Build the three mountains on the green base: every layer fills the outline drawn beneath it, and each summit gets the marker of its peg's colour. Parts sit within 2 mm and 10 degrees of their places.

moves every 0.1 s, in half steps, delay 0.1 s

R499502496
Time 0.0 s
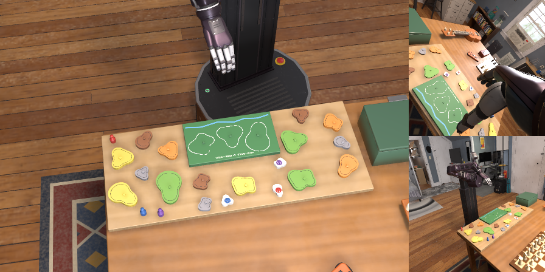C558 R508785488500600500544500410081t513490603i518589604m503590605r489590602l476588586e454751557

B505499495
B516497482
B530493465
B543489451
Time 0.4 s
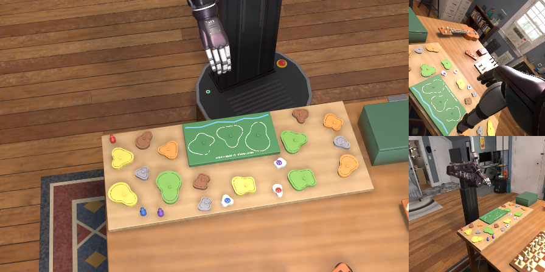C558 R504784486500600499541499409081t513490603i518589604m503590605r489590602l476588586e453751556

B551487442
B553487439
B549488442
B541490453
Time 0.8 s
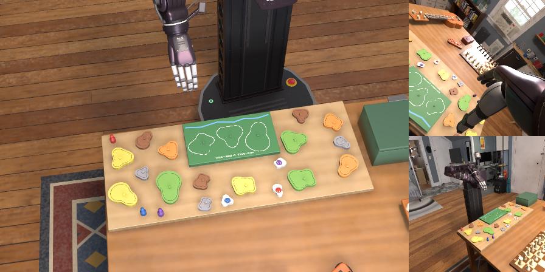C558 R484785472501600500524500403081t513490603i518589604m503590605r489590602l476588586e448750550

B530493466
B515497483
hold
hold
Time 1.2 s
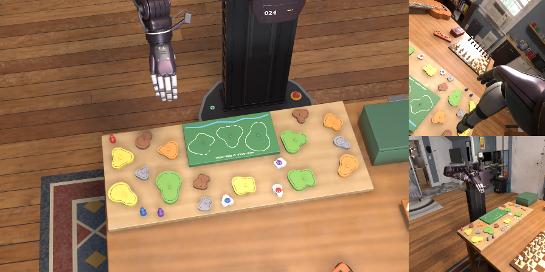C558 R474785466500600500516500401081t513490603i518589604m503590605r489590602l476588586e444750548

hold
hold
hold
hold
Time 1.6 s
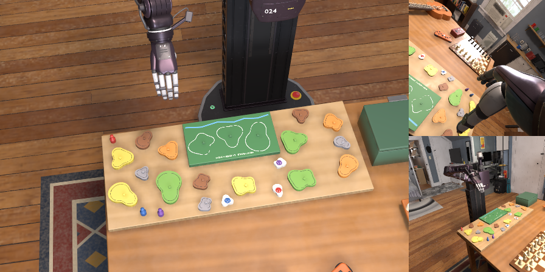C558 R475785467500600500516500401081t513490603i518589604m503590605r489590602l476588586e445750547

R504500495
hold
hold
hold
R504502495
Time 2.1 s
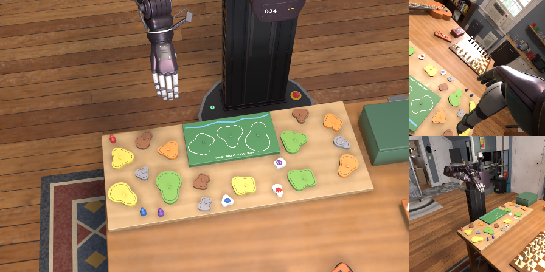C558 R475785466500600500516500401081t513490603i518589604m503590605r489590602l476588586e445750547

Rr500497501
Ri501500500m501500500r500480500l501490505
Ri502500500r501451484l504464503
Rm502500500r502449462l506447484
Rr502466456l505456462
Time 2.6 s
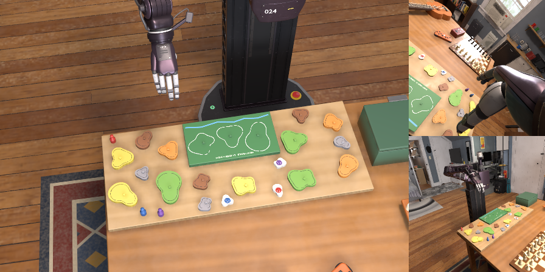C558 R475785467500600500516500401081t513490603i519589604m504590605r490555597l479565592e445750547

Rr501489470l502480462
Rl501497479
Rr500500498l500501493
Rr500500498
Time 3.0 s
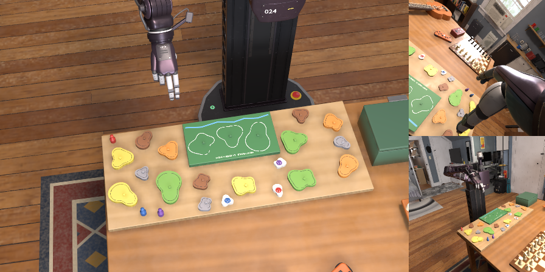C558 R475785467500600500516500401081t513489603i520589604m505590605r491533559l482532553e445750547

R500504496501502497500l500500498
R495510494502506495500l500500499
R487520493501510488500r500500498
R485530492502514483500e475546522
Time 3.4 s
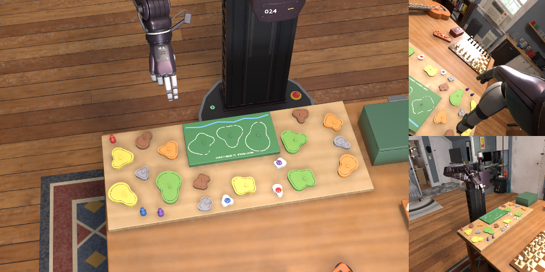C558 R474787466503600500513500401081t513489603i520589604m505590605r491533557l482533550e444751547

R486542489506518477500e472558516
R489554483508520471500e473566509
R500564478509518469500e473584500
R516574474512518467500e477600490
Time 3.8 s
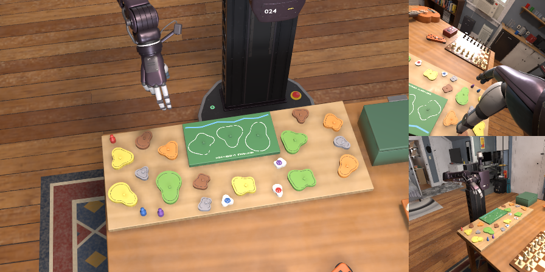C558 R471796465522597502500502400081t513489603i520589604m505590605r491533556l482533550e439762547

R534582471516516465500e486590482
R559584465518512466500e498562474
R583582460519508468500e508552462
R609578457521504471500e516552444
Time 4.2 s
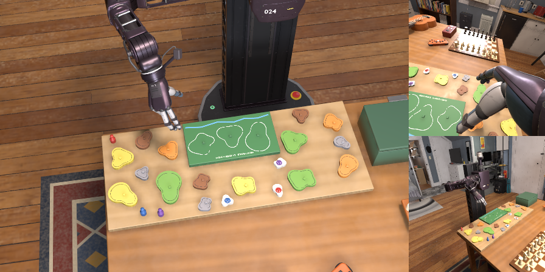C558 R480813460547588510492516402081t513489603i520589604m505590605r491533556l482533550e437785539

R630566455520498478500e527532430
R645552459519494485500e540518416
R654540468518492495500e551508411
R657530477513488504500e560492411
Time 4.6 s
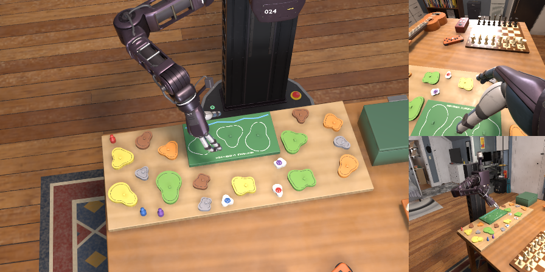C558 R509826452558578524498532405081t513489603i520589604m505590605r491533556l482533550e445796520

R647520485507488514500e568470413
R636512488502490521500e575452418
R617506491497492529500e574436430
R596502491491494531500
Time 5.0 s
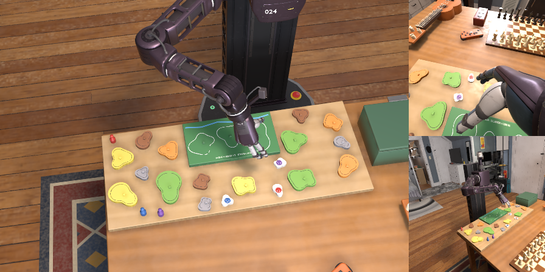C558 R538829450546582533501536407081t513489603i520589604m505590605r491533556l482533550e462792499

R573496489484498535500e574412460
R553492486480500535500e571400472
R535486480477504534500e565404487
R521484476476504533500e561414496
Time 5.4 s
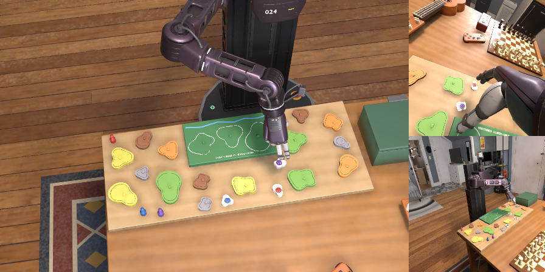C558 R552828448523594523495525403081t513489603i520589604m505590605r491533556l482533550e480776488

R511480474476506528500e549424504
R503478476478506523500e539434509
R500480478481504519500e529446512
R500484482485504515500e520458512
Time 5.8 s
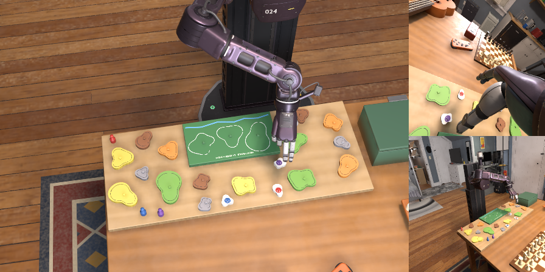C558 R553824443507599507488508401081t513489603i520589604m505590605r491533556l482533550e493761487

R501492488491502509500e510470511
R501498493
R503502496
hold
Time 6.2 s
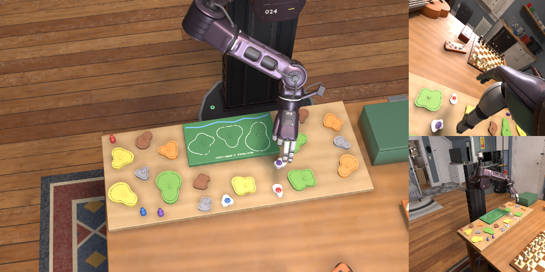C558 R552821441500600500486500401081t513489603i520589604m505590605r491533556l482533550e497756488

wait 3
R503504496
R503506494
hold
R504504495
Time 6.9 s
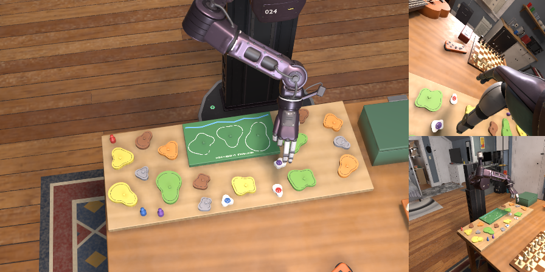C558 R552822440500600500486500401081t513489603i520589604m505590605r491533556l482533550e497757488

hold
hold
R511522494
R520546492
R531576486500502500500
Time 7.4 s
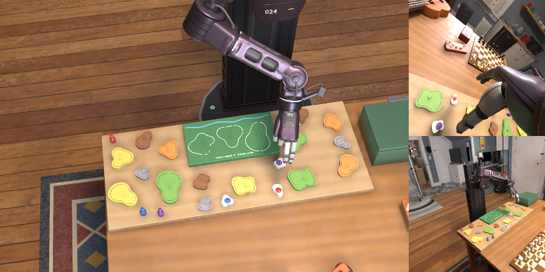C558 R553822440500600500486500401081t513489603i520589604m505590605r491533556l482533550e498758487

R539598484e543546478
R542610485e550554479
R540606486
R531588486
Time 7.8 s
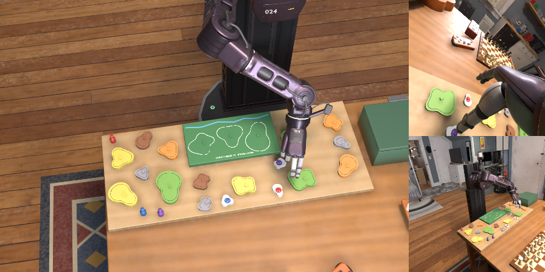C558 R559839438500600500485500401081t513489603i520589604m505590605r491533556l482533550e507769482

R521564489498502501500e514550493
R511536494e496528497
hold
R503504496
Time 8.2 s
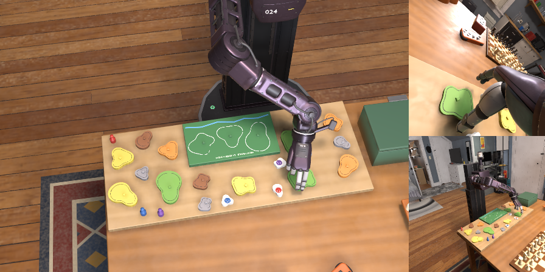C558 R564855436500600500485500401081t513489603i520589604m505590605r491533556l482533550e513781480

hold
R503506496
R503518496502498499500
R503530496
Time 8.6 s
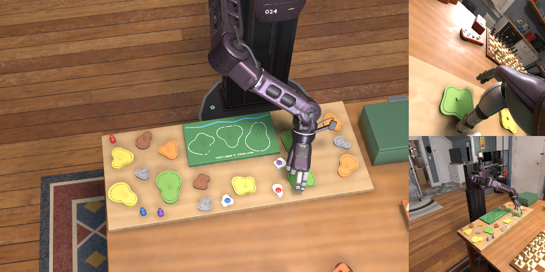C558 R564855436500600500485500401081t513489603i520589604m505590605r491533556l482533550e513781480

R503534496
R504532498
R504530498
R503526496
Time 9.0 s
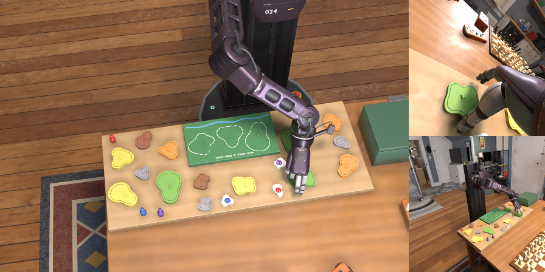C558 R564861436500600500485500401081t513489603i520589604m505590605r491533556l482533550e513785480

R503522496
R503516496
R503512496e491506500
R503512496e487508500
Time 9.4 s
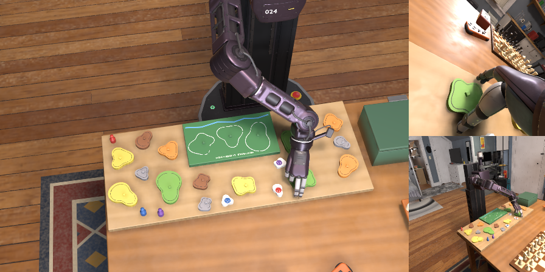C558 R564865436500600500485500401081t513489603i520589604m505590605r491533556l482533550e514788480

Re487502500
hold
hold
hold
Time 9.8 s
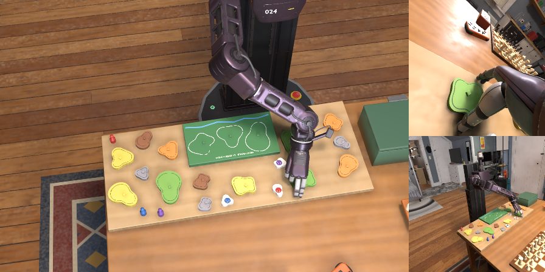C558 R564866436500600500485500401081t513489603i520589604m506589605r491533556l482533550e513790480

R504502498
R504498498t500505501i500494501m500495500
R503500496i500492501
Rm500495500
Rt500506500i500495500m500495500
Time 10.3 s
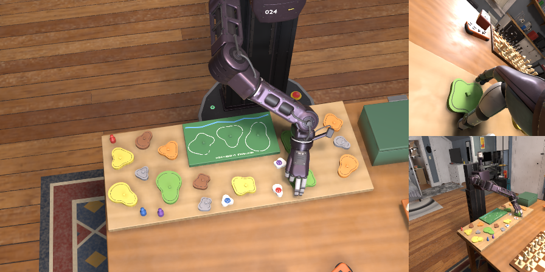C558 R564865436500600500485500401079t513493604i520584605m505586605r491533556l482533550e513790480

R503504496t500506500i500495500m500495500
Rt500506500i500495500m500495500
Rt500506500i500495500m500495500
Rt500506500i500495500m500495500
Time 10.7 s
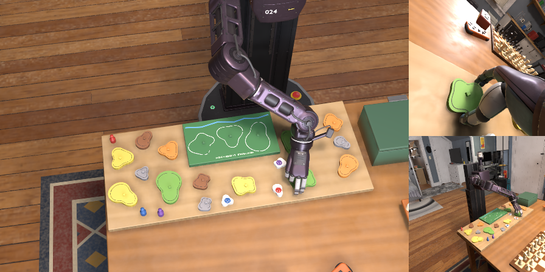C558 R564865436500600500485500401065t513500604i520577605m505580605r491533556l482533550e513790480

Rt500501500i501500500m500495500
Rm500495500
Rt500505500i500498500m500499500
Rt500512500i499495500m500497500r500501498l500500498
Rt500518500i499492500m500495500r500500497l501500498
Rm500493499
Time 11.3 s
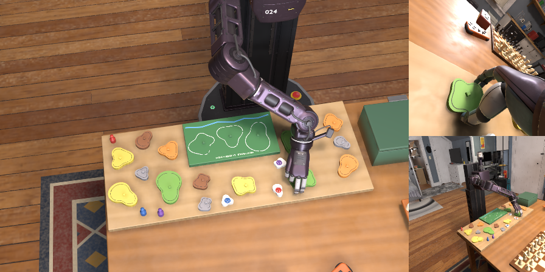C558 R564865436500600500485500401061t513503604i520575605m505576605r491534555l482533549e513790480

Ri499491500m500492499r500500498l501501498
R501502497r500500498
R499488498500498500500r500500498l501500498
R490472503498496501500r500500498l500500498
R465458511501488502500
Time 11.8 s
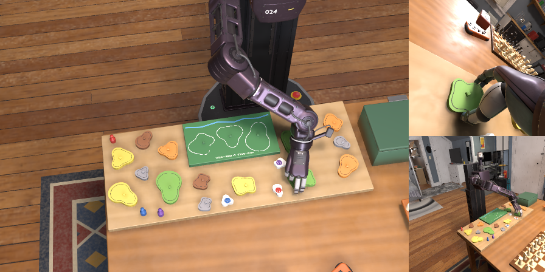C558 R564864436500600500486500401060t512503604i520575605m505576605r492534552l482533547e512789480

R439454522501478502500r500500498l500500498
R411468533500470500500e381446523
R394488539502464499500r500501498l500501498e358468539
R385500544503460501500e347492557
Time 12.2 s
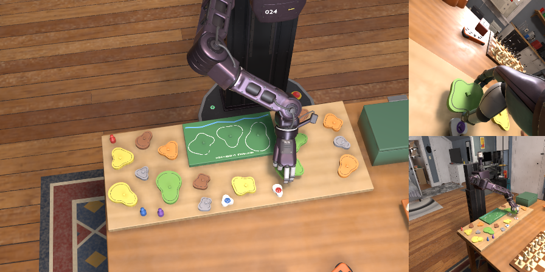C558 R552855441500600499500499400060t512503604i520575605m505576605r492533550l482533545e496780482

R383502545503460501500e344510576
R383500545503460501500e349518596
R383500545500460500500r500501499l500501499e361518610
R385500544500460500500e380518621
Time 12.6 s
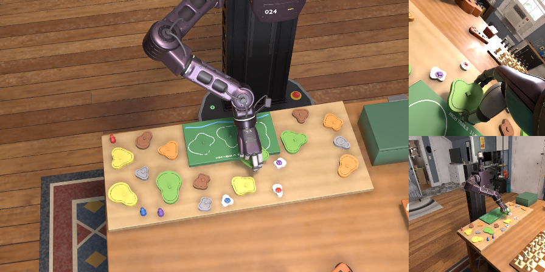C558 R527854451500600500528500404060t512503604i520575605m505576605r492534548l482534543e465782496

R387500543503462501500e395518628
R392510540503464501500e419524625
R403512534500466500500r500501499e438520611
R429520523500476500500
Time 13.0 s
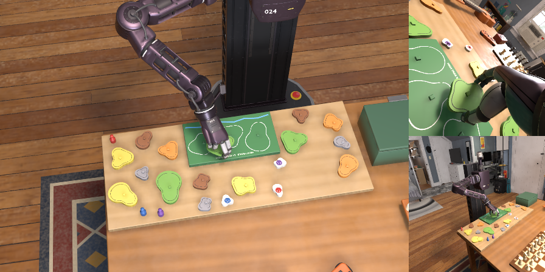C558 R503854460500600500554500416060t512503604i520575605m505576605r492535548l482535543e445786519

R457524513501486502500
R482518505501492502500
R495510498
hold
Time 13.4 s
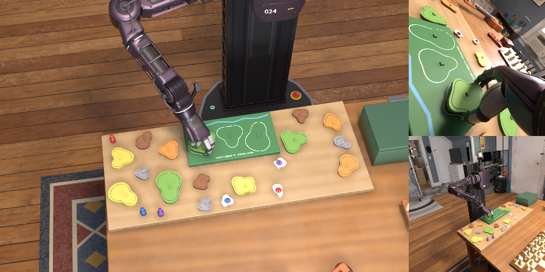C558 R492857464500600499564500423060t512503604i520575605m505576605r492536547l482535543e441788527

hold
R502506499
R502512499
R502514499
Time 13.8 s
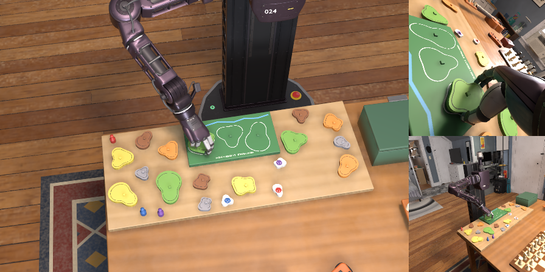C558 R492858464500600499564500423060t512503604i520575605m505576605r492536547l482535543e441788527

R502514499
R502514499
R501512497
hold
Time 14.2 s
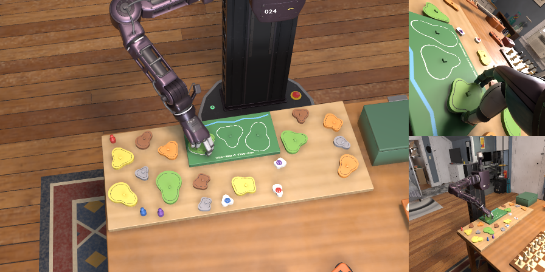C558 R492860464500600499564500423060t512503604i520575605m505576605r492536547l482535543e441789527

hold
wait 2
Rt502516499i500492500
R499504498
hold
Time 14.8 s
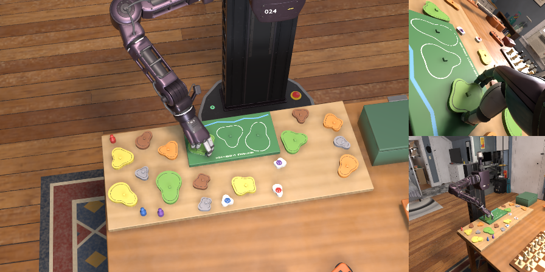C558 R492861464500600500564500423060t512503604i520575605m505576605r492536547l482535543e441789526

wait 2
Rt501508500i499496500m500496500
R501502497t500499500i500499500m500499500
Rt500498500i500502500m500502500
Rt500496500i500504500m500504500
Rt500493500i500507500m500507500r500500501l500500501
R502498499t500494500r500497503l501497503
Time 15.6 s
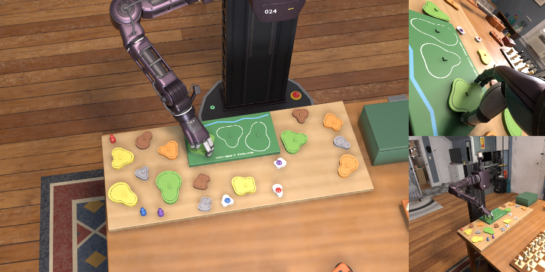C558 R492861464500600500564500423064t513501604i520577605m505578605r492536547l482535543e441789526

R506484499502496499500t500497500i500503500m500502500r500498505l500499504
R514468497503488501500t500496500i500504500m500504500r500499503l501499505
R538462499503468501500t500494499i499507499m500506500r500500502l500500504
R561466500502450499500i499505499m500506500r500501503l500499503
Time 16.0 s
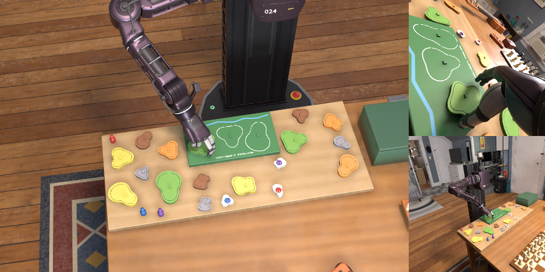C558 R493857465500600500567500426076t512495604i521584605m505583605r492534551l482534546e441788527

R574480500500438500500i500503499l500499502
R580494502500432500500r500500503
R580504502502432499500
R580506502502432499500
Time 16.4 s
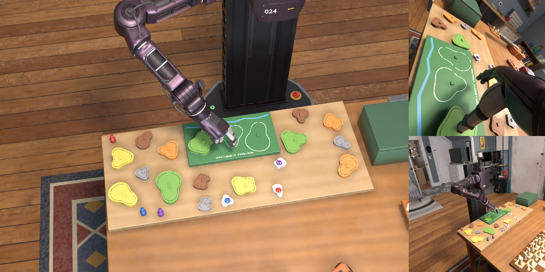C558 R507852465499600500592501460081t512490603i520589604m505589605r492535554l482533550e446787517

R581508501499432498500r500500501e546502440
R582510502499430498500e553502441
R580510502500432500500
R580508502500432500500
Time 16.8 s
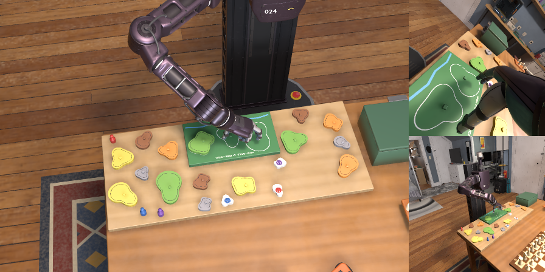C558 R524853466500600501600500510081t512489603i520589604m505589605r492534555l482532550e458788502

R581508501500430500500
R582508502500430500500
R581510501500432500500e592504452
R581510501500432500500e600504458
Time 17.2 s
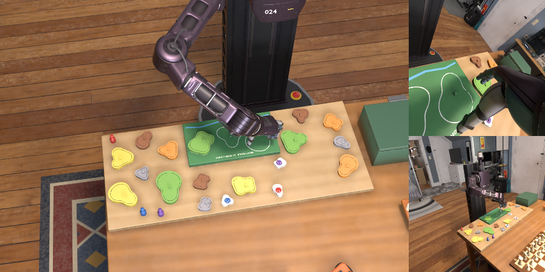C558 R541854468500600501582500557081t512489603i520589604m505589605r492534555l482532550e476792489

R579512500500436500500e599496469
R572516501500442500500e600488475
R558522499500454500500e585482485
R539526498498468501500e557490493
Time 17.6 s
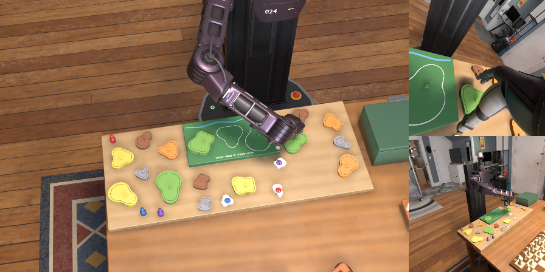C558 R555856468500600501551499586081t512489603i520589604m505589605r492534555l482532550e501793481

R521516496497482499500e528484497
Re499490498
R503504496500500500500
hold
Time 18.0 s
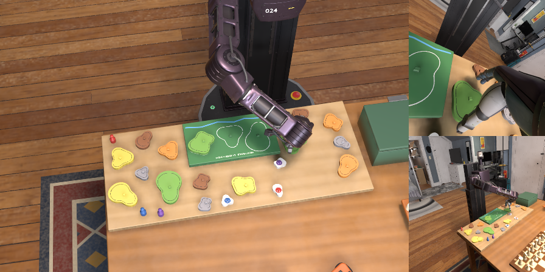C558 R562859469500600501532499595081t512489603i520589604m505589605r492534555l482532550e510792480

hold
hold
hold
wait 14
R503512492
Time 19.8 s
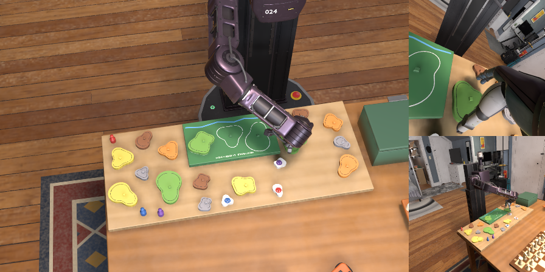C558 R562859469500600501533499594081t512489603i520589604m505589605r492534555l482532550e510793480

R503522489498500501500
R504528491
R503528494t500509501i500493501m500495500
R504522495i500490501
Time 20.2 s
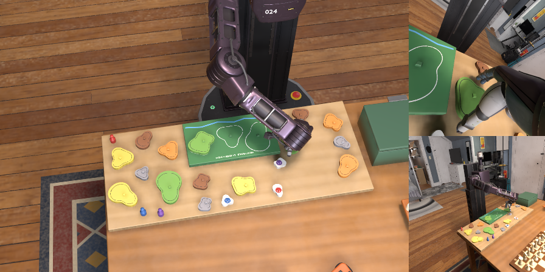C558 R562863468500600500533500594081t512490603i520589604m505589605r492534555l482532550e511795480

R504514495t500508501m500495500
R503510496t500506500i500498500m500495500
Rt500501500m500495500
Rm500495500
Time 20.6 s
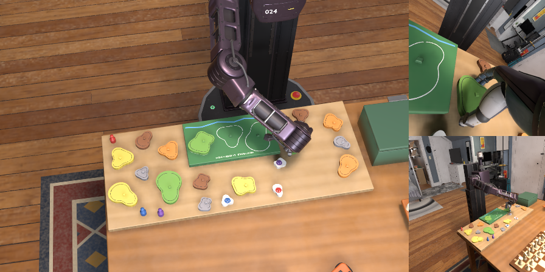C558 R562865468500600500533500594073t513497604i520582605m505583605r492534555l482532550e512797481

Rt500505501i499495501m500498500
Rt500511501i499492501m500497500r500500499l500501499
Rt501517501i499491501m500494500r500500497l501500498
Rt501518501i500491501
Rm500493500l501500498
Rr500500498l501500498
Ri499490501r500500498
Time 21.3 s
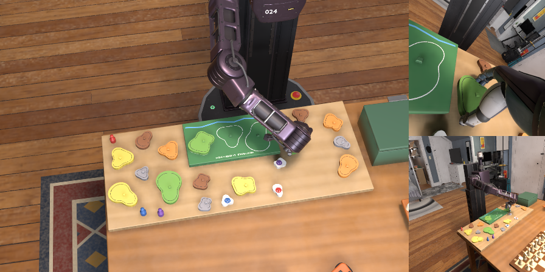C558 R562865468500600500533500594070t513499604i520581605m505581605r492534552l483533547e512797481

R504504495r500500498l500500498
hold
Rr499500498l500500498
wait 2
R502492495500502500500t500517500r500501498l500501499
R495476496500508500500e469468496
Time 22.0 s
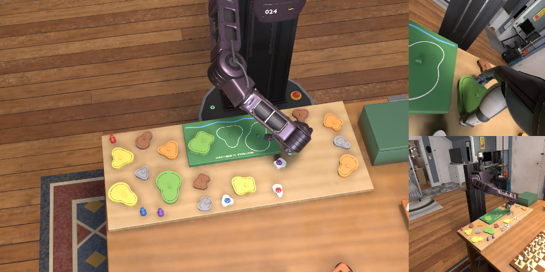C558 R562865468500600500533500594070t513499604i520581605m505581605r491534549l482533544e512797481

R479460499500522500500e438452498
R462454501503538501500e411446506
R447464502502554499500e387452516
R439480504500562500500
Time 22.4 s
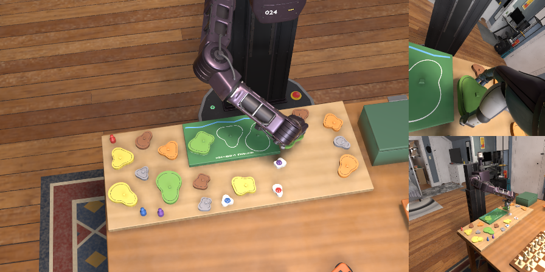C558 R558857469500600500547500588070t512499604i520581605m505582605r492535548l482534544e502790481

R436490506500566500500
R434496507502568499500e383466549
R436498506502566499500
R436500506503566501500
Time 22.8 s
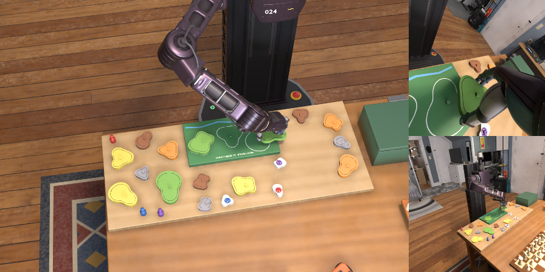C558 R544854470500600500583500556070t512499604i520581605m505582605r492535548l482534543e479784487

R436502506501566502500e403492568
R436504506500566500500e402504580
R433504505500566500500e411510584
R436504506500566500500e418512590
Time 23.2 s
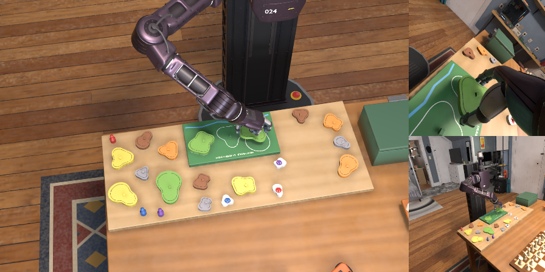C558 R528854473500600500600500505070t512499604i520581605m505582605r492535548l482534543e460783500

R439510504501562502500e434512581
R448518504503554501500
R461522502502540499500
R473522500500528500500
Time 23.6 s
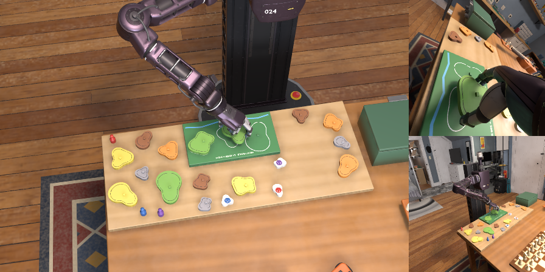C558 R517855474500600500594500467070t512499604i520581605m505582605r492535548l482534543e448785514

R486516498
R496506497501504502500
hold
R501502497
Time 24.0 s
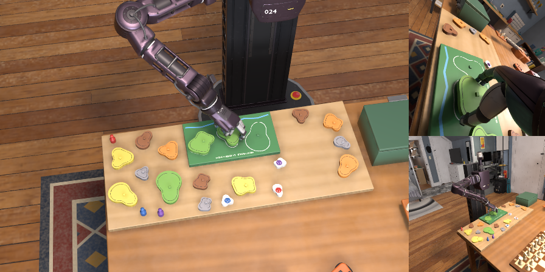C558 R513858475500600500589500455070t512499604i520581605m505582605r492535548l482534543e446787518

R501504497500500500500t501516501i500491501r500501499l500501499
hold
R499504498
R498504501500502500500
R498506501
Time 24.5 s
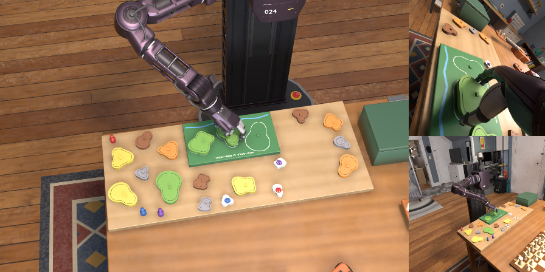C558 R513858475500600500589500455070t512499604i520581605m505581605r492535547l482535543e445787518

R500508500
R501512497
R503514496
R501514497
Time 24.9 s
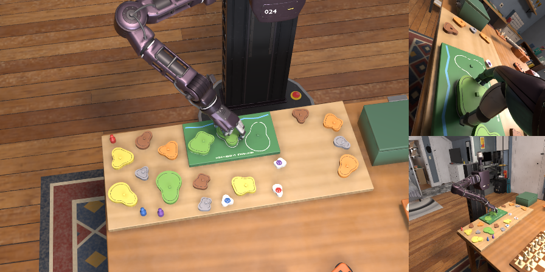C558 R513859475500600500589500454070t512499604i520581605m505581605r492536547l482535543e445787518

R501514497e491510518
R501510497
hold
hold
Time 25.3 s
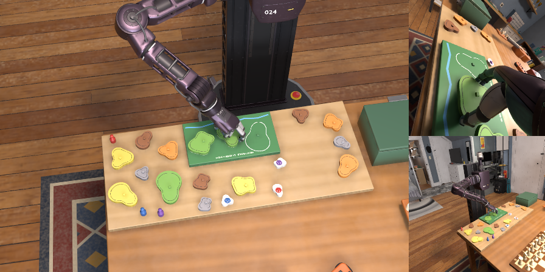C558 R513861475500600500589500454070t512499604i520581605m505581605r492536547l482535543e446789518

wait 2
R499504498
hold
R499504498
hold
R499504498
hold
Rt501508501i500495501m500496501
R499502498t500499500i500499500m500499500
Rt500498500i500502500m500502500
Rt500495500i500504500m500504500
Rt500492499i500506500m500507500r500500501l500500501
Rt500494499r500497503l500499504
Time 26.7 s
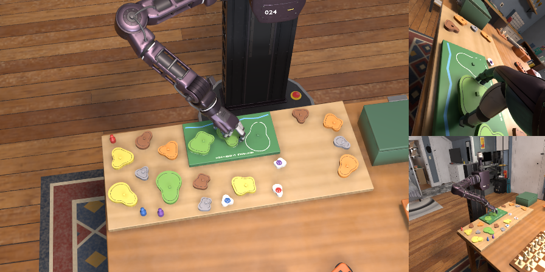C558 R513861475500600500589500454075t512496604i521584605m505585605r492536547l482535543e445789518

R500494496500502500500i499501500m500502500r500499505
R498478492500506500500t501500500m500499500r500499503
R487466484500520500500t501499500i500501500m499500500r500500502l501498503
R473466469500538500500m500501500r500501503l501499503
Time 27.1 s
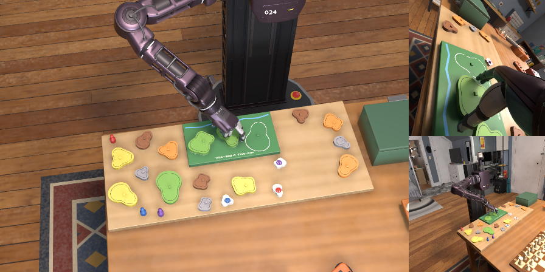C558 R512859475500600500588500452081t512491604i520588605m505589605r492534551l482534546e445788519

R461474459500554500500i500501500m500501500l501499503
R454486454501560502500r500501503
R450496451501564502500r500500502l500500501
R450500451498566501500
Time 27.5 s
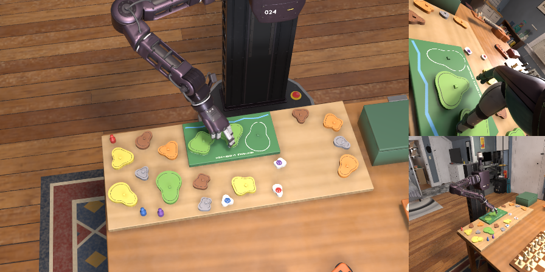C558 R504853468500600500566500425081t513490603i520589604m505590605r492535554l482532550e442788524

R452500451498566501500r500499501
R452500451500566500500
R452502451500568500500
R450506451501568502500e505494488
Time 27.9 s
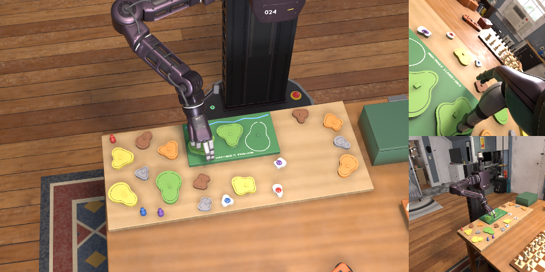C558 R494852458500600500524500403081t513490603i520589604m505590605r492534556l482532550e443788523

R450508451499566503500
R452508451499564503500
R452510451500566500500
R450514451500566500500
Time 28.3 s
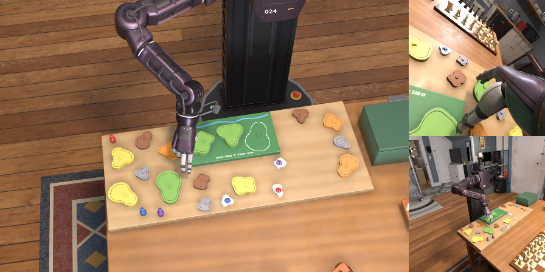C558 R484852449500600500482500402081t513490603i520589604m505590605r492534556l482532550e446788517

R453518452501564502500
R457522457501560502500
R465524462501552502500e525502469
R474528471501538502500
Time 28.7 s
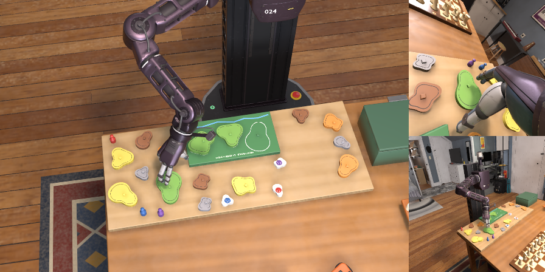C558 R474855440501600500439500421081t513490603i520589604m505590605r492534556l482532550e453790508

R484522481499524503500
hold
R500504496
hold
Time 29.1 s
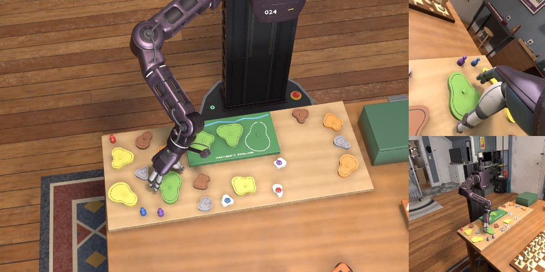C558 R469859435500600500421500438081t513490603i520589604m505590605r492534556l482532550e457791503

hold
hold
R504514495502504499500
R506524495502508499500
R503528494502508499500
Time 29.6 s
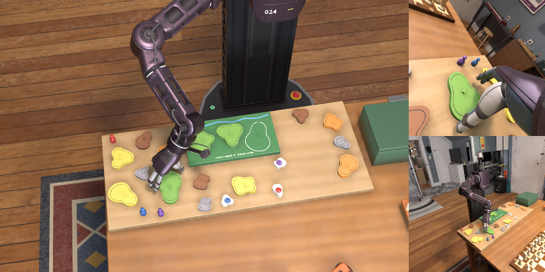C558 R468859435500600499421499439081t513490603i520589604m505590605r492534556l482532550e458791502

R502524495t500504501i500493501m500495500
R503520496
R501514497i500494501m500495500
R501508497t500506500i500495500m500495500
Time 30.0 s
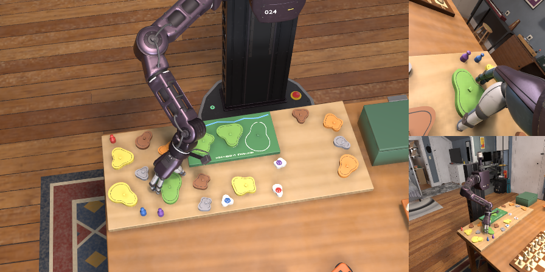C558 R469864434501600501419501442081t513492604i520585605m505587605r492534556l482532550e460794501

Ri500495500m500495500
Rt500505500m500495500
Rt500499500i500501500m500495500
Rm500495500
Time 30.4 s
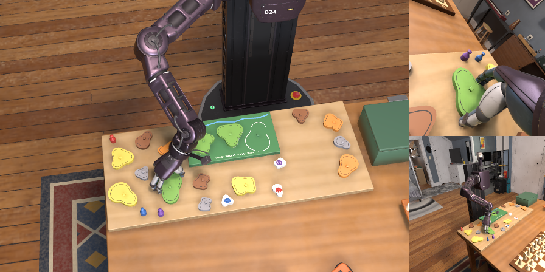C558 R469865434500600500419501442070t513497604i520579605m505580605r492534556l482532550e460794501

Rt500506501i500498500m500499500
Rt500513501i500494500m500498500r500500498l500501499
Rt500519501i500492501m500496500l501500498
Ri500492501m500493500r500500497
Rm500492500l501500498
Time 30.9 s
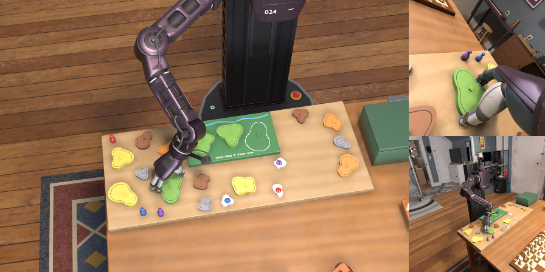C558 R469865434500600500419501442069t513498604i520579605m505580605r492534555l482533549e460794501

Rr500500498l500500498
Rr500500498l500500498
R503502496r500500498l500500498
hold
Rr500500498l500500498
hold
R504496498500496500500
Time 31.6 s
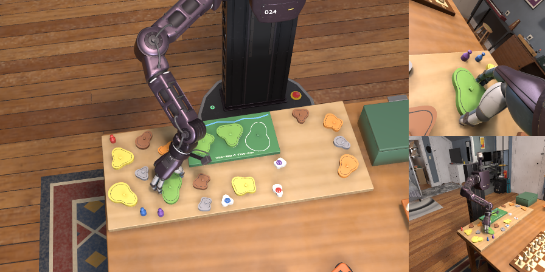C558 R469865434500600500419501442068t513499605i520579605m505580605r492533550l482533545e460794500

R507482501499492503500t501515501r500501498l500501499
R516468505499480503500
R531460513500462500500
R545462522502446499500
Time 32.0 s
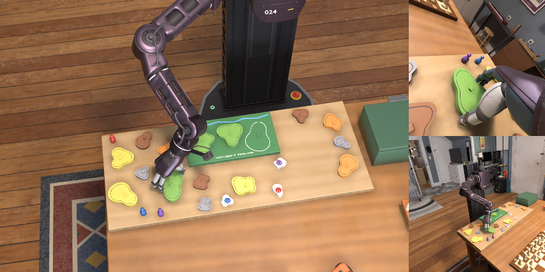C558 R470862435499600500421499438068t513499605i520579605m505580605r492534549l482533544e458792502

R551472525500436500500i499492501r499501499l500501499e456478550
R556484525500432500500e461484547
R557492527502430499500e465490545
R557492527502428499500e467492544
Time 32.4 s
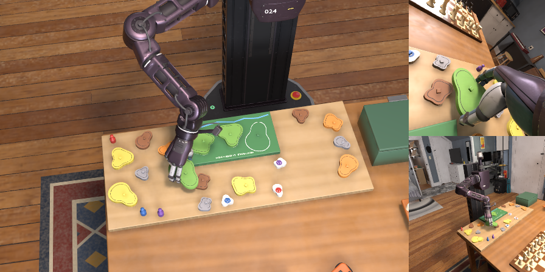C558 R481854441499600500458499409068t513499605i520579606m505580605r492535547l482535543e451788509

R557494527502430499500e472492537
R558496529502430499500e477496534
R557500527502430499500e481496528
R557500527501428497500e484494522
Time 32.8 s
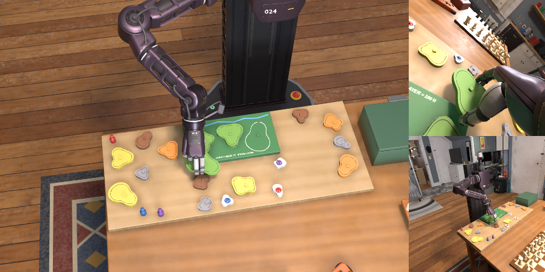C558 R493853447499600500508500400068t513499605i520579606m505580605r491535547l482535543e448787514

R557502527501430497500
R557504527500430500500
R557504527500430500500
R557502527502430499500
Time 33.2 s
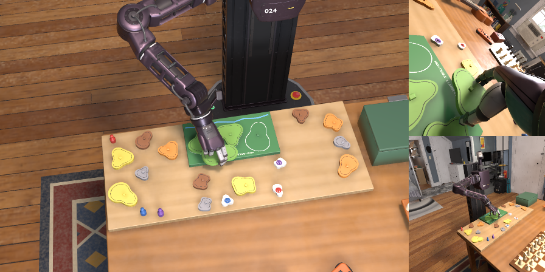C558 R504852454499600500556500417068t513499605i520579606m505580605r491535547l482535543e448786514

R557504527502430499500
R558504524502428499500
R556504525502430499500
R556502525502430499500e520502474
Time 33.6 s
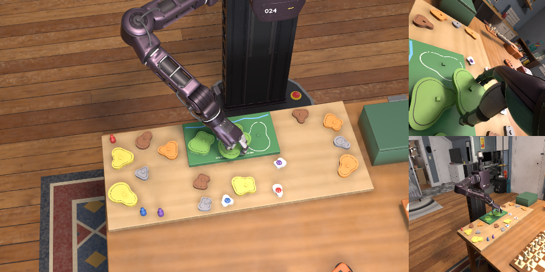C558 R516853460499600499590500456068t513499605i520579606m505580605r491535547l482535543e451786509

R557504527502430499500e524500472
R554510526500432500500
R550520523500436500500
R541526519500448500500
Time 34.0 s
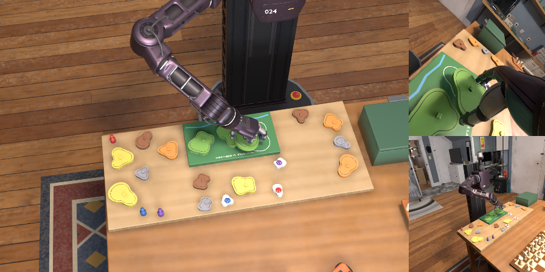C558 R526853465500600500600500499068t513499605i520579606m505580605r491535547l482535543e459788501

R531528513500462500500
R519522506501478502500
R507512501
R504506498500498500500
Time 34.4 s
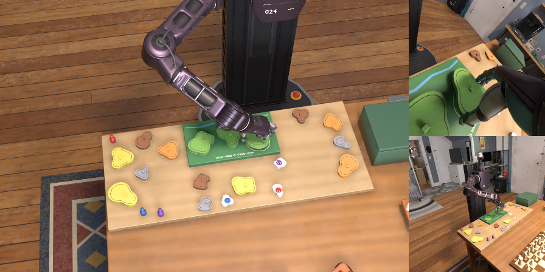C558 R534858470500600500594500534068t513499605i520579606m505580605r491535547l482535543e466792495

hold
hold
R503506496
R504510495
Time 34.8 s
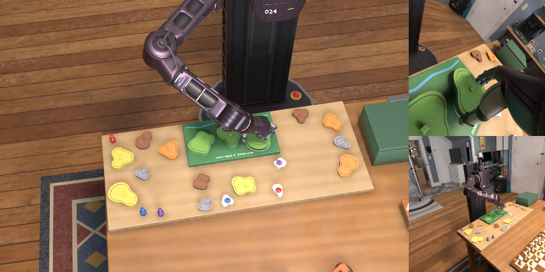C558 R534858470500600500594500535068t513499605i520579606m505580605r491535547l482535543e466793495

R504514495
R503514496
R501514497
R501512497
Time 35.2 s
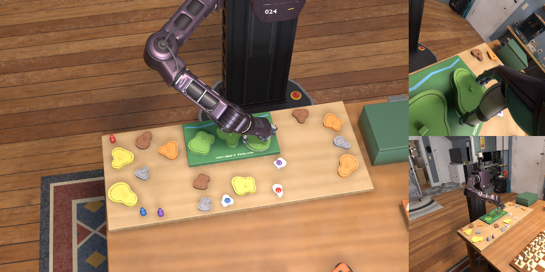C558 R535860470500600500594500535068t513499605i520579606m505580605r491535547l482535543e467794495

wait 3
Rt501507501i500496500m500496500
Rt500499500i500499500m500499500
Rt500498500i500502500m500502500
Rt500497500i500504500m500505500
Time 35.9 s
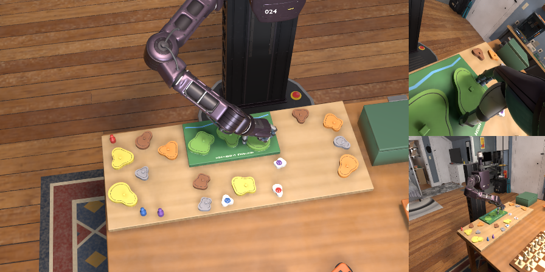C558 R535861470500600500594500535070t513497604i520579605m505580605r491535547l482535543e467794495

Rt500495500i500504501m500507500r500500501l500500501
R501498497i500505500l501498502
R497484495500502500500m500503500r500499505l500498504e481478512
R487468493502506499500r500499504l500499503e472470519
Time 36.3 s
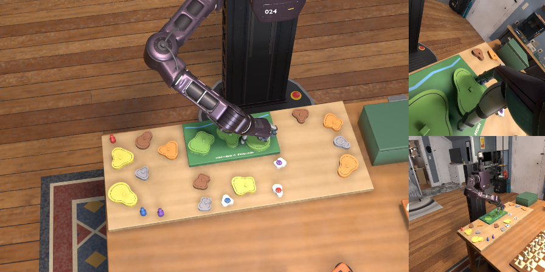C558 R535860470500600500594500534081t513492604i520585606m505587605r491535548l482534544e467794495

R457460491502516499500i500501500l500500502e447466541
R422462489500528500500t500502501i500499500r500500504l501500504
R398476485500538500500m500498500r500500502l501500502
R386494485501542502500r500500502
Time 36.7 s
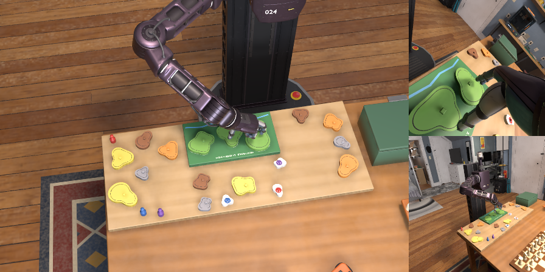C558 R523852468501600500598500520081t513492604i520584606m505587605r492534553l482533548e459789501

R381504483501544502500r500500502l500500501
R383506482501544502500
R380506481500544500500
R378508482500544500500
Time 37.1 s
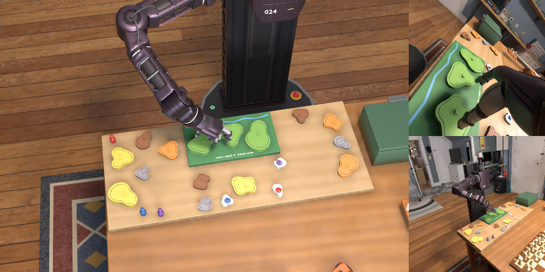C558 R497852465500600500599500487077t513494605i520582607m505585605r492534555l482533550e446789516

R381508483501544502500
R381510483501544502500
R381510483501544502500
R379512484501544502500
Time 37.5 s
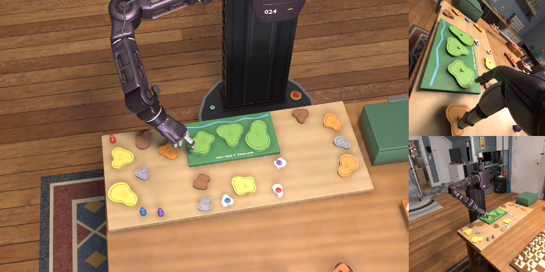C558 R475853462501600500592499460077t513494605i520582607m505585605r492534556l482533550e440790528

R381512483501544502500
R383512482500544500500
R385514483498542501500
R395518484499538503500e497498506
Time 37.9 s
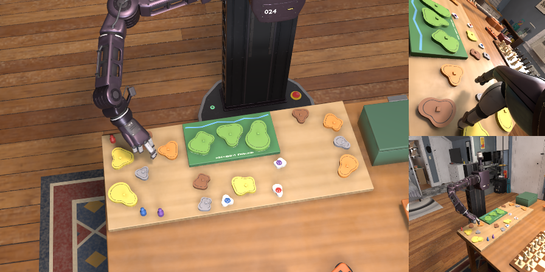C558 R446855459501600500571499430077t513494605i520582607m505585605r492534556l482533550e439790532

R421522487501528502500e499494498
R448524491501520502500e501500497
R476518492
hold
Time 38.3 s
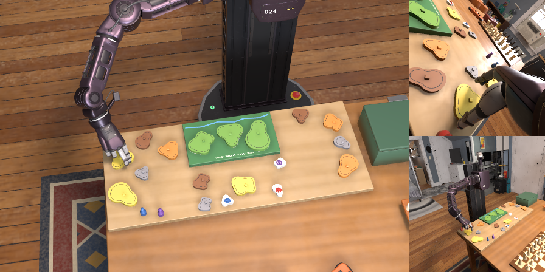C558 R431859457501600500557500418077t513494605i520582607m505585605r492534556l482533550e440791528

hold
hold
R501512497499498503500
R500522496499496503500
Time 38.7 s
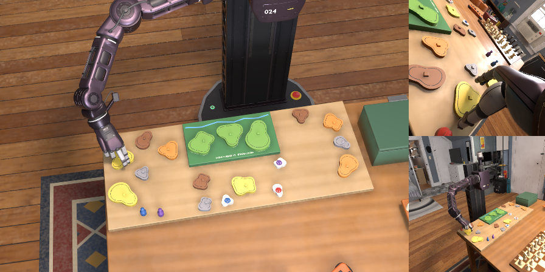C558 R430859457500600500557500418077t513494605i520582607m505585605r492534556l482533550e441791528

R500526496
R500524496t500504500i500501499m500495500
R499520498i500501499
R501514497t500504500i500501499m500495500
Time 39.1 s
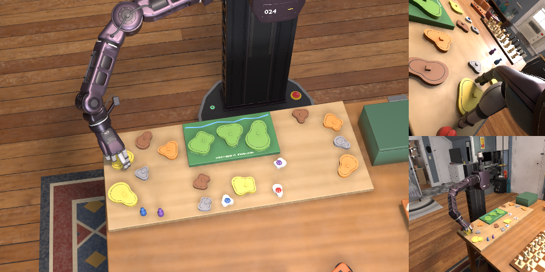C558 R430864457499600500558500419073t513496605i519580607m505583605r492534556l482533550e442793526

R501508497t499503500i500503499m500495500
Rt499504500i501507498m500495500
Rm500495500
Rt500499500m500495500
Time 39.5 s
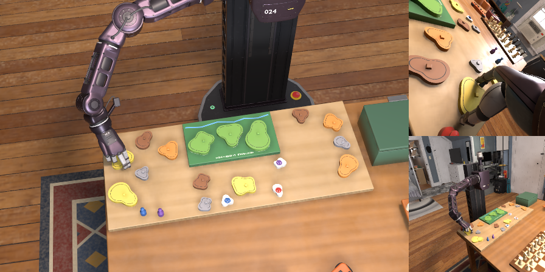C558 R430865457499600500558500419067t512500605i520581607m505577605r492534556l482533550e442794525

Rt500501500i500503499m500499500
Rt501508501i500499500m500497500r500500498l500500499
Rt501515501i500497501m500496500l501500498
Ri500497501m500494500r500500497
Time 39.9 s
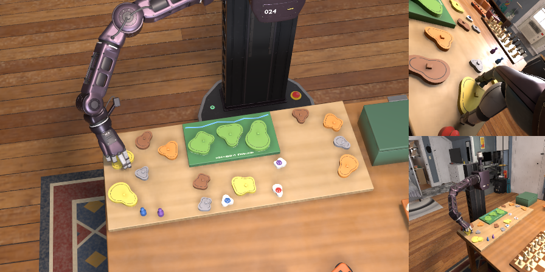C558 R430865457499600500558500419065t513501605i520581607m505576605r492534555l482533549e442794525

R501500497t500512500m500493499l501501498
R504490498500498500500m500492499r500500498l501500498
R513476500501496497500r500500498l500500498
R539464505501492497500i500498500m500491499r500500498l500500498
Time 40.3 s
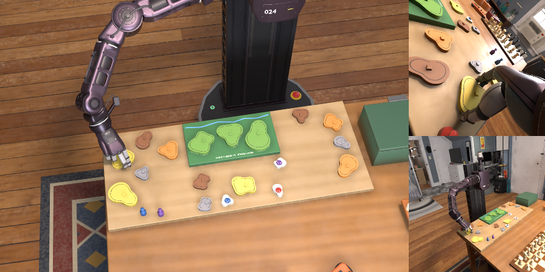C558 R431864457499600500559500419063t513503605i520581607m505577605r492534552l483533547e442793526

R564458510500486500500i500497500r500500498l500500498
R589466515500480500500
R608478521500476500500t499512500m500491499r500500498l500501498
R617486521500474500500
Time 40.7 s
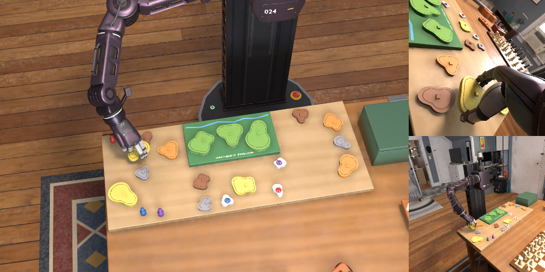C558 R445856460500600500568500426062t513503605i520580606m505576605r492534550l482533545e439790533

R617488523502474499500
R615488522502476499500r500501498l500501499
R617490523501474497500
R617492523501474497500
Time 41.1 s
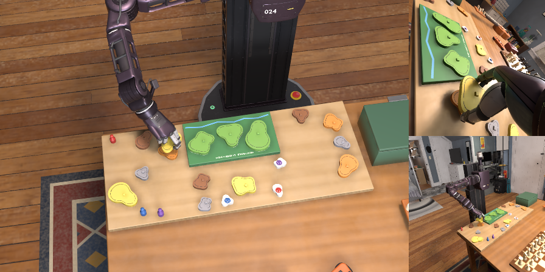C558 R470852465499600500580500440062t513503605i520580606m505576605r492534548l482535543e438789536

R617494523502474499500
R617498523502474499500
R615502522500474500500r500501500e508494471
R607508519499476498500e511492465
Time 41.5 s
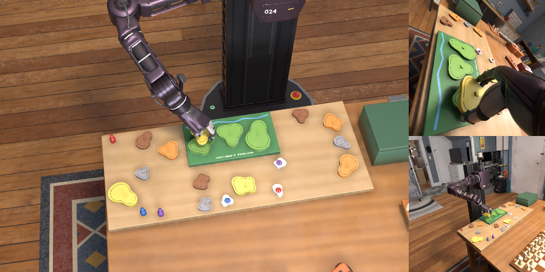C558 R491851470500600500589500454062t513503605i520580606m505576605r492535547l482535543e439789531

R594514517501480497500
R567522513502486499500
R542524507500490500500
R519516502
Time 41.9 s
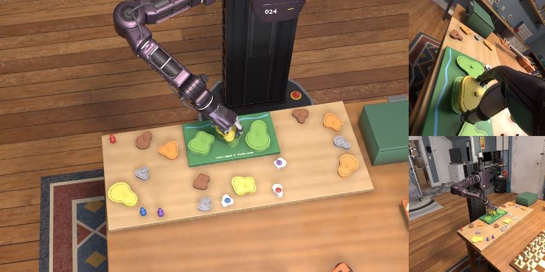C558 R512854474500600500595500468062t513503605i520580606m505576605r492536547l482535543e444789520

R506508499
hold
hold
R500508496500498500500
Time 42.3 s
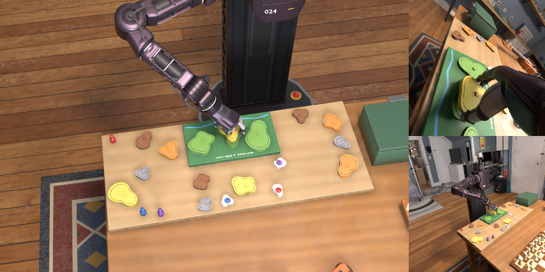C558 R513855475500600500595500469062t513503605i520580606m505576605r492536547l482535543e445789519

R499514494
R499516494500498500500
R500514496
R501514497
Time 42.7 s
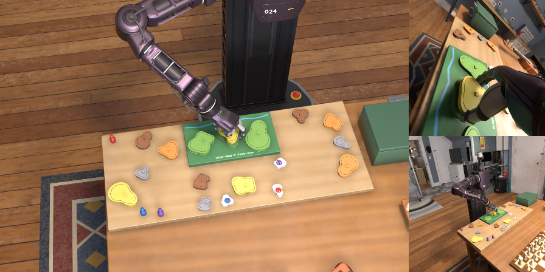C558 R513857474500600500596500471062t513503605i520580606m505576605r492536547l482535543e445790518

R501512497
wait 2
Rt499509500m500493500
Rt500503500i500499500m500498500
R501502497t500499500i500501500m500501500
Rt500497500i500503500m500503500
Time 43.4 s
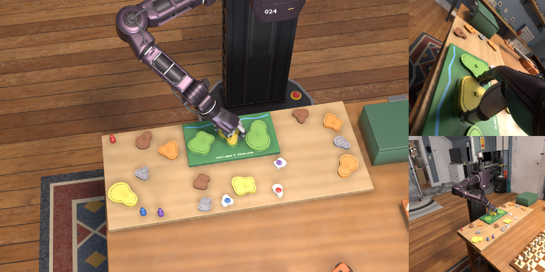C558 R513859474500600499596500471063t513502605i520580606m505577605r492536547l482535543e446791517

Rt500497501i500504500m500503500
R501500497t500498500i500501500
R501484493502504499500t500497500i500498500m500505500r500499502l500499502
R503466480503510501500t500497499i500499499r500499503l500498505
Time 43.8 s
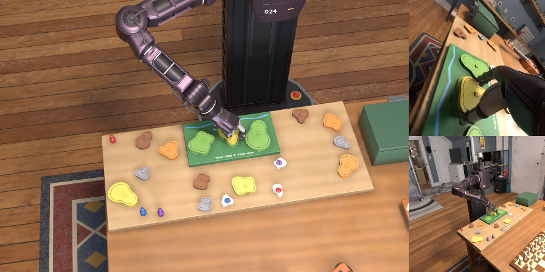C558 R513858474500600500596500471069t513499605i520582606m505580605r492536547l482535543e446791518

R510468445503530501500i500501499l500499503
R516480409500550500500t500500499i500503498m500499500r500499506l501499505
R522500385500564500500i500504498m500498500
R522514376500568500500i500504498e543494444
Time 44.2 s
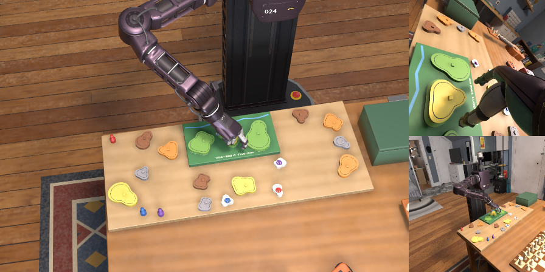C558 R515852461500600501585500447071t512497605i519579607m505583605r492534552l482533548e448789514

R522522376498568501500i501504498
R521526383498564501500i501504498
R517530410498550501500i501504498
R510530441498534501500
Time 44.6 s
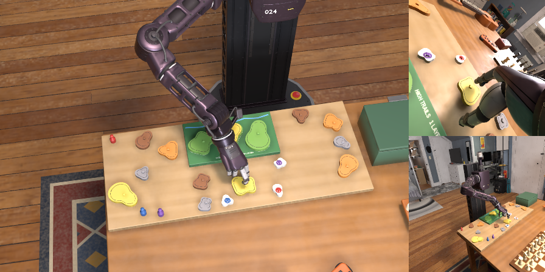C558 R519856437501600501551501414070t513498604i520579607m505582605r492534555l483533550e461790499

R504520469498518501500i500502498
R503510487i500499499
Ri500500499
Ri500502499
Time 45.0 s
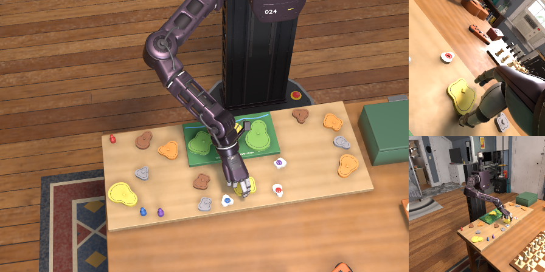C558 R520859432501600501541500409070t513498604i520579606m505582605r492534555l483533550e466793495

R500506496
R502514495
R503522496499498503500
R503526496
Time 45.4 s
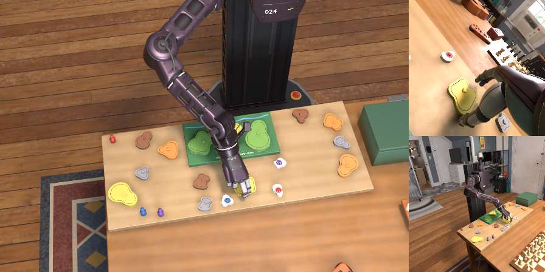C558 R520860432500600500541500409071t513498604i520581605m505582605r492534555l483533550e467793495

R501526497t500506500i500495500m500495500
R500522496
R500516496t500506500m500495500
Rt500506500i500496500m500495500
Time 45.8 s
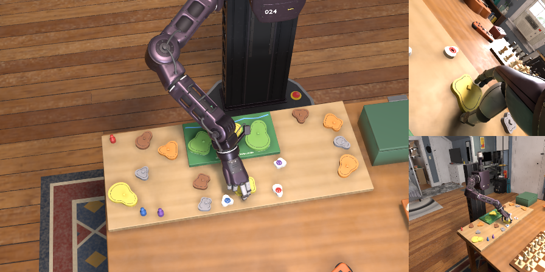C558 R520865432499600500542500409062t513502604i520577605m505578605r492534555l483533550e468796495

Rt500506500i500495500m500495500
Rt500506500m500495500
Rt500501500i500501500m500499500
Rt500506500i500498500m500498499
Rt501512500i500495500m500495499r500500498l500500498
Rt501515499i499493500m500493499
Rr500500497
R501500497t501515499i499492500m500492499l501500498
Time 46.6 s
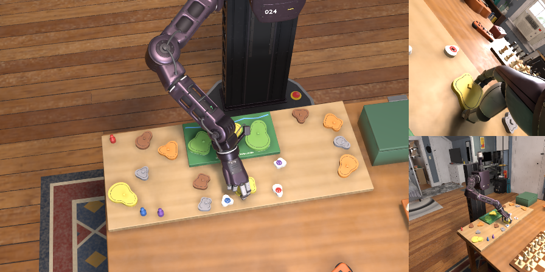C558 R520865432499600500542500409054t513507604i520574605m505574605r492534554l482533548e468796495

R499490498500498500500r500500498
R493478504500492500500t500514499r500500498l501500498e474474516
R476468524500476500500r500500498l500500498
R458464544502460499500
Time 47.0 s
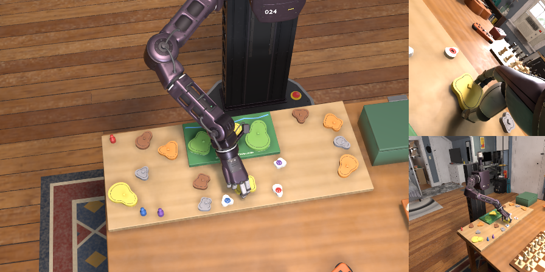C558 R520864432500600500543500410054t513508604i520574605m505574605r492534551l483533547e466794495

R439466561502446499500r499500498l500500498
R433470571502438499500
R432474573502434499500
R434482572502432499500
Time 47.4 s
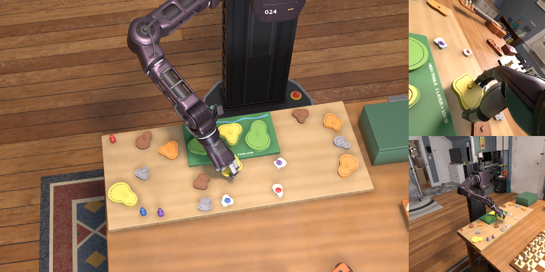C558 R509856443500600500569500427053t512508604i520574605m505574605r492533549l483533544e453789507

R437494566502438499500r500501499l500501499
R443506559500446500500
R459516543500460500500
R475522526502472499500
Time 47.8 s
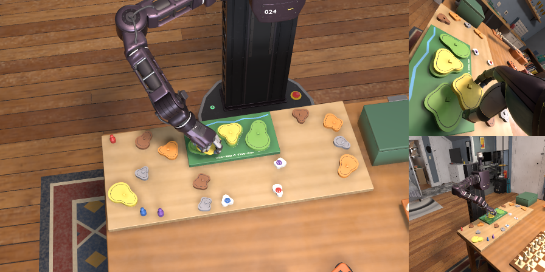C558 R494853459500600499595500469053t512508604i520574605m505574605r492534548l482534543e445791519

R489516510503486501500
R496510502
hold
hold
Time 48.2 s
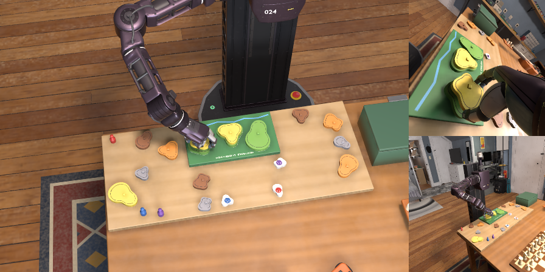C558 R491856463500600500598500481053t512508604i520574605m505574605r492534548l482534543e444792520

R501506497
R501512497
R501514497
R501514497
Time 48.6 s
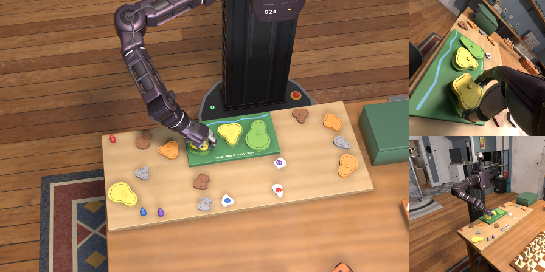C558 R491857463500600500598500481053t512508604i520574605m505574605r492534548l482534543e444792520

R501514497
R501512497
R501508497
hold
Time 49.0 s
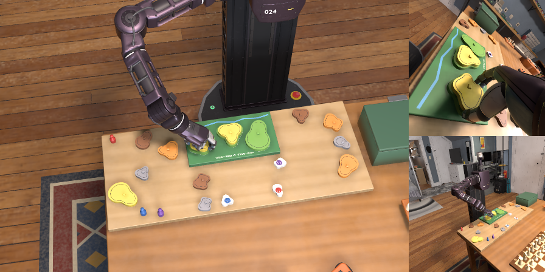C558 R490859463500600500598500481053t512508604i520574605m505574605r492534548l482534543e445793519

hold
Rt501507500i500496500m500496500r500501500
R503502496t501500500i500499500m500499500r500500499
Rt500498500i500502500m500502500r500499500
Rt500496500i500505500m500504500r500499500
Rt500492500i500508500m500508500r500500502l500500501
R501500497i500505500m500506500r500500503l500499503
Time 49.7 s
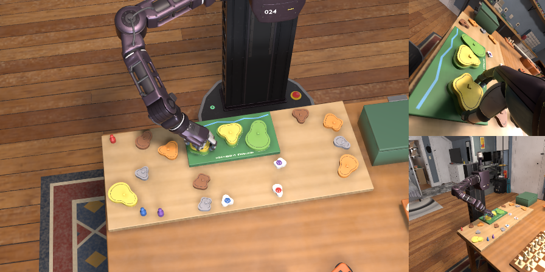C558 R491859463500600500598500481060t513504605i520577605m505577605r492534548l482534543e445793519

R498484496500504500500t500495500i500501500m500502500r500501505
R491468491500510500500t500495500i500503500m500503500r500500505l500499505
R465464475500526500500r500499503
R440470459501546502500r500499502e479480538
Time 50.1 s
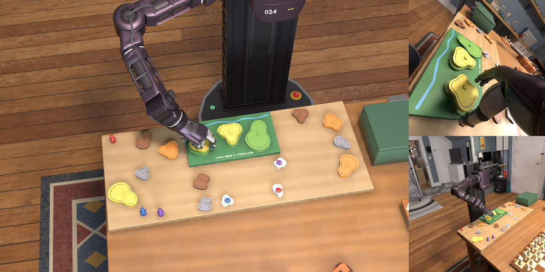C558 R489854462500600500597500476073t513496605i520582605m505582605r492534553l482533547e444791521

R423486447500560500500r500500502
R420504445500566500500l501500501
R414514443500568500500
R413514441501570502500
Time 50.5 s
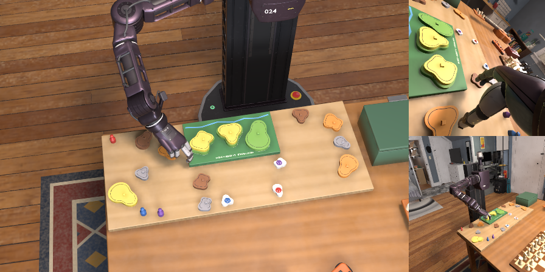C558 R473852452500600500578500437077t513495605i520584605m505584605r492534555l482532549e442790524

R412514442501570502500
R413514441499568503500
R412514439499568503500
R413514441499568503500e509494482
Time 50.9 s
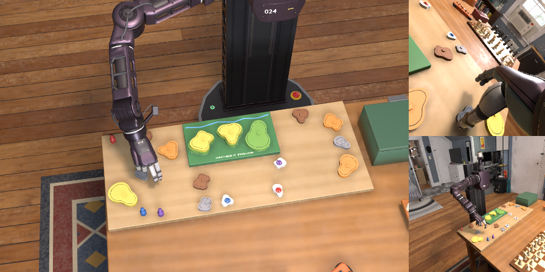C558 R454854440500600501537501407077t513495605i520584605m505584605r492534555l482533550e444790521

R417516444499566503500e515496472
R423518447499562503500e520500469
R439524457499548503500
R458526467499532503500
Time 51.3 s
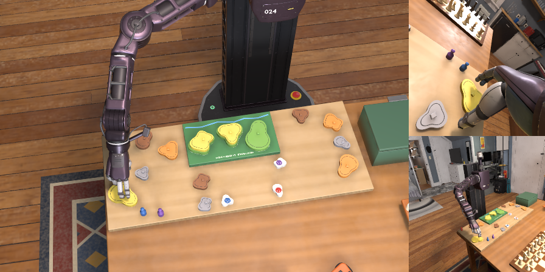C558 R439856430501600501497501400077t513495605i520584605m505584605r492534555l482533550e449791513

R476520481499516503500
hold
hold
hold
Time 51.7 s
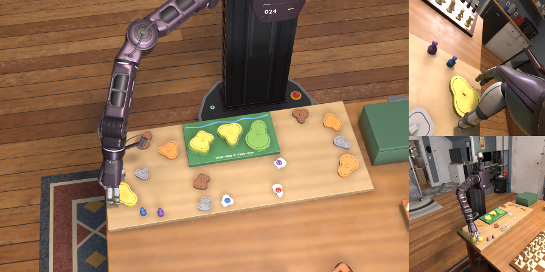C558 R433859427500600500482500402077t513495605i520584605m505584605r492534555l482533550e453794508

R501512493
R501522493
R499528494
R500528496t500505500i500495500m500495500
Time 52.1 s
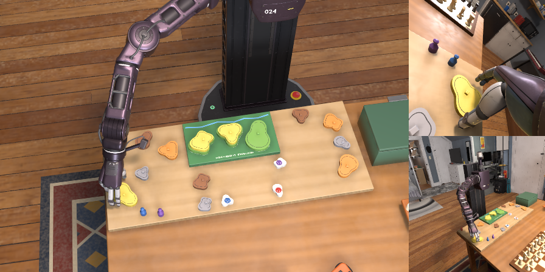C558 R434861427500600500482500402077t513495605i520584605m505584605r492534555l482533550e454795507

R500522496
R499514494m500495500
R497508495t500504500i500496500m500495500
Rt500504500i500495500m500495500
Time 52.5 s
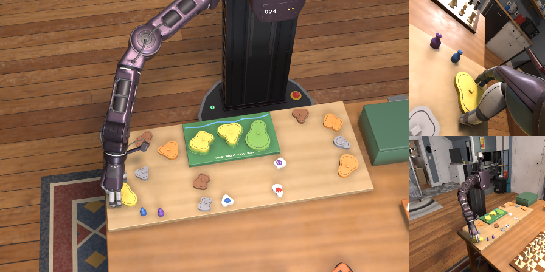C558 R434865426500600500482500402067t513500605i520579605m505579605r492534555l482533550e455797506

Rt500504500m500495500
Rt500501500i500496500m500499500
Rt500499500i500495500
Rt500504500i500499500m500498500
Rt500511500i500497500m500495500r500500498l500501499
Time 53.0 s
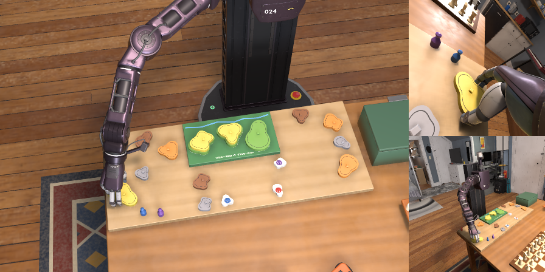C558 R434865427500600500482500402061t513501605i520574605m505576605r492534555l482533550e455797506

Rt501517500i499496500m500493499l500500498
R500502496i499494500r500500497
R504490498500496500500i499492500m500491499l501500498
R512476501502492499500r500500498l501500498
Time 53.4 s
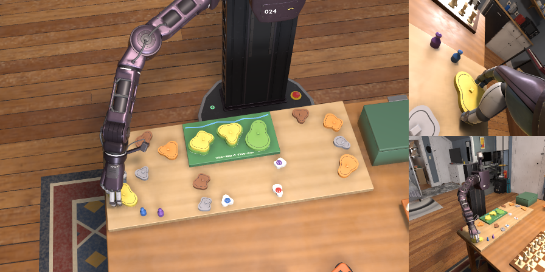C558 R434865427500600500482500402059t513503605i520574605m505575605r492534553l482533548e455797506

R536464513502478499500t500515500r500500498
R564460523499464498500r500500498l500500498
R585464535499450498500
R603474542502440499500i500493500m500492499r500500498l500500498
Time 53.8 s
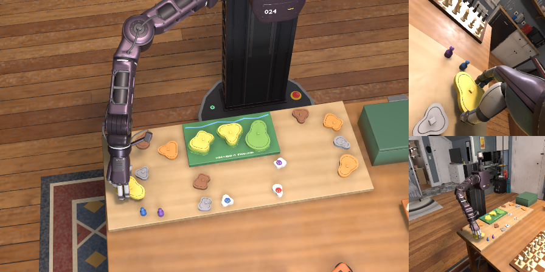C558 R441858430500600500497500400059t513503605i520574605m505575605r492534551l483533546e449792512

R609482545502436499500e468482548
R611484544500436500500
R612486546501436497500r500501498l500501499
R612488546501436497500
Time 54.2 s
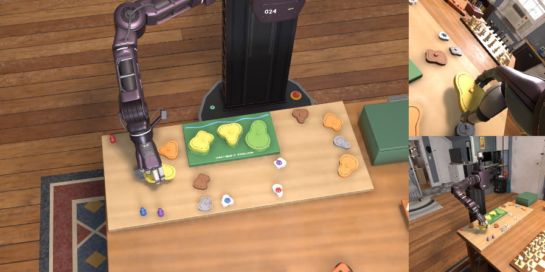C558 R460853438500600500535500406059t513503605i520574605m505575605r492533549l483533544e445789519

R611488544502434499500
R611490544502436499500
R613492545502436499500r499501499l500501499
R613496545501436497500e508494485
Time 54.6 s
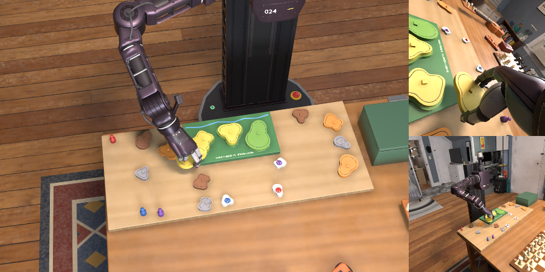C558 R483850448500600500573500432059t513503605i520574605m505575605r492534548l482534544e445789519

R612498546501434497500e513492477
R612498546502434499500
R612504546502436499500
R611508544502436499500
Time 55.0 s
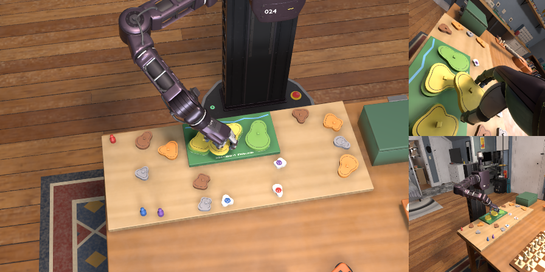C558 R509848460500600500598500478059t513503605i520573605m505575605r491535547l482535543e450788512

R602518540502442499500
R587526534500450500500e541506458
R562530524500464500500e534504469
R539528514500480500500
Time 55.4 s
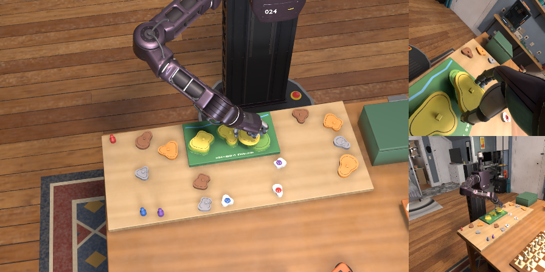C558 R530851469500600500598500520059t513503605i520573605m505575605r491535547l482535543e460791500

R518520504502490499500
hold
hold
hold
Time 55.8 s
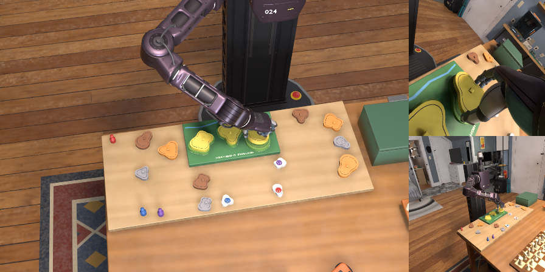C558 R535855471500600501595500530059t513503605i520573605m505575605r491535547l482535543e464793497

R503508496500502500500
R503516494
R502518495
R502516495
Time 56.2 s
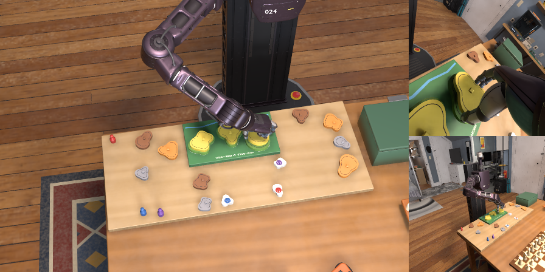C558 R535857471500600501596499529059t513503605i520573605m505575605r491535547l482535543e465793497

R503514496
R503512496
R501508497
hold
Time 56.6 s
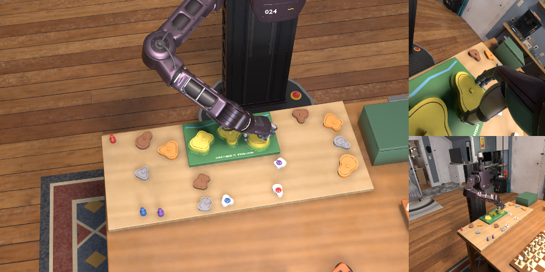C558 R535859470501600501596499530059t513503605i520573605m505575605r491535547l482535543e465795496

hold
Rt501511500i499495500m500494500r500501500
R501502497t500504500i500498500m500498500
Rt500499500i500501500m500501500r500499500
Rt500497500i500503500m500503500r500499500
Rt500495500i500505500m500505500
R503500496t500494500i500508500m500507500r500500503l500500502
R505484497498502501500t500497500i500506500m500505500r500499503l500499503
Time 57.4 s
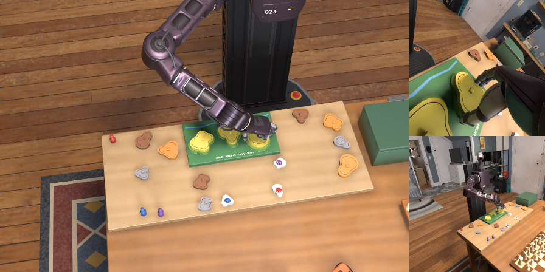C558 R535859471500600501596499529065t513499605i520576605m505578605r492535547l482535543e465795496

R513468500498506501500r500499506l501498505
R543458509498522501500l500499503
R572462517500536500500e507456492
R590482521500546500500r500500502l500500501
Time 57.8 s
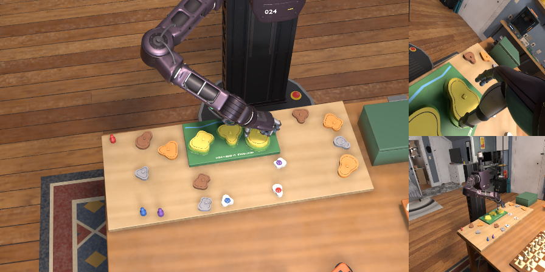C558 R537854471500600500597500526074t513496605i520582605m505582605r492534552l482533546e465791496

R594502521500548500500r500500502l500500501
R598514524502548499500e549498468
R599516526502550499500l500500501
R602518524499554498500l500500501
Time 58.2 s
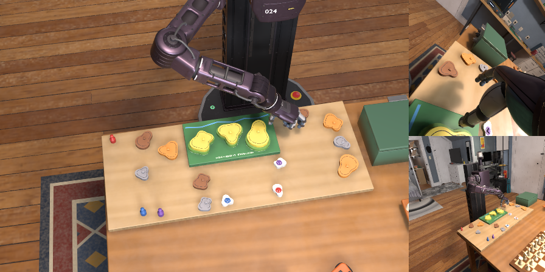C558 R558851477499600500599501489073t513496605i520583605m505582605r492533555l482533548e475786490

R609518524499558498500
R614518524499558498500l501500501
R609522524499556498500e623558481
R594524521497550499500e619540490
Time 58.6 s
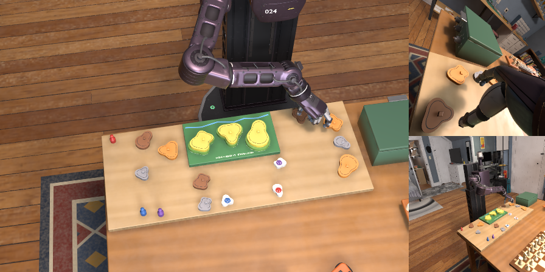C558 R577854483499600501590501456073t513496605i520583605m505582605r492534555l482533549e495797483

R569528516497536499500e592532500
R541526510497522499500
R519518502500510500500
hold
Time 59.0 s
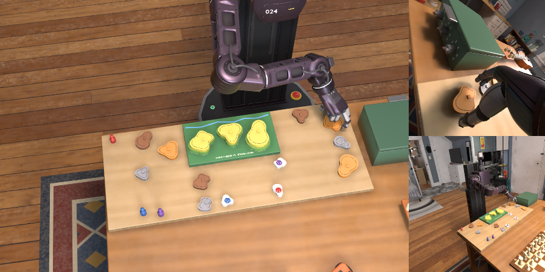C558 R595859487500600500571500430073t513496605i520583605m505582605r492534555l482533550e514804482

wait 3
R502504499
hold
hold
R504514498
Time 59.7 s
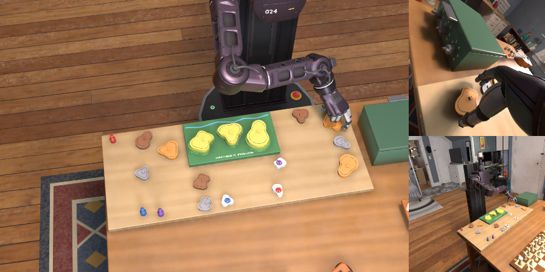C558 R595859487500600500570500429073t513496605i520583605m505582605r492534555l482533550e514805482

R504524498
R504528498
R502526499t500505500i500495500m500495500
R501520497
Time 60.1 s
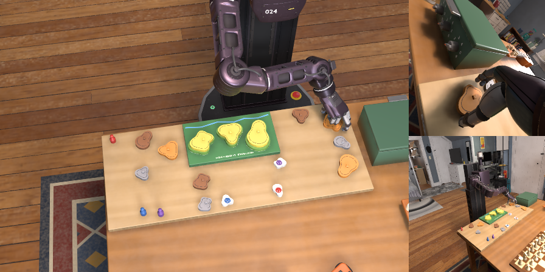C558 R596863487500600500570500429073t513496605i520583605m505582605r492534555l482533550e515807483

R501514497m500495500
R503510496t500504500i500496500m500495500
Rt500504500i500495500m500495500
R502504499t500504500m500495500
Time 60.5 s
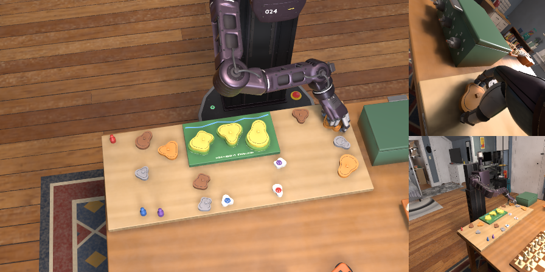C558 R596865487500600500570500429061t513502605i520576605m505576605r492534555l482533550e515809483

Rt500499500i500495500m501500500
Rt500499500i500495500m500501500
Ri500495500
Rt500503500i499500500m500499500
Rt500509500i500499500m500496500r500500499
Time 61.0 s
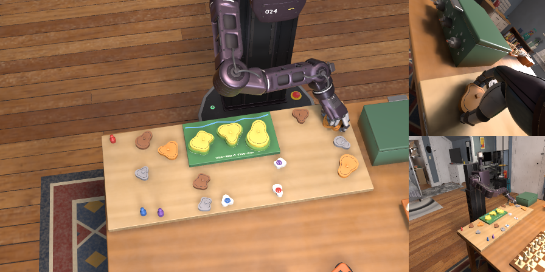C558 R595865488500600500570500429059t513501604i520570605m506576605r492534555l482533550e515809483

R501502497t500515500i500496500m500493499r500500497l500500498
R495490496500498500500t501515500i500493500m500493499
R486476494500492500500i499491499m500492499
R456466489500478500500r500500498l501500498
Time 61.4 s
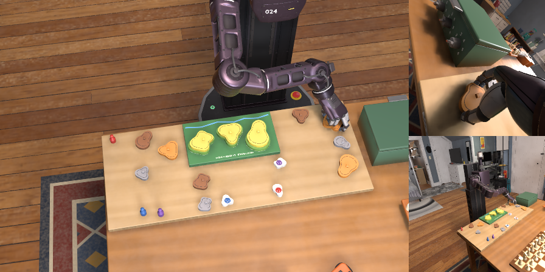C558 R595864487500600500571500429056t513504605i520571605m506575605r492534553l482533548e514809483

R424464483501466502500t500514499r500500498e404438493
R399468478503454501500i500493500r500500498l500500498
R387474477503446501500
R382476476501442502500r500500498l500500498
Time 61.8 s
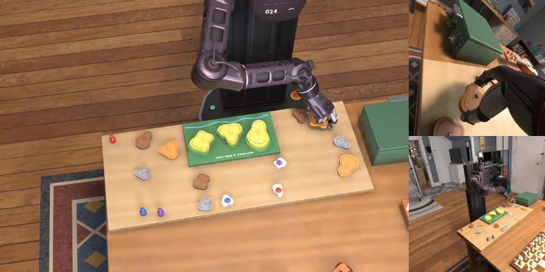C558 R580857485500600500585500447056t513504604i520570605m506574605r492533551l483533546e496798483

R382478476501444502500
R395480475503450501500
R407482476502456499500e427444547
R408486475502458499500t501515500r500501499l500501499e422498554
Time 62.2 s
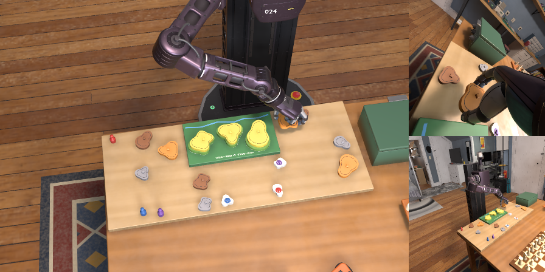C558 R556852480499600500599500484056t513504604i520570605m506574605r492533549l482533544e473783490

R394492474501450502500
R381498474501444502500
R376500474503442501500
R379504475503442501500m499493499r500501499l500501499e462508535
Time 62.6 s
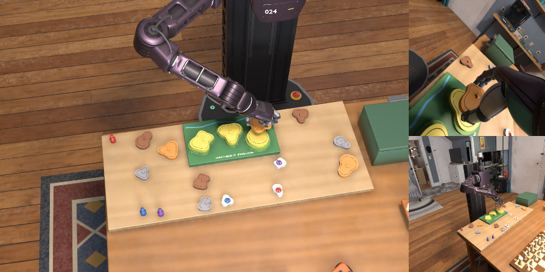C558 R533849476500600499598500519056t513504605i520570605m506574605r492534548l482534543e459786501

R378504473501442502500e474498527
R383506475501444502500e482496518
R401510479501452502500e489492510
R417514480501460502500r499501499
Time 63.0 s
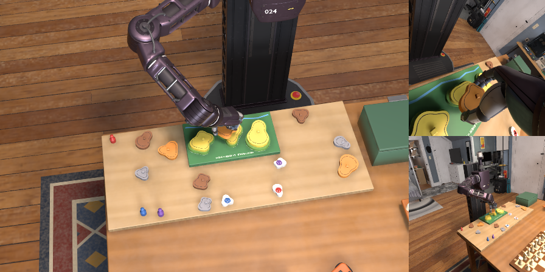C558 R508849471501600499582500557056t513504605i520570605m505574605r492535547l482535543e455787505

R434518482502468504500
R453524488502478504500e510460493
R473518491501488502500e504470498
R490510494
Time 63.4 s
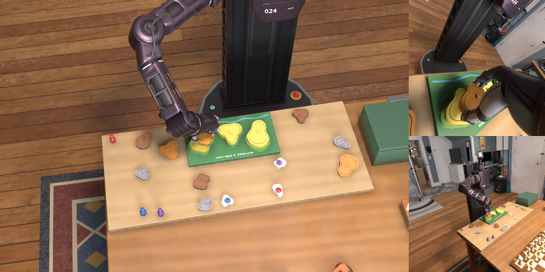C558 R494852468501600500567499574056t513504605i520570605m505574605r491536547l482535542e458783502

hold
hold
R501504493499496503500e491490509
R500506491501492502500e499484503
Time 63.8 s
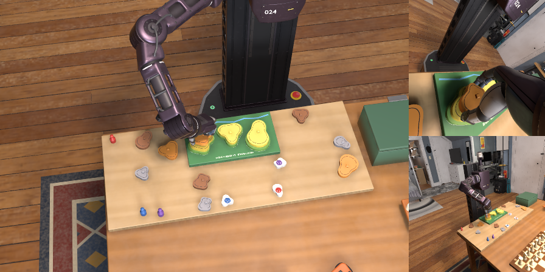C558 R492853468501600500566499575056t513504605i520570605m505574605r491536547l482535542e459782501

R500508491e497490504
R499512494500498500500e489496510
R500514496e488498511
R501514497
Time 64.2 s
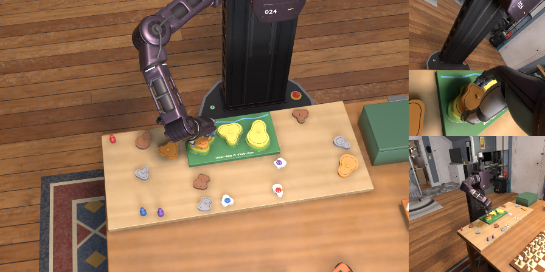C558 R492854467500600500563500578056t513504605i520570605m505574605r491536547l482535542e461782499

R501512497
R501512497
hold
hold
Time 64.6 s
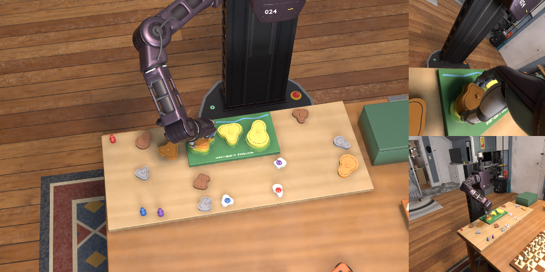C558 R492856467500600500563500578056t513504605i520570605m505574605r491536547l482535542e462783499

Rt500511500i499495500m500495500
R500502496t500504500i500498500m500498500
Rt500499500i500501500m500501500
Rt500497500i500503500m500503500
Rt500495500i500505500m500505500
R501500497t500493500i500510500m500507500r500500503l500499503
R500486496501504502500t500497500i500508500m500504500r500499503
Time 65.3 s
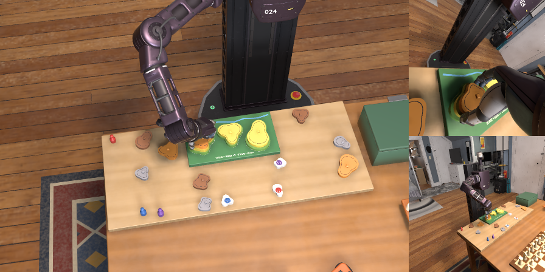C558 R492856467500600500563500578064t513500605i520575606m505578605r491536547l482535543e462783499

R495472494499510503500t500497500i500506500m500504500r500498506l501498505
R482466491499528503500r500499503l500500503
R469466489500546500500t500499500
R460474487500558500500r500500502l500500501
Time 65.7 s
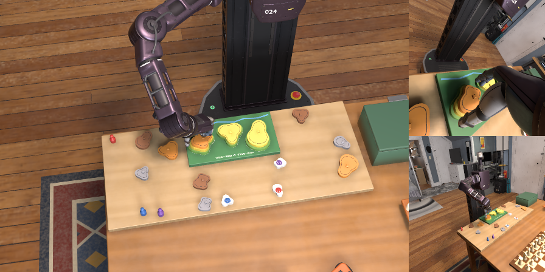C558 R489850466499600500573501568074t513496605i520582606m505583605r491534552l482534547e459780502

R456484484500564500500l500500501
R456496484500564500500e445518569
R454506485500564500500r500500502l500500501e450520569
R454512485500564500500e454520569
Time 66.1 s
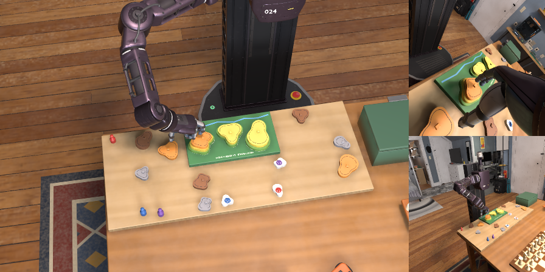C558 R480847464499600500596501528074t513496605i520582606m505583605r491534554l481534548e450782511

R456516484500566500500
R456534484498562501500r500500501
R460550487498556501500
R469554489500542500500
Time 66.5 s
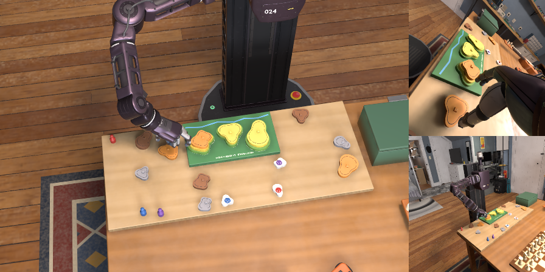C558 R470852461499600500598501482074t513496605i520582606m505583605r491534555l481534549e444786521

R480544492500530500500
R488528495498516501500
hold
hold
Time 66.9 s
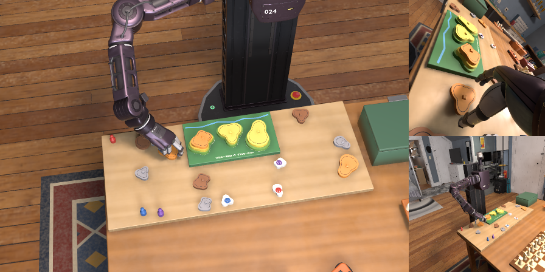C558 R466859460499600500593501464074t513496605i520582606m505583605r491534555l481534549e443788523

hold
hold
R503514496
R504524498502500499500
R502528499
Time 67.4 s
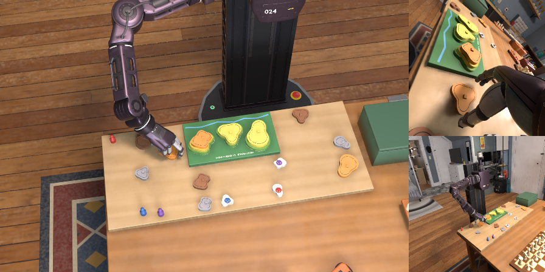C558 R466860460499600500593500464074t513496605i520582606m505583605r491534555l481534549e443788523

R501526497t500505500i500496500m500495500l501499501
R501520497
R501514497m500495500
Rt500504500i500497500m500495500
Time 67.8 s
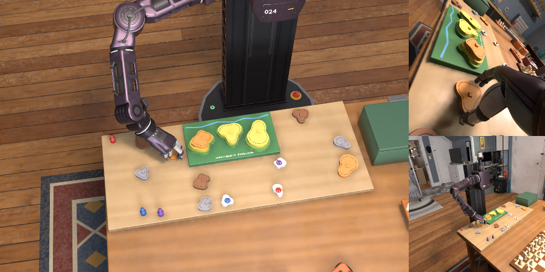C558 R466865461500600500593500464066t513500605i520579606m505579605r491534556l482533550e444790521

R501504497t500504500i500496500m500495500
Rt500504500m500495500
Rt500501500i500497500m500499500
Rt500499500i500496500
hold
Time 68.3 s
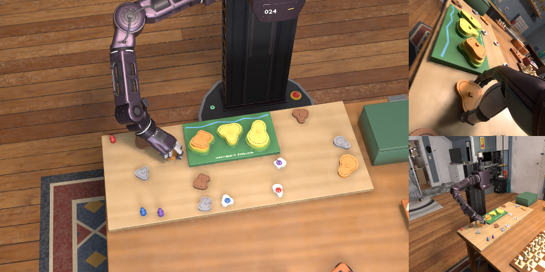C558 R466865461500600500593500464060t513502605i520575606m505575605r491534556l482533550e444790521

Ri500501500
Rt500507500i499500500m500497500r500500499
Rt500513500i500498500m500495500r500500497l500500498
Rt500516500i500494500m500493499l501500498
R503496496500498500500t500513500
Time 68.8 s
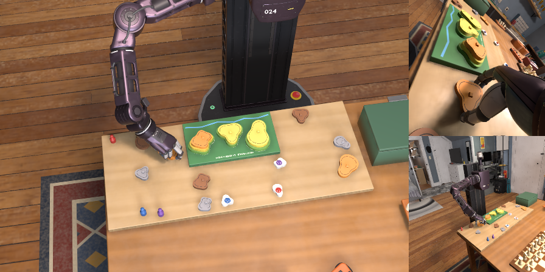C558 R466865461500600500593500464059t513503605i520574606m505575605r491534555l482533550e444790521

R504482498500496500500t500513500i499492500m500491499r500500498l501500498
R514458502500486500500r500500498
R527434504500474500500r500500498l500500498
R542430507500460500500t501514499r500500498l500500498
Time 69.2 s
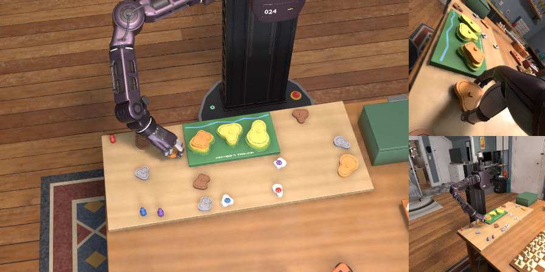C558 R468860461500600500595500468057t513504605i520573606m505574605r492534552l483533547e443789522

R556442512500446500500
R565462513502436499500r500500498l500501498
R568480514502432499500
R571492515502430499500
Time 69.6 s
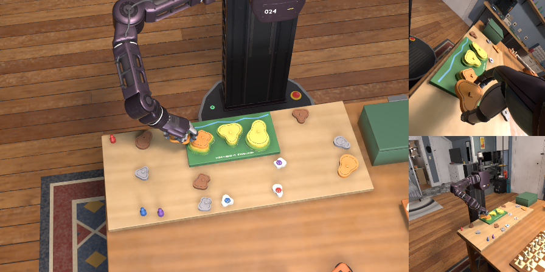C558 R478848464500600499600500505057t513504604i520573606m505574605r492533550l482533545e445786519

R571498515500430500500r500501498l500501499
R571502515500430500500
R573504514501430502500e538478456
R573506514501430502500e547464451
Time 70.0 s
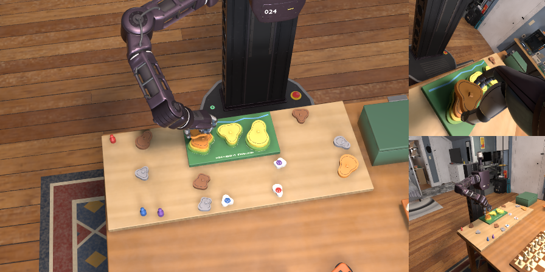C558 R493846468501600499584500554057t513504604i520573606m505574605r492534548l482534543e452785508

R571510515500432500500e552458453
R566516515502434499500r500501499e558466454
R563522513502438499500e559474458
R552526509500450500500e547488469
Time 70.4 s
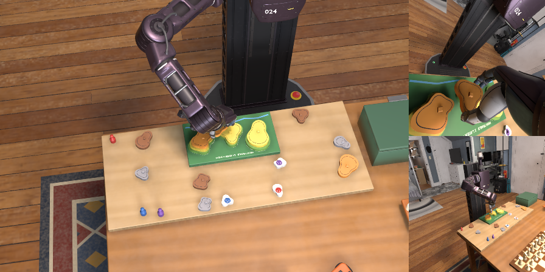C558 R506847471500600499553500585057t513504604i520573606m505574605r492534548l482535543e466779496

R537528506500464500500e528498484
R522522502500480500500
R511512499500492500500
hold
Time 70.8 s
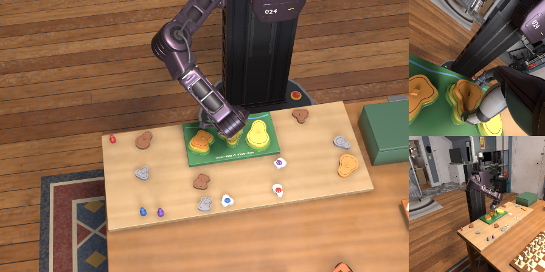C558 R516852474501600500522500598057t513504604i520573606m505574605r492535547l482535543e476779490

hold
hold
R502506495
R503512492500502500500
R503514494
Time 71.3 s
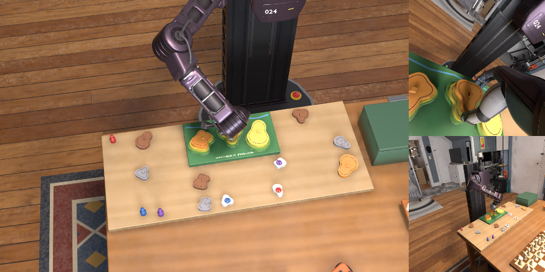C558 R516853474501600500520500598057t513504604i520573606m505574605r492535547l482535543e476779489

R503514496
R503512496
R503512496
hold
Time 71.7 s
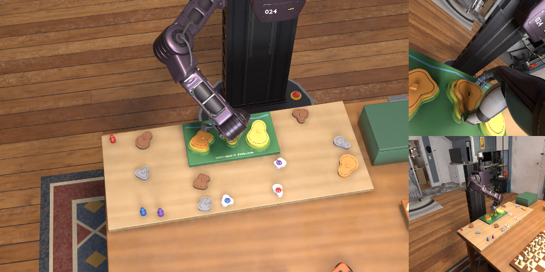C558 R517855473501600500521500598057t513504604i520573606m505574605r492535547l482535543e477781489

hold
hold
Rt501507500i500497500m500496500
R500502496t500501500i500500501m500499500
Rt500498500i500502500m500502500
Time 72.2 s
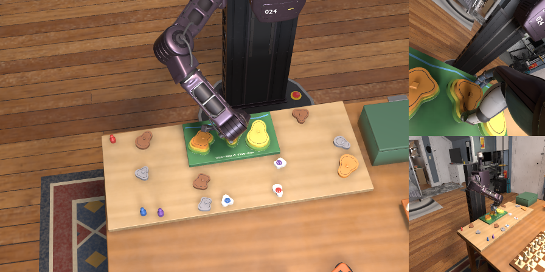C558 R517856473501600500521500598058t513503604i520573606m505574605r492535547l482535543e477781489

Rt500496500i500504500m500504500
Rt500493500i500507499m500507500r500500501l500500501
R503500496t500495500r500499505l500499503
R502484495501502502500r500499504
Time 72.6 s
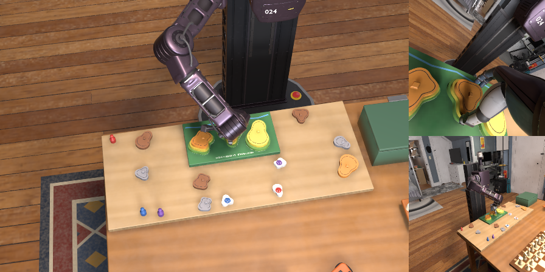C558 R516856473501600500521500598066t513499604i520577606m505578605r492535547l482535543e477781489

R497468490499510503500l501499504e482464514
R486460473499528503500t500501500r500500502l501499503e473460521
R474462455500546500500t500506500i500494500m500495500r500500505l501499504e464472526
R467478441502560499500e465488523
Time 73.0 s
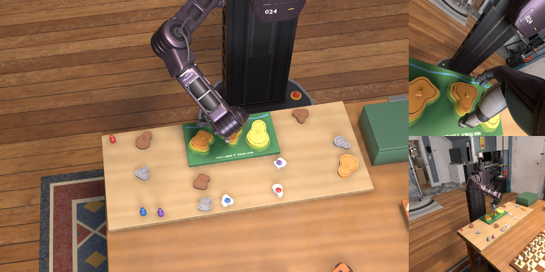C558 R514849470500600499534501594072t513497604i520581605m505581605r492534552l482533548e475777490

R464496435500566500500t500506500m500495500e465502520
R464510435500566500500t500502500i500499500m500499500e462518522
R462516436500568500500t500506500i500497500m500497500r500500499l500500499e460526523
R462522436499568503500t499502500i500498500m500497500r500499500l499500500e463526524
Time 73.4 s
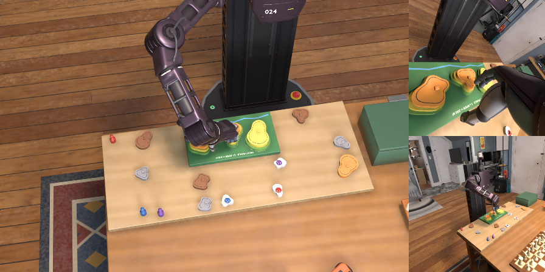C558 R506848457500600500574500567060t513503604i520575605m505576605r492534556l483533550e471779492

R462524436498568501500t500506500i500497500r500500499l500500499e464532521
R462526436498568501500t500499500i500499500r500500501l500500501e466528522
R462526434498566501500t500499500i500501500
R465526437498562501500i500501500e478524518
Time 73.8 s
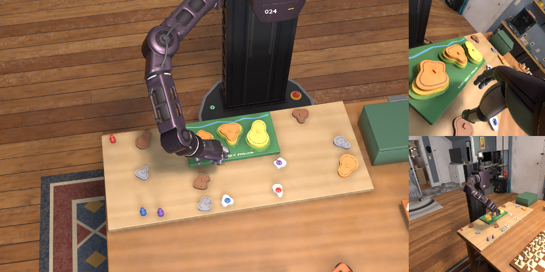C558 R498852444500600500597500523054t513507604i520573605m505574605r492534555l482533550e467787494

R468528442498558501500e476528519
R473532451498548501500l500500499
R480530465498534501500
R492520480498516501500
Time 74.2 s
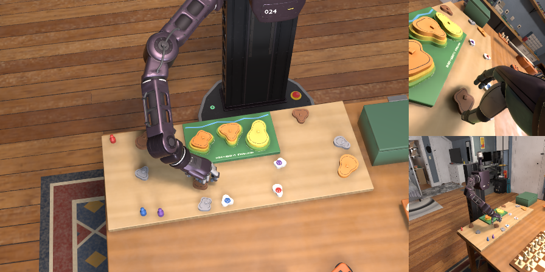C558 R492857434500600500599500485056t513505604i520574605m505574605r492534556l482533550e467794495

hold
R501504493
hold
hold
R502514495
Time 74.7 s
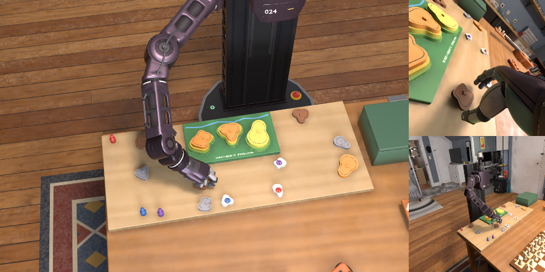C558 R491859433500600499598500481056t513505604i520574605m505574605r492534556l482533550e467795495

R502526495
R501530493
R501526493t500506500i500495500m500495500
R499522494
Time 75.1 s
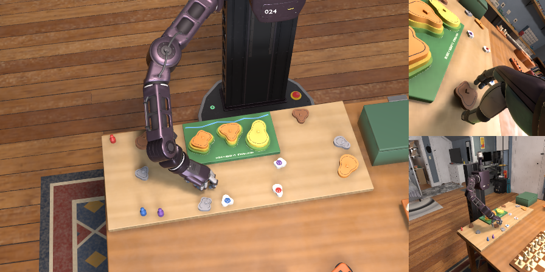C558 R491863433500600499598500481056t513505604i520574605m505574605r492534556l482533550e469797494

R499516494i500495500m500495500
Rt500505500i500495500m500495500
Rt500504500i500495500m500495500
Rt500504500i500495500m500495500
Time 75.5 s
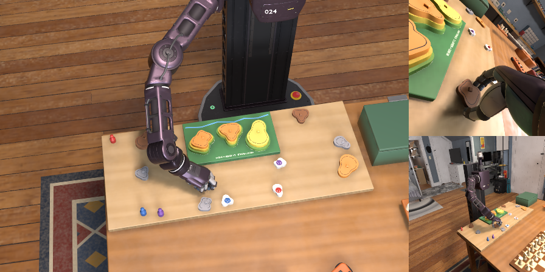C558 R491865433500600499598500481043t513512604i520567605m505567605r492534556l482533550e470799494

Rt500499500i500498500m500495500
Rt500504500m500498500r500500499
Rt500510499i499497500m500497499r500500497l500501498
Rt501516498i499494499m500496498l501500498
Rt501514498m500495498
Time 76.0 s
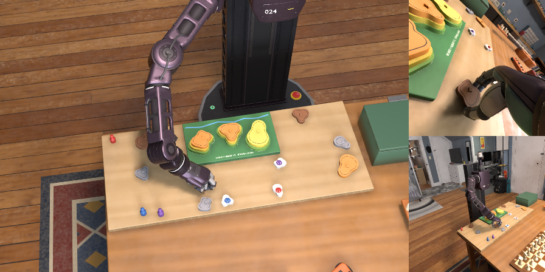C558 R491865433500600499598500481039t513513605i520565605m505565606r492534554l482533549e470799494

R500502496t501514498i499492499m500492498r500500498l501500498
R500490500502500499500r500500498
R501476506r500500498l500500498
R500456527502502499500r500500498l500500498
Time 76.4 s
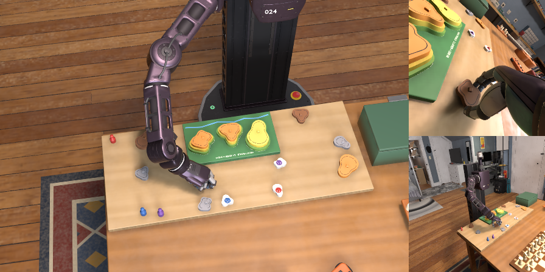C558 R491863434500600500598500481038t513514605i520564605m505564605r492534552l483533547e469798494

R501442549
R501434572502504499500m500493499r500500498l500500498
R504438586502504499500
R505464592502504499500i500493499r499500498l500501499
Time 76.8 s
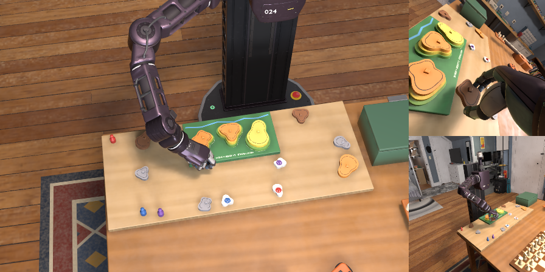C558 R491851446500600500598500478038t513513605i520564605m505564605r492534550l482533544e456790504

R503492589502504499500
R503514566
R503522541502502499500r500501499l500501499
R502518517
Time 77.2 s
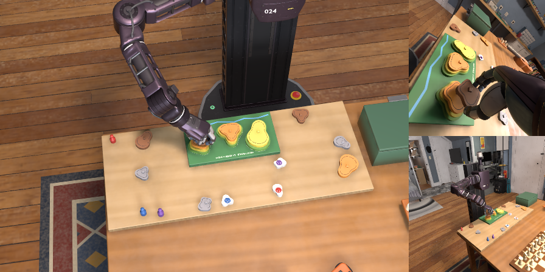C558 R491848461500600500597500476038t513513605i520564605m505564606r491534548l482534544e444787520

hold
hold
hold
R501508497r500501499
R501514497
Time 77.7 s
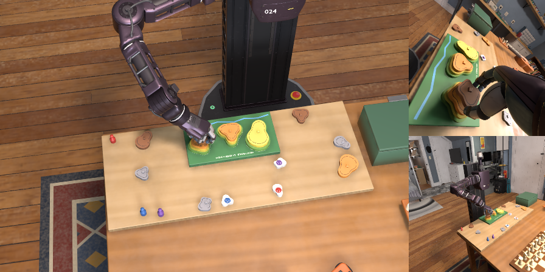C558 R492850464501600501597500476038t513513605i520564605m505564606r492535548l482535543e443788521

R501516497
R500516496
R501514497
R502512499
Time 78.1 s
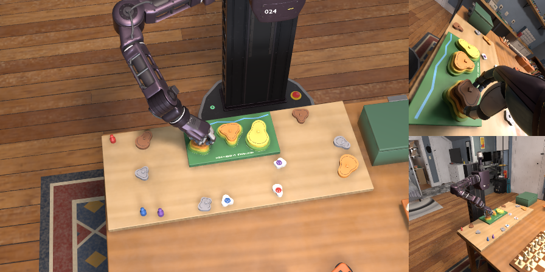C558 R491853464501600501597500476038t513513605i520564605m505564606r492535547l482535543e444788521

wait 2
Rt501511498i499495499m500495498
Rt500504500i500498500m500498500
R501502497t500499500i500501500m500501500
Rt500497500i500503500m500503500
Rt500495500i500505500m500505500
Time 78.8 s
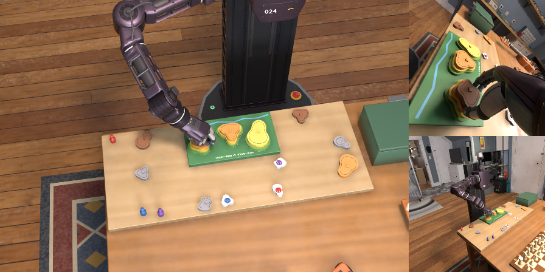C558 R492854464500600501597500476041t513512605i520565605m505565606r492535547l482535543e444789521

R503500496t500493500i500507500m500508500r500500503l500500502
R505486497t500495500i500505500m500506500r500499503l500499502
R513468495499500503500t500496500i500505500m500505500r500498506l500498505
R543458491499498503500t500494500i500507500m500507500r500499505l500499503
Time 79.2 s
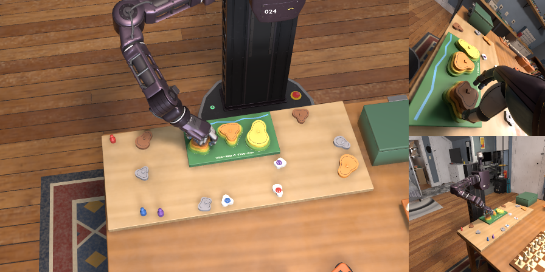C558 R492851464500600501597500476054t512506605i520572605m505573606r492535550l482534545e444788521

R574460486500494500500
R599482483500492500500r500500502l500500501e525482462
R612504481500494500500r500500502l500500501e534484449
R617514482500494500500e546488440
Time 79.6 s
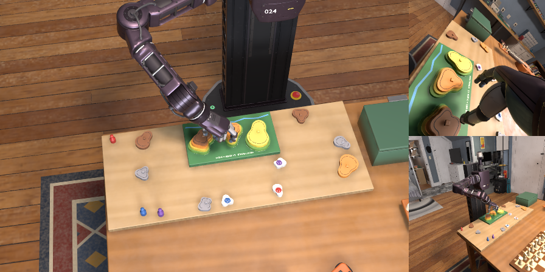C558 R508845462499600500598501480065t512501605i520578605m505579606r492534554l482533547e448786515

R617518482500492500500l501500501e549490443
R617518482500492500500l501500502e559496440
R617518482500492500500e564494445
R617518482499492498500e573496444
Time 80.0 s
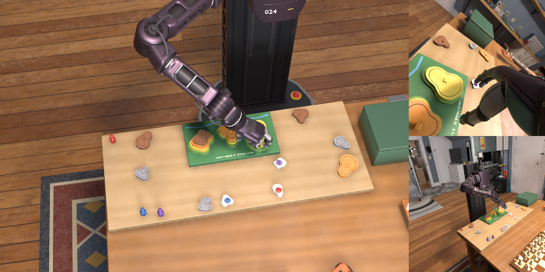C558 R533848459499600501599501485066t512500605i520578605m505579606r492534555l482533549e461784499

R616518481499492498500e578498451
R616518481500494500500e583500455
R616520481500494500500e587506459
R618516480499492498500e591506467
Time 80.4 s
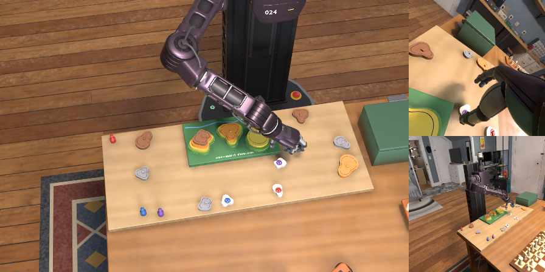C558 R558851455499600501600501490066t512500605i520578605m505579606r492534556l482533550e480786487

R616520481497492499500e596506473
R617520478498494501500
R617518478500494500500
R611520479499494498500
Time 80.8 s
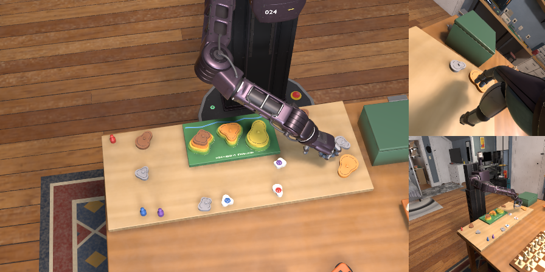C558 R582854452499600501600501496066t512500605i520578605m505579606r492534556l482533550e503790481

R602522479497494499500
R578526482
R553528486498498501500
R526520489
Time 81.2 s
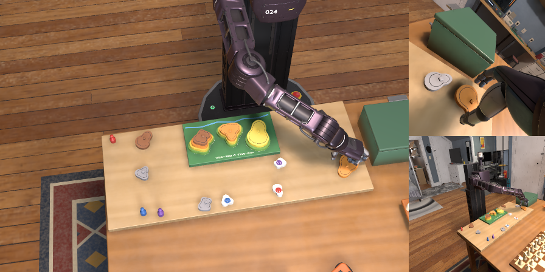C558 R601858450499600501600501500066t512500605i520578605m505579606r492534556l482533550e525798482

R511512490
hold
hold
R503512492499498498500
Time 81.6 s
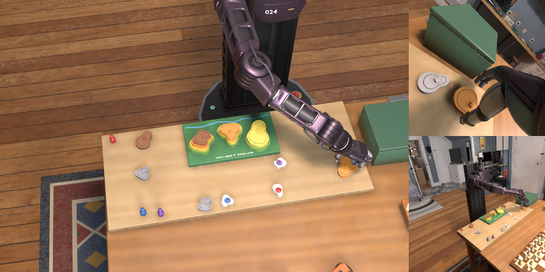C558 R603860450499600500600501500066t512500605i520578605m505579606r492534556l482533550e529801483

R503518492
R503524492e495496498
R504526491t500504500i500496500m500495500
R504522491
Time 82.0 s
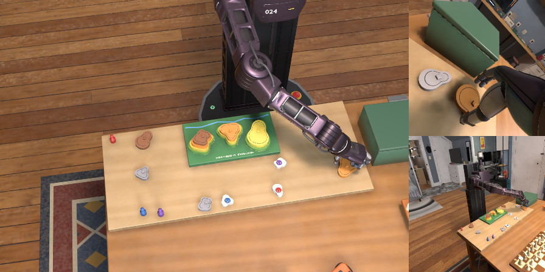C558 R602863449500600500600500501066t512500605i520578605m505579606r492534556l482533550e530802484

R505518493t500504500i500496500
Rt500504500i500496500m500495500
Rt500504500i500495500m500495500
Rt500504500m500495500
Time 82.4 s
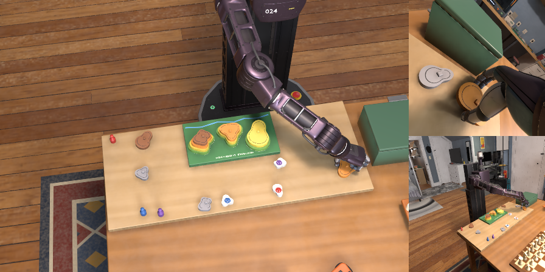C558 R603865449500600500600500501057t513504605i520574605m505574606r492534556l482533550e531804484

Rt500504500i500495500m500495500
Rt500499500i499500500m500495500
Rt500504500i499498500m500498499
Rt501510500i499496500m500497499r500500498l500500498
Rt501516499i500493500m500495499
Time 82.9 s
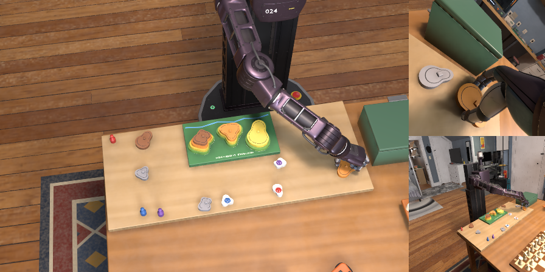C558 R603865449500600500600500501051t513506605i520570605m505569606r492534555l482533550e531804484

R503502494m500494499r500500497
R498492496501506502500m500493499l501500498
R490480498499514503500i499492499r500500498
R474474502498532501500r500500498l501500498
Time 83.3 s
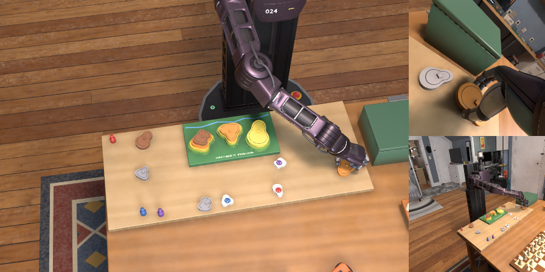C558 R602863449500600500600500498049t513508605i520570606m505569606r492534553l482533547e530803484

R461478507500548500500r500500498l500500498
R454484508502552499500e444402488
R457490509502550499500r500500498l500500498e464412496
R459494512503550501500e460438501
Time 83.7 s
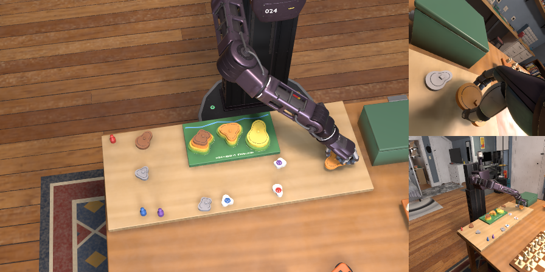C558 R593858451499600499594500465049t513508605i520570605m505568606r492534551l482533545e518788480

R453494518504558500500e446470501
R446488517502568499500r500501498l500501499e431494502
R442486514499572498500e438508503
R441488512498572501500e453502504
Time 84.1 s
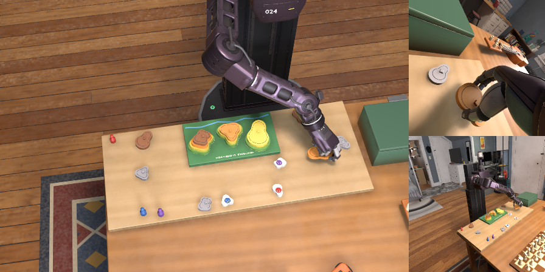C558 R582856456500600500570501429049t513508605i520570605m505568606r492534549l482534544e508782480

R442490514500572500500e466500504
R440490515500574500500e479488504
R440490515501574502500r499501499l500501499e492478502
R441492517502574504500e510466502
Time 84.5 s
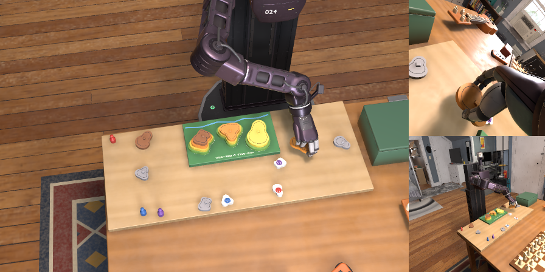C558 R569853460501600500525499403049t513508605i520570605m505568606r492535548l482534543e501782481

R441490517501574502500e520444503
R439492518501574502500e526432507
R438490516502574504500e530432509
R438492516502574504500e531434513
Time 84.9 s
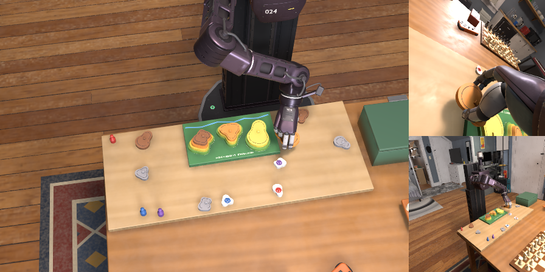C558 R557851463501600499479500402049t513508605i520570605m505568606r491535547l482535542e504773482

R439494518502572504500e531436516
R439496518502572504500e532440517
R443504516501570502500e525454514
R449514515501564502500e522468511
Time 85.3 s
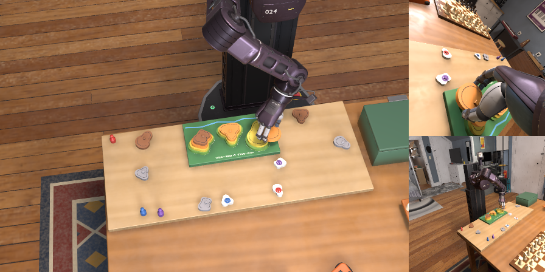C558 R543849468500600500433500426049t513508605i520570605m505568606r491535547l482535542e510762484

R463520510501548502500e512486505
R476522506503534501500e504500500
R489516501503518501500
hold
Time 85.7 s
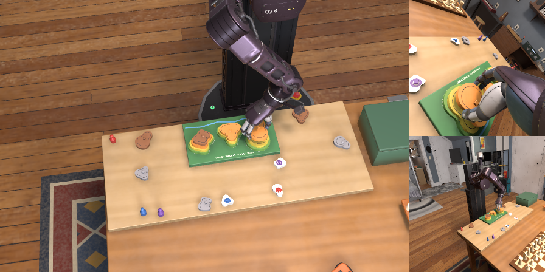C558 R534852470500600500411500455049t513508605i520570605m505568606r491535547l482535542e512760485

R504504498501500502500
hold
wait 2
R504502500
R506504503500502500500
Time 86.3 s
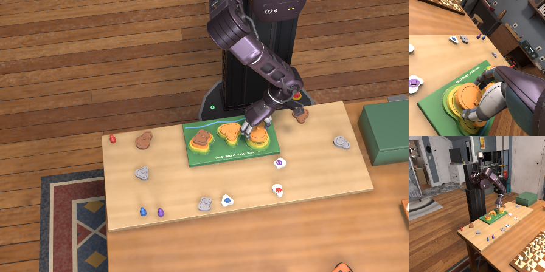C558 R534853470500600500410500457049t513508605i520570605m505568606r491535547l482535542e512761485

R505508502
R504514498
R503516496
R504514498
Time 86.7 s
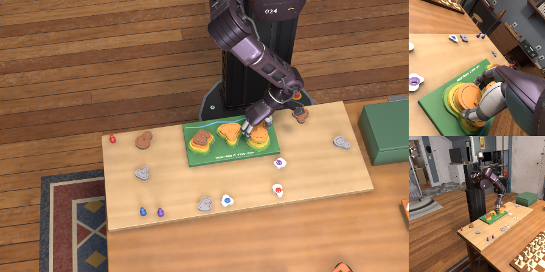C558 R534853471500600500409500458049t513508605i520570605m505568606r491535547l482535542e513762484

R504512498
R503512496
hold
hold
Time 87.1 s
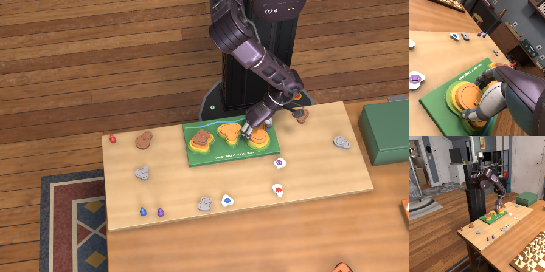C558 R535856471500600500409500458049t513508605i520570605m505568606r491535547l482535542e514763484

hold
Rt500507500i499496500m500497500
R504502498t499500500i500499500m500499500
Rt500498500i500502500m500502500
Rt500496500i500504500m500504500
Rt500494500i500507500m500509500r500500501l500499501
R503500496r500498503l500498504
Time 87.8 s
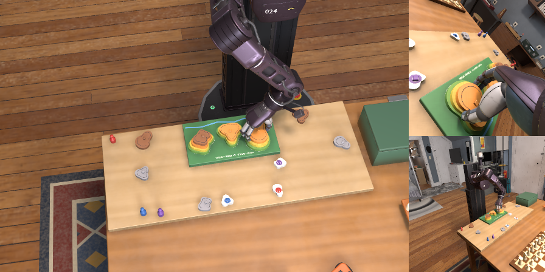C558 R535856471500600500409500458055t512504605i520572605m505571606r491535547l482535542e514763484

R504484500500494500500t500498500m500505500r500499505l500499503
R511468503500486500500l501498503
R521466510500468500500r500500502l501499504
R532472517500448500500t500499500r500500504l501499504
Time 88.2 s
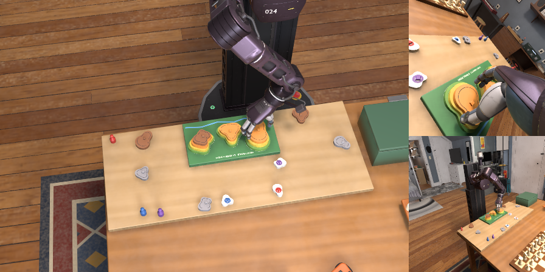C558 R536851472500600500413500451064t512501605i520577605m505578606r491534552l482533546e513760485

R538482521500436500500t500504500i500497500m500498499
R541488522500432500500t500501500i500499500m500499500e513466516
R541498524502432499500t500504500i500498500m500498499e502484508
R542506525503432501500t500499500i500501500m501500500e490504498
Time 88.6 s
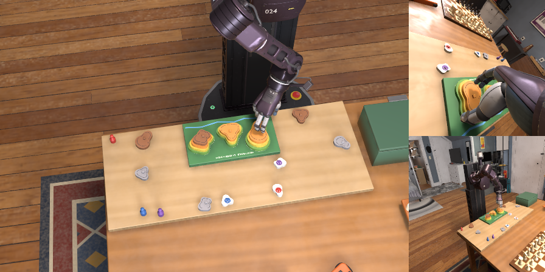C558 R543847477500600499445499417061t512503605i520576605m505576605r491534555l482532550e514754487

R541514524500430500500m501500500e482520491
R541516522500430500500t500499500m500501500e481524490
R541518524502430499500e487516493
R541518524502432499500e499506498
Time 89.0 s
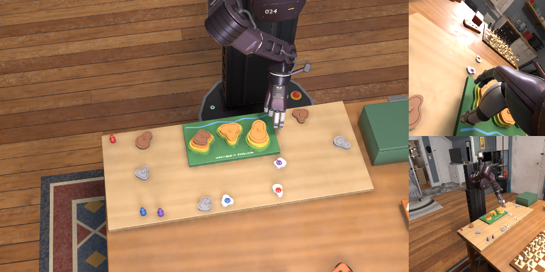C558 R552849482499600500493500400061t512502605i520576605m506576605r491534555l482532550e511758486

R541518526502432499500e488514495
R541518526500430500500e468536490
R539520523499430498500e453550488
R541520522502432499500e452556489
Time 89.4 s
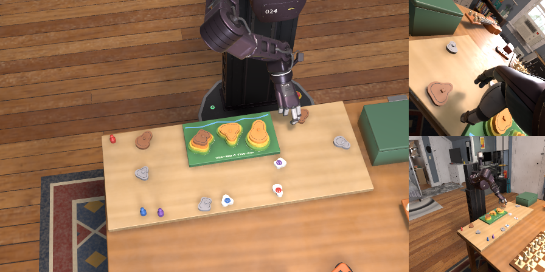C558 R560853488499600500543500410061t512502605i520576605m505577605r491534555l482532550e508763484

R540522520502436499500e455558492
R537524519502440499500e463554494
R528526515502452499500e476546497
R520524508500466500500e483540498
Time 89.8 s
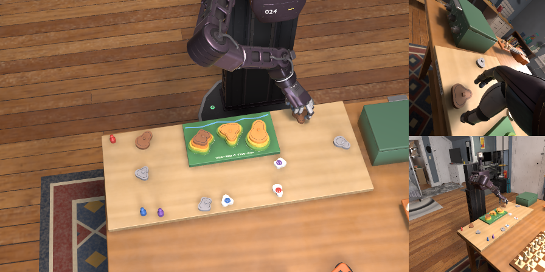C558 R568857493499600500579500438061t512502605i520576605m505577605r491534555l482532550e499774482

R511518503500482500500e490524498
Re496510500
hold
R501504497502500499500
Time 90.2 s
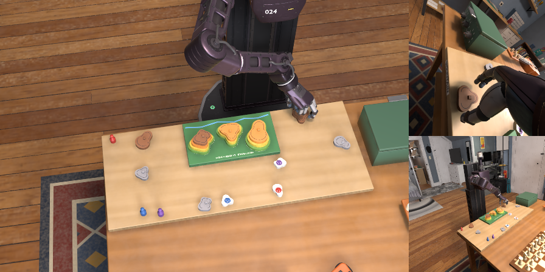C558 R569859494499600500585500448061t512502605i520576605m505577605r491534555l482532550e498779482

hold
R503504496500500500500
R504504498
R504512498
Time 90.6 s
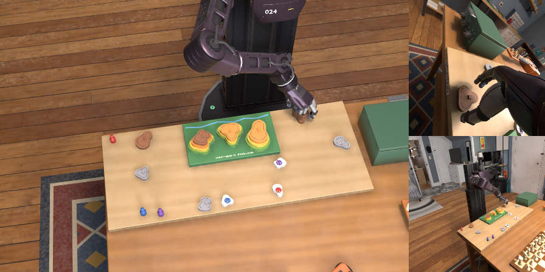C558 R569859494500600500585500448061t512502605i520576605m505577605r491534555l482532550e497780482

R504522498
R503528496
R503526496t500503500i500495500m500495500
R504520498
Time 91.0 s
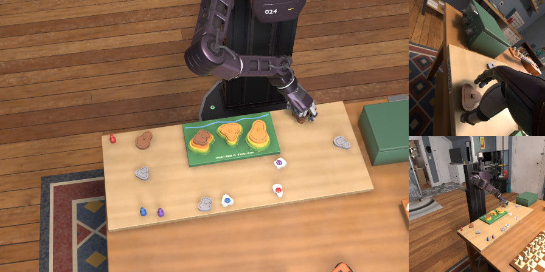C558 R570863494500600500585500448061t512502605i520576605m505577605r491534555l482532550e497783482

R504514498t500503500m500495500
Rt500503500i500495500m500495500
R501506497t500503500i500495500m500495500
R501504497t500503500i500495500m500495500
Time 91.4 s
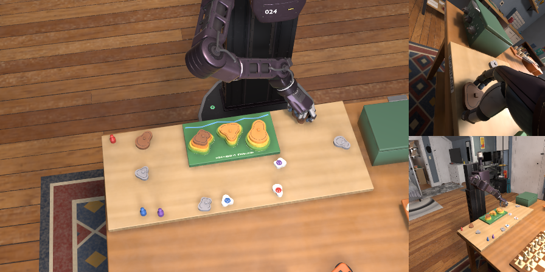C558 R570865494500600500585500448051t513506605i520570605m505570605r491534555l482532550e498786481

Rt500503500i500495500m500495500
Rt500499500i500495500m500495500
Rt500500499i500499500m500499500
Rt500507500i500498500m500499500
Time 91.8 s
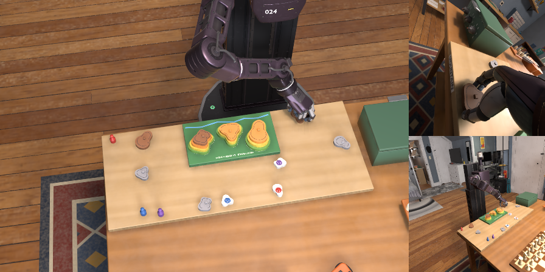C558 R570865494500600500585500448047t512506605i520565606m505565605r491534555l482532550e498786481

Rt501514499i499497499m500498499r500500497l500500498
R501500497t501516499i499495499m500495499l501500498
R498490496t501513499i499494499
R490476494500498500500t501514498i500491499m500491498r500500498l501501498
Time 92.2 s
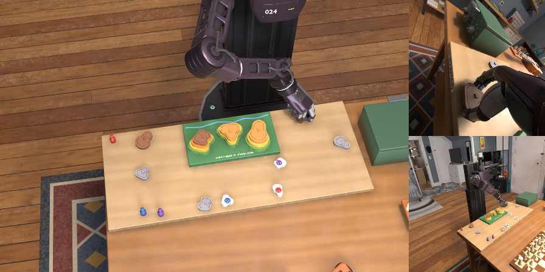C558 R569865494500600500585500448045t513509604i520566605m505566605r491534553l482532548e498786481

R467464483t501514499r500500498e438478516
R440456475502496499500r500500498l500500498e402474533
R418452468503494501500e375474551
R406450463501492502500t501515498m499493498r500500498l500500498e363480571
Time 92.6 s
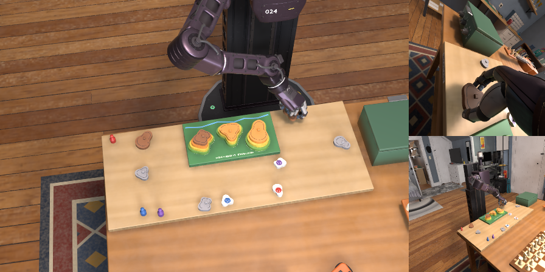C558 R560856491500600500586500450044t513508605i520565605m506565605r492534551l483533546e486781485

R403456460500492500500e372488584
R399464458500492500500e382500595
R396480455501492502500i499493499r500501498l500501499e393514598
R394494456501492502500e409532599
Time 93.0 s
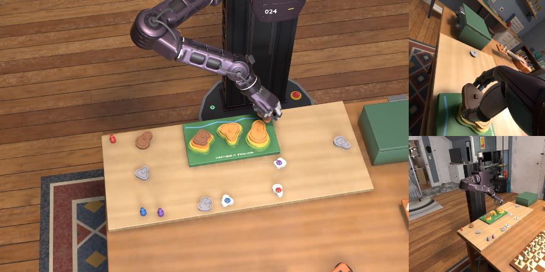C558 R539847483501600500589499454044t513508604i520565605m505565605r492534549l482533545e460778501

R398508460501492502500
R409516464501492502500
R438520471r500501499l500501499
R464524483
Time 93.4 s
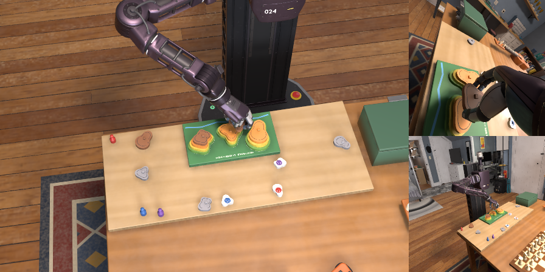C558 R518848475500600500591500459044t513508604i520565605m505565605r492535548l482534544e447783516

R484516490
hold
hold
R501504497
hold
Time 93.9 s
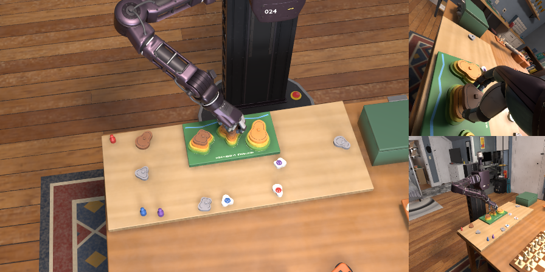C558 R515850474500600500591500459044t513508604i520565605m505565605r492536547l482535543e446784518

R499508498500498500500
R497512499
R497514499
R501514497
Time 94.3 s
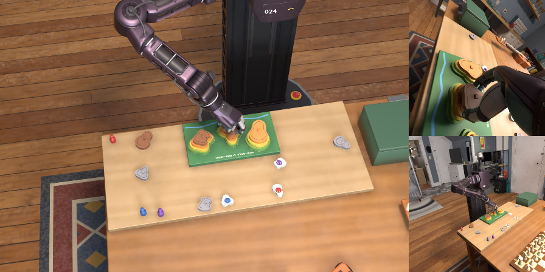C558 R514852474500600500592500460044t513508604i520565605m505565605r492536547l482535543e445785518

R503514496
R504512498
R502508499
hold
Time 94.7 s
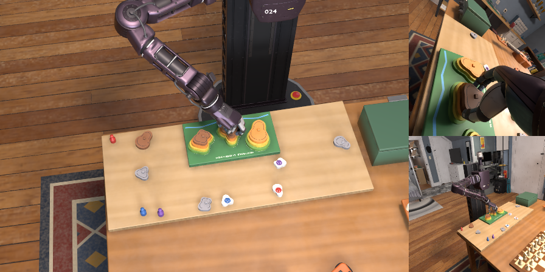C558 R514854474500600500592500460044t513508604i520565605m505565605r492536547l482535543e446785517

hold
Rt500508500i500496500m500497500
R501502497t500499500i500499500m500499500
Rt500498500i500502500m500502500
Rt500496500i500504500m500504500
Rt500494500i500510500m500510500r500500501l500500501
R501500497t500496500r500497503l501498502
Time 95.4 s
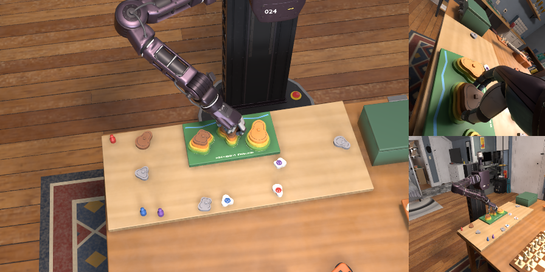C558 R514854474500600500592500460049t513505604i520567605m505567605r492536547l482535543e446785517

R498486496t500499500i500505500m500506500r500498505l500498504
R491468496500498500500t500502500r500499503l500499503
R466458495500494500500r500500502l500500502
R438460494500492500500t500502500m500499500r500500504l501500504
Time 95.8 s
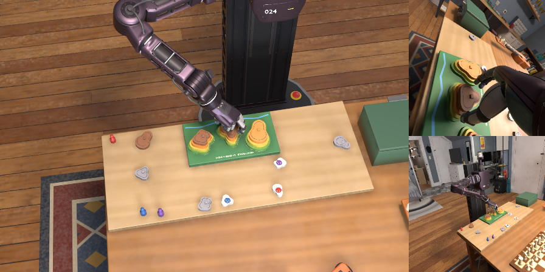C558 R513850474500600500592500460060t513502604i520575605m505575605r492534551l482533546e445785519

R412476491500492500500r500499503l500500501
R396494491500490500500r500500502l500500501
R392504491501488502500r500500501l500500501
R390508492501488502500
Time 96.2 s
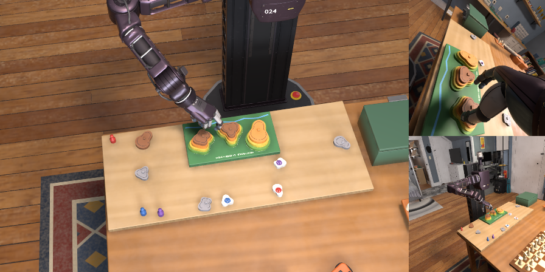C558 R493844473501600499595499467058t513504604i520575605m505574605r492533554l482533548e439786530

R392520491501488502500
R393530490501488502500
R393538490501488502500
R396540491501490502500
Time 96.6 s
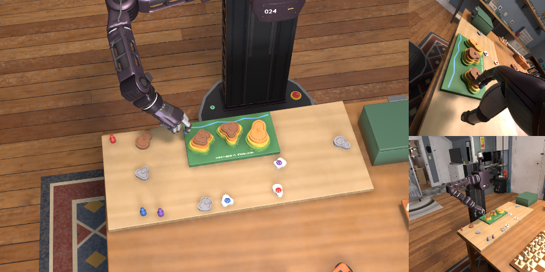C558 R473847472501600499597499475058t513504604i520575605m505574605r492533555l482533550e438788535

R403542491501490502500
R415540492501490502500
R437538492
R461534493501496502500
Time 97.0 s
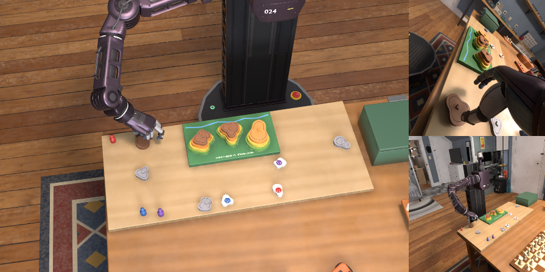C558 R450856470501600500598499483058t513504604i520575605m505574605r492533555l482533550e440789530

R480524497
hold
R498504496499500503500
R501502497
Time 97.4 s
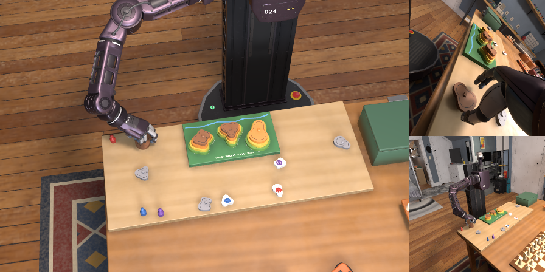C558 R446859470501600500599499484058t513504604i520575605m505574605r492533555l482533550e441791526

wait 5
R499502498
hold
hold
R500502496
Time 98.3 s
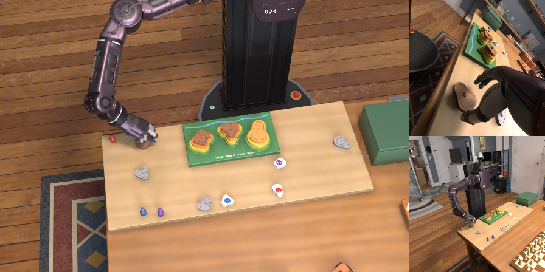C558 R446859470500600499599500484058t513504604i520575605m505574605r492533555l482533550e441790526

hold
R501508497
R502516499503502501500
R502524499
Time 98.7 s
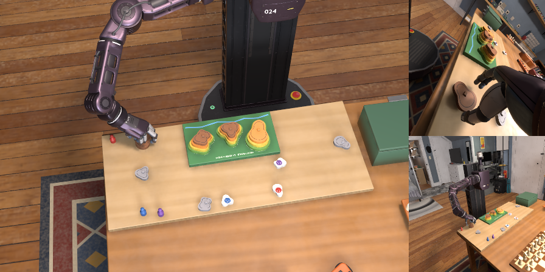C558 R446860470500600499599500484058t513504604i520575605m505574605r492533555l482533550e441791526

R502526499
R501522497t500506500i500496500m500495500
R499518498
R499512498i500496500m500495500
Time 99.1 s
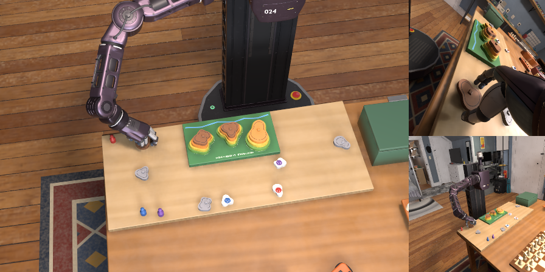C558 R446864470500600500599500483054t513506604i520573605m505572605r492533555l482533550e442792524

R501506497t500505500i500496500m500495500
Rt500505500i500495500m500495500
Ri500495500m500495500
Rt500499500i500495500m501500500
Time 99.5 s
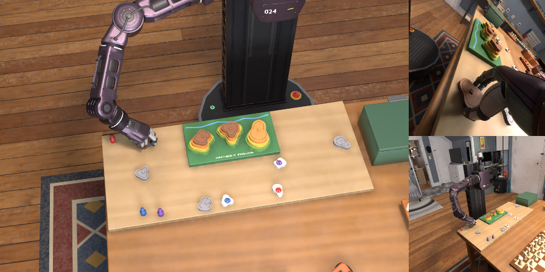C558 R446865470500600500599500483044t513511604i520568605m505567605r492533555l482533550e442792524

Ri500495500
Rt500501500i500499500m500499500
Rt500507499i500499499m500496499
Rt501513499i499497500m499494499r500501498l500500498
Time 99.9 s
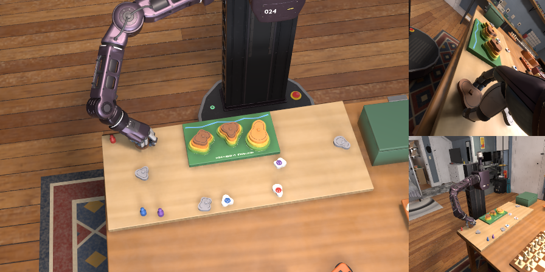C558 R446865470500600500599500483043t513510604i520565606m506567605r492533555l482533550e442792524

R504494498t501516498i499494499m500493498r500500497l501500498
R508482498t501514498
R529466499500496500500t501514498i500492499m500491498r500500498l501501498
R560454498500492500500r500500498
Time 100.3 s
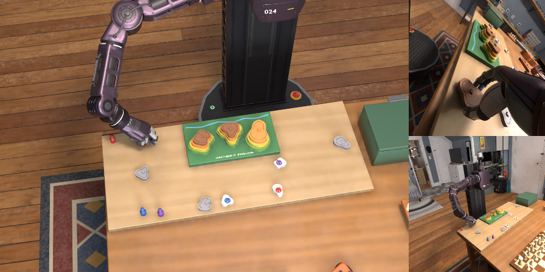C558 R447863470500600500599500483040t513512604i520565605m505566605r492533553l482533548e442792525

R589448497500488500500r500500498l500500498
R604450496500486500500t500514498i499493499r500500498l500500498
R611452497500486500500
R616452498501484497500r500500498l500500498
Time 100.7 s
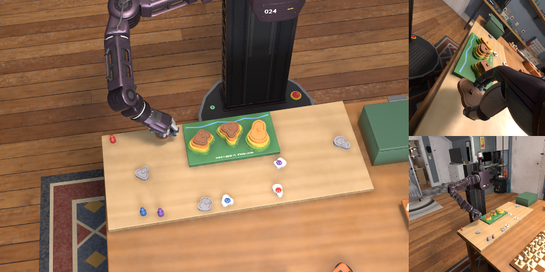C558 R463853470499600500600501491040t513512604i520564605m506565605r492533550l482533546e440789529

R619462499501484497500
R623476497502484499500
R627490497502484499500m500492499r500501499l500501499
R627498497501484497500
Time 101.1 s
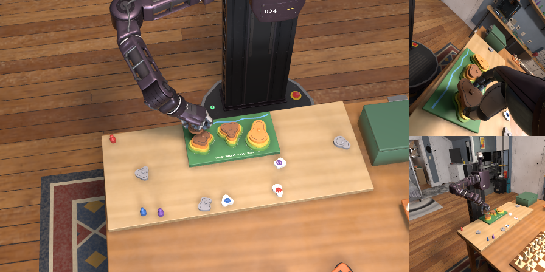C558 R492844471499600500600501504040t513512604i520564605m505565605r492533548l482533544e442787524

R625502498499482498500
R627504497500482500500
R621512498502484499500r499501499
R613524500501486497500
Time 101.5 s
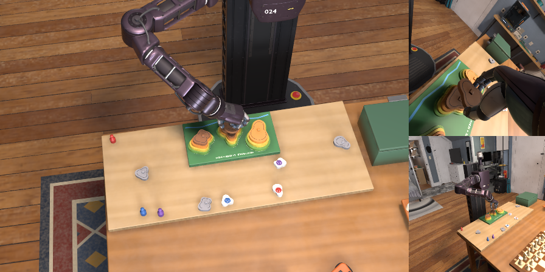C558 R518844471499600500599501517040t513512604i520564605m506566606r492534548l482534543e451787510

R589532499499490498500
R559534497499492498500
R532528497
R512516498500498500500
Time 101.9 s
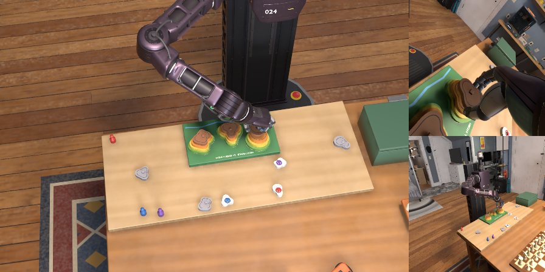C558 R535849471500600500597500524040t513512604i520564605m506566606r491535547l482535543e462790499

hold
hold
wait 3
R502502495
hold
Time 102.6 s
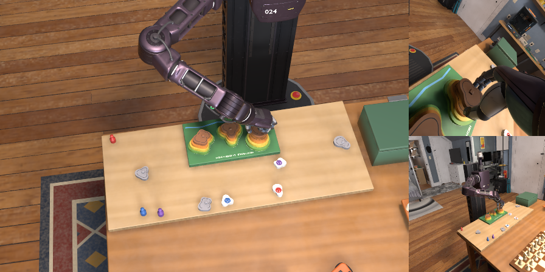C558 R535850471500600500597500524040t513512604i520564605m506566606r491535547l482535543e463791498

hold
hold
R501508497500498500500
R501514497
R503516496500498500500
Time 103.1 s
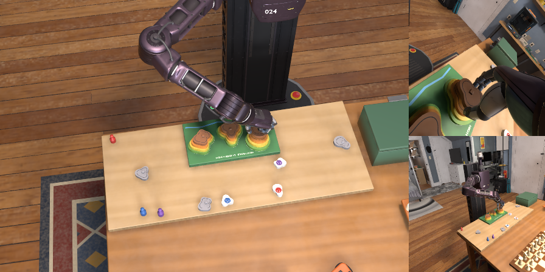C558 R535851471500600500597500525040t513512604i520564605m506566606r491535547l482535543e463791498

R503514496
R501514497
R501512497
R501508497
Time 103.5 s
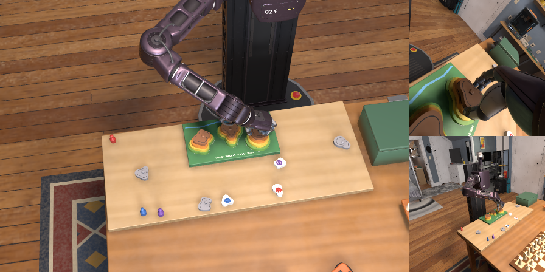C558 R535853471500600500597500526040t513512604i520564605m506566606r491535547l482535543e463792497

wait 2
Rt501507499i500497499m500496499
R501502497t501500500i500500501m500499500
Rt500498500i500502500m500502500
Rt500496500i500504500m500504500
Rt499494500i500508500m500508500r500500501l500500501
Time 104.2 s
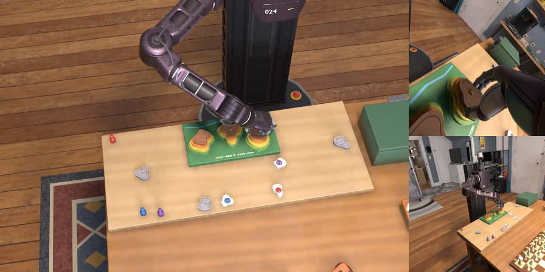C558 R535854471500600500597500526043t513510604i520566606m506566606r491535547l482535543e463793498

R502500495i500507500r500498503l501498502
R498484492500504500500t500497500m500504500r500499505l500499504
R492468484500512500500l500499503
R475464461500532500500t500501500r500500502
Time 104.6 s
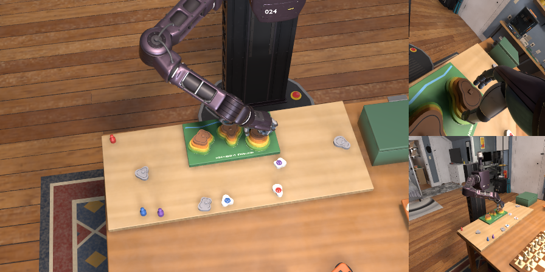C558 R535852471500600500597500525056t512505604i520573606m506574606r491534550l482533545e463792498

R459472438501550502500t500502500i500501500m500499499r500500504l501500504
R447492424501562502500t500501500i500499500r500500502l500500501e466482531
R443512419500568500500l500500501e470488529
R441522416498572501500r500500501l500500501e476490524
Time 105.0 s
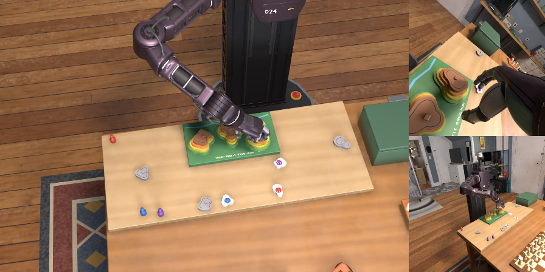C558 R529846462500600500600500498055t513506604i520574606m506573605r491534553l482533548e459789501

R439524417498572501500e481492519
R438522415498572501500e489492513
R440522414500572500500r500500501e494490505
R440522414498570501500
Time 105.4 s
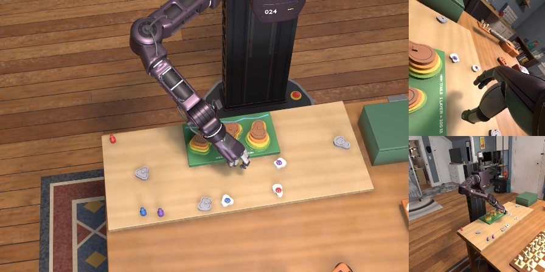C558 R516850445500600500586500449054t513506604i520573606m506573605r491534555l482533550e457788503

R440524414498570501500
R443526419498568501500
R447528424499564503500
R457530439499550503500
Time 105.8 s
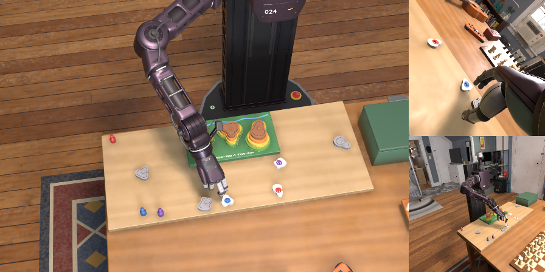C558 R503854428501600500550500413054t513506604i520573606m506573605r491534556l482533550e461788499

R471528457499534503500
R484520474
R495510487498506501500
hold
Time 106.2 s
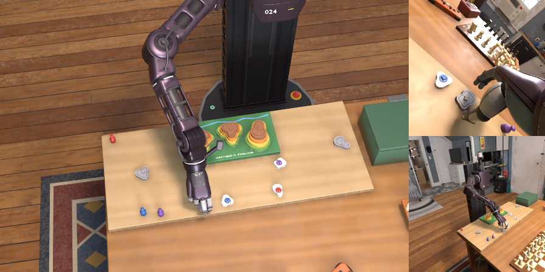C558 R495859418500600500519500402054t513506604i520573606m506573605r491534556l482533550e467791495

hold
R501516497501500502500
R501526497
R500530496
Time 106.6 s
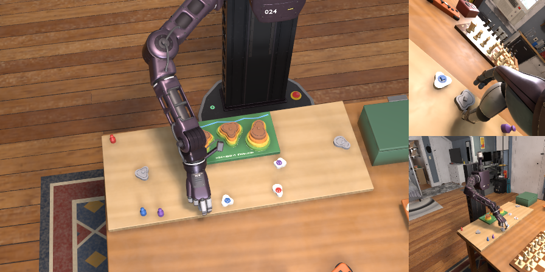C558 R495860417500600499518500402054t513506604i520573606m506573605r491534556l482533550e467791495

R502526495t500505500i500496500m500495500e495496503
R502520495e493494504
R500514496t500505500i500496500m500495500
R497510495t500505500i500496500m500495500
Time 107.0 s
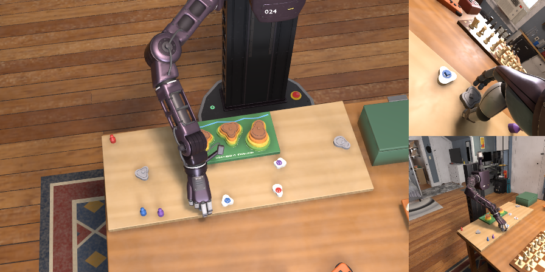C558 R495865417500600500518500402048t513509604i520570606m506569605r491534556l482533550e469793494

R499506494t500504500i500495500m500495500
Rt500504500i500495500m500495500
Rt500504500i500495500m500495500
Rt500501500i500499500m499500500
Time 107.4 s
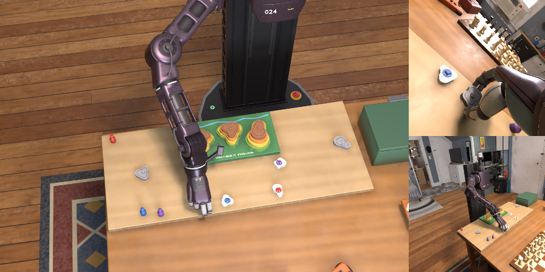C558 R495865417500600500518500402040t513513605i520566606m506564605r491534556l482533550e469793494

Rt500506499i499497499m500499499r500500499
Rt501511498i499494499m500496499r500500497l500500498
Rt501514498i499493499m500494499l501500498
R500502496
R500490500503500501500t501514498i499491499m500493499r500500498l501501498
R499474512503502501500m500493498r500500498
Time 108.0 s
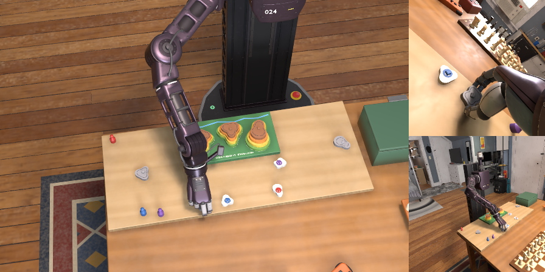C558 R495865417500600500518500402037t513514604i520565605m505563605r492534553l482533548e469793494

R498460539500506500500r500500498l500500498
R497452569500510500500
R496450592500514500500r500500498l500500498
R496450606502518499500
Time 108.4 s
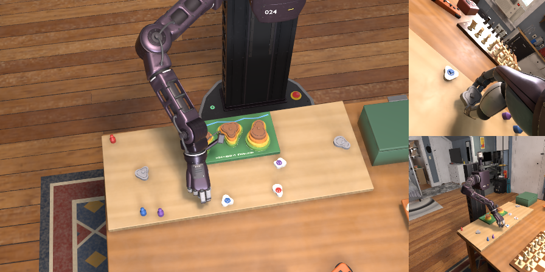C558 R494857426499600500514500401037t513514604i520564606m505562605r492534551l482533546e460788500

R497450612502518499500
R499454611502516499500r500501498l500501498
R499472606503516501500
R499492598503516501500
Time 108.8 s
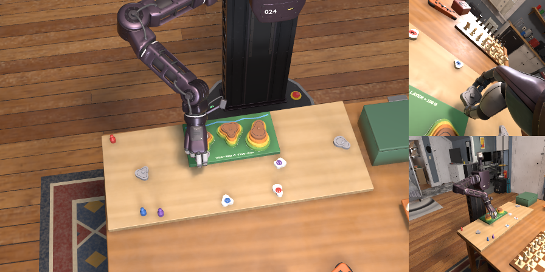C558 R493847450500600500501500400037t513514604i520564606m505562605r492534549l482534544e446785516

R499512572503512501500
R499522546503508501500
R501518520t501512498i500493499m500495499r500501499
R502510504t500510498i500495499m500496499
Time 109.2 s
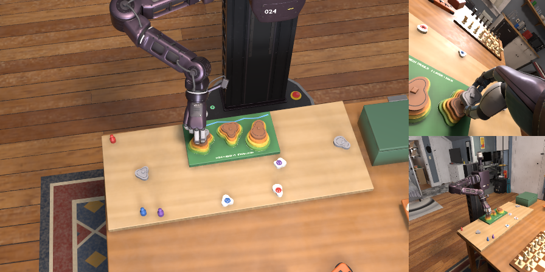C558 R492847466500600500492500400037t513514604i520564606m505562605r492534548l482535543e441787526

hold
Rr500501500
Rt501510499
R502508499
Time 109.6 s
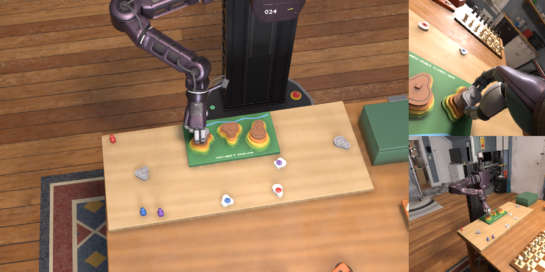C558 R492848467500600501492501400037t512514604i520564605m506562605r492535547l482535543e441788526

R502514499500498500500
R502516499
R502516499e493498513
R504514498
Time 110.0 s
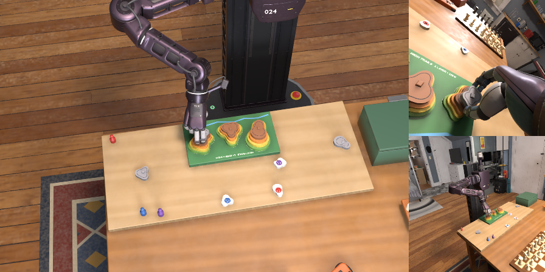C558 R492850467500600501493501400037t512513604i520564605m506562605r492536547l482535543e441788526

R503512496
hold
hold
Rt501509499i499496500m500497500
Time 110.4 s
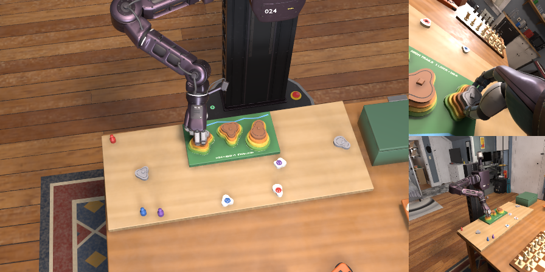C558 R492851467500600501493501400037t512513604i520564605m506562605r492536547l482535543e442787525

R501502497t500503500i500499500m500499500
Rt500499500i500501500m500501500
Rt500497500i500503500m500503500
Rt500495500i500505500m500505500
R504500498t500494500i500506500m500509500r500500501l500500502
R508484498t500496500i500504500m500506500r500498505l500499503
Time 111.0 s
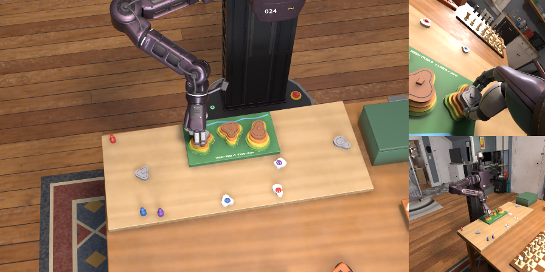C558 R492851467500600501493501400045t512510605i520568605m506566605r492536547l482535543e442787525

R520468499499500498500t500499500r500499504l500498505
R551466498499502498500l500499503
R588474500500506500500t500502500r500499505l501499504
R612488498501508502500t501506500i499497500m500497500r500499503l501500502e556474408
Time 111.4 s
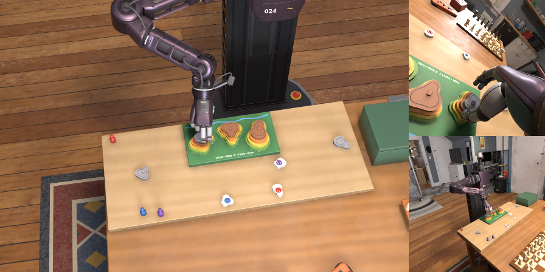C558 R497846467501600500492500400051t512507605i520571605m506571605r492535551l482533547e443786522

R623498499500508500500t500501500i499500500m499500500r500499503l501500502e584462393
R626502500500506500500t500505500i500497500m500497500e607442393
R625504503500506500500t500498500i501500500m499500500l500500501e632432403
R624508501500508500500m501500500e649428418
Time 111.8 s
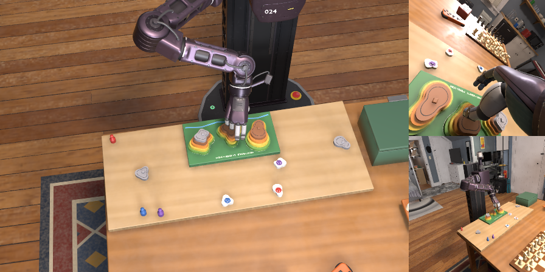C558 R525844468500600500486500401046t513511605i520569605m505569605r492533555l482533550e462779499

R624514501500508500500i500501500m500501500e664434438
R622520500501508502500e673440460
R622524500501508502500e664460478
R622526500500508500500e643492489
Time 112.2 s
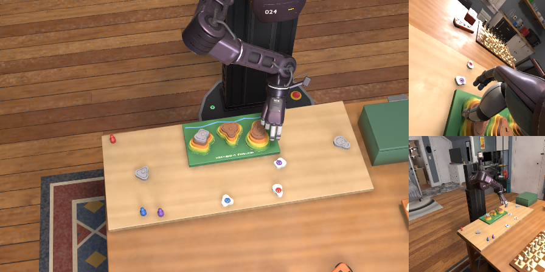C558 R548846468500600500481500402048t513509605i520570605m505570605r492533555l482533550e497766485

R623526502499506498500e624518497
R624526501499506498500e611536501
R624526501502506499500e600548507
R620528501502506499500e592554513
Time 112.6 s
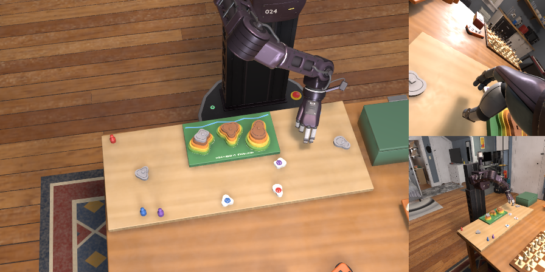C558 R576852469500600500475500403048t513509605i520570605m505570605r492533555l482533550e525769483

R608530500500506500500
R581530501
R554530499499502498500
R526520498499502498500
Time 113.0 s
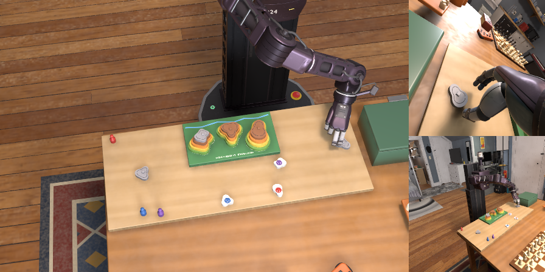C558 R597857470499600501471501404048t513509605i520570605m505570605r492533555l482533550e543781487

hold
R503504496
hold
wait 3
R500514496
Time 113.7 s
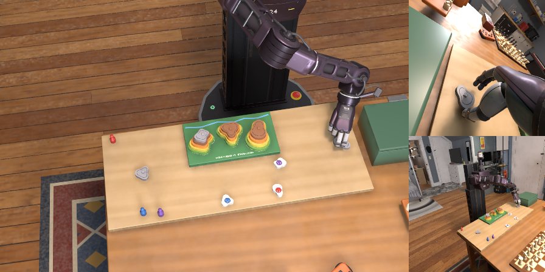C558 R599859470500600500470500404048t513509605i520570605m505570605r492533555l482533550e546784488

R501524493
R502528495498500501500
R503526496t500505500i500495500m500495500
R501522497
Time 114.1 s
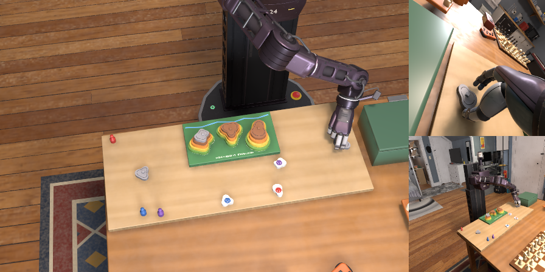C558 R598862469500600500470500404048t513509605i520570605m505570605r492533555l482533550e546786488

R501516497t500505500i500495500m500495500
Rt500504500i500495500m500495500
Rt500504500i500495500m500495500
Rt500504500i500494500m500495500
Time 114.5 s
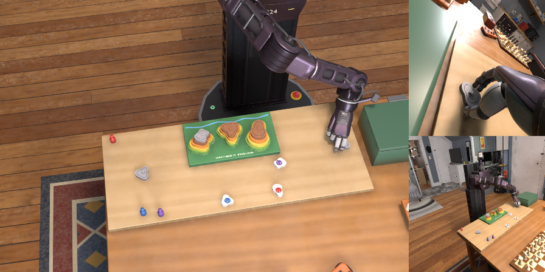C558 R598865469500600499470499404038t513514605i520564606m505564605r492533555l482533550e547789488

Rt500504500i500494500m500495500
Rt500501500i500499500m500499500
Rt500507499i499497499m500498499l500500499
Rt501513497i499495498m500496498r500500498l500500498
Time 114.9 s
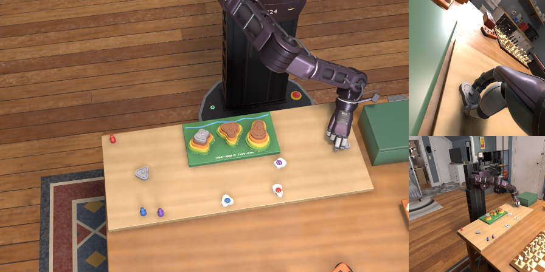C558 R598865469500600499470499404033t513515605i520560606m505561606r492533555l482533550e547788488

Rt501515497i499494498m500494498l501500498
Rr500500497l501500498
Rt501514497i499492499m500493498l501500498
R504504498r500500498e495500498
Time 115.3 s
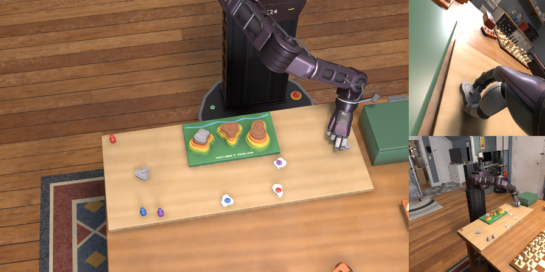C558 R598865469500600499470499404031t513517604i520560605m505561605r492533553l483533548e547788488

R504506498r500500498l500500498e497498499
R502506499e500494500
Rr500500498l500500498
hold
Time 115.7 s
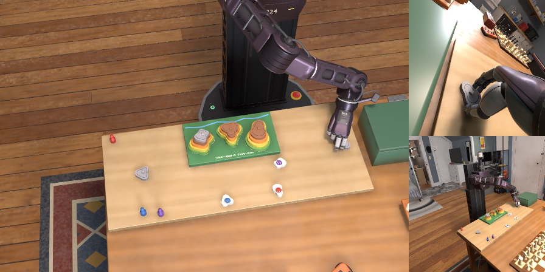C558 R598865469500600499470499404031t513517604i520560606m505560605r492533550l482533546e547789488

Rr500500498l500501498
R499498498502498499500
R495486498503492501500
R480474497503480501500r499501499l500501499e459474481
R461472498502462499500e422468471
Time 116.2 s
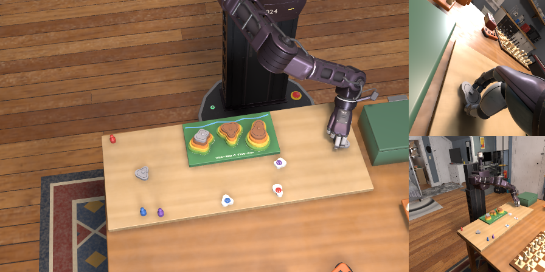C558 R597863469500600500475500403031t513517604i520560606m505560605r492533549l482534544e545788487

R443474498502446499500e403462469
R434476498500436500500e391452476
R430478500500430500500r500501499
R429484503502430499500e366472493
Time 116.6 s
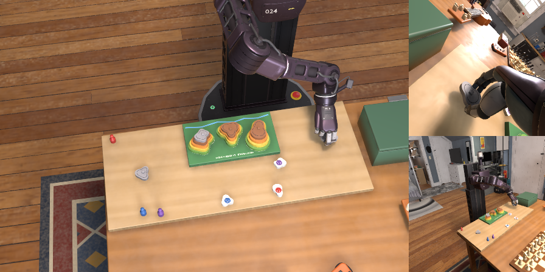C558 R585857470500600500515500401031t513517604i520560606m505560605r491534548l482535543e526781481

R430480500502430499500
R429480498502430499500
R429480498500430500500
R428482501501430502500e394464535
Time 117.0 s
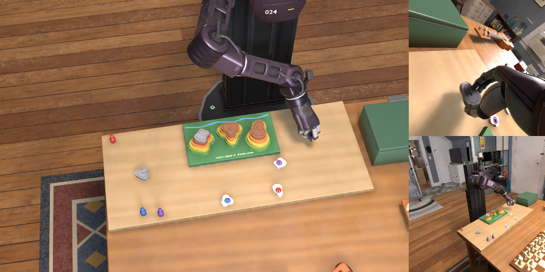C558 R569852470500600500562500422031t513517604i520560606m505560605r492535547l482535543e500775482

R432484499503432501500e409464538
R436486499503436501500e436450538
R443484494503444501500e482418534
R455486487501460502500e487440527
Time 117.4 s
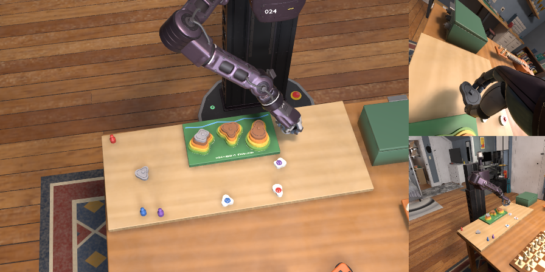C558 R555848472500600501592500460031t513517604i520560606m505560605r492535547l482535543e482767489

R472490485498472501500
R478496493502476499500
R478498496502476499500
R478498496500476500500
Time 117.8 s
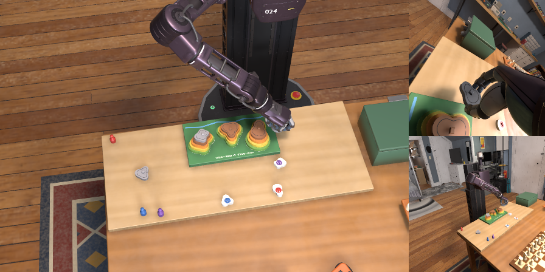C558 R548846471501600501598499480031t513517604i520560606m505560605r492535547l482535543e476766492

R476498497499474503500e455536521
R462502497501462502500e452544525
R449510497500450500500e458544524
R455518496499456498500e468528521
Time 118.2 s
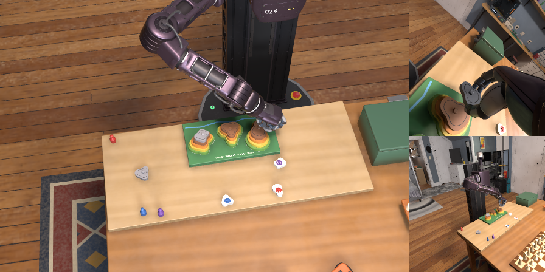C558 R541845471500600501600500505031t513517604i520560606m505560605r492535547l482535543e467776495

R471522497500468500500
R487516497501484502500
hold
hold
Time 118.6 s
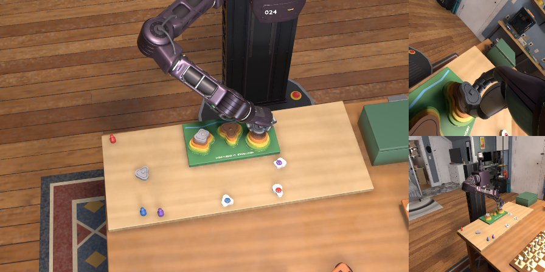C558 R535848472500600501597499524031t513517604i520560606m505560605r492535547l482535543e464782497

hold
hold
hold
R502502495
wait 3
R503508496
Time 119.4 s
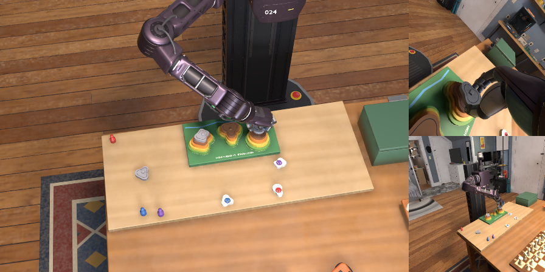C558 R535848471500600501597500524031t513517604i520560606m505560605r492535547l482535543e465782496

R503512496
R503514496
R503516496
R503514496
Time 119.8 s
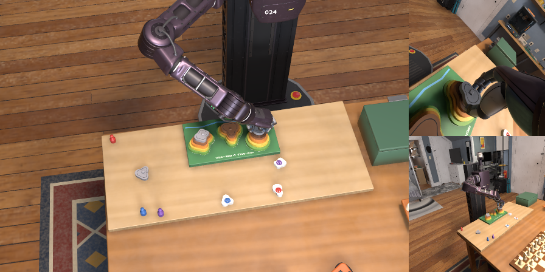C558 R536850471500600501597500524031t513517604i520560606m505560605r492535547l482535543e465783496

R503512496
hold
hold
Rt500512498i500493499m499494499r500501500
R500504496t500505499i500497499m500498499
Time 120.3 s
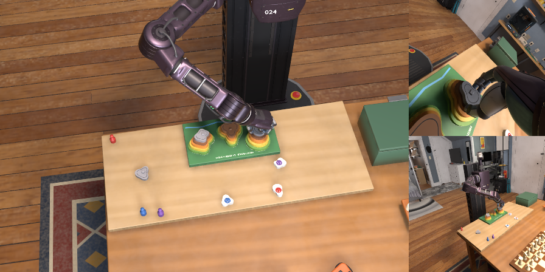C558 R536851471500600501597500524031t513517604i520560606m505560605r492535547l482535543e465784496

Rt500499500i500501500m500501500r500499500
Rt500497500i499503500m500503500r500499500
R503504496t500496500i499505500m500505500
R503500496t500494500i500509500m500507500r500500503l500500502
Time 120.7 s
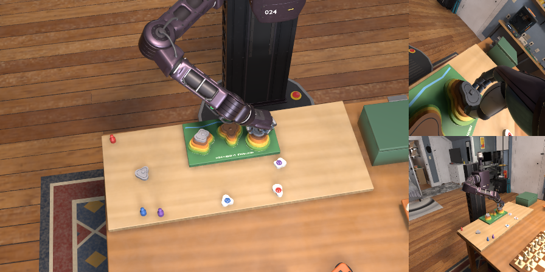C558 R536851471500600501597500524035t513514604i520562606m505562605r492534547l482535543e465784496

R505482493498498501500t500496500i500506500m500505500l500499503
R511470483498490501500t500498500r500499506l501498503
R531484455498472501500l500499504
R553512428501458502500t500501500i500499500
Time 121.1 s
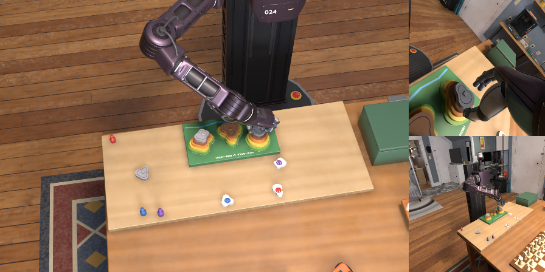C558 R536848470500600500596500527046t512510604i520569606m505568605r492534551l482534546e466782495

R562540416501450502500r500500502e609532441
R560556420500452500500l500500501e619540452
R545554439500464500500r500500501l500500501
R529546460498476501500r500500501
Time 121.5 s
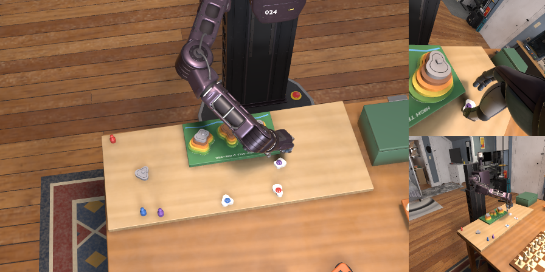C558 R549855453500600501581499559044t512511604i519568606m505568605r492533554l482533549e490790483

R515530477
Rl501500501
hold
R502504495500500500500
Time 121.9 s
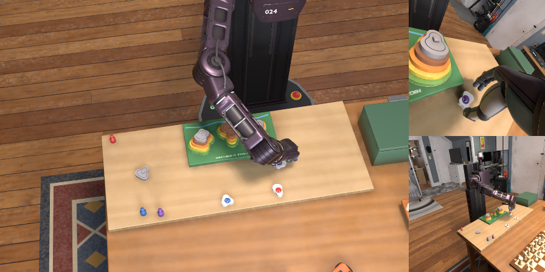C558 R551859450500600500576500565044t512511604i519568606m505568605r492533555l482533549e501796481

hold
hold
R503514492
R503524492
R503528492
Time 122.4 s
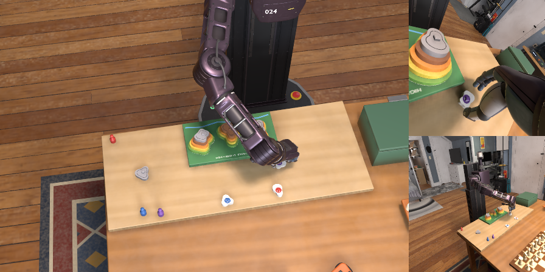C558 R551861450500600500576500565044t512511604i520568606m505568605r492533555l482533550e501797481

R502526495t500505500i500495500m500495500
R502522495
R503516494t500505500i500495500
Rt500504500i500494500m500495500
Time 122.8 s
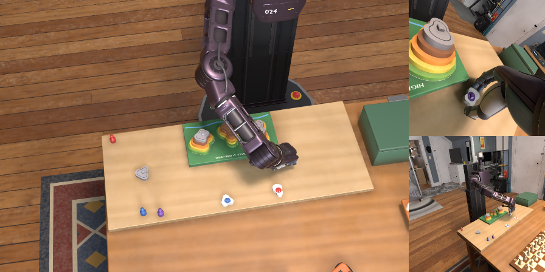C558 R551865450500600500576500565037t513515604i519564606m505564605r492533555l482533550e503800482

Rt500504500i500494500m500495500
Rt500504500i500494500
Rt500499500i500498499m500495500
Rt500501500i500497499m500499500
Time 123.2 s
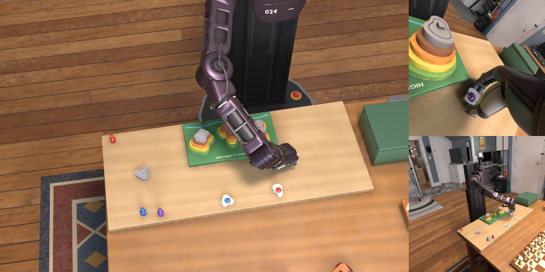C558 R551865450500600500576500565030t512517605i520559606m505560605r492533555l482533550e503800482

Rt501507499i500496499m500498499
Rt501514497i500494499m500497499r500500498l500500498
Rt502516496i499493498m500495498
R502502495i499492498r500500497
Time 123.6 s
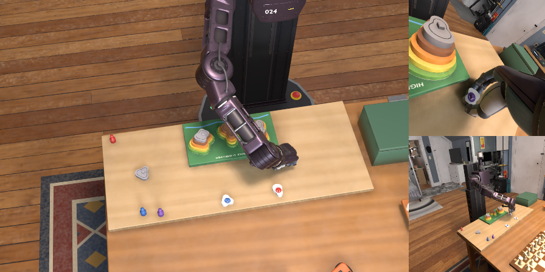C558 R551865450500600500576500565028t512518605i520558605m505559605r492533555l482533550e503800482

R498490496501506502500t501514497i499491498m500493498l500500498
R492476497501514502500r500500498
R479466502500532500500r500500498l501500498
R463462506500548500500e390440523
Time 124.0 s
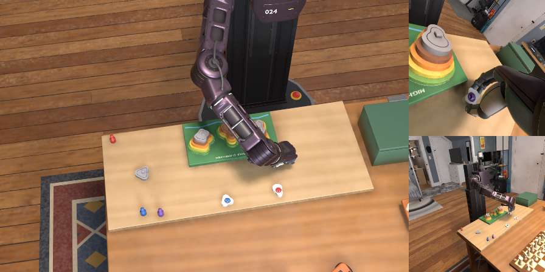C558 R550861450499600500581501559027t512518604i520557605m506558605r492533552l482533547e500798482

R454464510500562500500t502514497r500500498l500500498
R450470512500568500500
R448474513500570500500r500500498l500500498
R447478511500570500500
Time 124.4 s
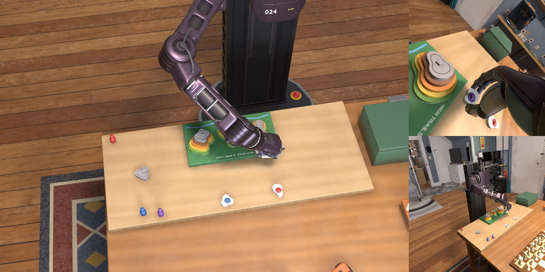C558 R541854453499600499597501523027t512518604i520557605m506558605r492533550l482533545e479788488

R447482511502570499500
R448484513502570499500e427456560
R448486513502570499500r500501499l500501499e428468566
R448486513502572499500e428488571
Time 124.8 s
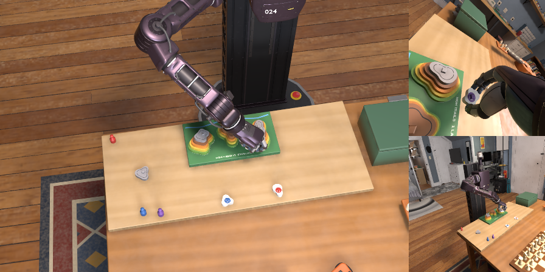C558 R528849456499600500594501466027t512518604i520557605m506558605r492533549l482533544e463780498

R448486513502572499500e433514571
R447484511500572500500e439524570
R446486508499572503500t503515497r499501499l500501500e448522565
R446488508499572503500e460516557
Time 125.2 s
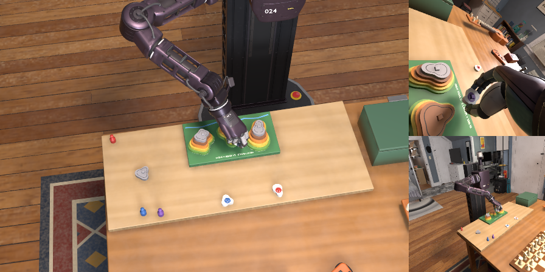C558 R518846460500600501570500428027t512518604i520557605m506558605r492534548l482534543e451781510

R446490510500574500500e468512551
R447492511500574500500
R446494512501572502500t501514497m499495498r500501500
R447496511501570502500
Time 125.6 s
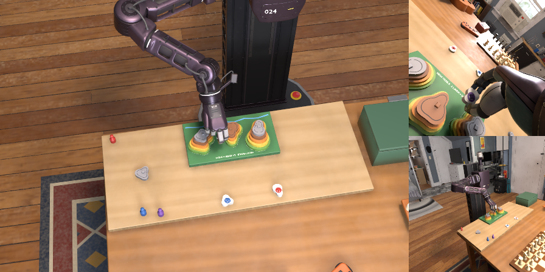C558 R505843463500600500518500402027t514518604i520557605m506558605r491535547l482535543e446783518

R452502511501566502500
R455512510501562502500e495500512
R465518507501548502500e497498508
R478520505501532502500
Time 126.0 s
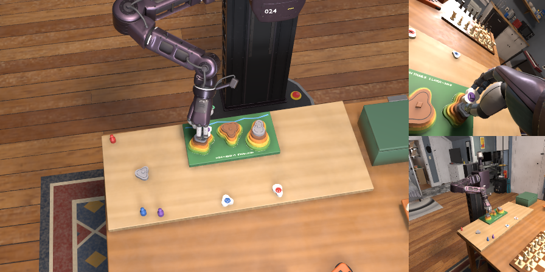C558 R495843466500600499472500404027t513518604i520557605m505558605r491535547l482535543e444784520

R489516501501516502500
R497508499
hold
hold
hold
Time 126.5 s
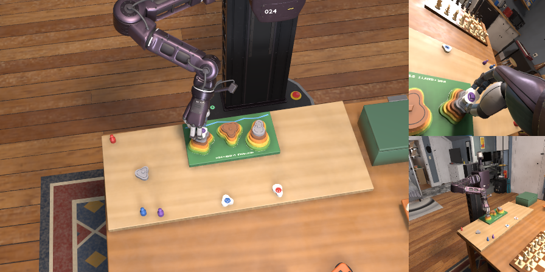C558 R492845466500600500462499407027t513518604i520557605m505558605r491535547l482535543e445784519

hold
R502508499501502502500
R503514501
R503516501
R502514499
R504514498
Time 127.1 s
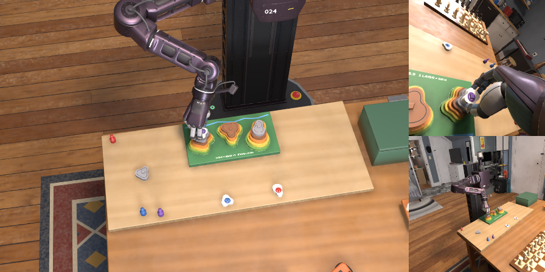C558 R492847467499600500462500408027t513518604i520557605m505558605r491535547l482535543e445785518

R504512498
R503508496
hold
hold
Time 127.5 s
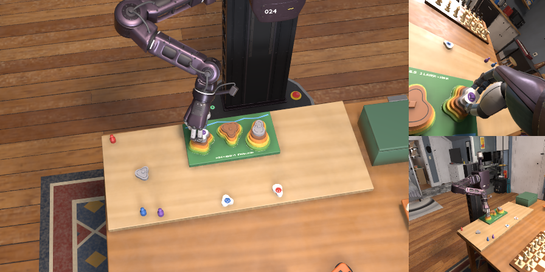C558 R492849467499600500462500408027t513518604i520557605m505558605r491535547l482535543e446785518

Rt500511498i499494499m501496499
R501502497t500504500i500498500m500499500
Rt500499500i500501500m500501500
Rt500497500i500503500m499503500
Rt500495500i500505500m500505500
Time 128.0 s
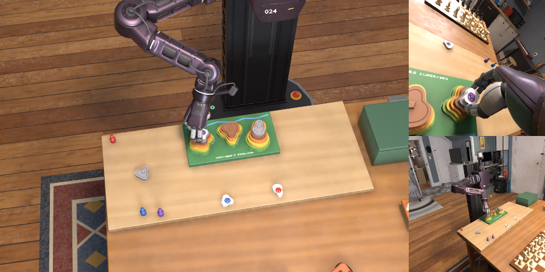C558 R492849467499600500462500408030t513517605i521559606m505559605r491535547l482535543e445785518

R504500498t500494500i500509500m500507500r500500503l500498502
R508484494502502499500t500497500i500506500r500499503l500499502
R518468486502504499500r500499506l500498504
R546474467502510499500e532464457
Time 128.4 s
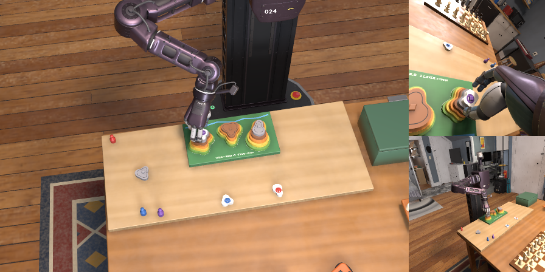C558 R493847467499600500461500408041t513512605i521566606m505565605r492535549l482534544e446785518

R574492448500518500500t500502500i499499500m500499500e570444414
R594512433500522500500r500500502l501500501e602446398
R599526431500524500500t500501500l501500501e621456404
R601530430500524500500l501500501e637458416
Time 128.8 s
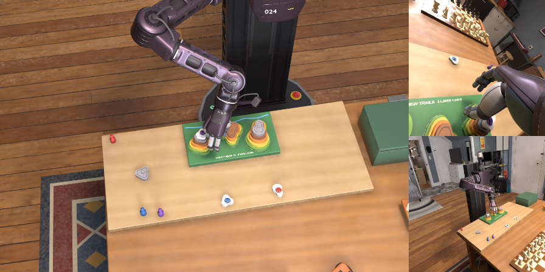C558 R509845455500600501449501414040t513513605i520566606m505565605r492534554l482533548e461776500

R601530430498526501500r500500501l500500501e640470432
R600530428498526501500l500500502e631500448
R600532428500524500500e626518462
R597534432500522500500e622524475
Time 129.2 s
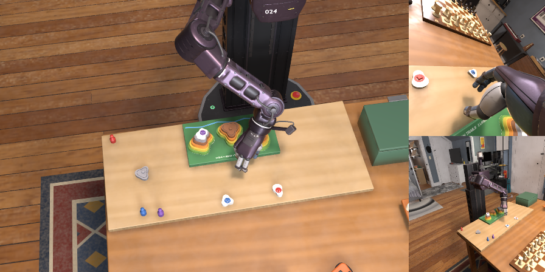C558 R530851441500600501434500425040t513513605i520566606m505565605r492534555l482533549e492772484

R591534437498520501500e614534486
R572534452498516501500
R546532467500510500500
R521524480
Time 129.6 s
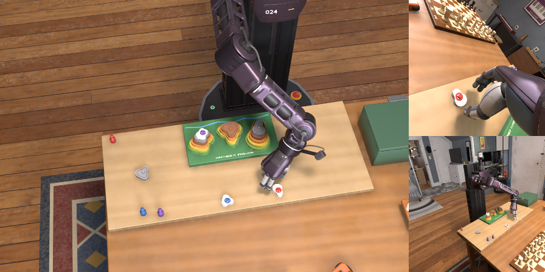C558 R547858430500600501424500435040t513513605i520566606m505565605r492534555l482533550e517782480

hold
hold
hold
R503512496498500501500
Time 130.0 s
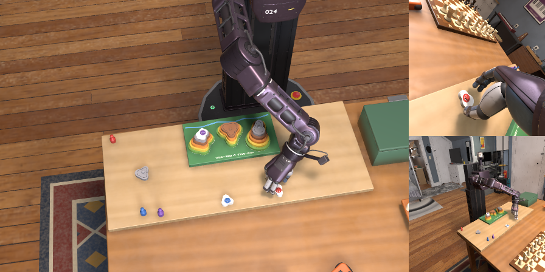C558 R548860429500600501423500436040t513513605i520566606m505565605r492534555l482533550e521786481

R504520495
R504526495
R504526495t500505500i500494500m500495500
R503520496
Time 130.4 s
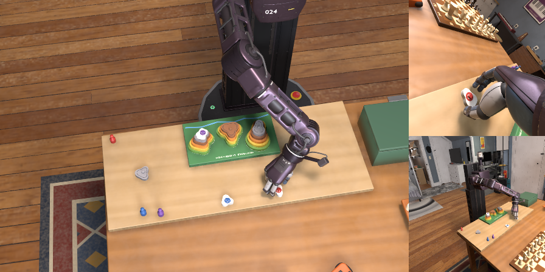C558 R548863429500600500423500436039t513513605i520565606m505565605r492534555l482533550e522788481

R503516496t500505500i500494500
Rt500505500i500493500m500495500
Rt500505500i500493500m500495500
Rt500505500i500493500
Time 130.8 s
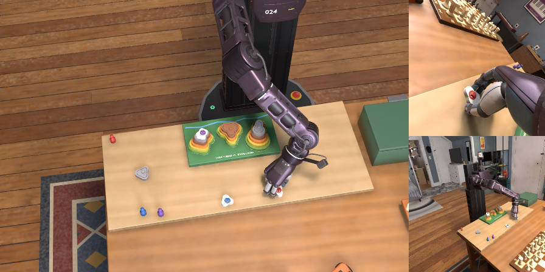C558 R548865429500600500423500436026t513519605i520557606m505559605r492534555l482533550e522790481

Rt500500499i500497499m500495500
Rt500505499i500496499m500499500
Rt501511497i499495498m500497498r500500498l500500499
Rt502517496i499493498m500496498l501500498
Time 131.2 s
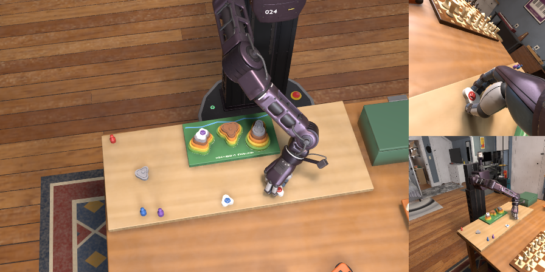C558 R548865429500600500423500436024t512519605i520554606m505556606r492534555l482533550e522790481

Rm500495498r500500498
R503502496i499492498m500494498r500500498l501500498
R502492499500496500500t502514497r500500498l500500498
R501482502500488500500r500500498
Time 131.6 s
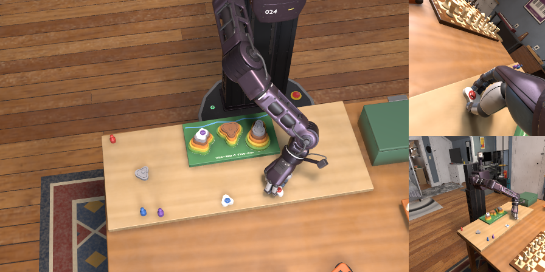C558 R548865429500600500424500436021t512522604i520554606m505556605r492534553l483533548e522790481

R497476513500472500500
R494474523500454500500r500500498l500500498e437430501
R492476533502442499500e426432505
R491478539502436499500e408454509
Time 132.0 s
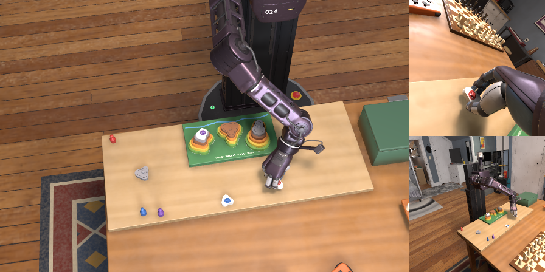C558 R547859433500600499442499419021t512522605i520555606m505556605r492534550l482533546e514781480

R491480539502432499500i499491497r500501498l500501498e393478515
R491480539502432499500e391492520
R491480539500432500500e398496526
R492482538500432500500e406496531
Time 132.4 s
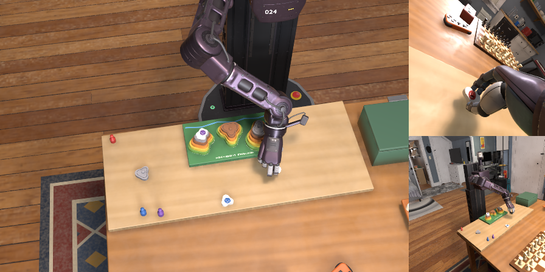C558 R544854442500600500487500401020t512522605i520554606m505555605r492535548l482534544e495777483

R492482536500432500500r500501499l500501499e410496535
R490482537503432501500e416492539
R490482537503432501500e420494541
R491482539502432499500e432488542
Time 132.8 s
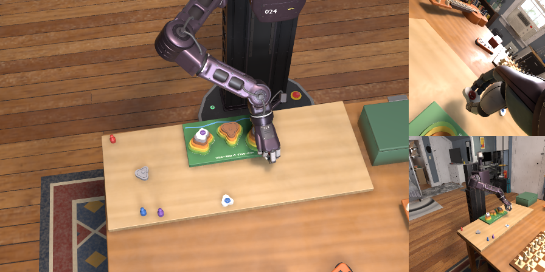C558 R542850449500600499531499405021t512522605i520554606m505555605r492536548l482535543e478776489

R488482538502432499500e437490544
R488484538503434501500e442498541
R490484537501434502500e450502537
R492484536500432500500e458502533
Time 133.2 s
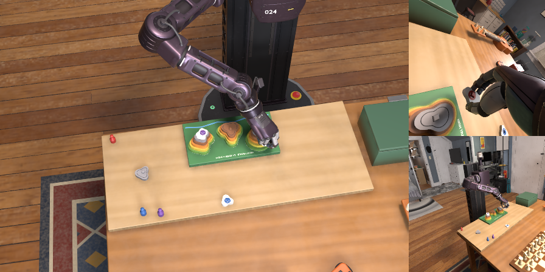C558 R539844459500600499577500436021t513521605i520554605m505556605r492536547l482535543e466776496

R492490536502432499500e466506529
R489500535503432501500
R490508532503436501500
R491514530504444500500
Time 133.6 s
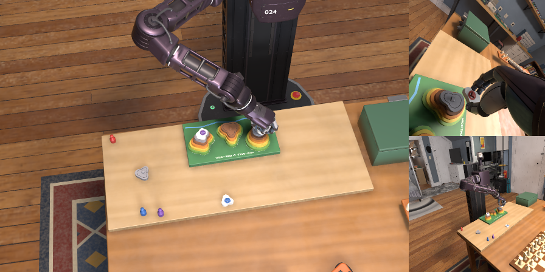C558 R537842468500600498598500480021t513521605i520554605m505556605r492536547l482535543e461778500

R494518523503458501500
R498518514503472501500
R500512504502486499500
Rt503514496
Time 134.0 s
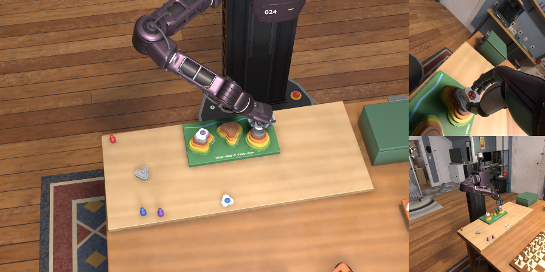C558 R535845473500600500600500508021t513521605i520554605m505556605r492536547l482535543e460783500

R501504497
R501504497501500502500
hold
R503504496
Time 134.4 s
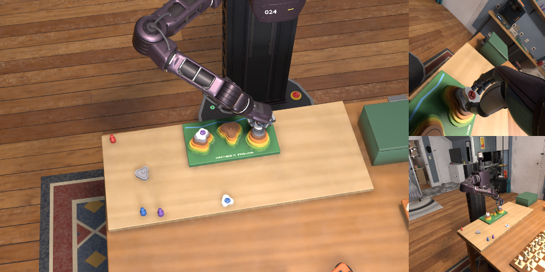C558 R535845473501600500600499509021t514521605i520554605m505556605r492536547l482535543e460783500

R502508495
R502512495
R502512495
R502514495
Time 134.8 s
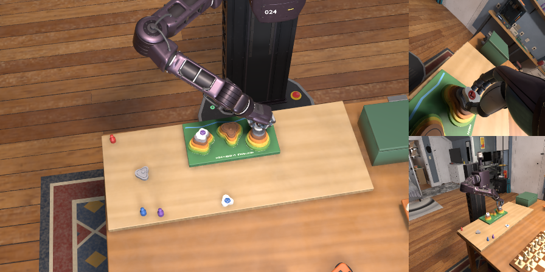C558 R535847473500600500600500509021t514521605i520554605m505556605r492536547l482535543e461784500

R503514496
R501512497
R501508497
hold
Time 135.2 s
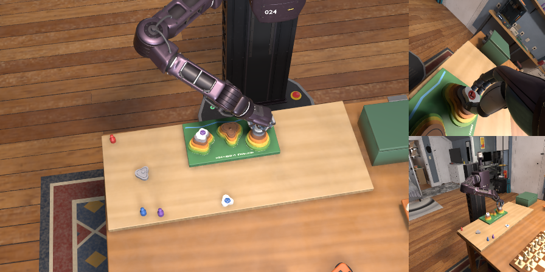C558 R535849472500600500600500509021t514521605i520554605m505556605r492536547l482535543e461785499

hold
R501502497500498500500t501507498i499496499m500497499
Rt500501500i500499500m500499500
Rt500498500i500502500m500502500
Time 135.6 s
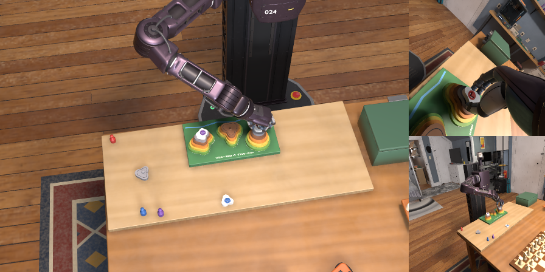C558 R535849472500600500600500509021t514521605i520554605m505556605r492536547l482535543e461785499

R502502495t500496500i500504500m500505500
Rt500493500i500510500m500508500r500500501l500500501
R503502496t500495500r500499504l501498504
R502494499t499498500i500506500m500503500r500499503l500499503e491482509
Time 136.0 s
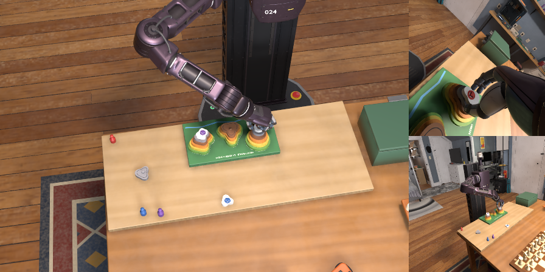C558 R535849472500600500600500509033t513515605i520561606m505562605r492536548l482535543e461785499

R501486497499502503500r500499505l500499505e491478509
R503478496i499500500r500499504
R503476496501500502500r500499504l501499503
R501476497l501499502
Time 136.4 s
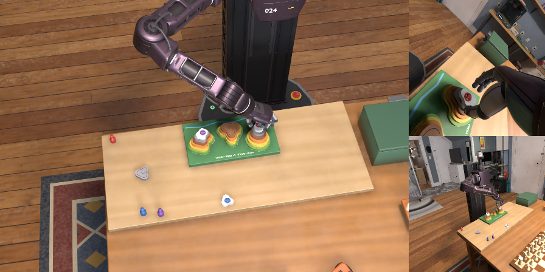C558 R536845472499600499600501509037t513515605i520564606m505564605r492534553l482533548e461782499

R501480497l500500501
R503488496l500500501
hold
hold
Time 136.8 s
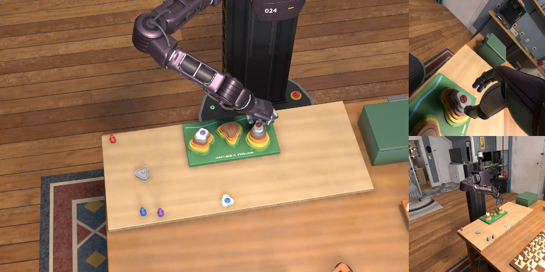C558 R535841472499600500600501509037t513515605i520564606m505564605r492534555l482533550e460781500

hold
B500497500
B500489500
B500477500
B500465501
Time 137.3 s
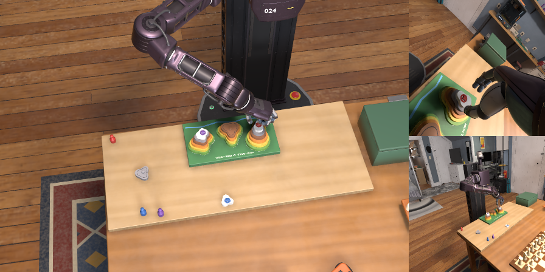C558 R534841472499600500600501509037t513515605i520564606m505564605r492534555l482533550e458781500

B500456501
B500450500
B500447500
B500446501
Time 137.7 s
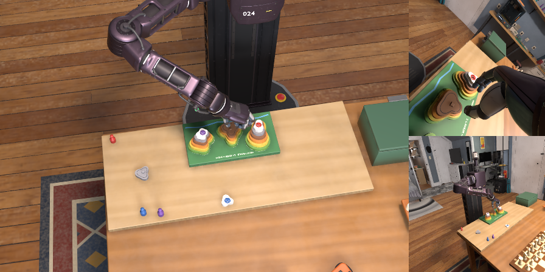C558 R516841469499600500600501509037t513515605i520564606m505564605r492534555l482533550e441781497

B500448501
B500454501
B500462501
B500472500
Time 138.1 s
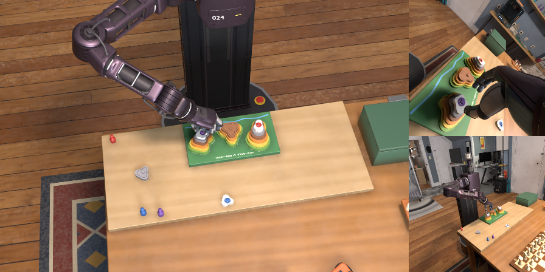C558 R493841465499600500600500509037t513515605i520564606m505564605r492534555l482533550e419781493

B500484500
hold
hold
hold
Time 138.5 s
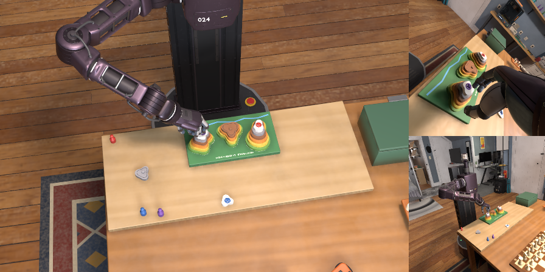C558 R486841464499600500600501510037t513515605i520564606m505564605r492534555l482533550e411781491

hold
hold
hold
hold
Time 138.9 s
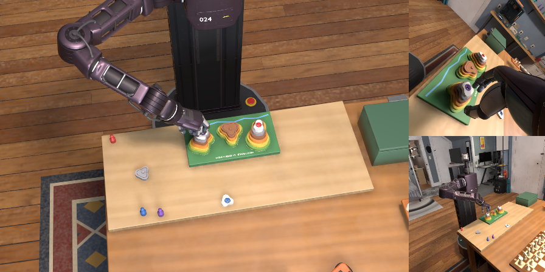C558 R486841464499600500600501510037t513515605i520564606m505564605r492534555l482533550e411781491

R485502488
R463502476499502498500t500494500i500505500m500506501
R437518460499504498500t500492500i500507500m500508501
R418534450500504500500m500507500
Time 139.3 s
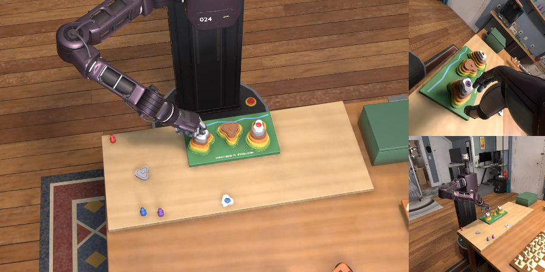C558 R482841462500600500600500509038t513514605i520565606m505565605r492534555l482533550e409782493

R406546443501504502500
R402550440501506502500e478516523
R404552444e485516519
R411552449500504500500e490520512
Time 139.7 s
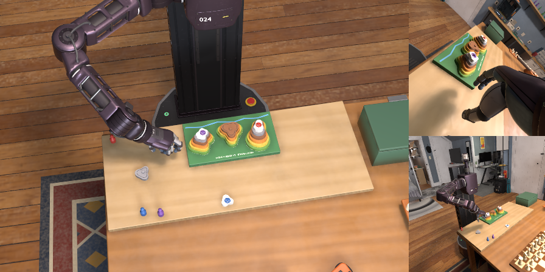C558 R463849451500600500600500506052t513507605i520571606m505571605r492534555l482533550e405787496

R434548459
R459542472499502503500
R481526485499502503500
R494510492
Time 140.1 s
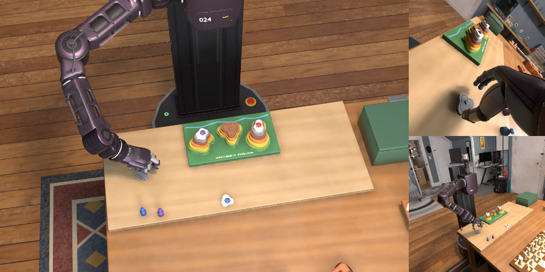C558 R449857444501600500600499504052t513507605i520571606m505572605r492534555l482533550e407792495

hold
hold
R501512497
R501522497501498502500
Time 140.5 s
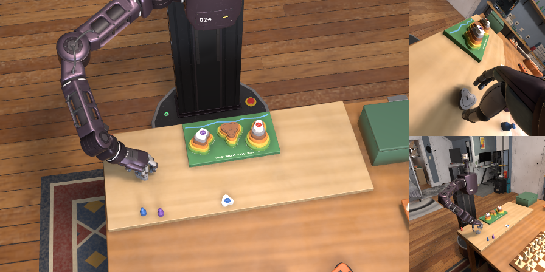C558 R447859443500600500600500503052t513507605i520571606m505572605r492534555l482533550e407793495

R500528496
R502526495t500505500i500497500m500495500
R501522497
R501514497t500505500i500497500m500495500
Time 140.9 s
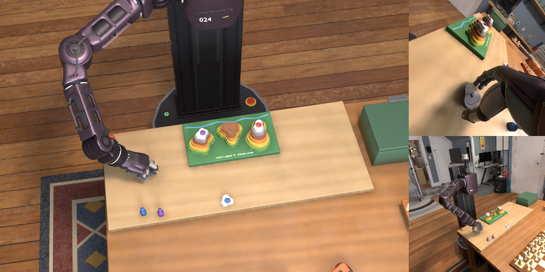C558 R448864443500600500600500504051t513507605i520571606m505571605r492534555l482533550e408795494

Rt500504500i500496500m500495500
Rt500504500i500495500m500495500
R500504496t500504500i500495500m500495500
Rt500501500i500494500m500498500
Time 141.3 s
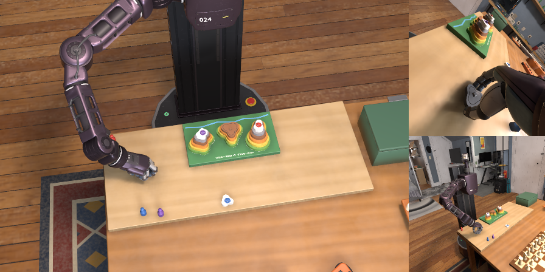C558 R448865443500600500600500504039t513513605i520566606m505564605r492534555l482533550e409796494

Rt500499500i500496500m500501500
Rt500505499i500497499m500498499
Rt501512498i500496499m500495499r500500498l500500498
Rt501516497i500494498m500493498l501500498
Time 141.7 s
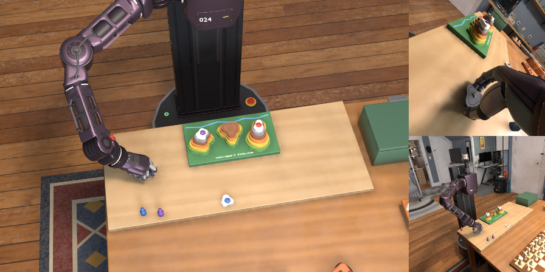C558 R447865443500600500600500504038t513512605i520562606m505563605r492534555l482533550e409796494

R503502496r500500497
R506490499500506500500i499492499m500493499l501501498
R513476503499514498500m500493498r500500498
R529466512500530500500r500500498l500500498
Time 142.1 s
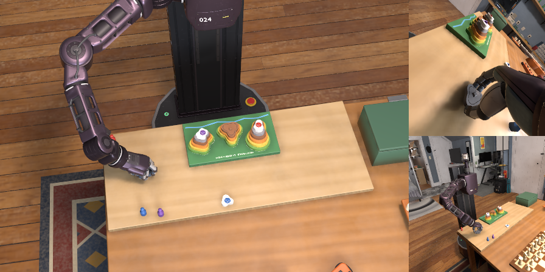C558 R448865443500600500600500503035t513515604i520563605m505562605r492534553l483533548e408795494

R548462518500548500500e458456542
R557464523500558500500r500500498l500500498
R559468524500560500500
R559472524500558500500t501514498r500500498l500500498
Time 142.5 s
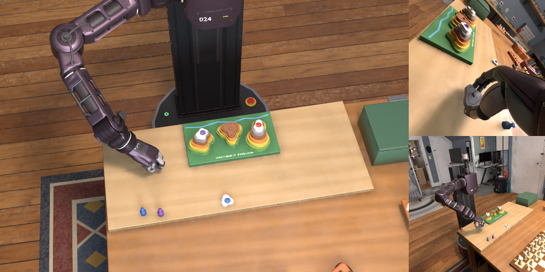C558 R455857446499600500597501477035t513514604i520562606m506562605r492534551l482533546e402788500

R555474524501554497500
R552476523501552497500e485496519
R557474523502558499500r499501499l500501499e491520509
R561470523500566500500e508512489
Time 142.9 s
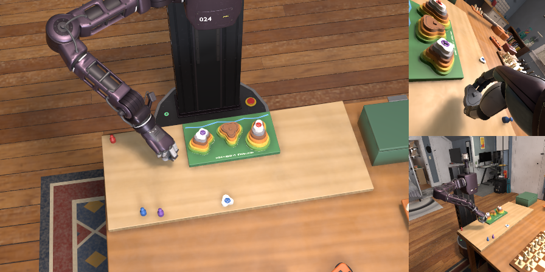C558 R468850453499600500578500437035t513514604i520562606m506562605r492534549l482533544e401782501

R567466522500572500500
R571464524499572498500
R572468526499574498500r500501499l500501499e581468430
R571476529500574500500e618430419
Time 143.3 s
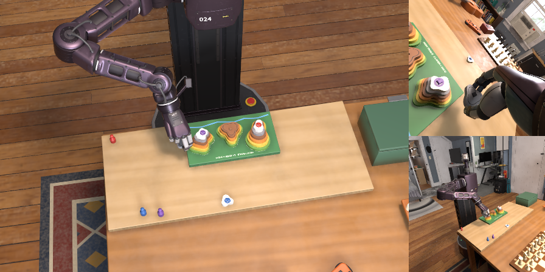C558 R481842459500600500538500407035t513514604i520562606m506562605r491534548l482534543e409784493

R574486530500572500500e662380426
R571498529501572502500e690364450
R566506527501574502500e698388479
R566516527501576502500e689430500
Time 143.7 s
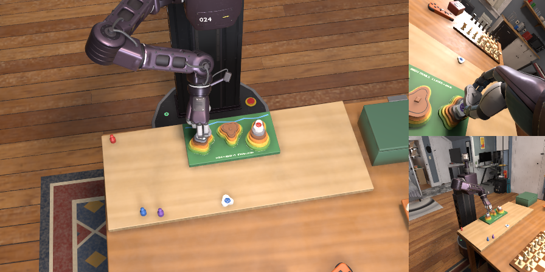C558 R497839465501600500487500401035t513514604i520562606m506562605r492535547l482535542e441764478

R566526527501572502500e667464511
R563536526501566502500e650484520
R551538521501552502500e605508516
R536534513500534500500
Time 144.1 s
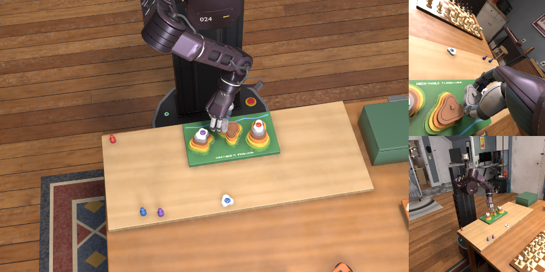C558 R510843472500600499439500421035t513514604i520562606m506562605r492535547l482535542e476756479

R519524506502518499500
hold
hold
R503502496500500500500
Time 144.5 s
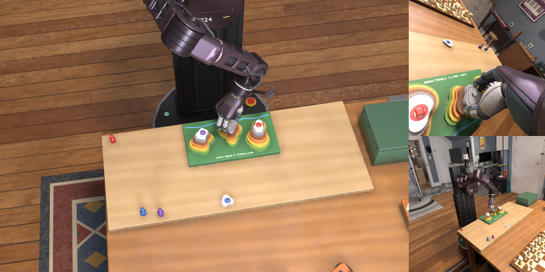C558 R514848474500600500426500432035t513514604i520562606m506562605r492535547l482535542e484761479

hold
hold
R504506498
R504510500500498500500
R504512500
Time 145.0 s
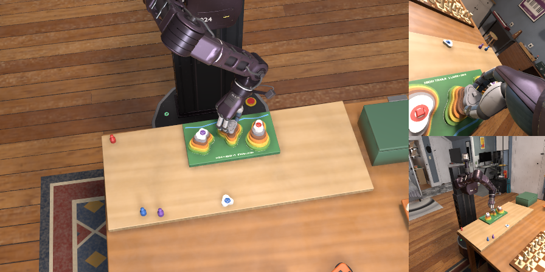C558 R514848474500600500426500432035t513514604i520562606m506562605r492535547l482535542e484761479

R504514498
R503514496
R503514496
hold
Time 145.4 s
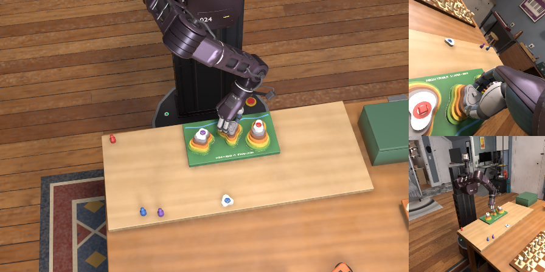C558 R515850474500600500427500432035t513514604i520562606m506562605r492535547l482535542e485762479

hold
hold
Rt502511498i500495499m499495499r500501500
Rt501504500i500498500m500498500
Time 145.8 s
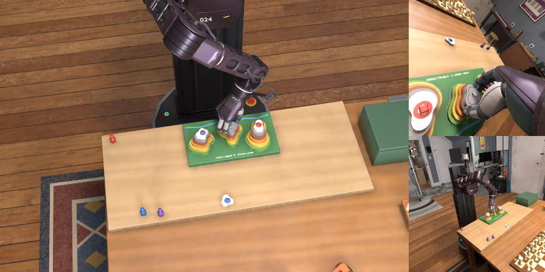C558 R515851474500600500427500432035t513514604i520562606m506562605r492535547l482535542e485763479

R502502499t500499500i500501500m500501500r500499500
Rt499497500i500503500m500503500r500499500
Rt499495500i500505500m500505500
R503500496t499494500i500508500m500507500r500499503l501498502
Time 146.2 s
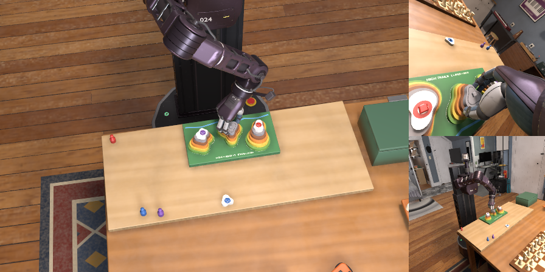C558 R515851474500600500427500432039t513512605i520564606m505563605r492535547l482535542e485763479

R502486495500498500500t500497500i500506500l500498505
R503472487500494500500i500503500r500499506l500499504
R499466462500478500500l500500502
R498468434501460502500t500503500i500497500m500498500r500500505l501500504e461454507
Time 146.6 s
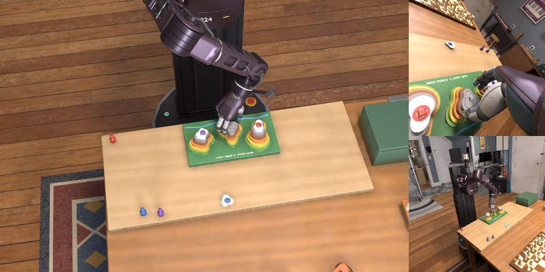C558 R515847472500600500430500429050t513508605i520571606m505570605r492534551l482533546e484760479

R495490411501448502500t500505500i500499500e455470500
R495512402500440500500t500503500i500497500e439504486
R494528395500436500500t500505500m500498500e415540474
R493536394499436498500t500499500i500500499m500499500e406560474
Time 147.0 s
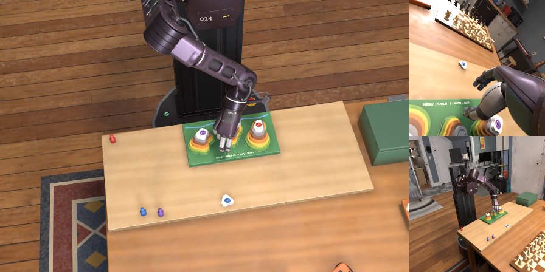C558 R514845454499600500463500407044t513512605i520568606m505568605r492534555l482533550e474758478

R494538395499436498500t500499500i500499500e407570480
R495538397499436498500e419574487
R494540400500440500500e436566494
R495540411497448499500e461554498
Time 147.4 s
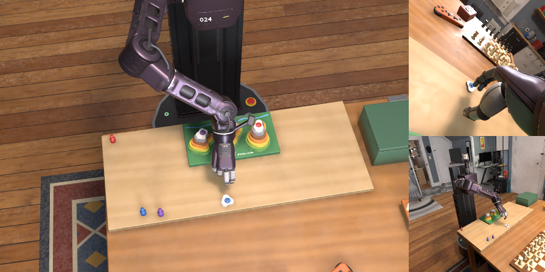C558 R512852433500600501508501400044t513511605i520567606m505567605r492534555l482533550e456773473

R497538432497460499500e475542499
R498534456499474498500e484534499
R500524478e489512501
R502512490500496500500e491502500
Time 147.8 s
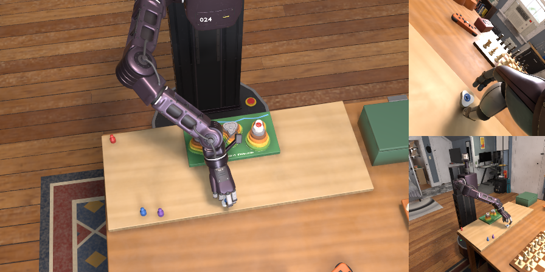C558 R511858421500600500532500405043t513511605i520567606m505567605r492534555l482533550e453784472

Re487494502
hold
R502506495
hold
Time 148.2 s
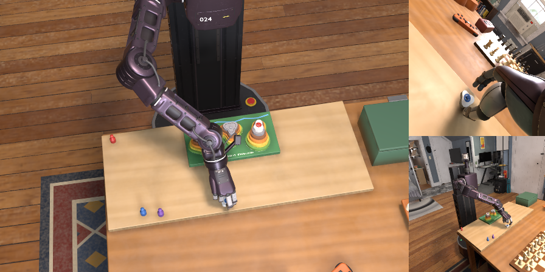C558 R511859420500600500534500406043t513511605i520567606m505567605r492534555l482533550e453785472

R504510495
R504520495
R503528496
R503530496
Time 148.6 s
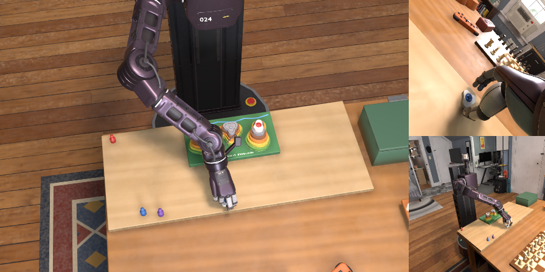C558 R511861420500600500534500406043t513511605i520567606m505567605r492534555l482533550e453786472

R503526496t500505500i500495500m500495500
R504518495
R503512496t500505500i500494500m500495500
Rt500504500i500493500m500495500
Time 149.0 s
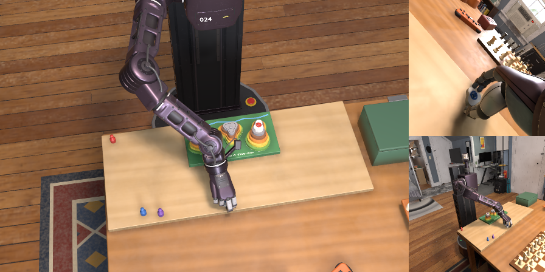C558 R511865420500600500534500406036t513515605i520563606m505563605r492534555l482533550e454790472

Rt500504500i500493500m500495500
Rt500504500i500493499m500495500
Rt500500499i500492499m500495500
Rt500504499i500496499m500499499
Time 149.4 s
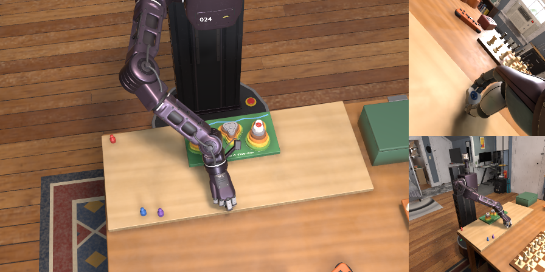C558 R511865420500600499533500406029t513517605i520558606m505559606r492534555l482533550e454790472

Rt501510498i499495499m500497499r500500499l500500499
Rt501517497i499494498m500496498r500500497l500500498
Ri499493498m500495498
R503498496502502499500i499492498m499494498l501500498
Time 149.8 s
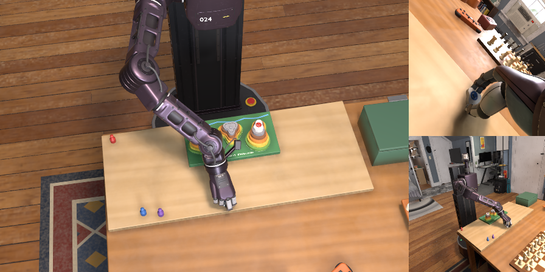C558 R511865420500600500534500406027t512518604i520557606m506558605r492534554l482533549e454790472

R503486501502506499500t502514497m499493498r500500498l501500498
R504470521502516499500r500500498
R507460548501534502500r500500498l500500498e481456503
R510456571501550502500e492454502
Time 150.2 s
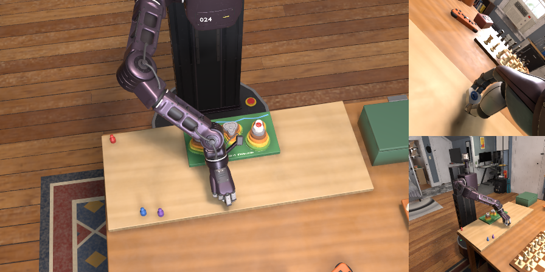C558 R511861424501600501525500403027t513518604i520557606m505558605r492534551l483533547e452788472

R511458587501560502500r500500498l500500498e507458501
R511458596501566502500e530448501
R512456597501568502500e551430503
R512458597503568501500m500494498r500501498l500501499e581408513
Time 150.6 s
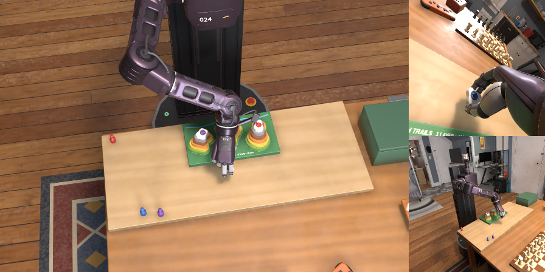C558 R512852440501600500487500401027t513518604i520557606m505558605r492533550l482533545e455779472

R512460599503568501500e597390527
R508468595502566504500e602402538
R506486587502562504500e590428539
R504504570502550504500e572460531
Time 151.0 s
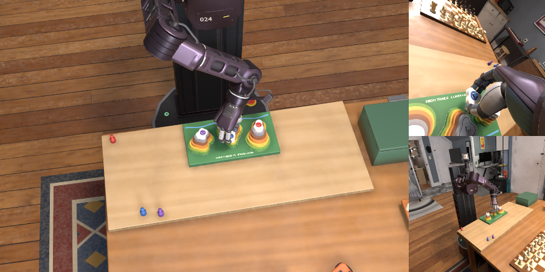C558 R514844461501600500443501418027t513518604i520557606m505558605r492534548l482534544e473761476

R504516547502534504500r499501499l500501499e549486517
R504518525503520501500e527498509
R505512509
R503506501
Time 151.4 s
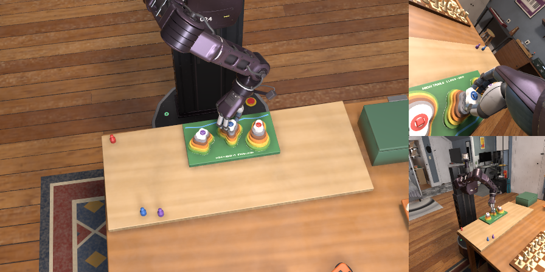C558 R515845473500600500422501437027t513518604i520557606m505558605r491535547l482535543e484758480

hold
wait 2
R502508499
R503514501500502500500
R503516501
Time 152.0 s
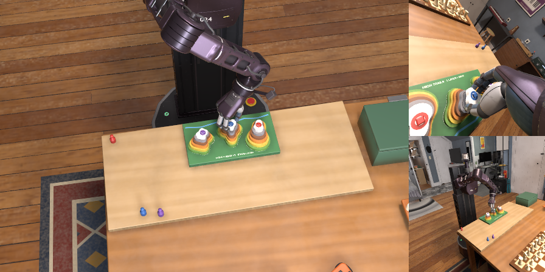C558 R515846473500600501422501437027t513518604i520557606m505558605r491535547l482535543e484759480

R504516498
R504514498
R502512499
hold
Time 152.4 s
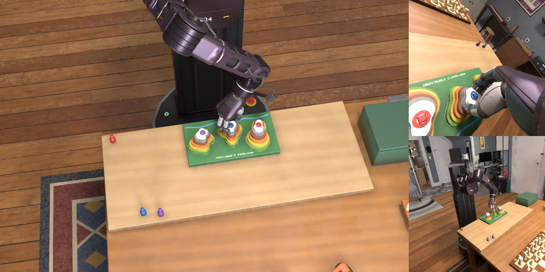C558 R515848474500600501422501437027t513518604i520557606m505558605r491535547l482535543e485761480

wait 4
R504506498
hold
hold
R502504499t501511498i499494499m500495499r500501500
R502502499t500504500i500498500m500498500
Rt500499500i500501500m500501500r500499500
Rt500497500i500503500m500503500r500499500
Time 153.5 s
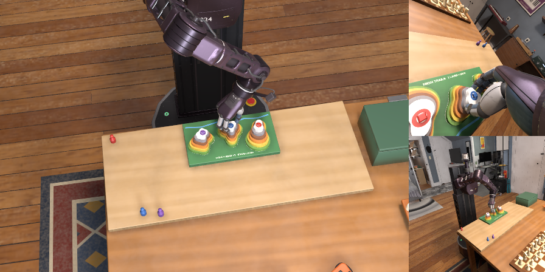C558 R515849474500600501422501438028t513517605i521558606m506558605r491536547l482535543e485761480

Rt500495500i500505500m500505500
R503500496t500494500i500509500m500507500r500500503l500498502
R501484497498496501500t500497500i500506500r500499503l500498505
R495468496498490501500m500503500r500499506l500499503
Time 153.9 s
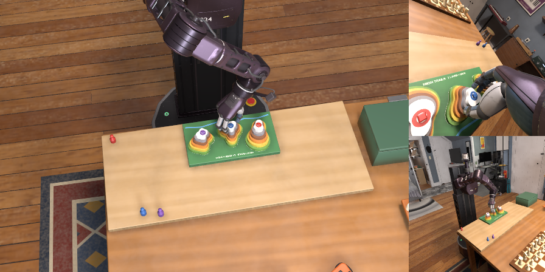C558 R515848474500600500422501437040t513512605i521564606m506564605r491535548l482534544e485761480

R480462488500472500500t500501500l500500502e473442518
R466466477500452500500t500507500i499494500m500495500r500500505l501500504e463422528
R452478473501438502500e444434522
R448490473501432502500m500495500e405474499
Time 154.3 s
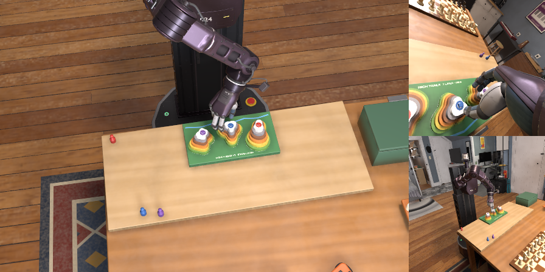C558 R509840471500600499441500420036t513515605i520563606m506564605r492534554l482533548e480751482

R444498475502430499500t500505499i500496499l500500501e373502489
R443502475502432499500t500501500i500500499e361512497
R440504479500432500500e347524508
R439506482500430500500e328542525
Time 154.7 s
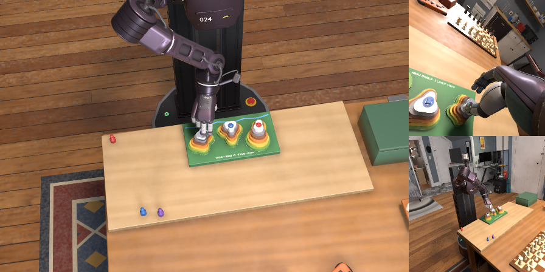C558 R497839466500600501488501401028t513520604i520559605m506560605r492534556l482533550e455750481

R435510482500430500500e323556545
R428516483500432500500e331562569
R421518486500432500500e346560590
R418518488500432500500e369552600
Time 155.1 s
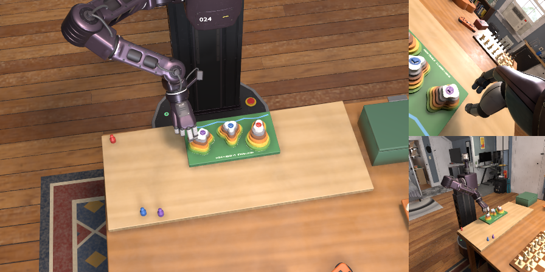C558 R482841463500600501538501407029t513519605i520560605m506560605r492534556l482533550e421761489

R427516493500440500500e402544593
R435514495500448500500e422544585
R436514497498454501500e437544579
R430516500499456503500e442552579
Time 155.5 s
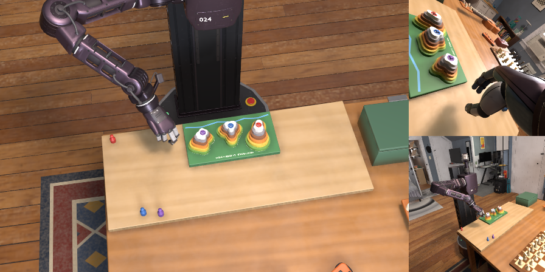C558 R466844462500600500572500430029t513519605i520560605m506560605r492534556l482533550e400770505

R426516504501456502500e447564581
R420518510500454500500e457564578
R407518516500454500500e461556578
R396520521500456500500e470548578
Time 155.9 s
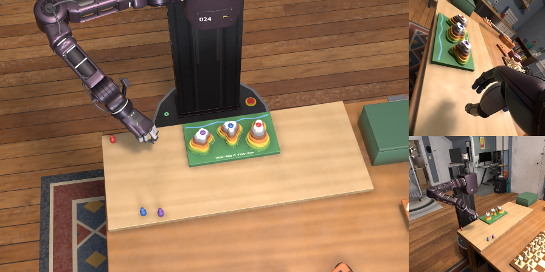C558 R449847464500600500590500456029t513519605i520560605m506560605r492534556l482533550e392781518

R396524529501464502500e476540573
R403526529501472502500e480532566
R427528524501482502500e485522550
R455528516501490502500e490514537
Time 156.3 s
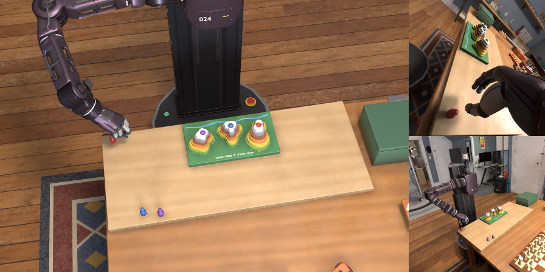C558 R428851470501600499598499478029t513519605i520560605m506560605r492534556l482533550e387787529

R479520506
R495510498501498502500
R501504497
hold
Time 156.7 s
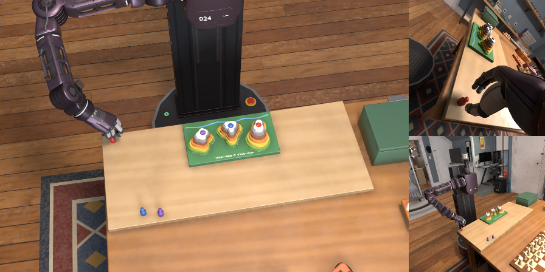C558 R423854472500600499598500481029t513519605i520560605m506560605r492534556l482533550e387788531

R501506497
R503518496
R501530497503498501500
R502538499
R501538497
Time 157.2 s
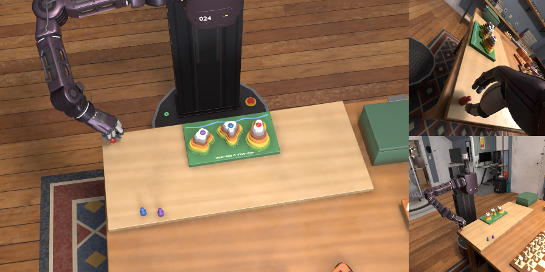C558 R423856472500600500598500482029t513519605i520560605m506560605r492534556l482533550e387788529

R501534497
R501530497t500506500i500496501m500495500
R503522496
R503514496t500506500i500496500m500495500
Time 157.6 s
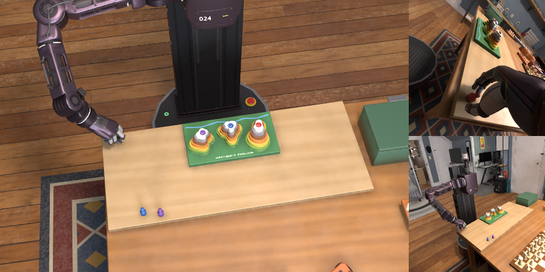C558 R423864472500600501598500482028t513520605i520560605m506560605r492534556l482533550e388787526

R501508497t500505500i500493500m500495500
Rt500505500i500493500m500495500
Rt500505500i500494500m500495500
Rt500501499m500499499
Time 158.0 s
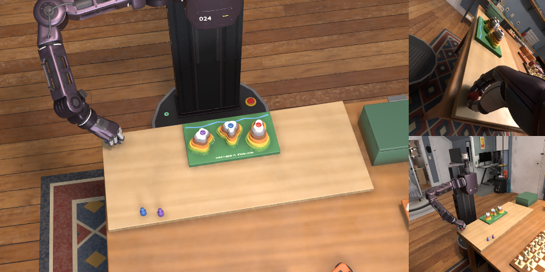C558 R423865472500600501598500482016t513526605i520554606m506554605r492534556l482533550e389787525

Rt501506498i500497499m500498499r500500499l500500499
Rt501510496i499495498m499496498r500500497l500500498
Ri499496498l501500498
Ri499495498l501500498
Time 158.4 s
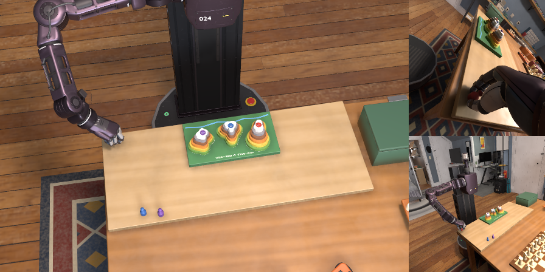C558 R423865472500600501598500482013t513527605i520552606m506552605r492534555l482533550e389787525

R503502496t501509498r500500498l501500498
R507490496r500500498
R517478498498500501500r500500498l500500498
R544468498
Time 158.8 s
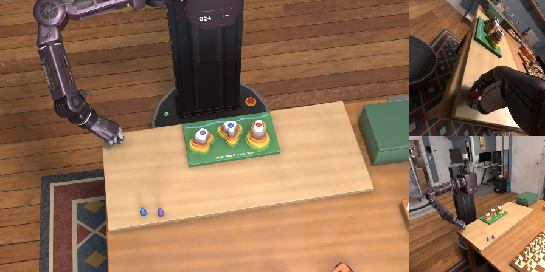C558 R423864472500600501598500482012t513528604i520552605m505552605r492534552l483533547e388787526

R573464498t500508498r500500498l500500498
R597464497
R611466497
R616466499
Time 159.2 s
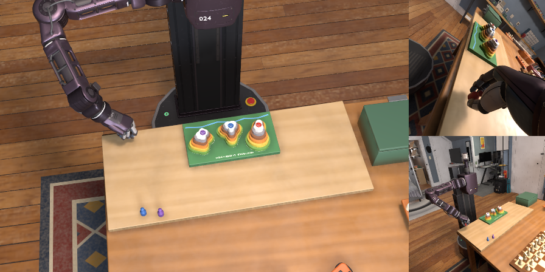C558 R437856472499600500598501482012t513528605i520552605m505552605r492534550l482533545e389786525

R616466499501500497500r500501499l500501499
R616466499
R617466501e525496449
R617468501e533494445
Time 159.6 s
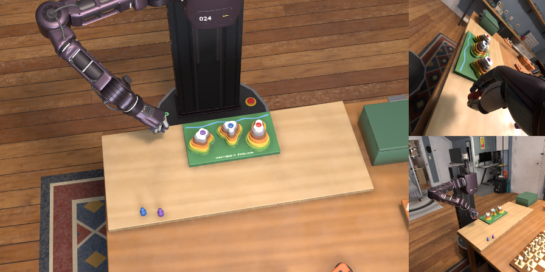C558 R459849473499600500598501482012t512528605i520551605m505552605r492534549l482534544e394782513

R616470499r500501499l500501499e546482436
R616472499e557470431
R617478501
R621486499
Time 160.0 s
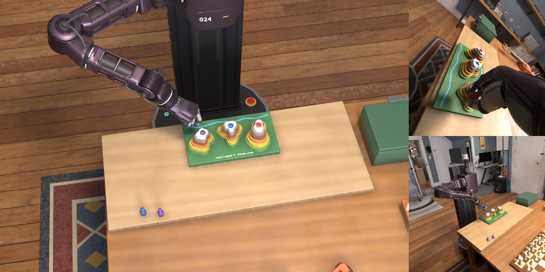C558 R486841473499600500598501482012t512528605i520551605m505552605r492535548l482535543e406779497

R622494496500498500500
R620496497e598484441
R620496497499500498500
R614500498
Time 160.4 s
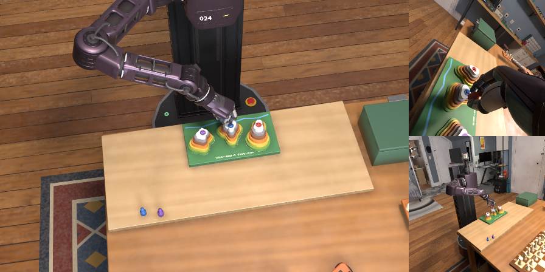C558 R512839474499600500599501483012t512528605i520551605m505552605r492535548l482535543e427776481

R600504498
R572512497
R546516494
R521514494
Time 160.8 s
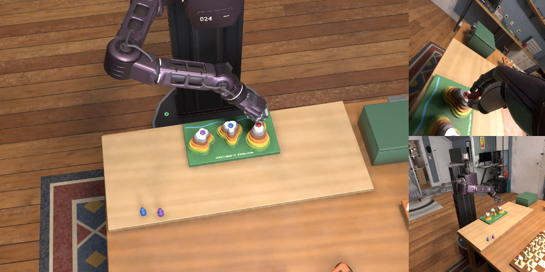C558 R532839475500600500599500483012t512528605i520551605m505552605r492535548l482535543e446777474

hold
hold
hold
hold
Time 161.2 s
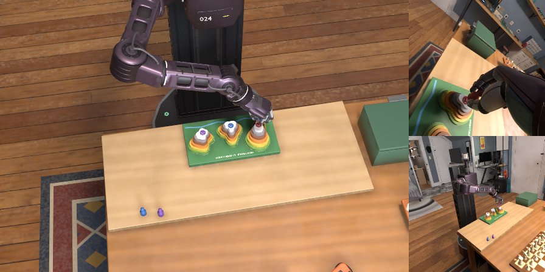C558 R535840474500600500599500483012t512528605i520551605m505552605r492535548l482535543e448778473

hold
R502502495
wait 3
R504510495
R504518495
R504522495
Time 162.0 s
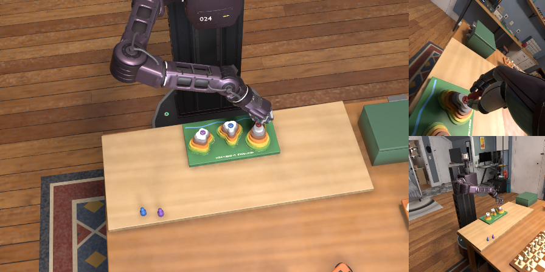C558 R535841474500600500599500483012t512528605i520551605m505552605r492535548l482535543e449778473

R503520496e500498500
R501518497e500498500
R503514496
R503514496t501509497m501496498r499501500
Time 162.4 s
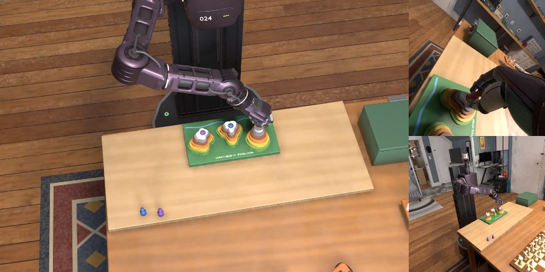C558 R535845474500600500599500483012t512528605i520551605m505552605r492535548l482535543e449780473

R504514495
hold
hold
R501500497501492502500
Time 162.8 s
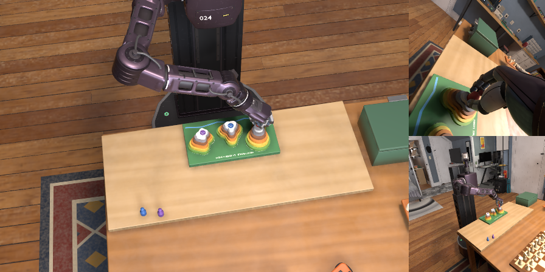C558 R535846474500600500599499483011t512527604i520551605m506551604r491536548l482535543e450781473

R501494497501484502500
R500496496501476502500
R502502495500470500500
R502510495500478500500
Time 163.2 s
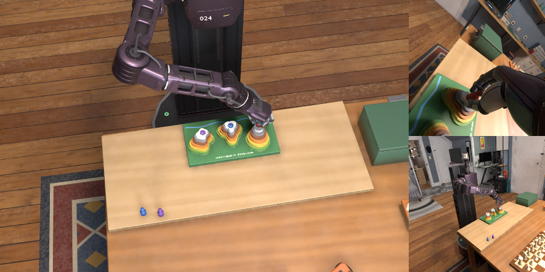C558 R535845474500600500600500496012t512527604i520551605m506552605r491536548l482535543e450779473

R503514496
hold
hold
R502508495
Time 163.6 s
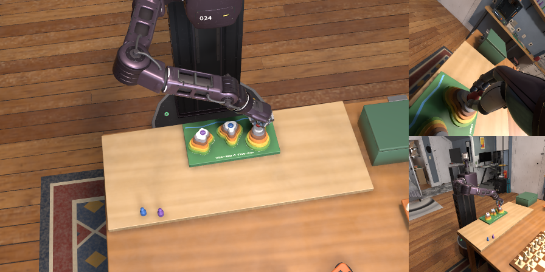C558 R535846474500600500600500503011t512527604i520551605m506552604r491536548l482535543e450780473

Rt502509498m499497500
R503506496500502500500
R503500496500508500500
R502496495500514500500
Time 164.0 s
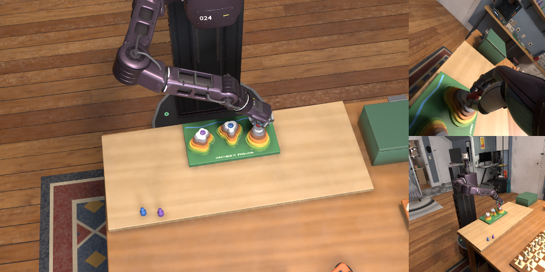C558 R535845474500600499600500502012t513527605i520551605m505552605r491536548l482535543e450781473

R502496495501524502500e499476503
R503500496501532502500
R504502498500542500500
R503504496500544500500
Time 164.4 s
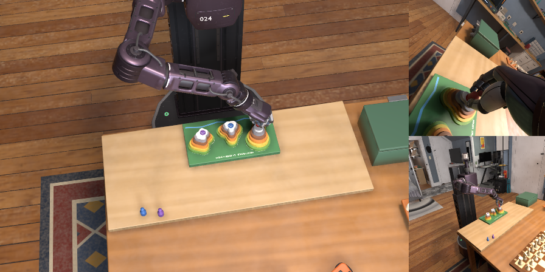C558 R535845474500600500599500486012t513527605i520551605m505552606r491536548l482535543e450778473

R503508496500530500500
R503514496500512500500
hold
hold
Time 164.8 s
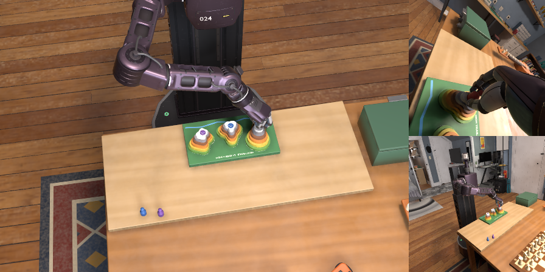C558 R535846474500600500594500465011t513527605i520551605m505552605r491536548l482535543e450782473

R503500496500508500500
R503494496500516500500
R503496496501526502500
R502502499501532502500
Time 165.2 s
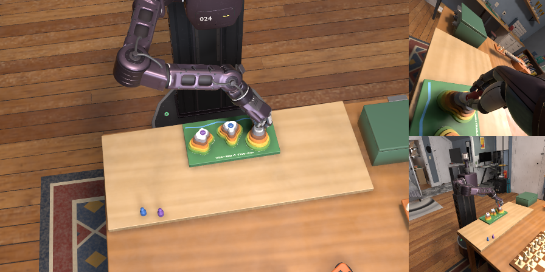C558 R535845474500600499591499458012t513527605i520551605m505552606r491536548l482535543e450782473

R502510499500522500500
R504514498500508500500
R503512496
hold
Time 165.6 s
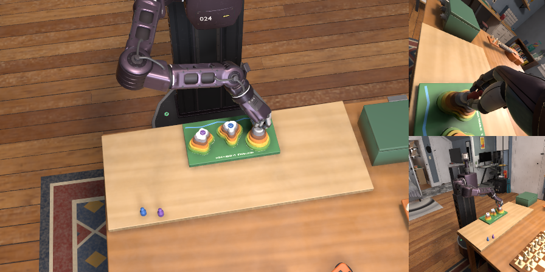C558 R535846474500600500584500446012t513527605i520551605m505552606r491536548l482535543e451785472

hold
Rt500509497m500496498
Rt500508498
Rt500504499i499498499m500498499
Rt500499500i500501500m500501500
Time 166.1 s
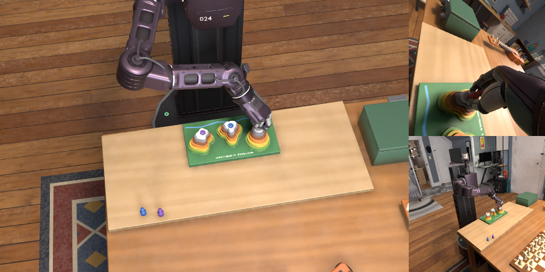C558 R535846474500600500584500446011t513527605i520551605m505552605r491536548l482535543e451785472

R504502498t500498500i500503500m500503500
Rt500496500i500505500m500505500
Rt500493500i500507500m500507500r500499502l500500501
R501502497t500494500i500505500m500505500r500498503l500500503
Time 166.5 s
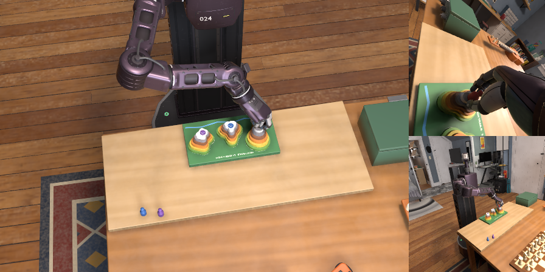C558 R535846474500600500584500446017t513525605i520554605m505554605r491536548l482535543e452785472

R501488497t500497500i500502500r500499502l500499503
R500470496t500499500i500501500r501498503l501498505e496462502
R487456484501512502500t500499500i500501500m500501500r501498503l501498503e484454504
R470448468501528502500l500500502e468458507
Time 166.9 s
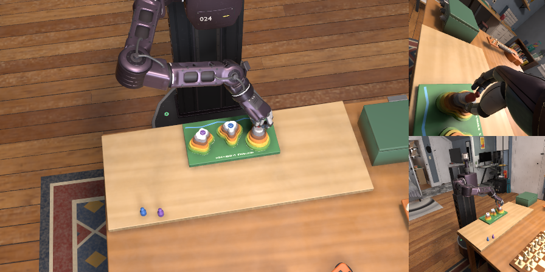C558 R535844474500600500584500446027t513520605i520559605m505559605r491534550l481534546e451782473

R448466446500544500500r500500502l500500501e461474511
R428498429500558500500l500500502e450494512
R419520420500568500500r500501502e452508511
R416526419500570500500e459508512
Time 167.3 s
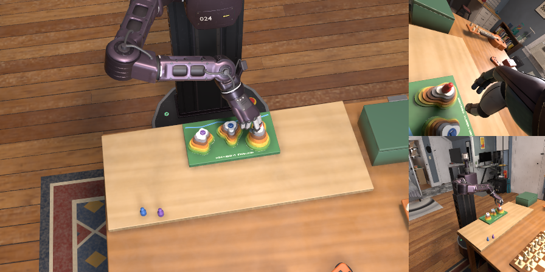C558 R524836464500600500565500424028t512519605i520560605m505560605r492533554l482533549e443778474

R419526420501570502500e467492510
R416524419501570502500e482474509
R416524419499570503500e486470507
R416526419499568503500e494474505
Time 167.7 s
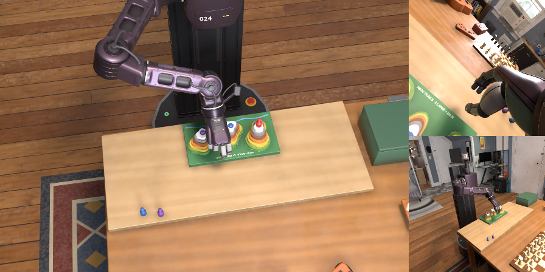C558 R506840447500600501518501402028t512519605i520560605m505560605r492534555l482533550e437778476

R416526419499570503500e501484502
R418524418499570503500e511482499
R418524418498570501500e510496497
R417524417498570501500e511512495
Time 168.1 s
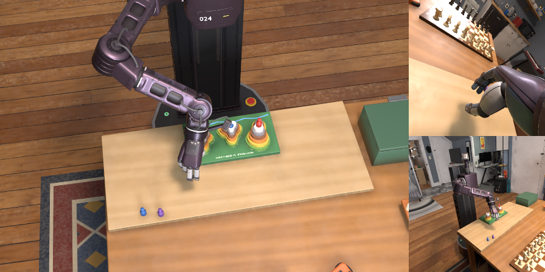C558 R490844433500600501474501403028t512519605i520560605m505560605r492534555l482533550e438775476

R419528420499566503500e516524492
R423528425499562503500e523522493
R440530441499550503500e531516491
R461530455498536501500e526514494
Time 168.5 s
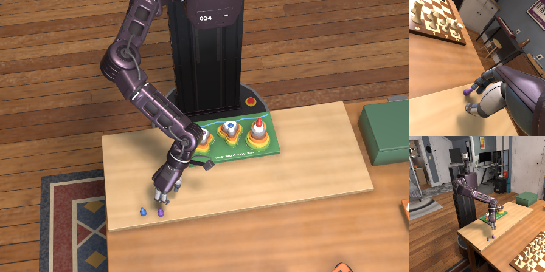C558 R470850415500600501427500431028t512519605i520560605m505560605r492534555l482533550e444781474

R482522473498520501500
R494514488
hold
hold
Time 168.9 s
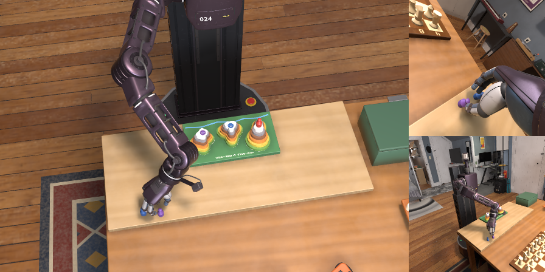C558 R464854409500600500416500445028t512519605i520560605m505560605r492534555l482533550e450785473

hold
hold
R503518496
R502532499
R501540497502500499500
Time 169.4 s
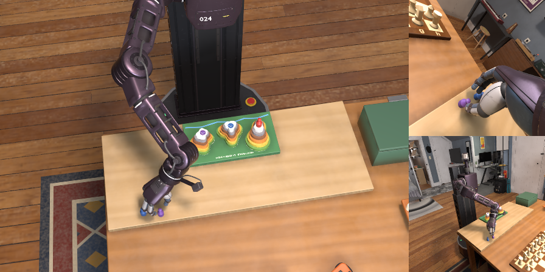C558 R464855409500600500417500445028t512519605i520560605m505560605r492534555l482533550e450786473

R501540497
R502536495
R502530495t500506500i500495500m500495500
R504520494
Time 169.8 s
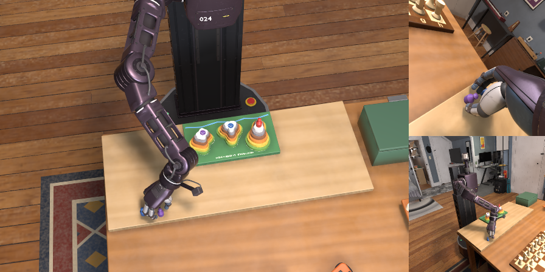C558 R464862410500600501417500445028t512519605i520560605m505560605r492534555l482533550e451790473

R504516494t500506500i500495500m500495500
Rt500505500i500495500m500495500
R502506495t500505500i500495500m500495500
Rt500505500i500495500m500495500
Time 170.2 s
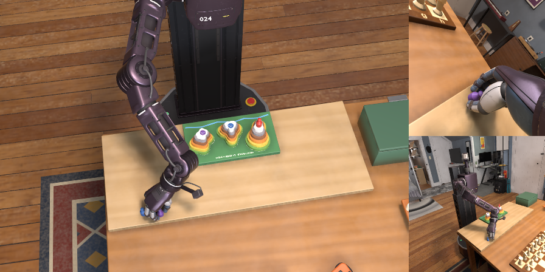C558 R464865410500600501417500445016t513525605i520554605m505554605r492534555l482533550e452793473

Rt500500499i500494500m500500499
Rt500505498i499498499m500498498
Rt501510497i499497499m500496498r500501498l500500498
Ri499499499r500500497l501500498
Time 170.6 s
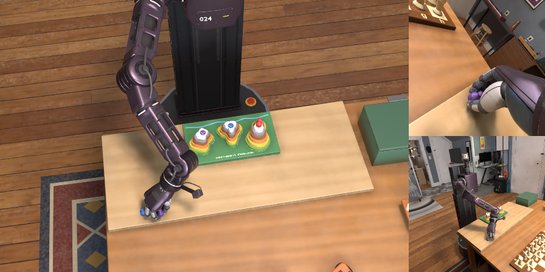C558 R463865410500600500417500445013t512526605i520550606m505553605r492534555l482533550e452793473

Rt501507498m500497499
R503502496i499497499m500496499r499500498l501500498
R504492498r499500498l500500498
R507480505498500501500l500500498
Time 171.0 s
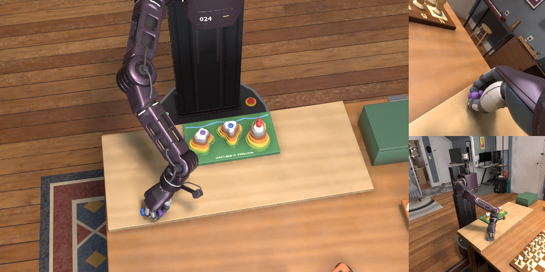C558 R464865410500600500417500445012t513528604i520552606m505553605r492534553l483533548e452792473

R520470526e465446502
R529464548r500501499l500501498
R542462569t500507498r500501499e472428507
R548464581502498499500t500508498i500496498m500495498r500501498e488416508
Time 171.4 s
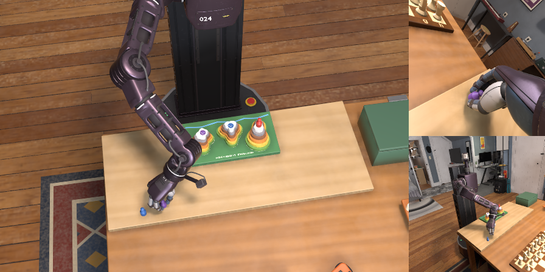C558 R467859416500600499417499445012t513527604i520551606m505553606r491534551l482533546e448785473

R552466588t501509498l500501499e507408510
R551466591r500501498l500501499e522410511
R551466591e532412515
R551466591503500501500r500501499l500500499e541416519
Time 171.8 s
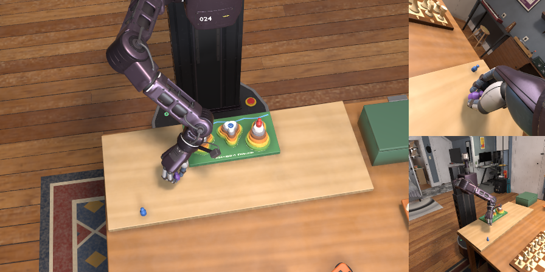C558 R477850434500600499417500444011t513528605i520551605m505552605r491535549l482535544e450769474

R553466590e548420523
R553466590e557422529
R547470584e552434527
R542480573e540456522
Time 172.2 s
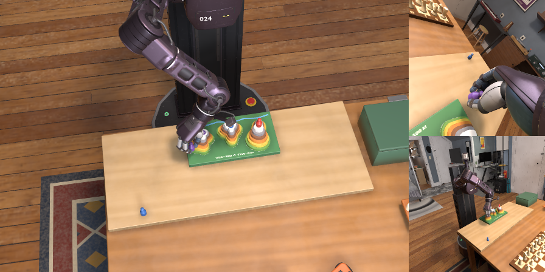C558 R487843454500600499417500444011t513528605i520551605m505552605r492536548l481535543e461754478

R532494553
R522506534
R513508516
hold
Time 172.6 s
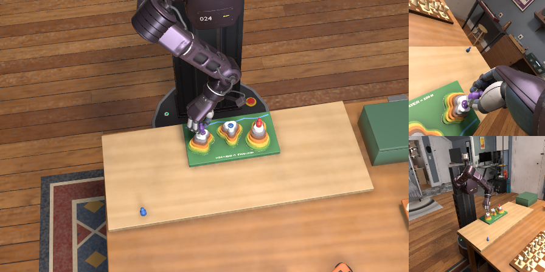C558 R493840466500600499417499444011t513528605i520551605m505552605r492536548l481535543e468750481

hold
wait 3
R505502497
hold
hold
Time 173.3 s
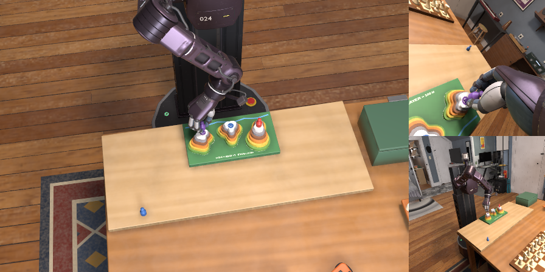C558 R494840467500600500417500444011t513528605i520551605m505552605r492536548l481535543e468750481

hold
R502510499
R502518499
R501522497
R503520496
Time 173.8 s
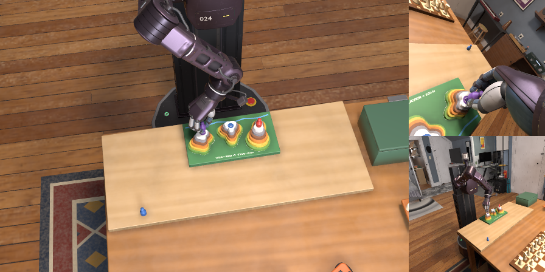C558 R494842467500600500417500444011t513528605i520551605m505552605r492536548l481535543e469751480

R504516498
R504516498
R504514498
R504512498
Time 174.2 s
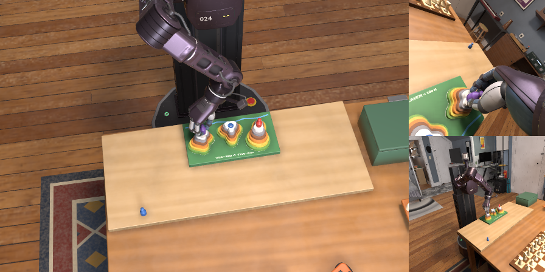C558 R494845467500600500417500444011t513528605i520551605m505552605r492536548l481535543e470753479

hold
hold
R501500497500506500500
R501494497500514500500
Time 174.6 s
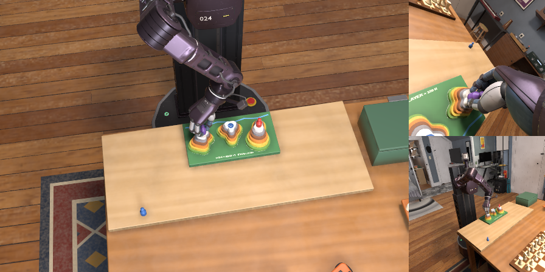C558 R494846467500600499417500444011t513528605i520551605m505552605r492536548l481535543e470754479

R503494496501524502500
R504500498501528502500
R504510498500520500500
R503516496
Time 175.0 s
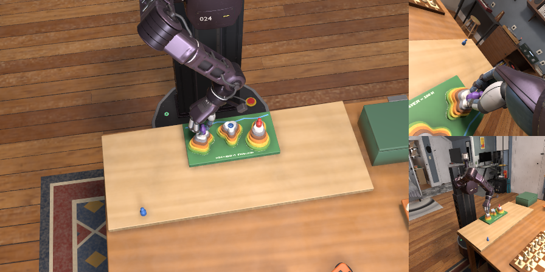C558 R494845467499600500410499457011t513528605i520551605m505552605r492536548l481535543e471754479

hold
hold
R504504498
hold
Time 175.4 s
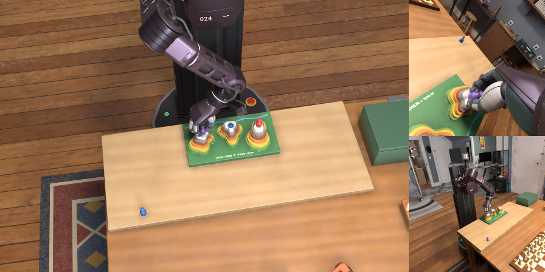C558 R494846467500600499408500460011t513528605i520551605m505552605r492536548l481535543e471756478

Rt499507498i499498500m500496499
R503502496t500502500i500499500m500499500
R503500496t500499500i500501500m500501500
Rt500497500i500503500m500503500
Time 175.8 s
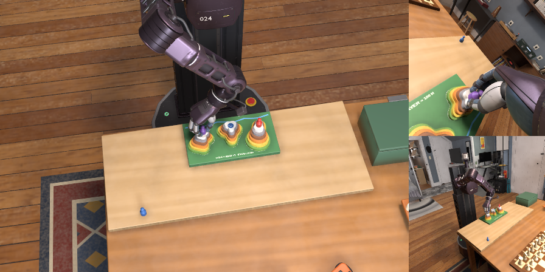C558 R494846467500600499408500460012t513527605i520551605m505553606r492536548l481535543e471756478

Rt500495500i500505500m500505500
Rt500493500i500507500m500507500r500500502l500500502
R502500499t500495500i500504500m500504500r500500503l500500503
R502482499r500499503l500499503e500470513
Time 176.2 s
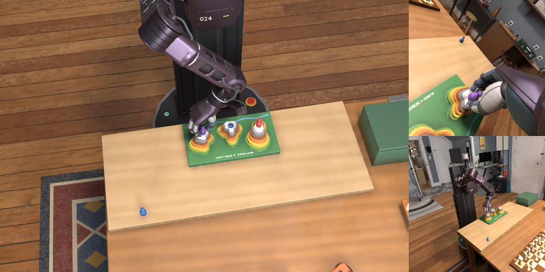C558 R494846467500600499408500460019t513524605i520555605m505556606r492536548l481535543e471756478

R500462496502498499500r500497504l501498503e499446525
R488444477502492499500r500498503l501498503e482430534
R471440456501486502500t500499499i499502500m500501499r500499503e456438532
R451470431501476502500e437468517
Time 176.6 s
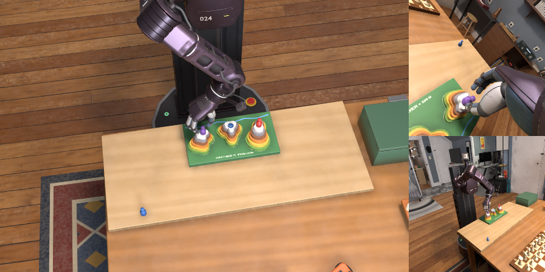C558 R493838466500600500409500458026t513520605i520558605m505559606r492533553l482533548e469748482

R439510412500468500500t500499500m500501500r500500502l500500501e431498501
R432532402500466500500i500501500l500500501e427516494
R432538402500466500500e417532491
R433538404500464500500e406548492
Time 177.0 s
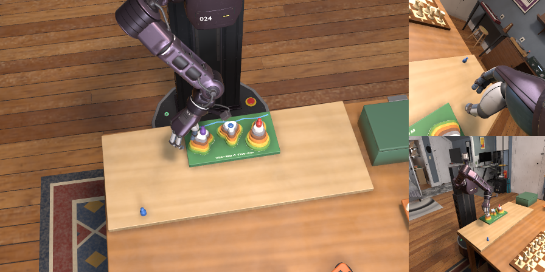C558 R481837449500600501420500440029t513519604i520560605m505560605r492533555l482532549e456748482

R432538402498464501500e395566497
R432540402497466499500e396578504
R432540402497466499500e404582511
R434540406498466501500e421580513
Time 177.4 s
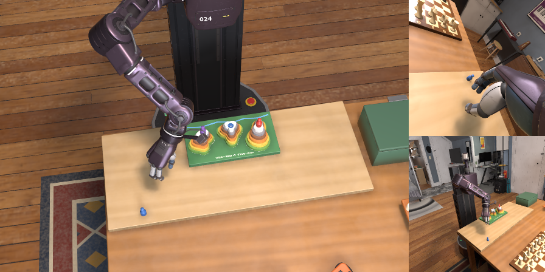C558 R466844429500600501438501422029t513519605i520560605m505560605r492533555l482532550e437762479

R438540415498470501500e440572515
R453540434498478501500e461560511
R468536456497486499500e473540509
R485524476497492499500e477518512
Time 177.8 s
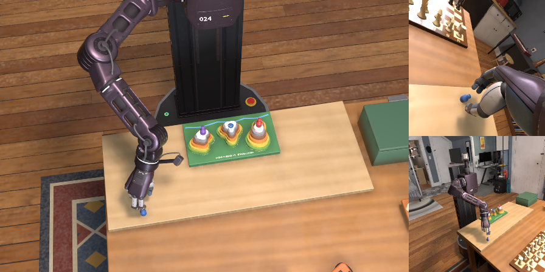C558 R454850414500600501454501411029t513519605i520560605m505560605r492533555l482532550e428779480

hold
hold
hold
R501518497
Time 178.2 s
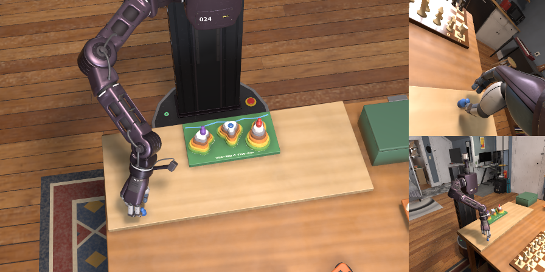C558 R451854410500600500459500409029t513519605i520560605m505560605r492533555l482532550e427783480

R500532500501502502500
R502540499
R501540497
R500534496
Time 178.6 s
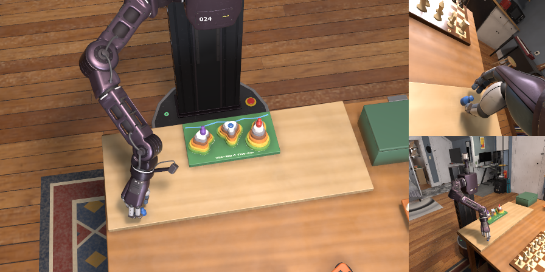C558 R451858411500600500458500409029t513519605i520560605m505560605r492533555l482532550e428785480

R500528496t500506500i500496500m500495500e481518512
R503522496
R500514496i500496500m500495500
R503508496t500505500i500495500m500495500
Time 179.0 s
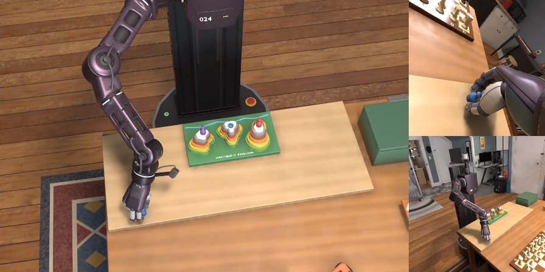C558 R451864411500600500458500409022t513522605i520558605m505557605r492533555l482532550e428790480

Rt500505500m500495500
Rt500505500i500495500m500495500
Rt500500499i500495500m500499500
Rt500500499i500495500
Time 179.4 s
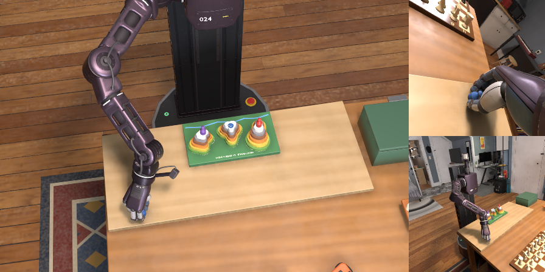C558 R451865411500600500458500409014t513527605i520553605m505553606r492533555l482532550e428791480

Rt500506498i500499499m500496498
Rt501511498i499499499m500495498r500500498l501501498
Rt501510498i499500499
Rt500508499m500496499r500500497
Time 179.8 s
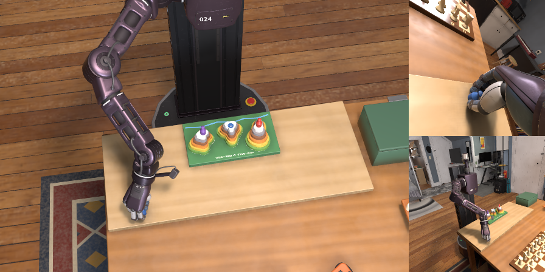C558 R451865411500600500458500409012t513527604i520551605m505552605r492533555l482533549e428791480

Rt500507498i500498499l500500498
R500504496i500497499r500500498l500500498
R499504494
hold
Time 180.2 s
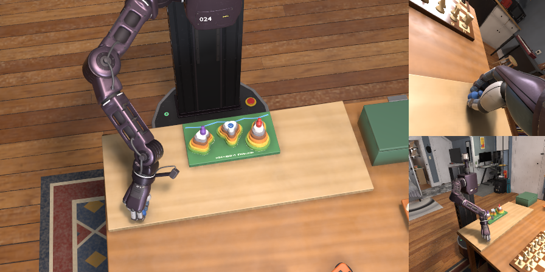C558 R451865411500600500458500409012t513528605i520552605m506553606r492533552l482533547e428791480

Rr500501499l500501499
hold
hold
R505490502
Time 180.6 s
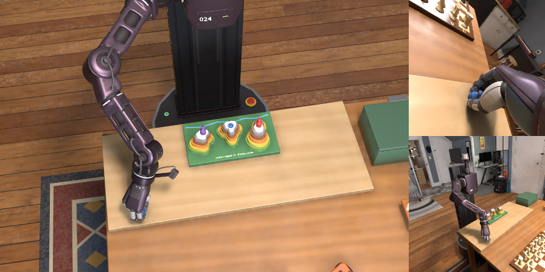C558 R451865410500600500458500409012t513528605i520552605m506552606r492534551l482534546e428791480

R513476509r500501499
R534468527499500498500
R557466550
R575466567
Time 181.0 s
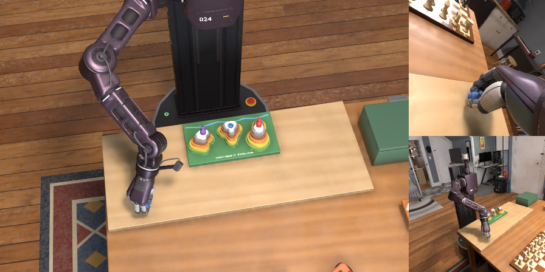C558 R456860415500600500458500409012t513528605i520552605m506553606r492535550l482534545e426788481

R584470576t500508498m499494497l500500499
R588470581i499497499r500500499e510462497
R589472582t500509497r500501498e529444487
R589472582503498501500l500500499e550428483
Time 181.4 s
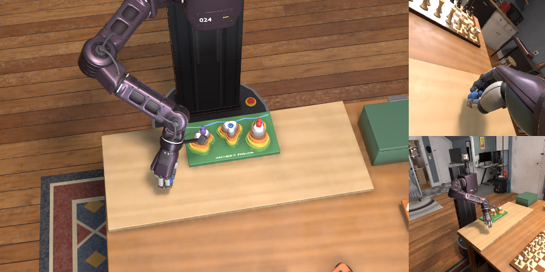C558 R473853432501600499458499409012t513528605i520552605m505552605r492535549l482534545e427783480

R589470582e572412483
R587474582e596404489
R586472580e609404498
R587472582e617412510
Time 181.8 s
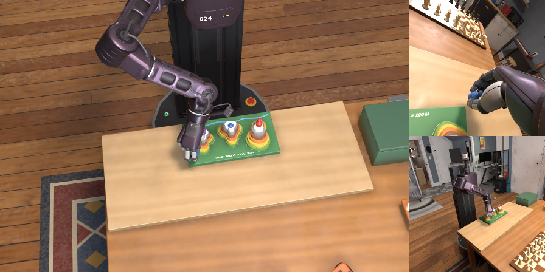C558 R491846450501600499459499409011t513528604i520552605m505552605r492536548l482534544e443767476

R587472582e609432516
R582476577e597454518
R574484570e596458525
R556498552e580470524
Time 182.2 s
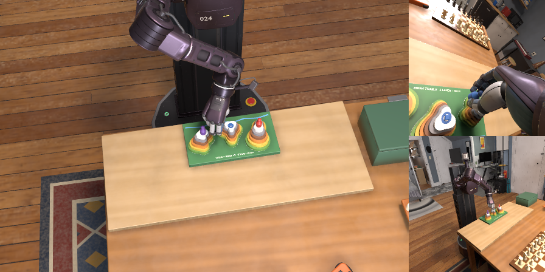C558 R508840467500600499459500409011t513528604i520552605m505552605r492536548l482534544e465754478

R540508534
R521508514
Rt499508498
hold
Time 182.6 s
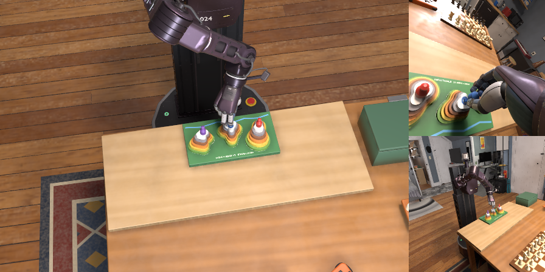C558 R514840474500600500459500409011t513528604i520552605m505552605r492536548l482534544e477752481

R502504499
hold
R504512498
R505518497
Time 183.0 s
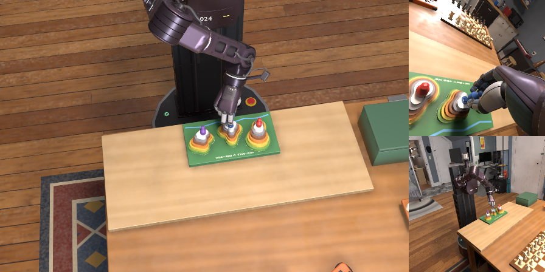C558 R514840474500600500459500409012t513528605i520552605m505552605r492536548l482534544e477752481

R505522497500502500500
R503520496
R501518497
R501516497
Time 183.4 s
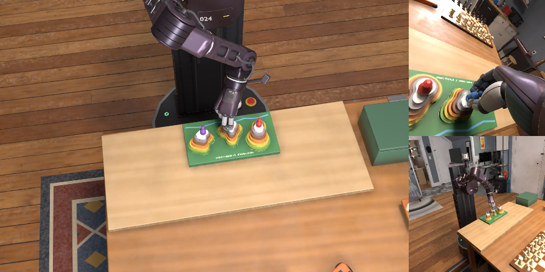C558 R515844474500600500458500409012t513528605i520552605m505552605r492536548l482534544e478755480

R501514497
R503512496
R504508498
hold
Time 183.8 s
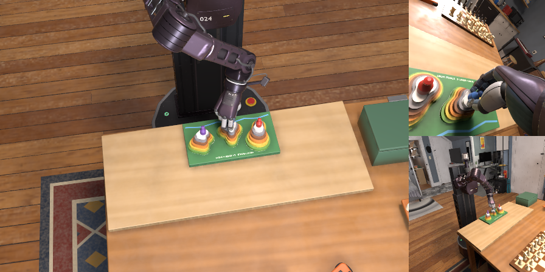C558 R515846473500600500458500409012t513528605i520552605m505552605r492536548l482534544e479756479

R502504499
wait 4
R502504499
hold
hold
Rt499507498m500496499
R504502498t500502500i500499500m500499500
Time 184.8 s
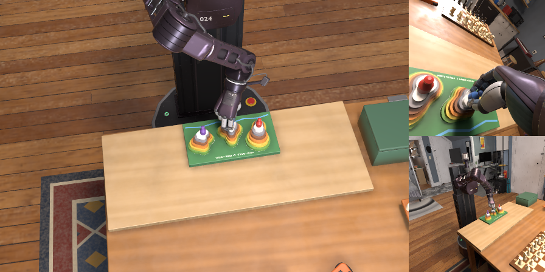C558 R515846474500600500458500409012t513528605i520552605m505552605r492536548l482534544e479757479

Rt500499500i500501500m500501500
Rt500497500i500503500m500503500
Rt500495500i500505500m500505500
R501500497t500493499i500507500m500506499r500500501l500499503
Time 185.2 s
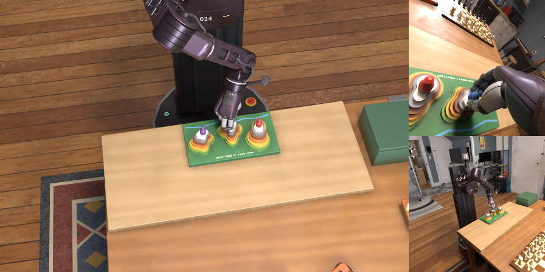C558 R515846474500600500458500409015t513526605i520553605m505554606r492536548l482534544e479757479

R501484497t500495500i500504501m500504500r500497503
R498464496501496502500i500502500r500498505
R486444494501478502500e459438521
R471432492501458502500t500495500i500505500m500505500r500500503l501500501e424426527
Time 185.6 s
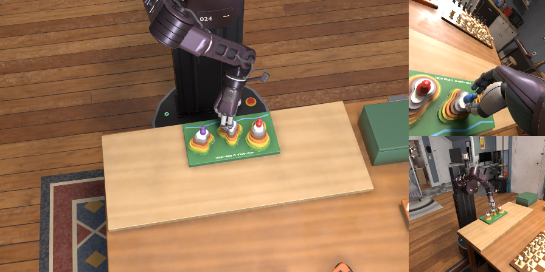C558 R514842474500600500459500409026t512520605i520559606m505559605r492534551l481533546e477754480

R457434491500440500500t500483500i500517500m500517500r500500503e391430533
R450440490502430499500t500479500i500521500m501521500r500500502l500500501e363448536
R447448489502428499500l500500501e338482535
R447450489500428500500r500500501l500500501e320518538
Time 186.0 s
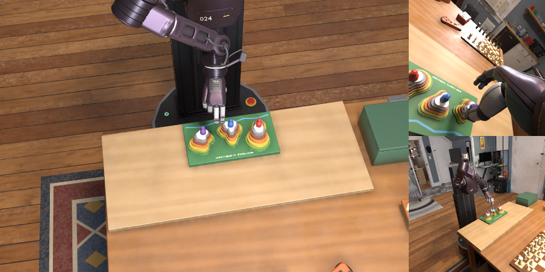C558 R505826472500600500505500400060t512503605i520576606m505576606r492534555l482533548e456742485

R449456488500430500500l501499502e326546546
R453464488501434502500e352556553
R464478491501448502500l500500501e389556547
R476490492500462500500l500500501e427544537
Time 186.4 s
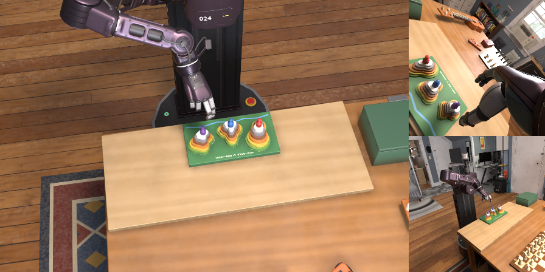C558 R494817470500600500551500414070t512498605i520580605m506581606r492534556l482532549e421750493

R488500495500480500500e461520524
Re480506514
hold
R503502496
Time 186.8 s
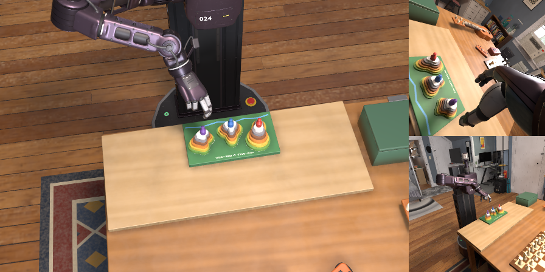C558 R491817470500600500562500421070t512498605i520580605m506581606r492534556l482532550e413756497

hold
hold
hold
hold
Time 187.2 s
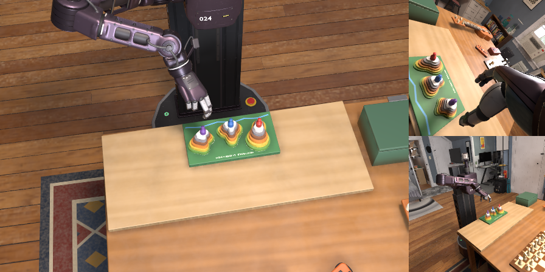C558 R491816470500600500561500421070t512498605i520580605m506581606r492534556l482532550e413756497

hold
hold
hold
hold
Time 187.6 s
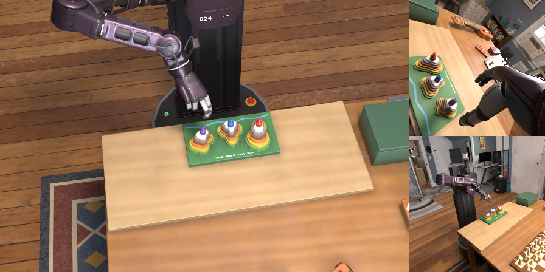C558 R491816470500600500561500421070t512498605i520580605m506581606r492534556l482532550e413756497

done
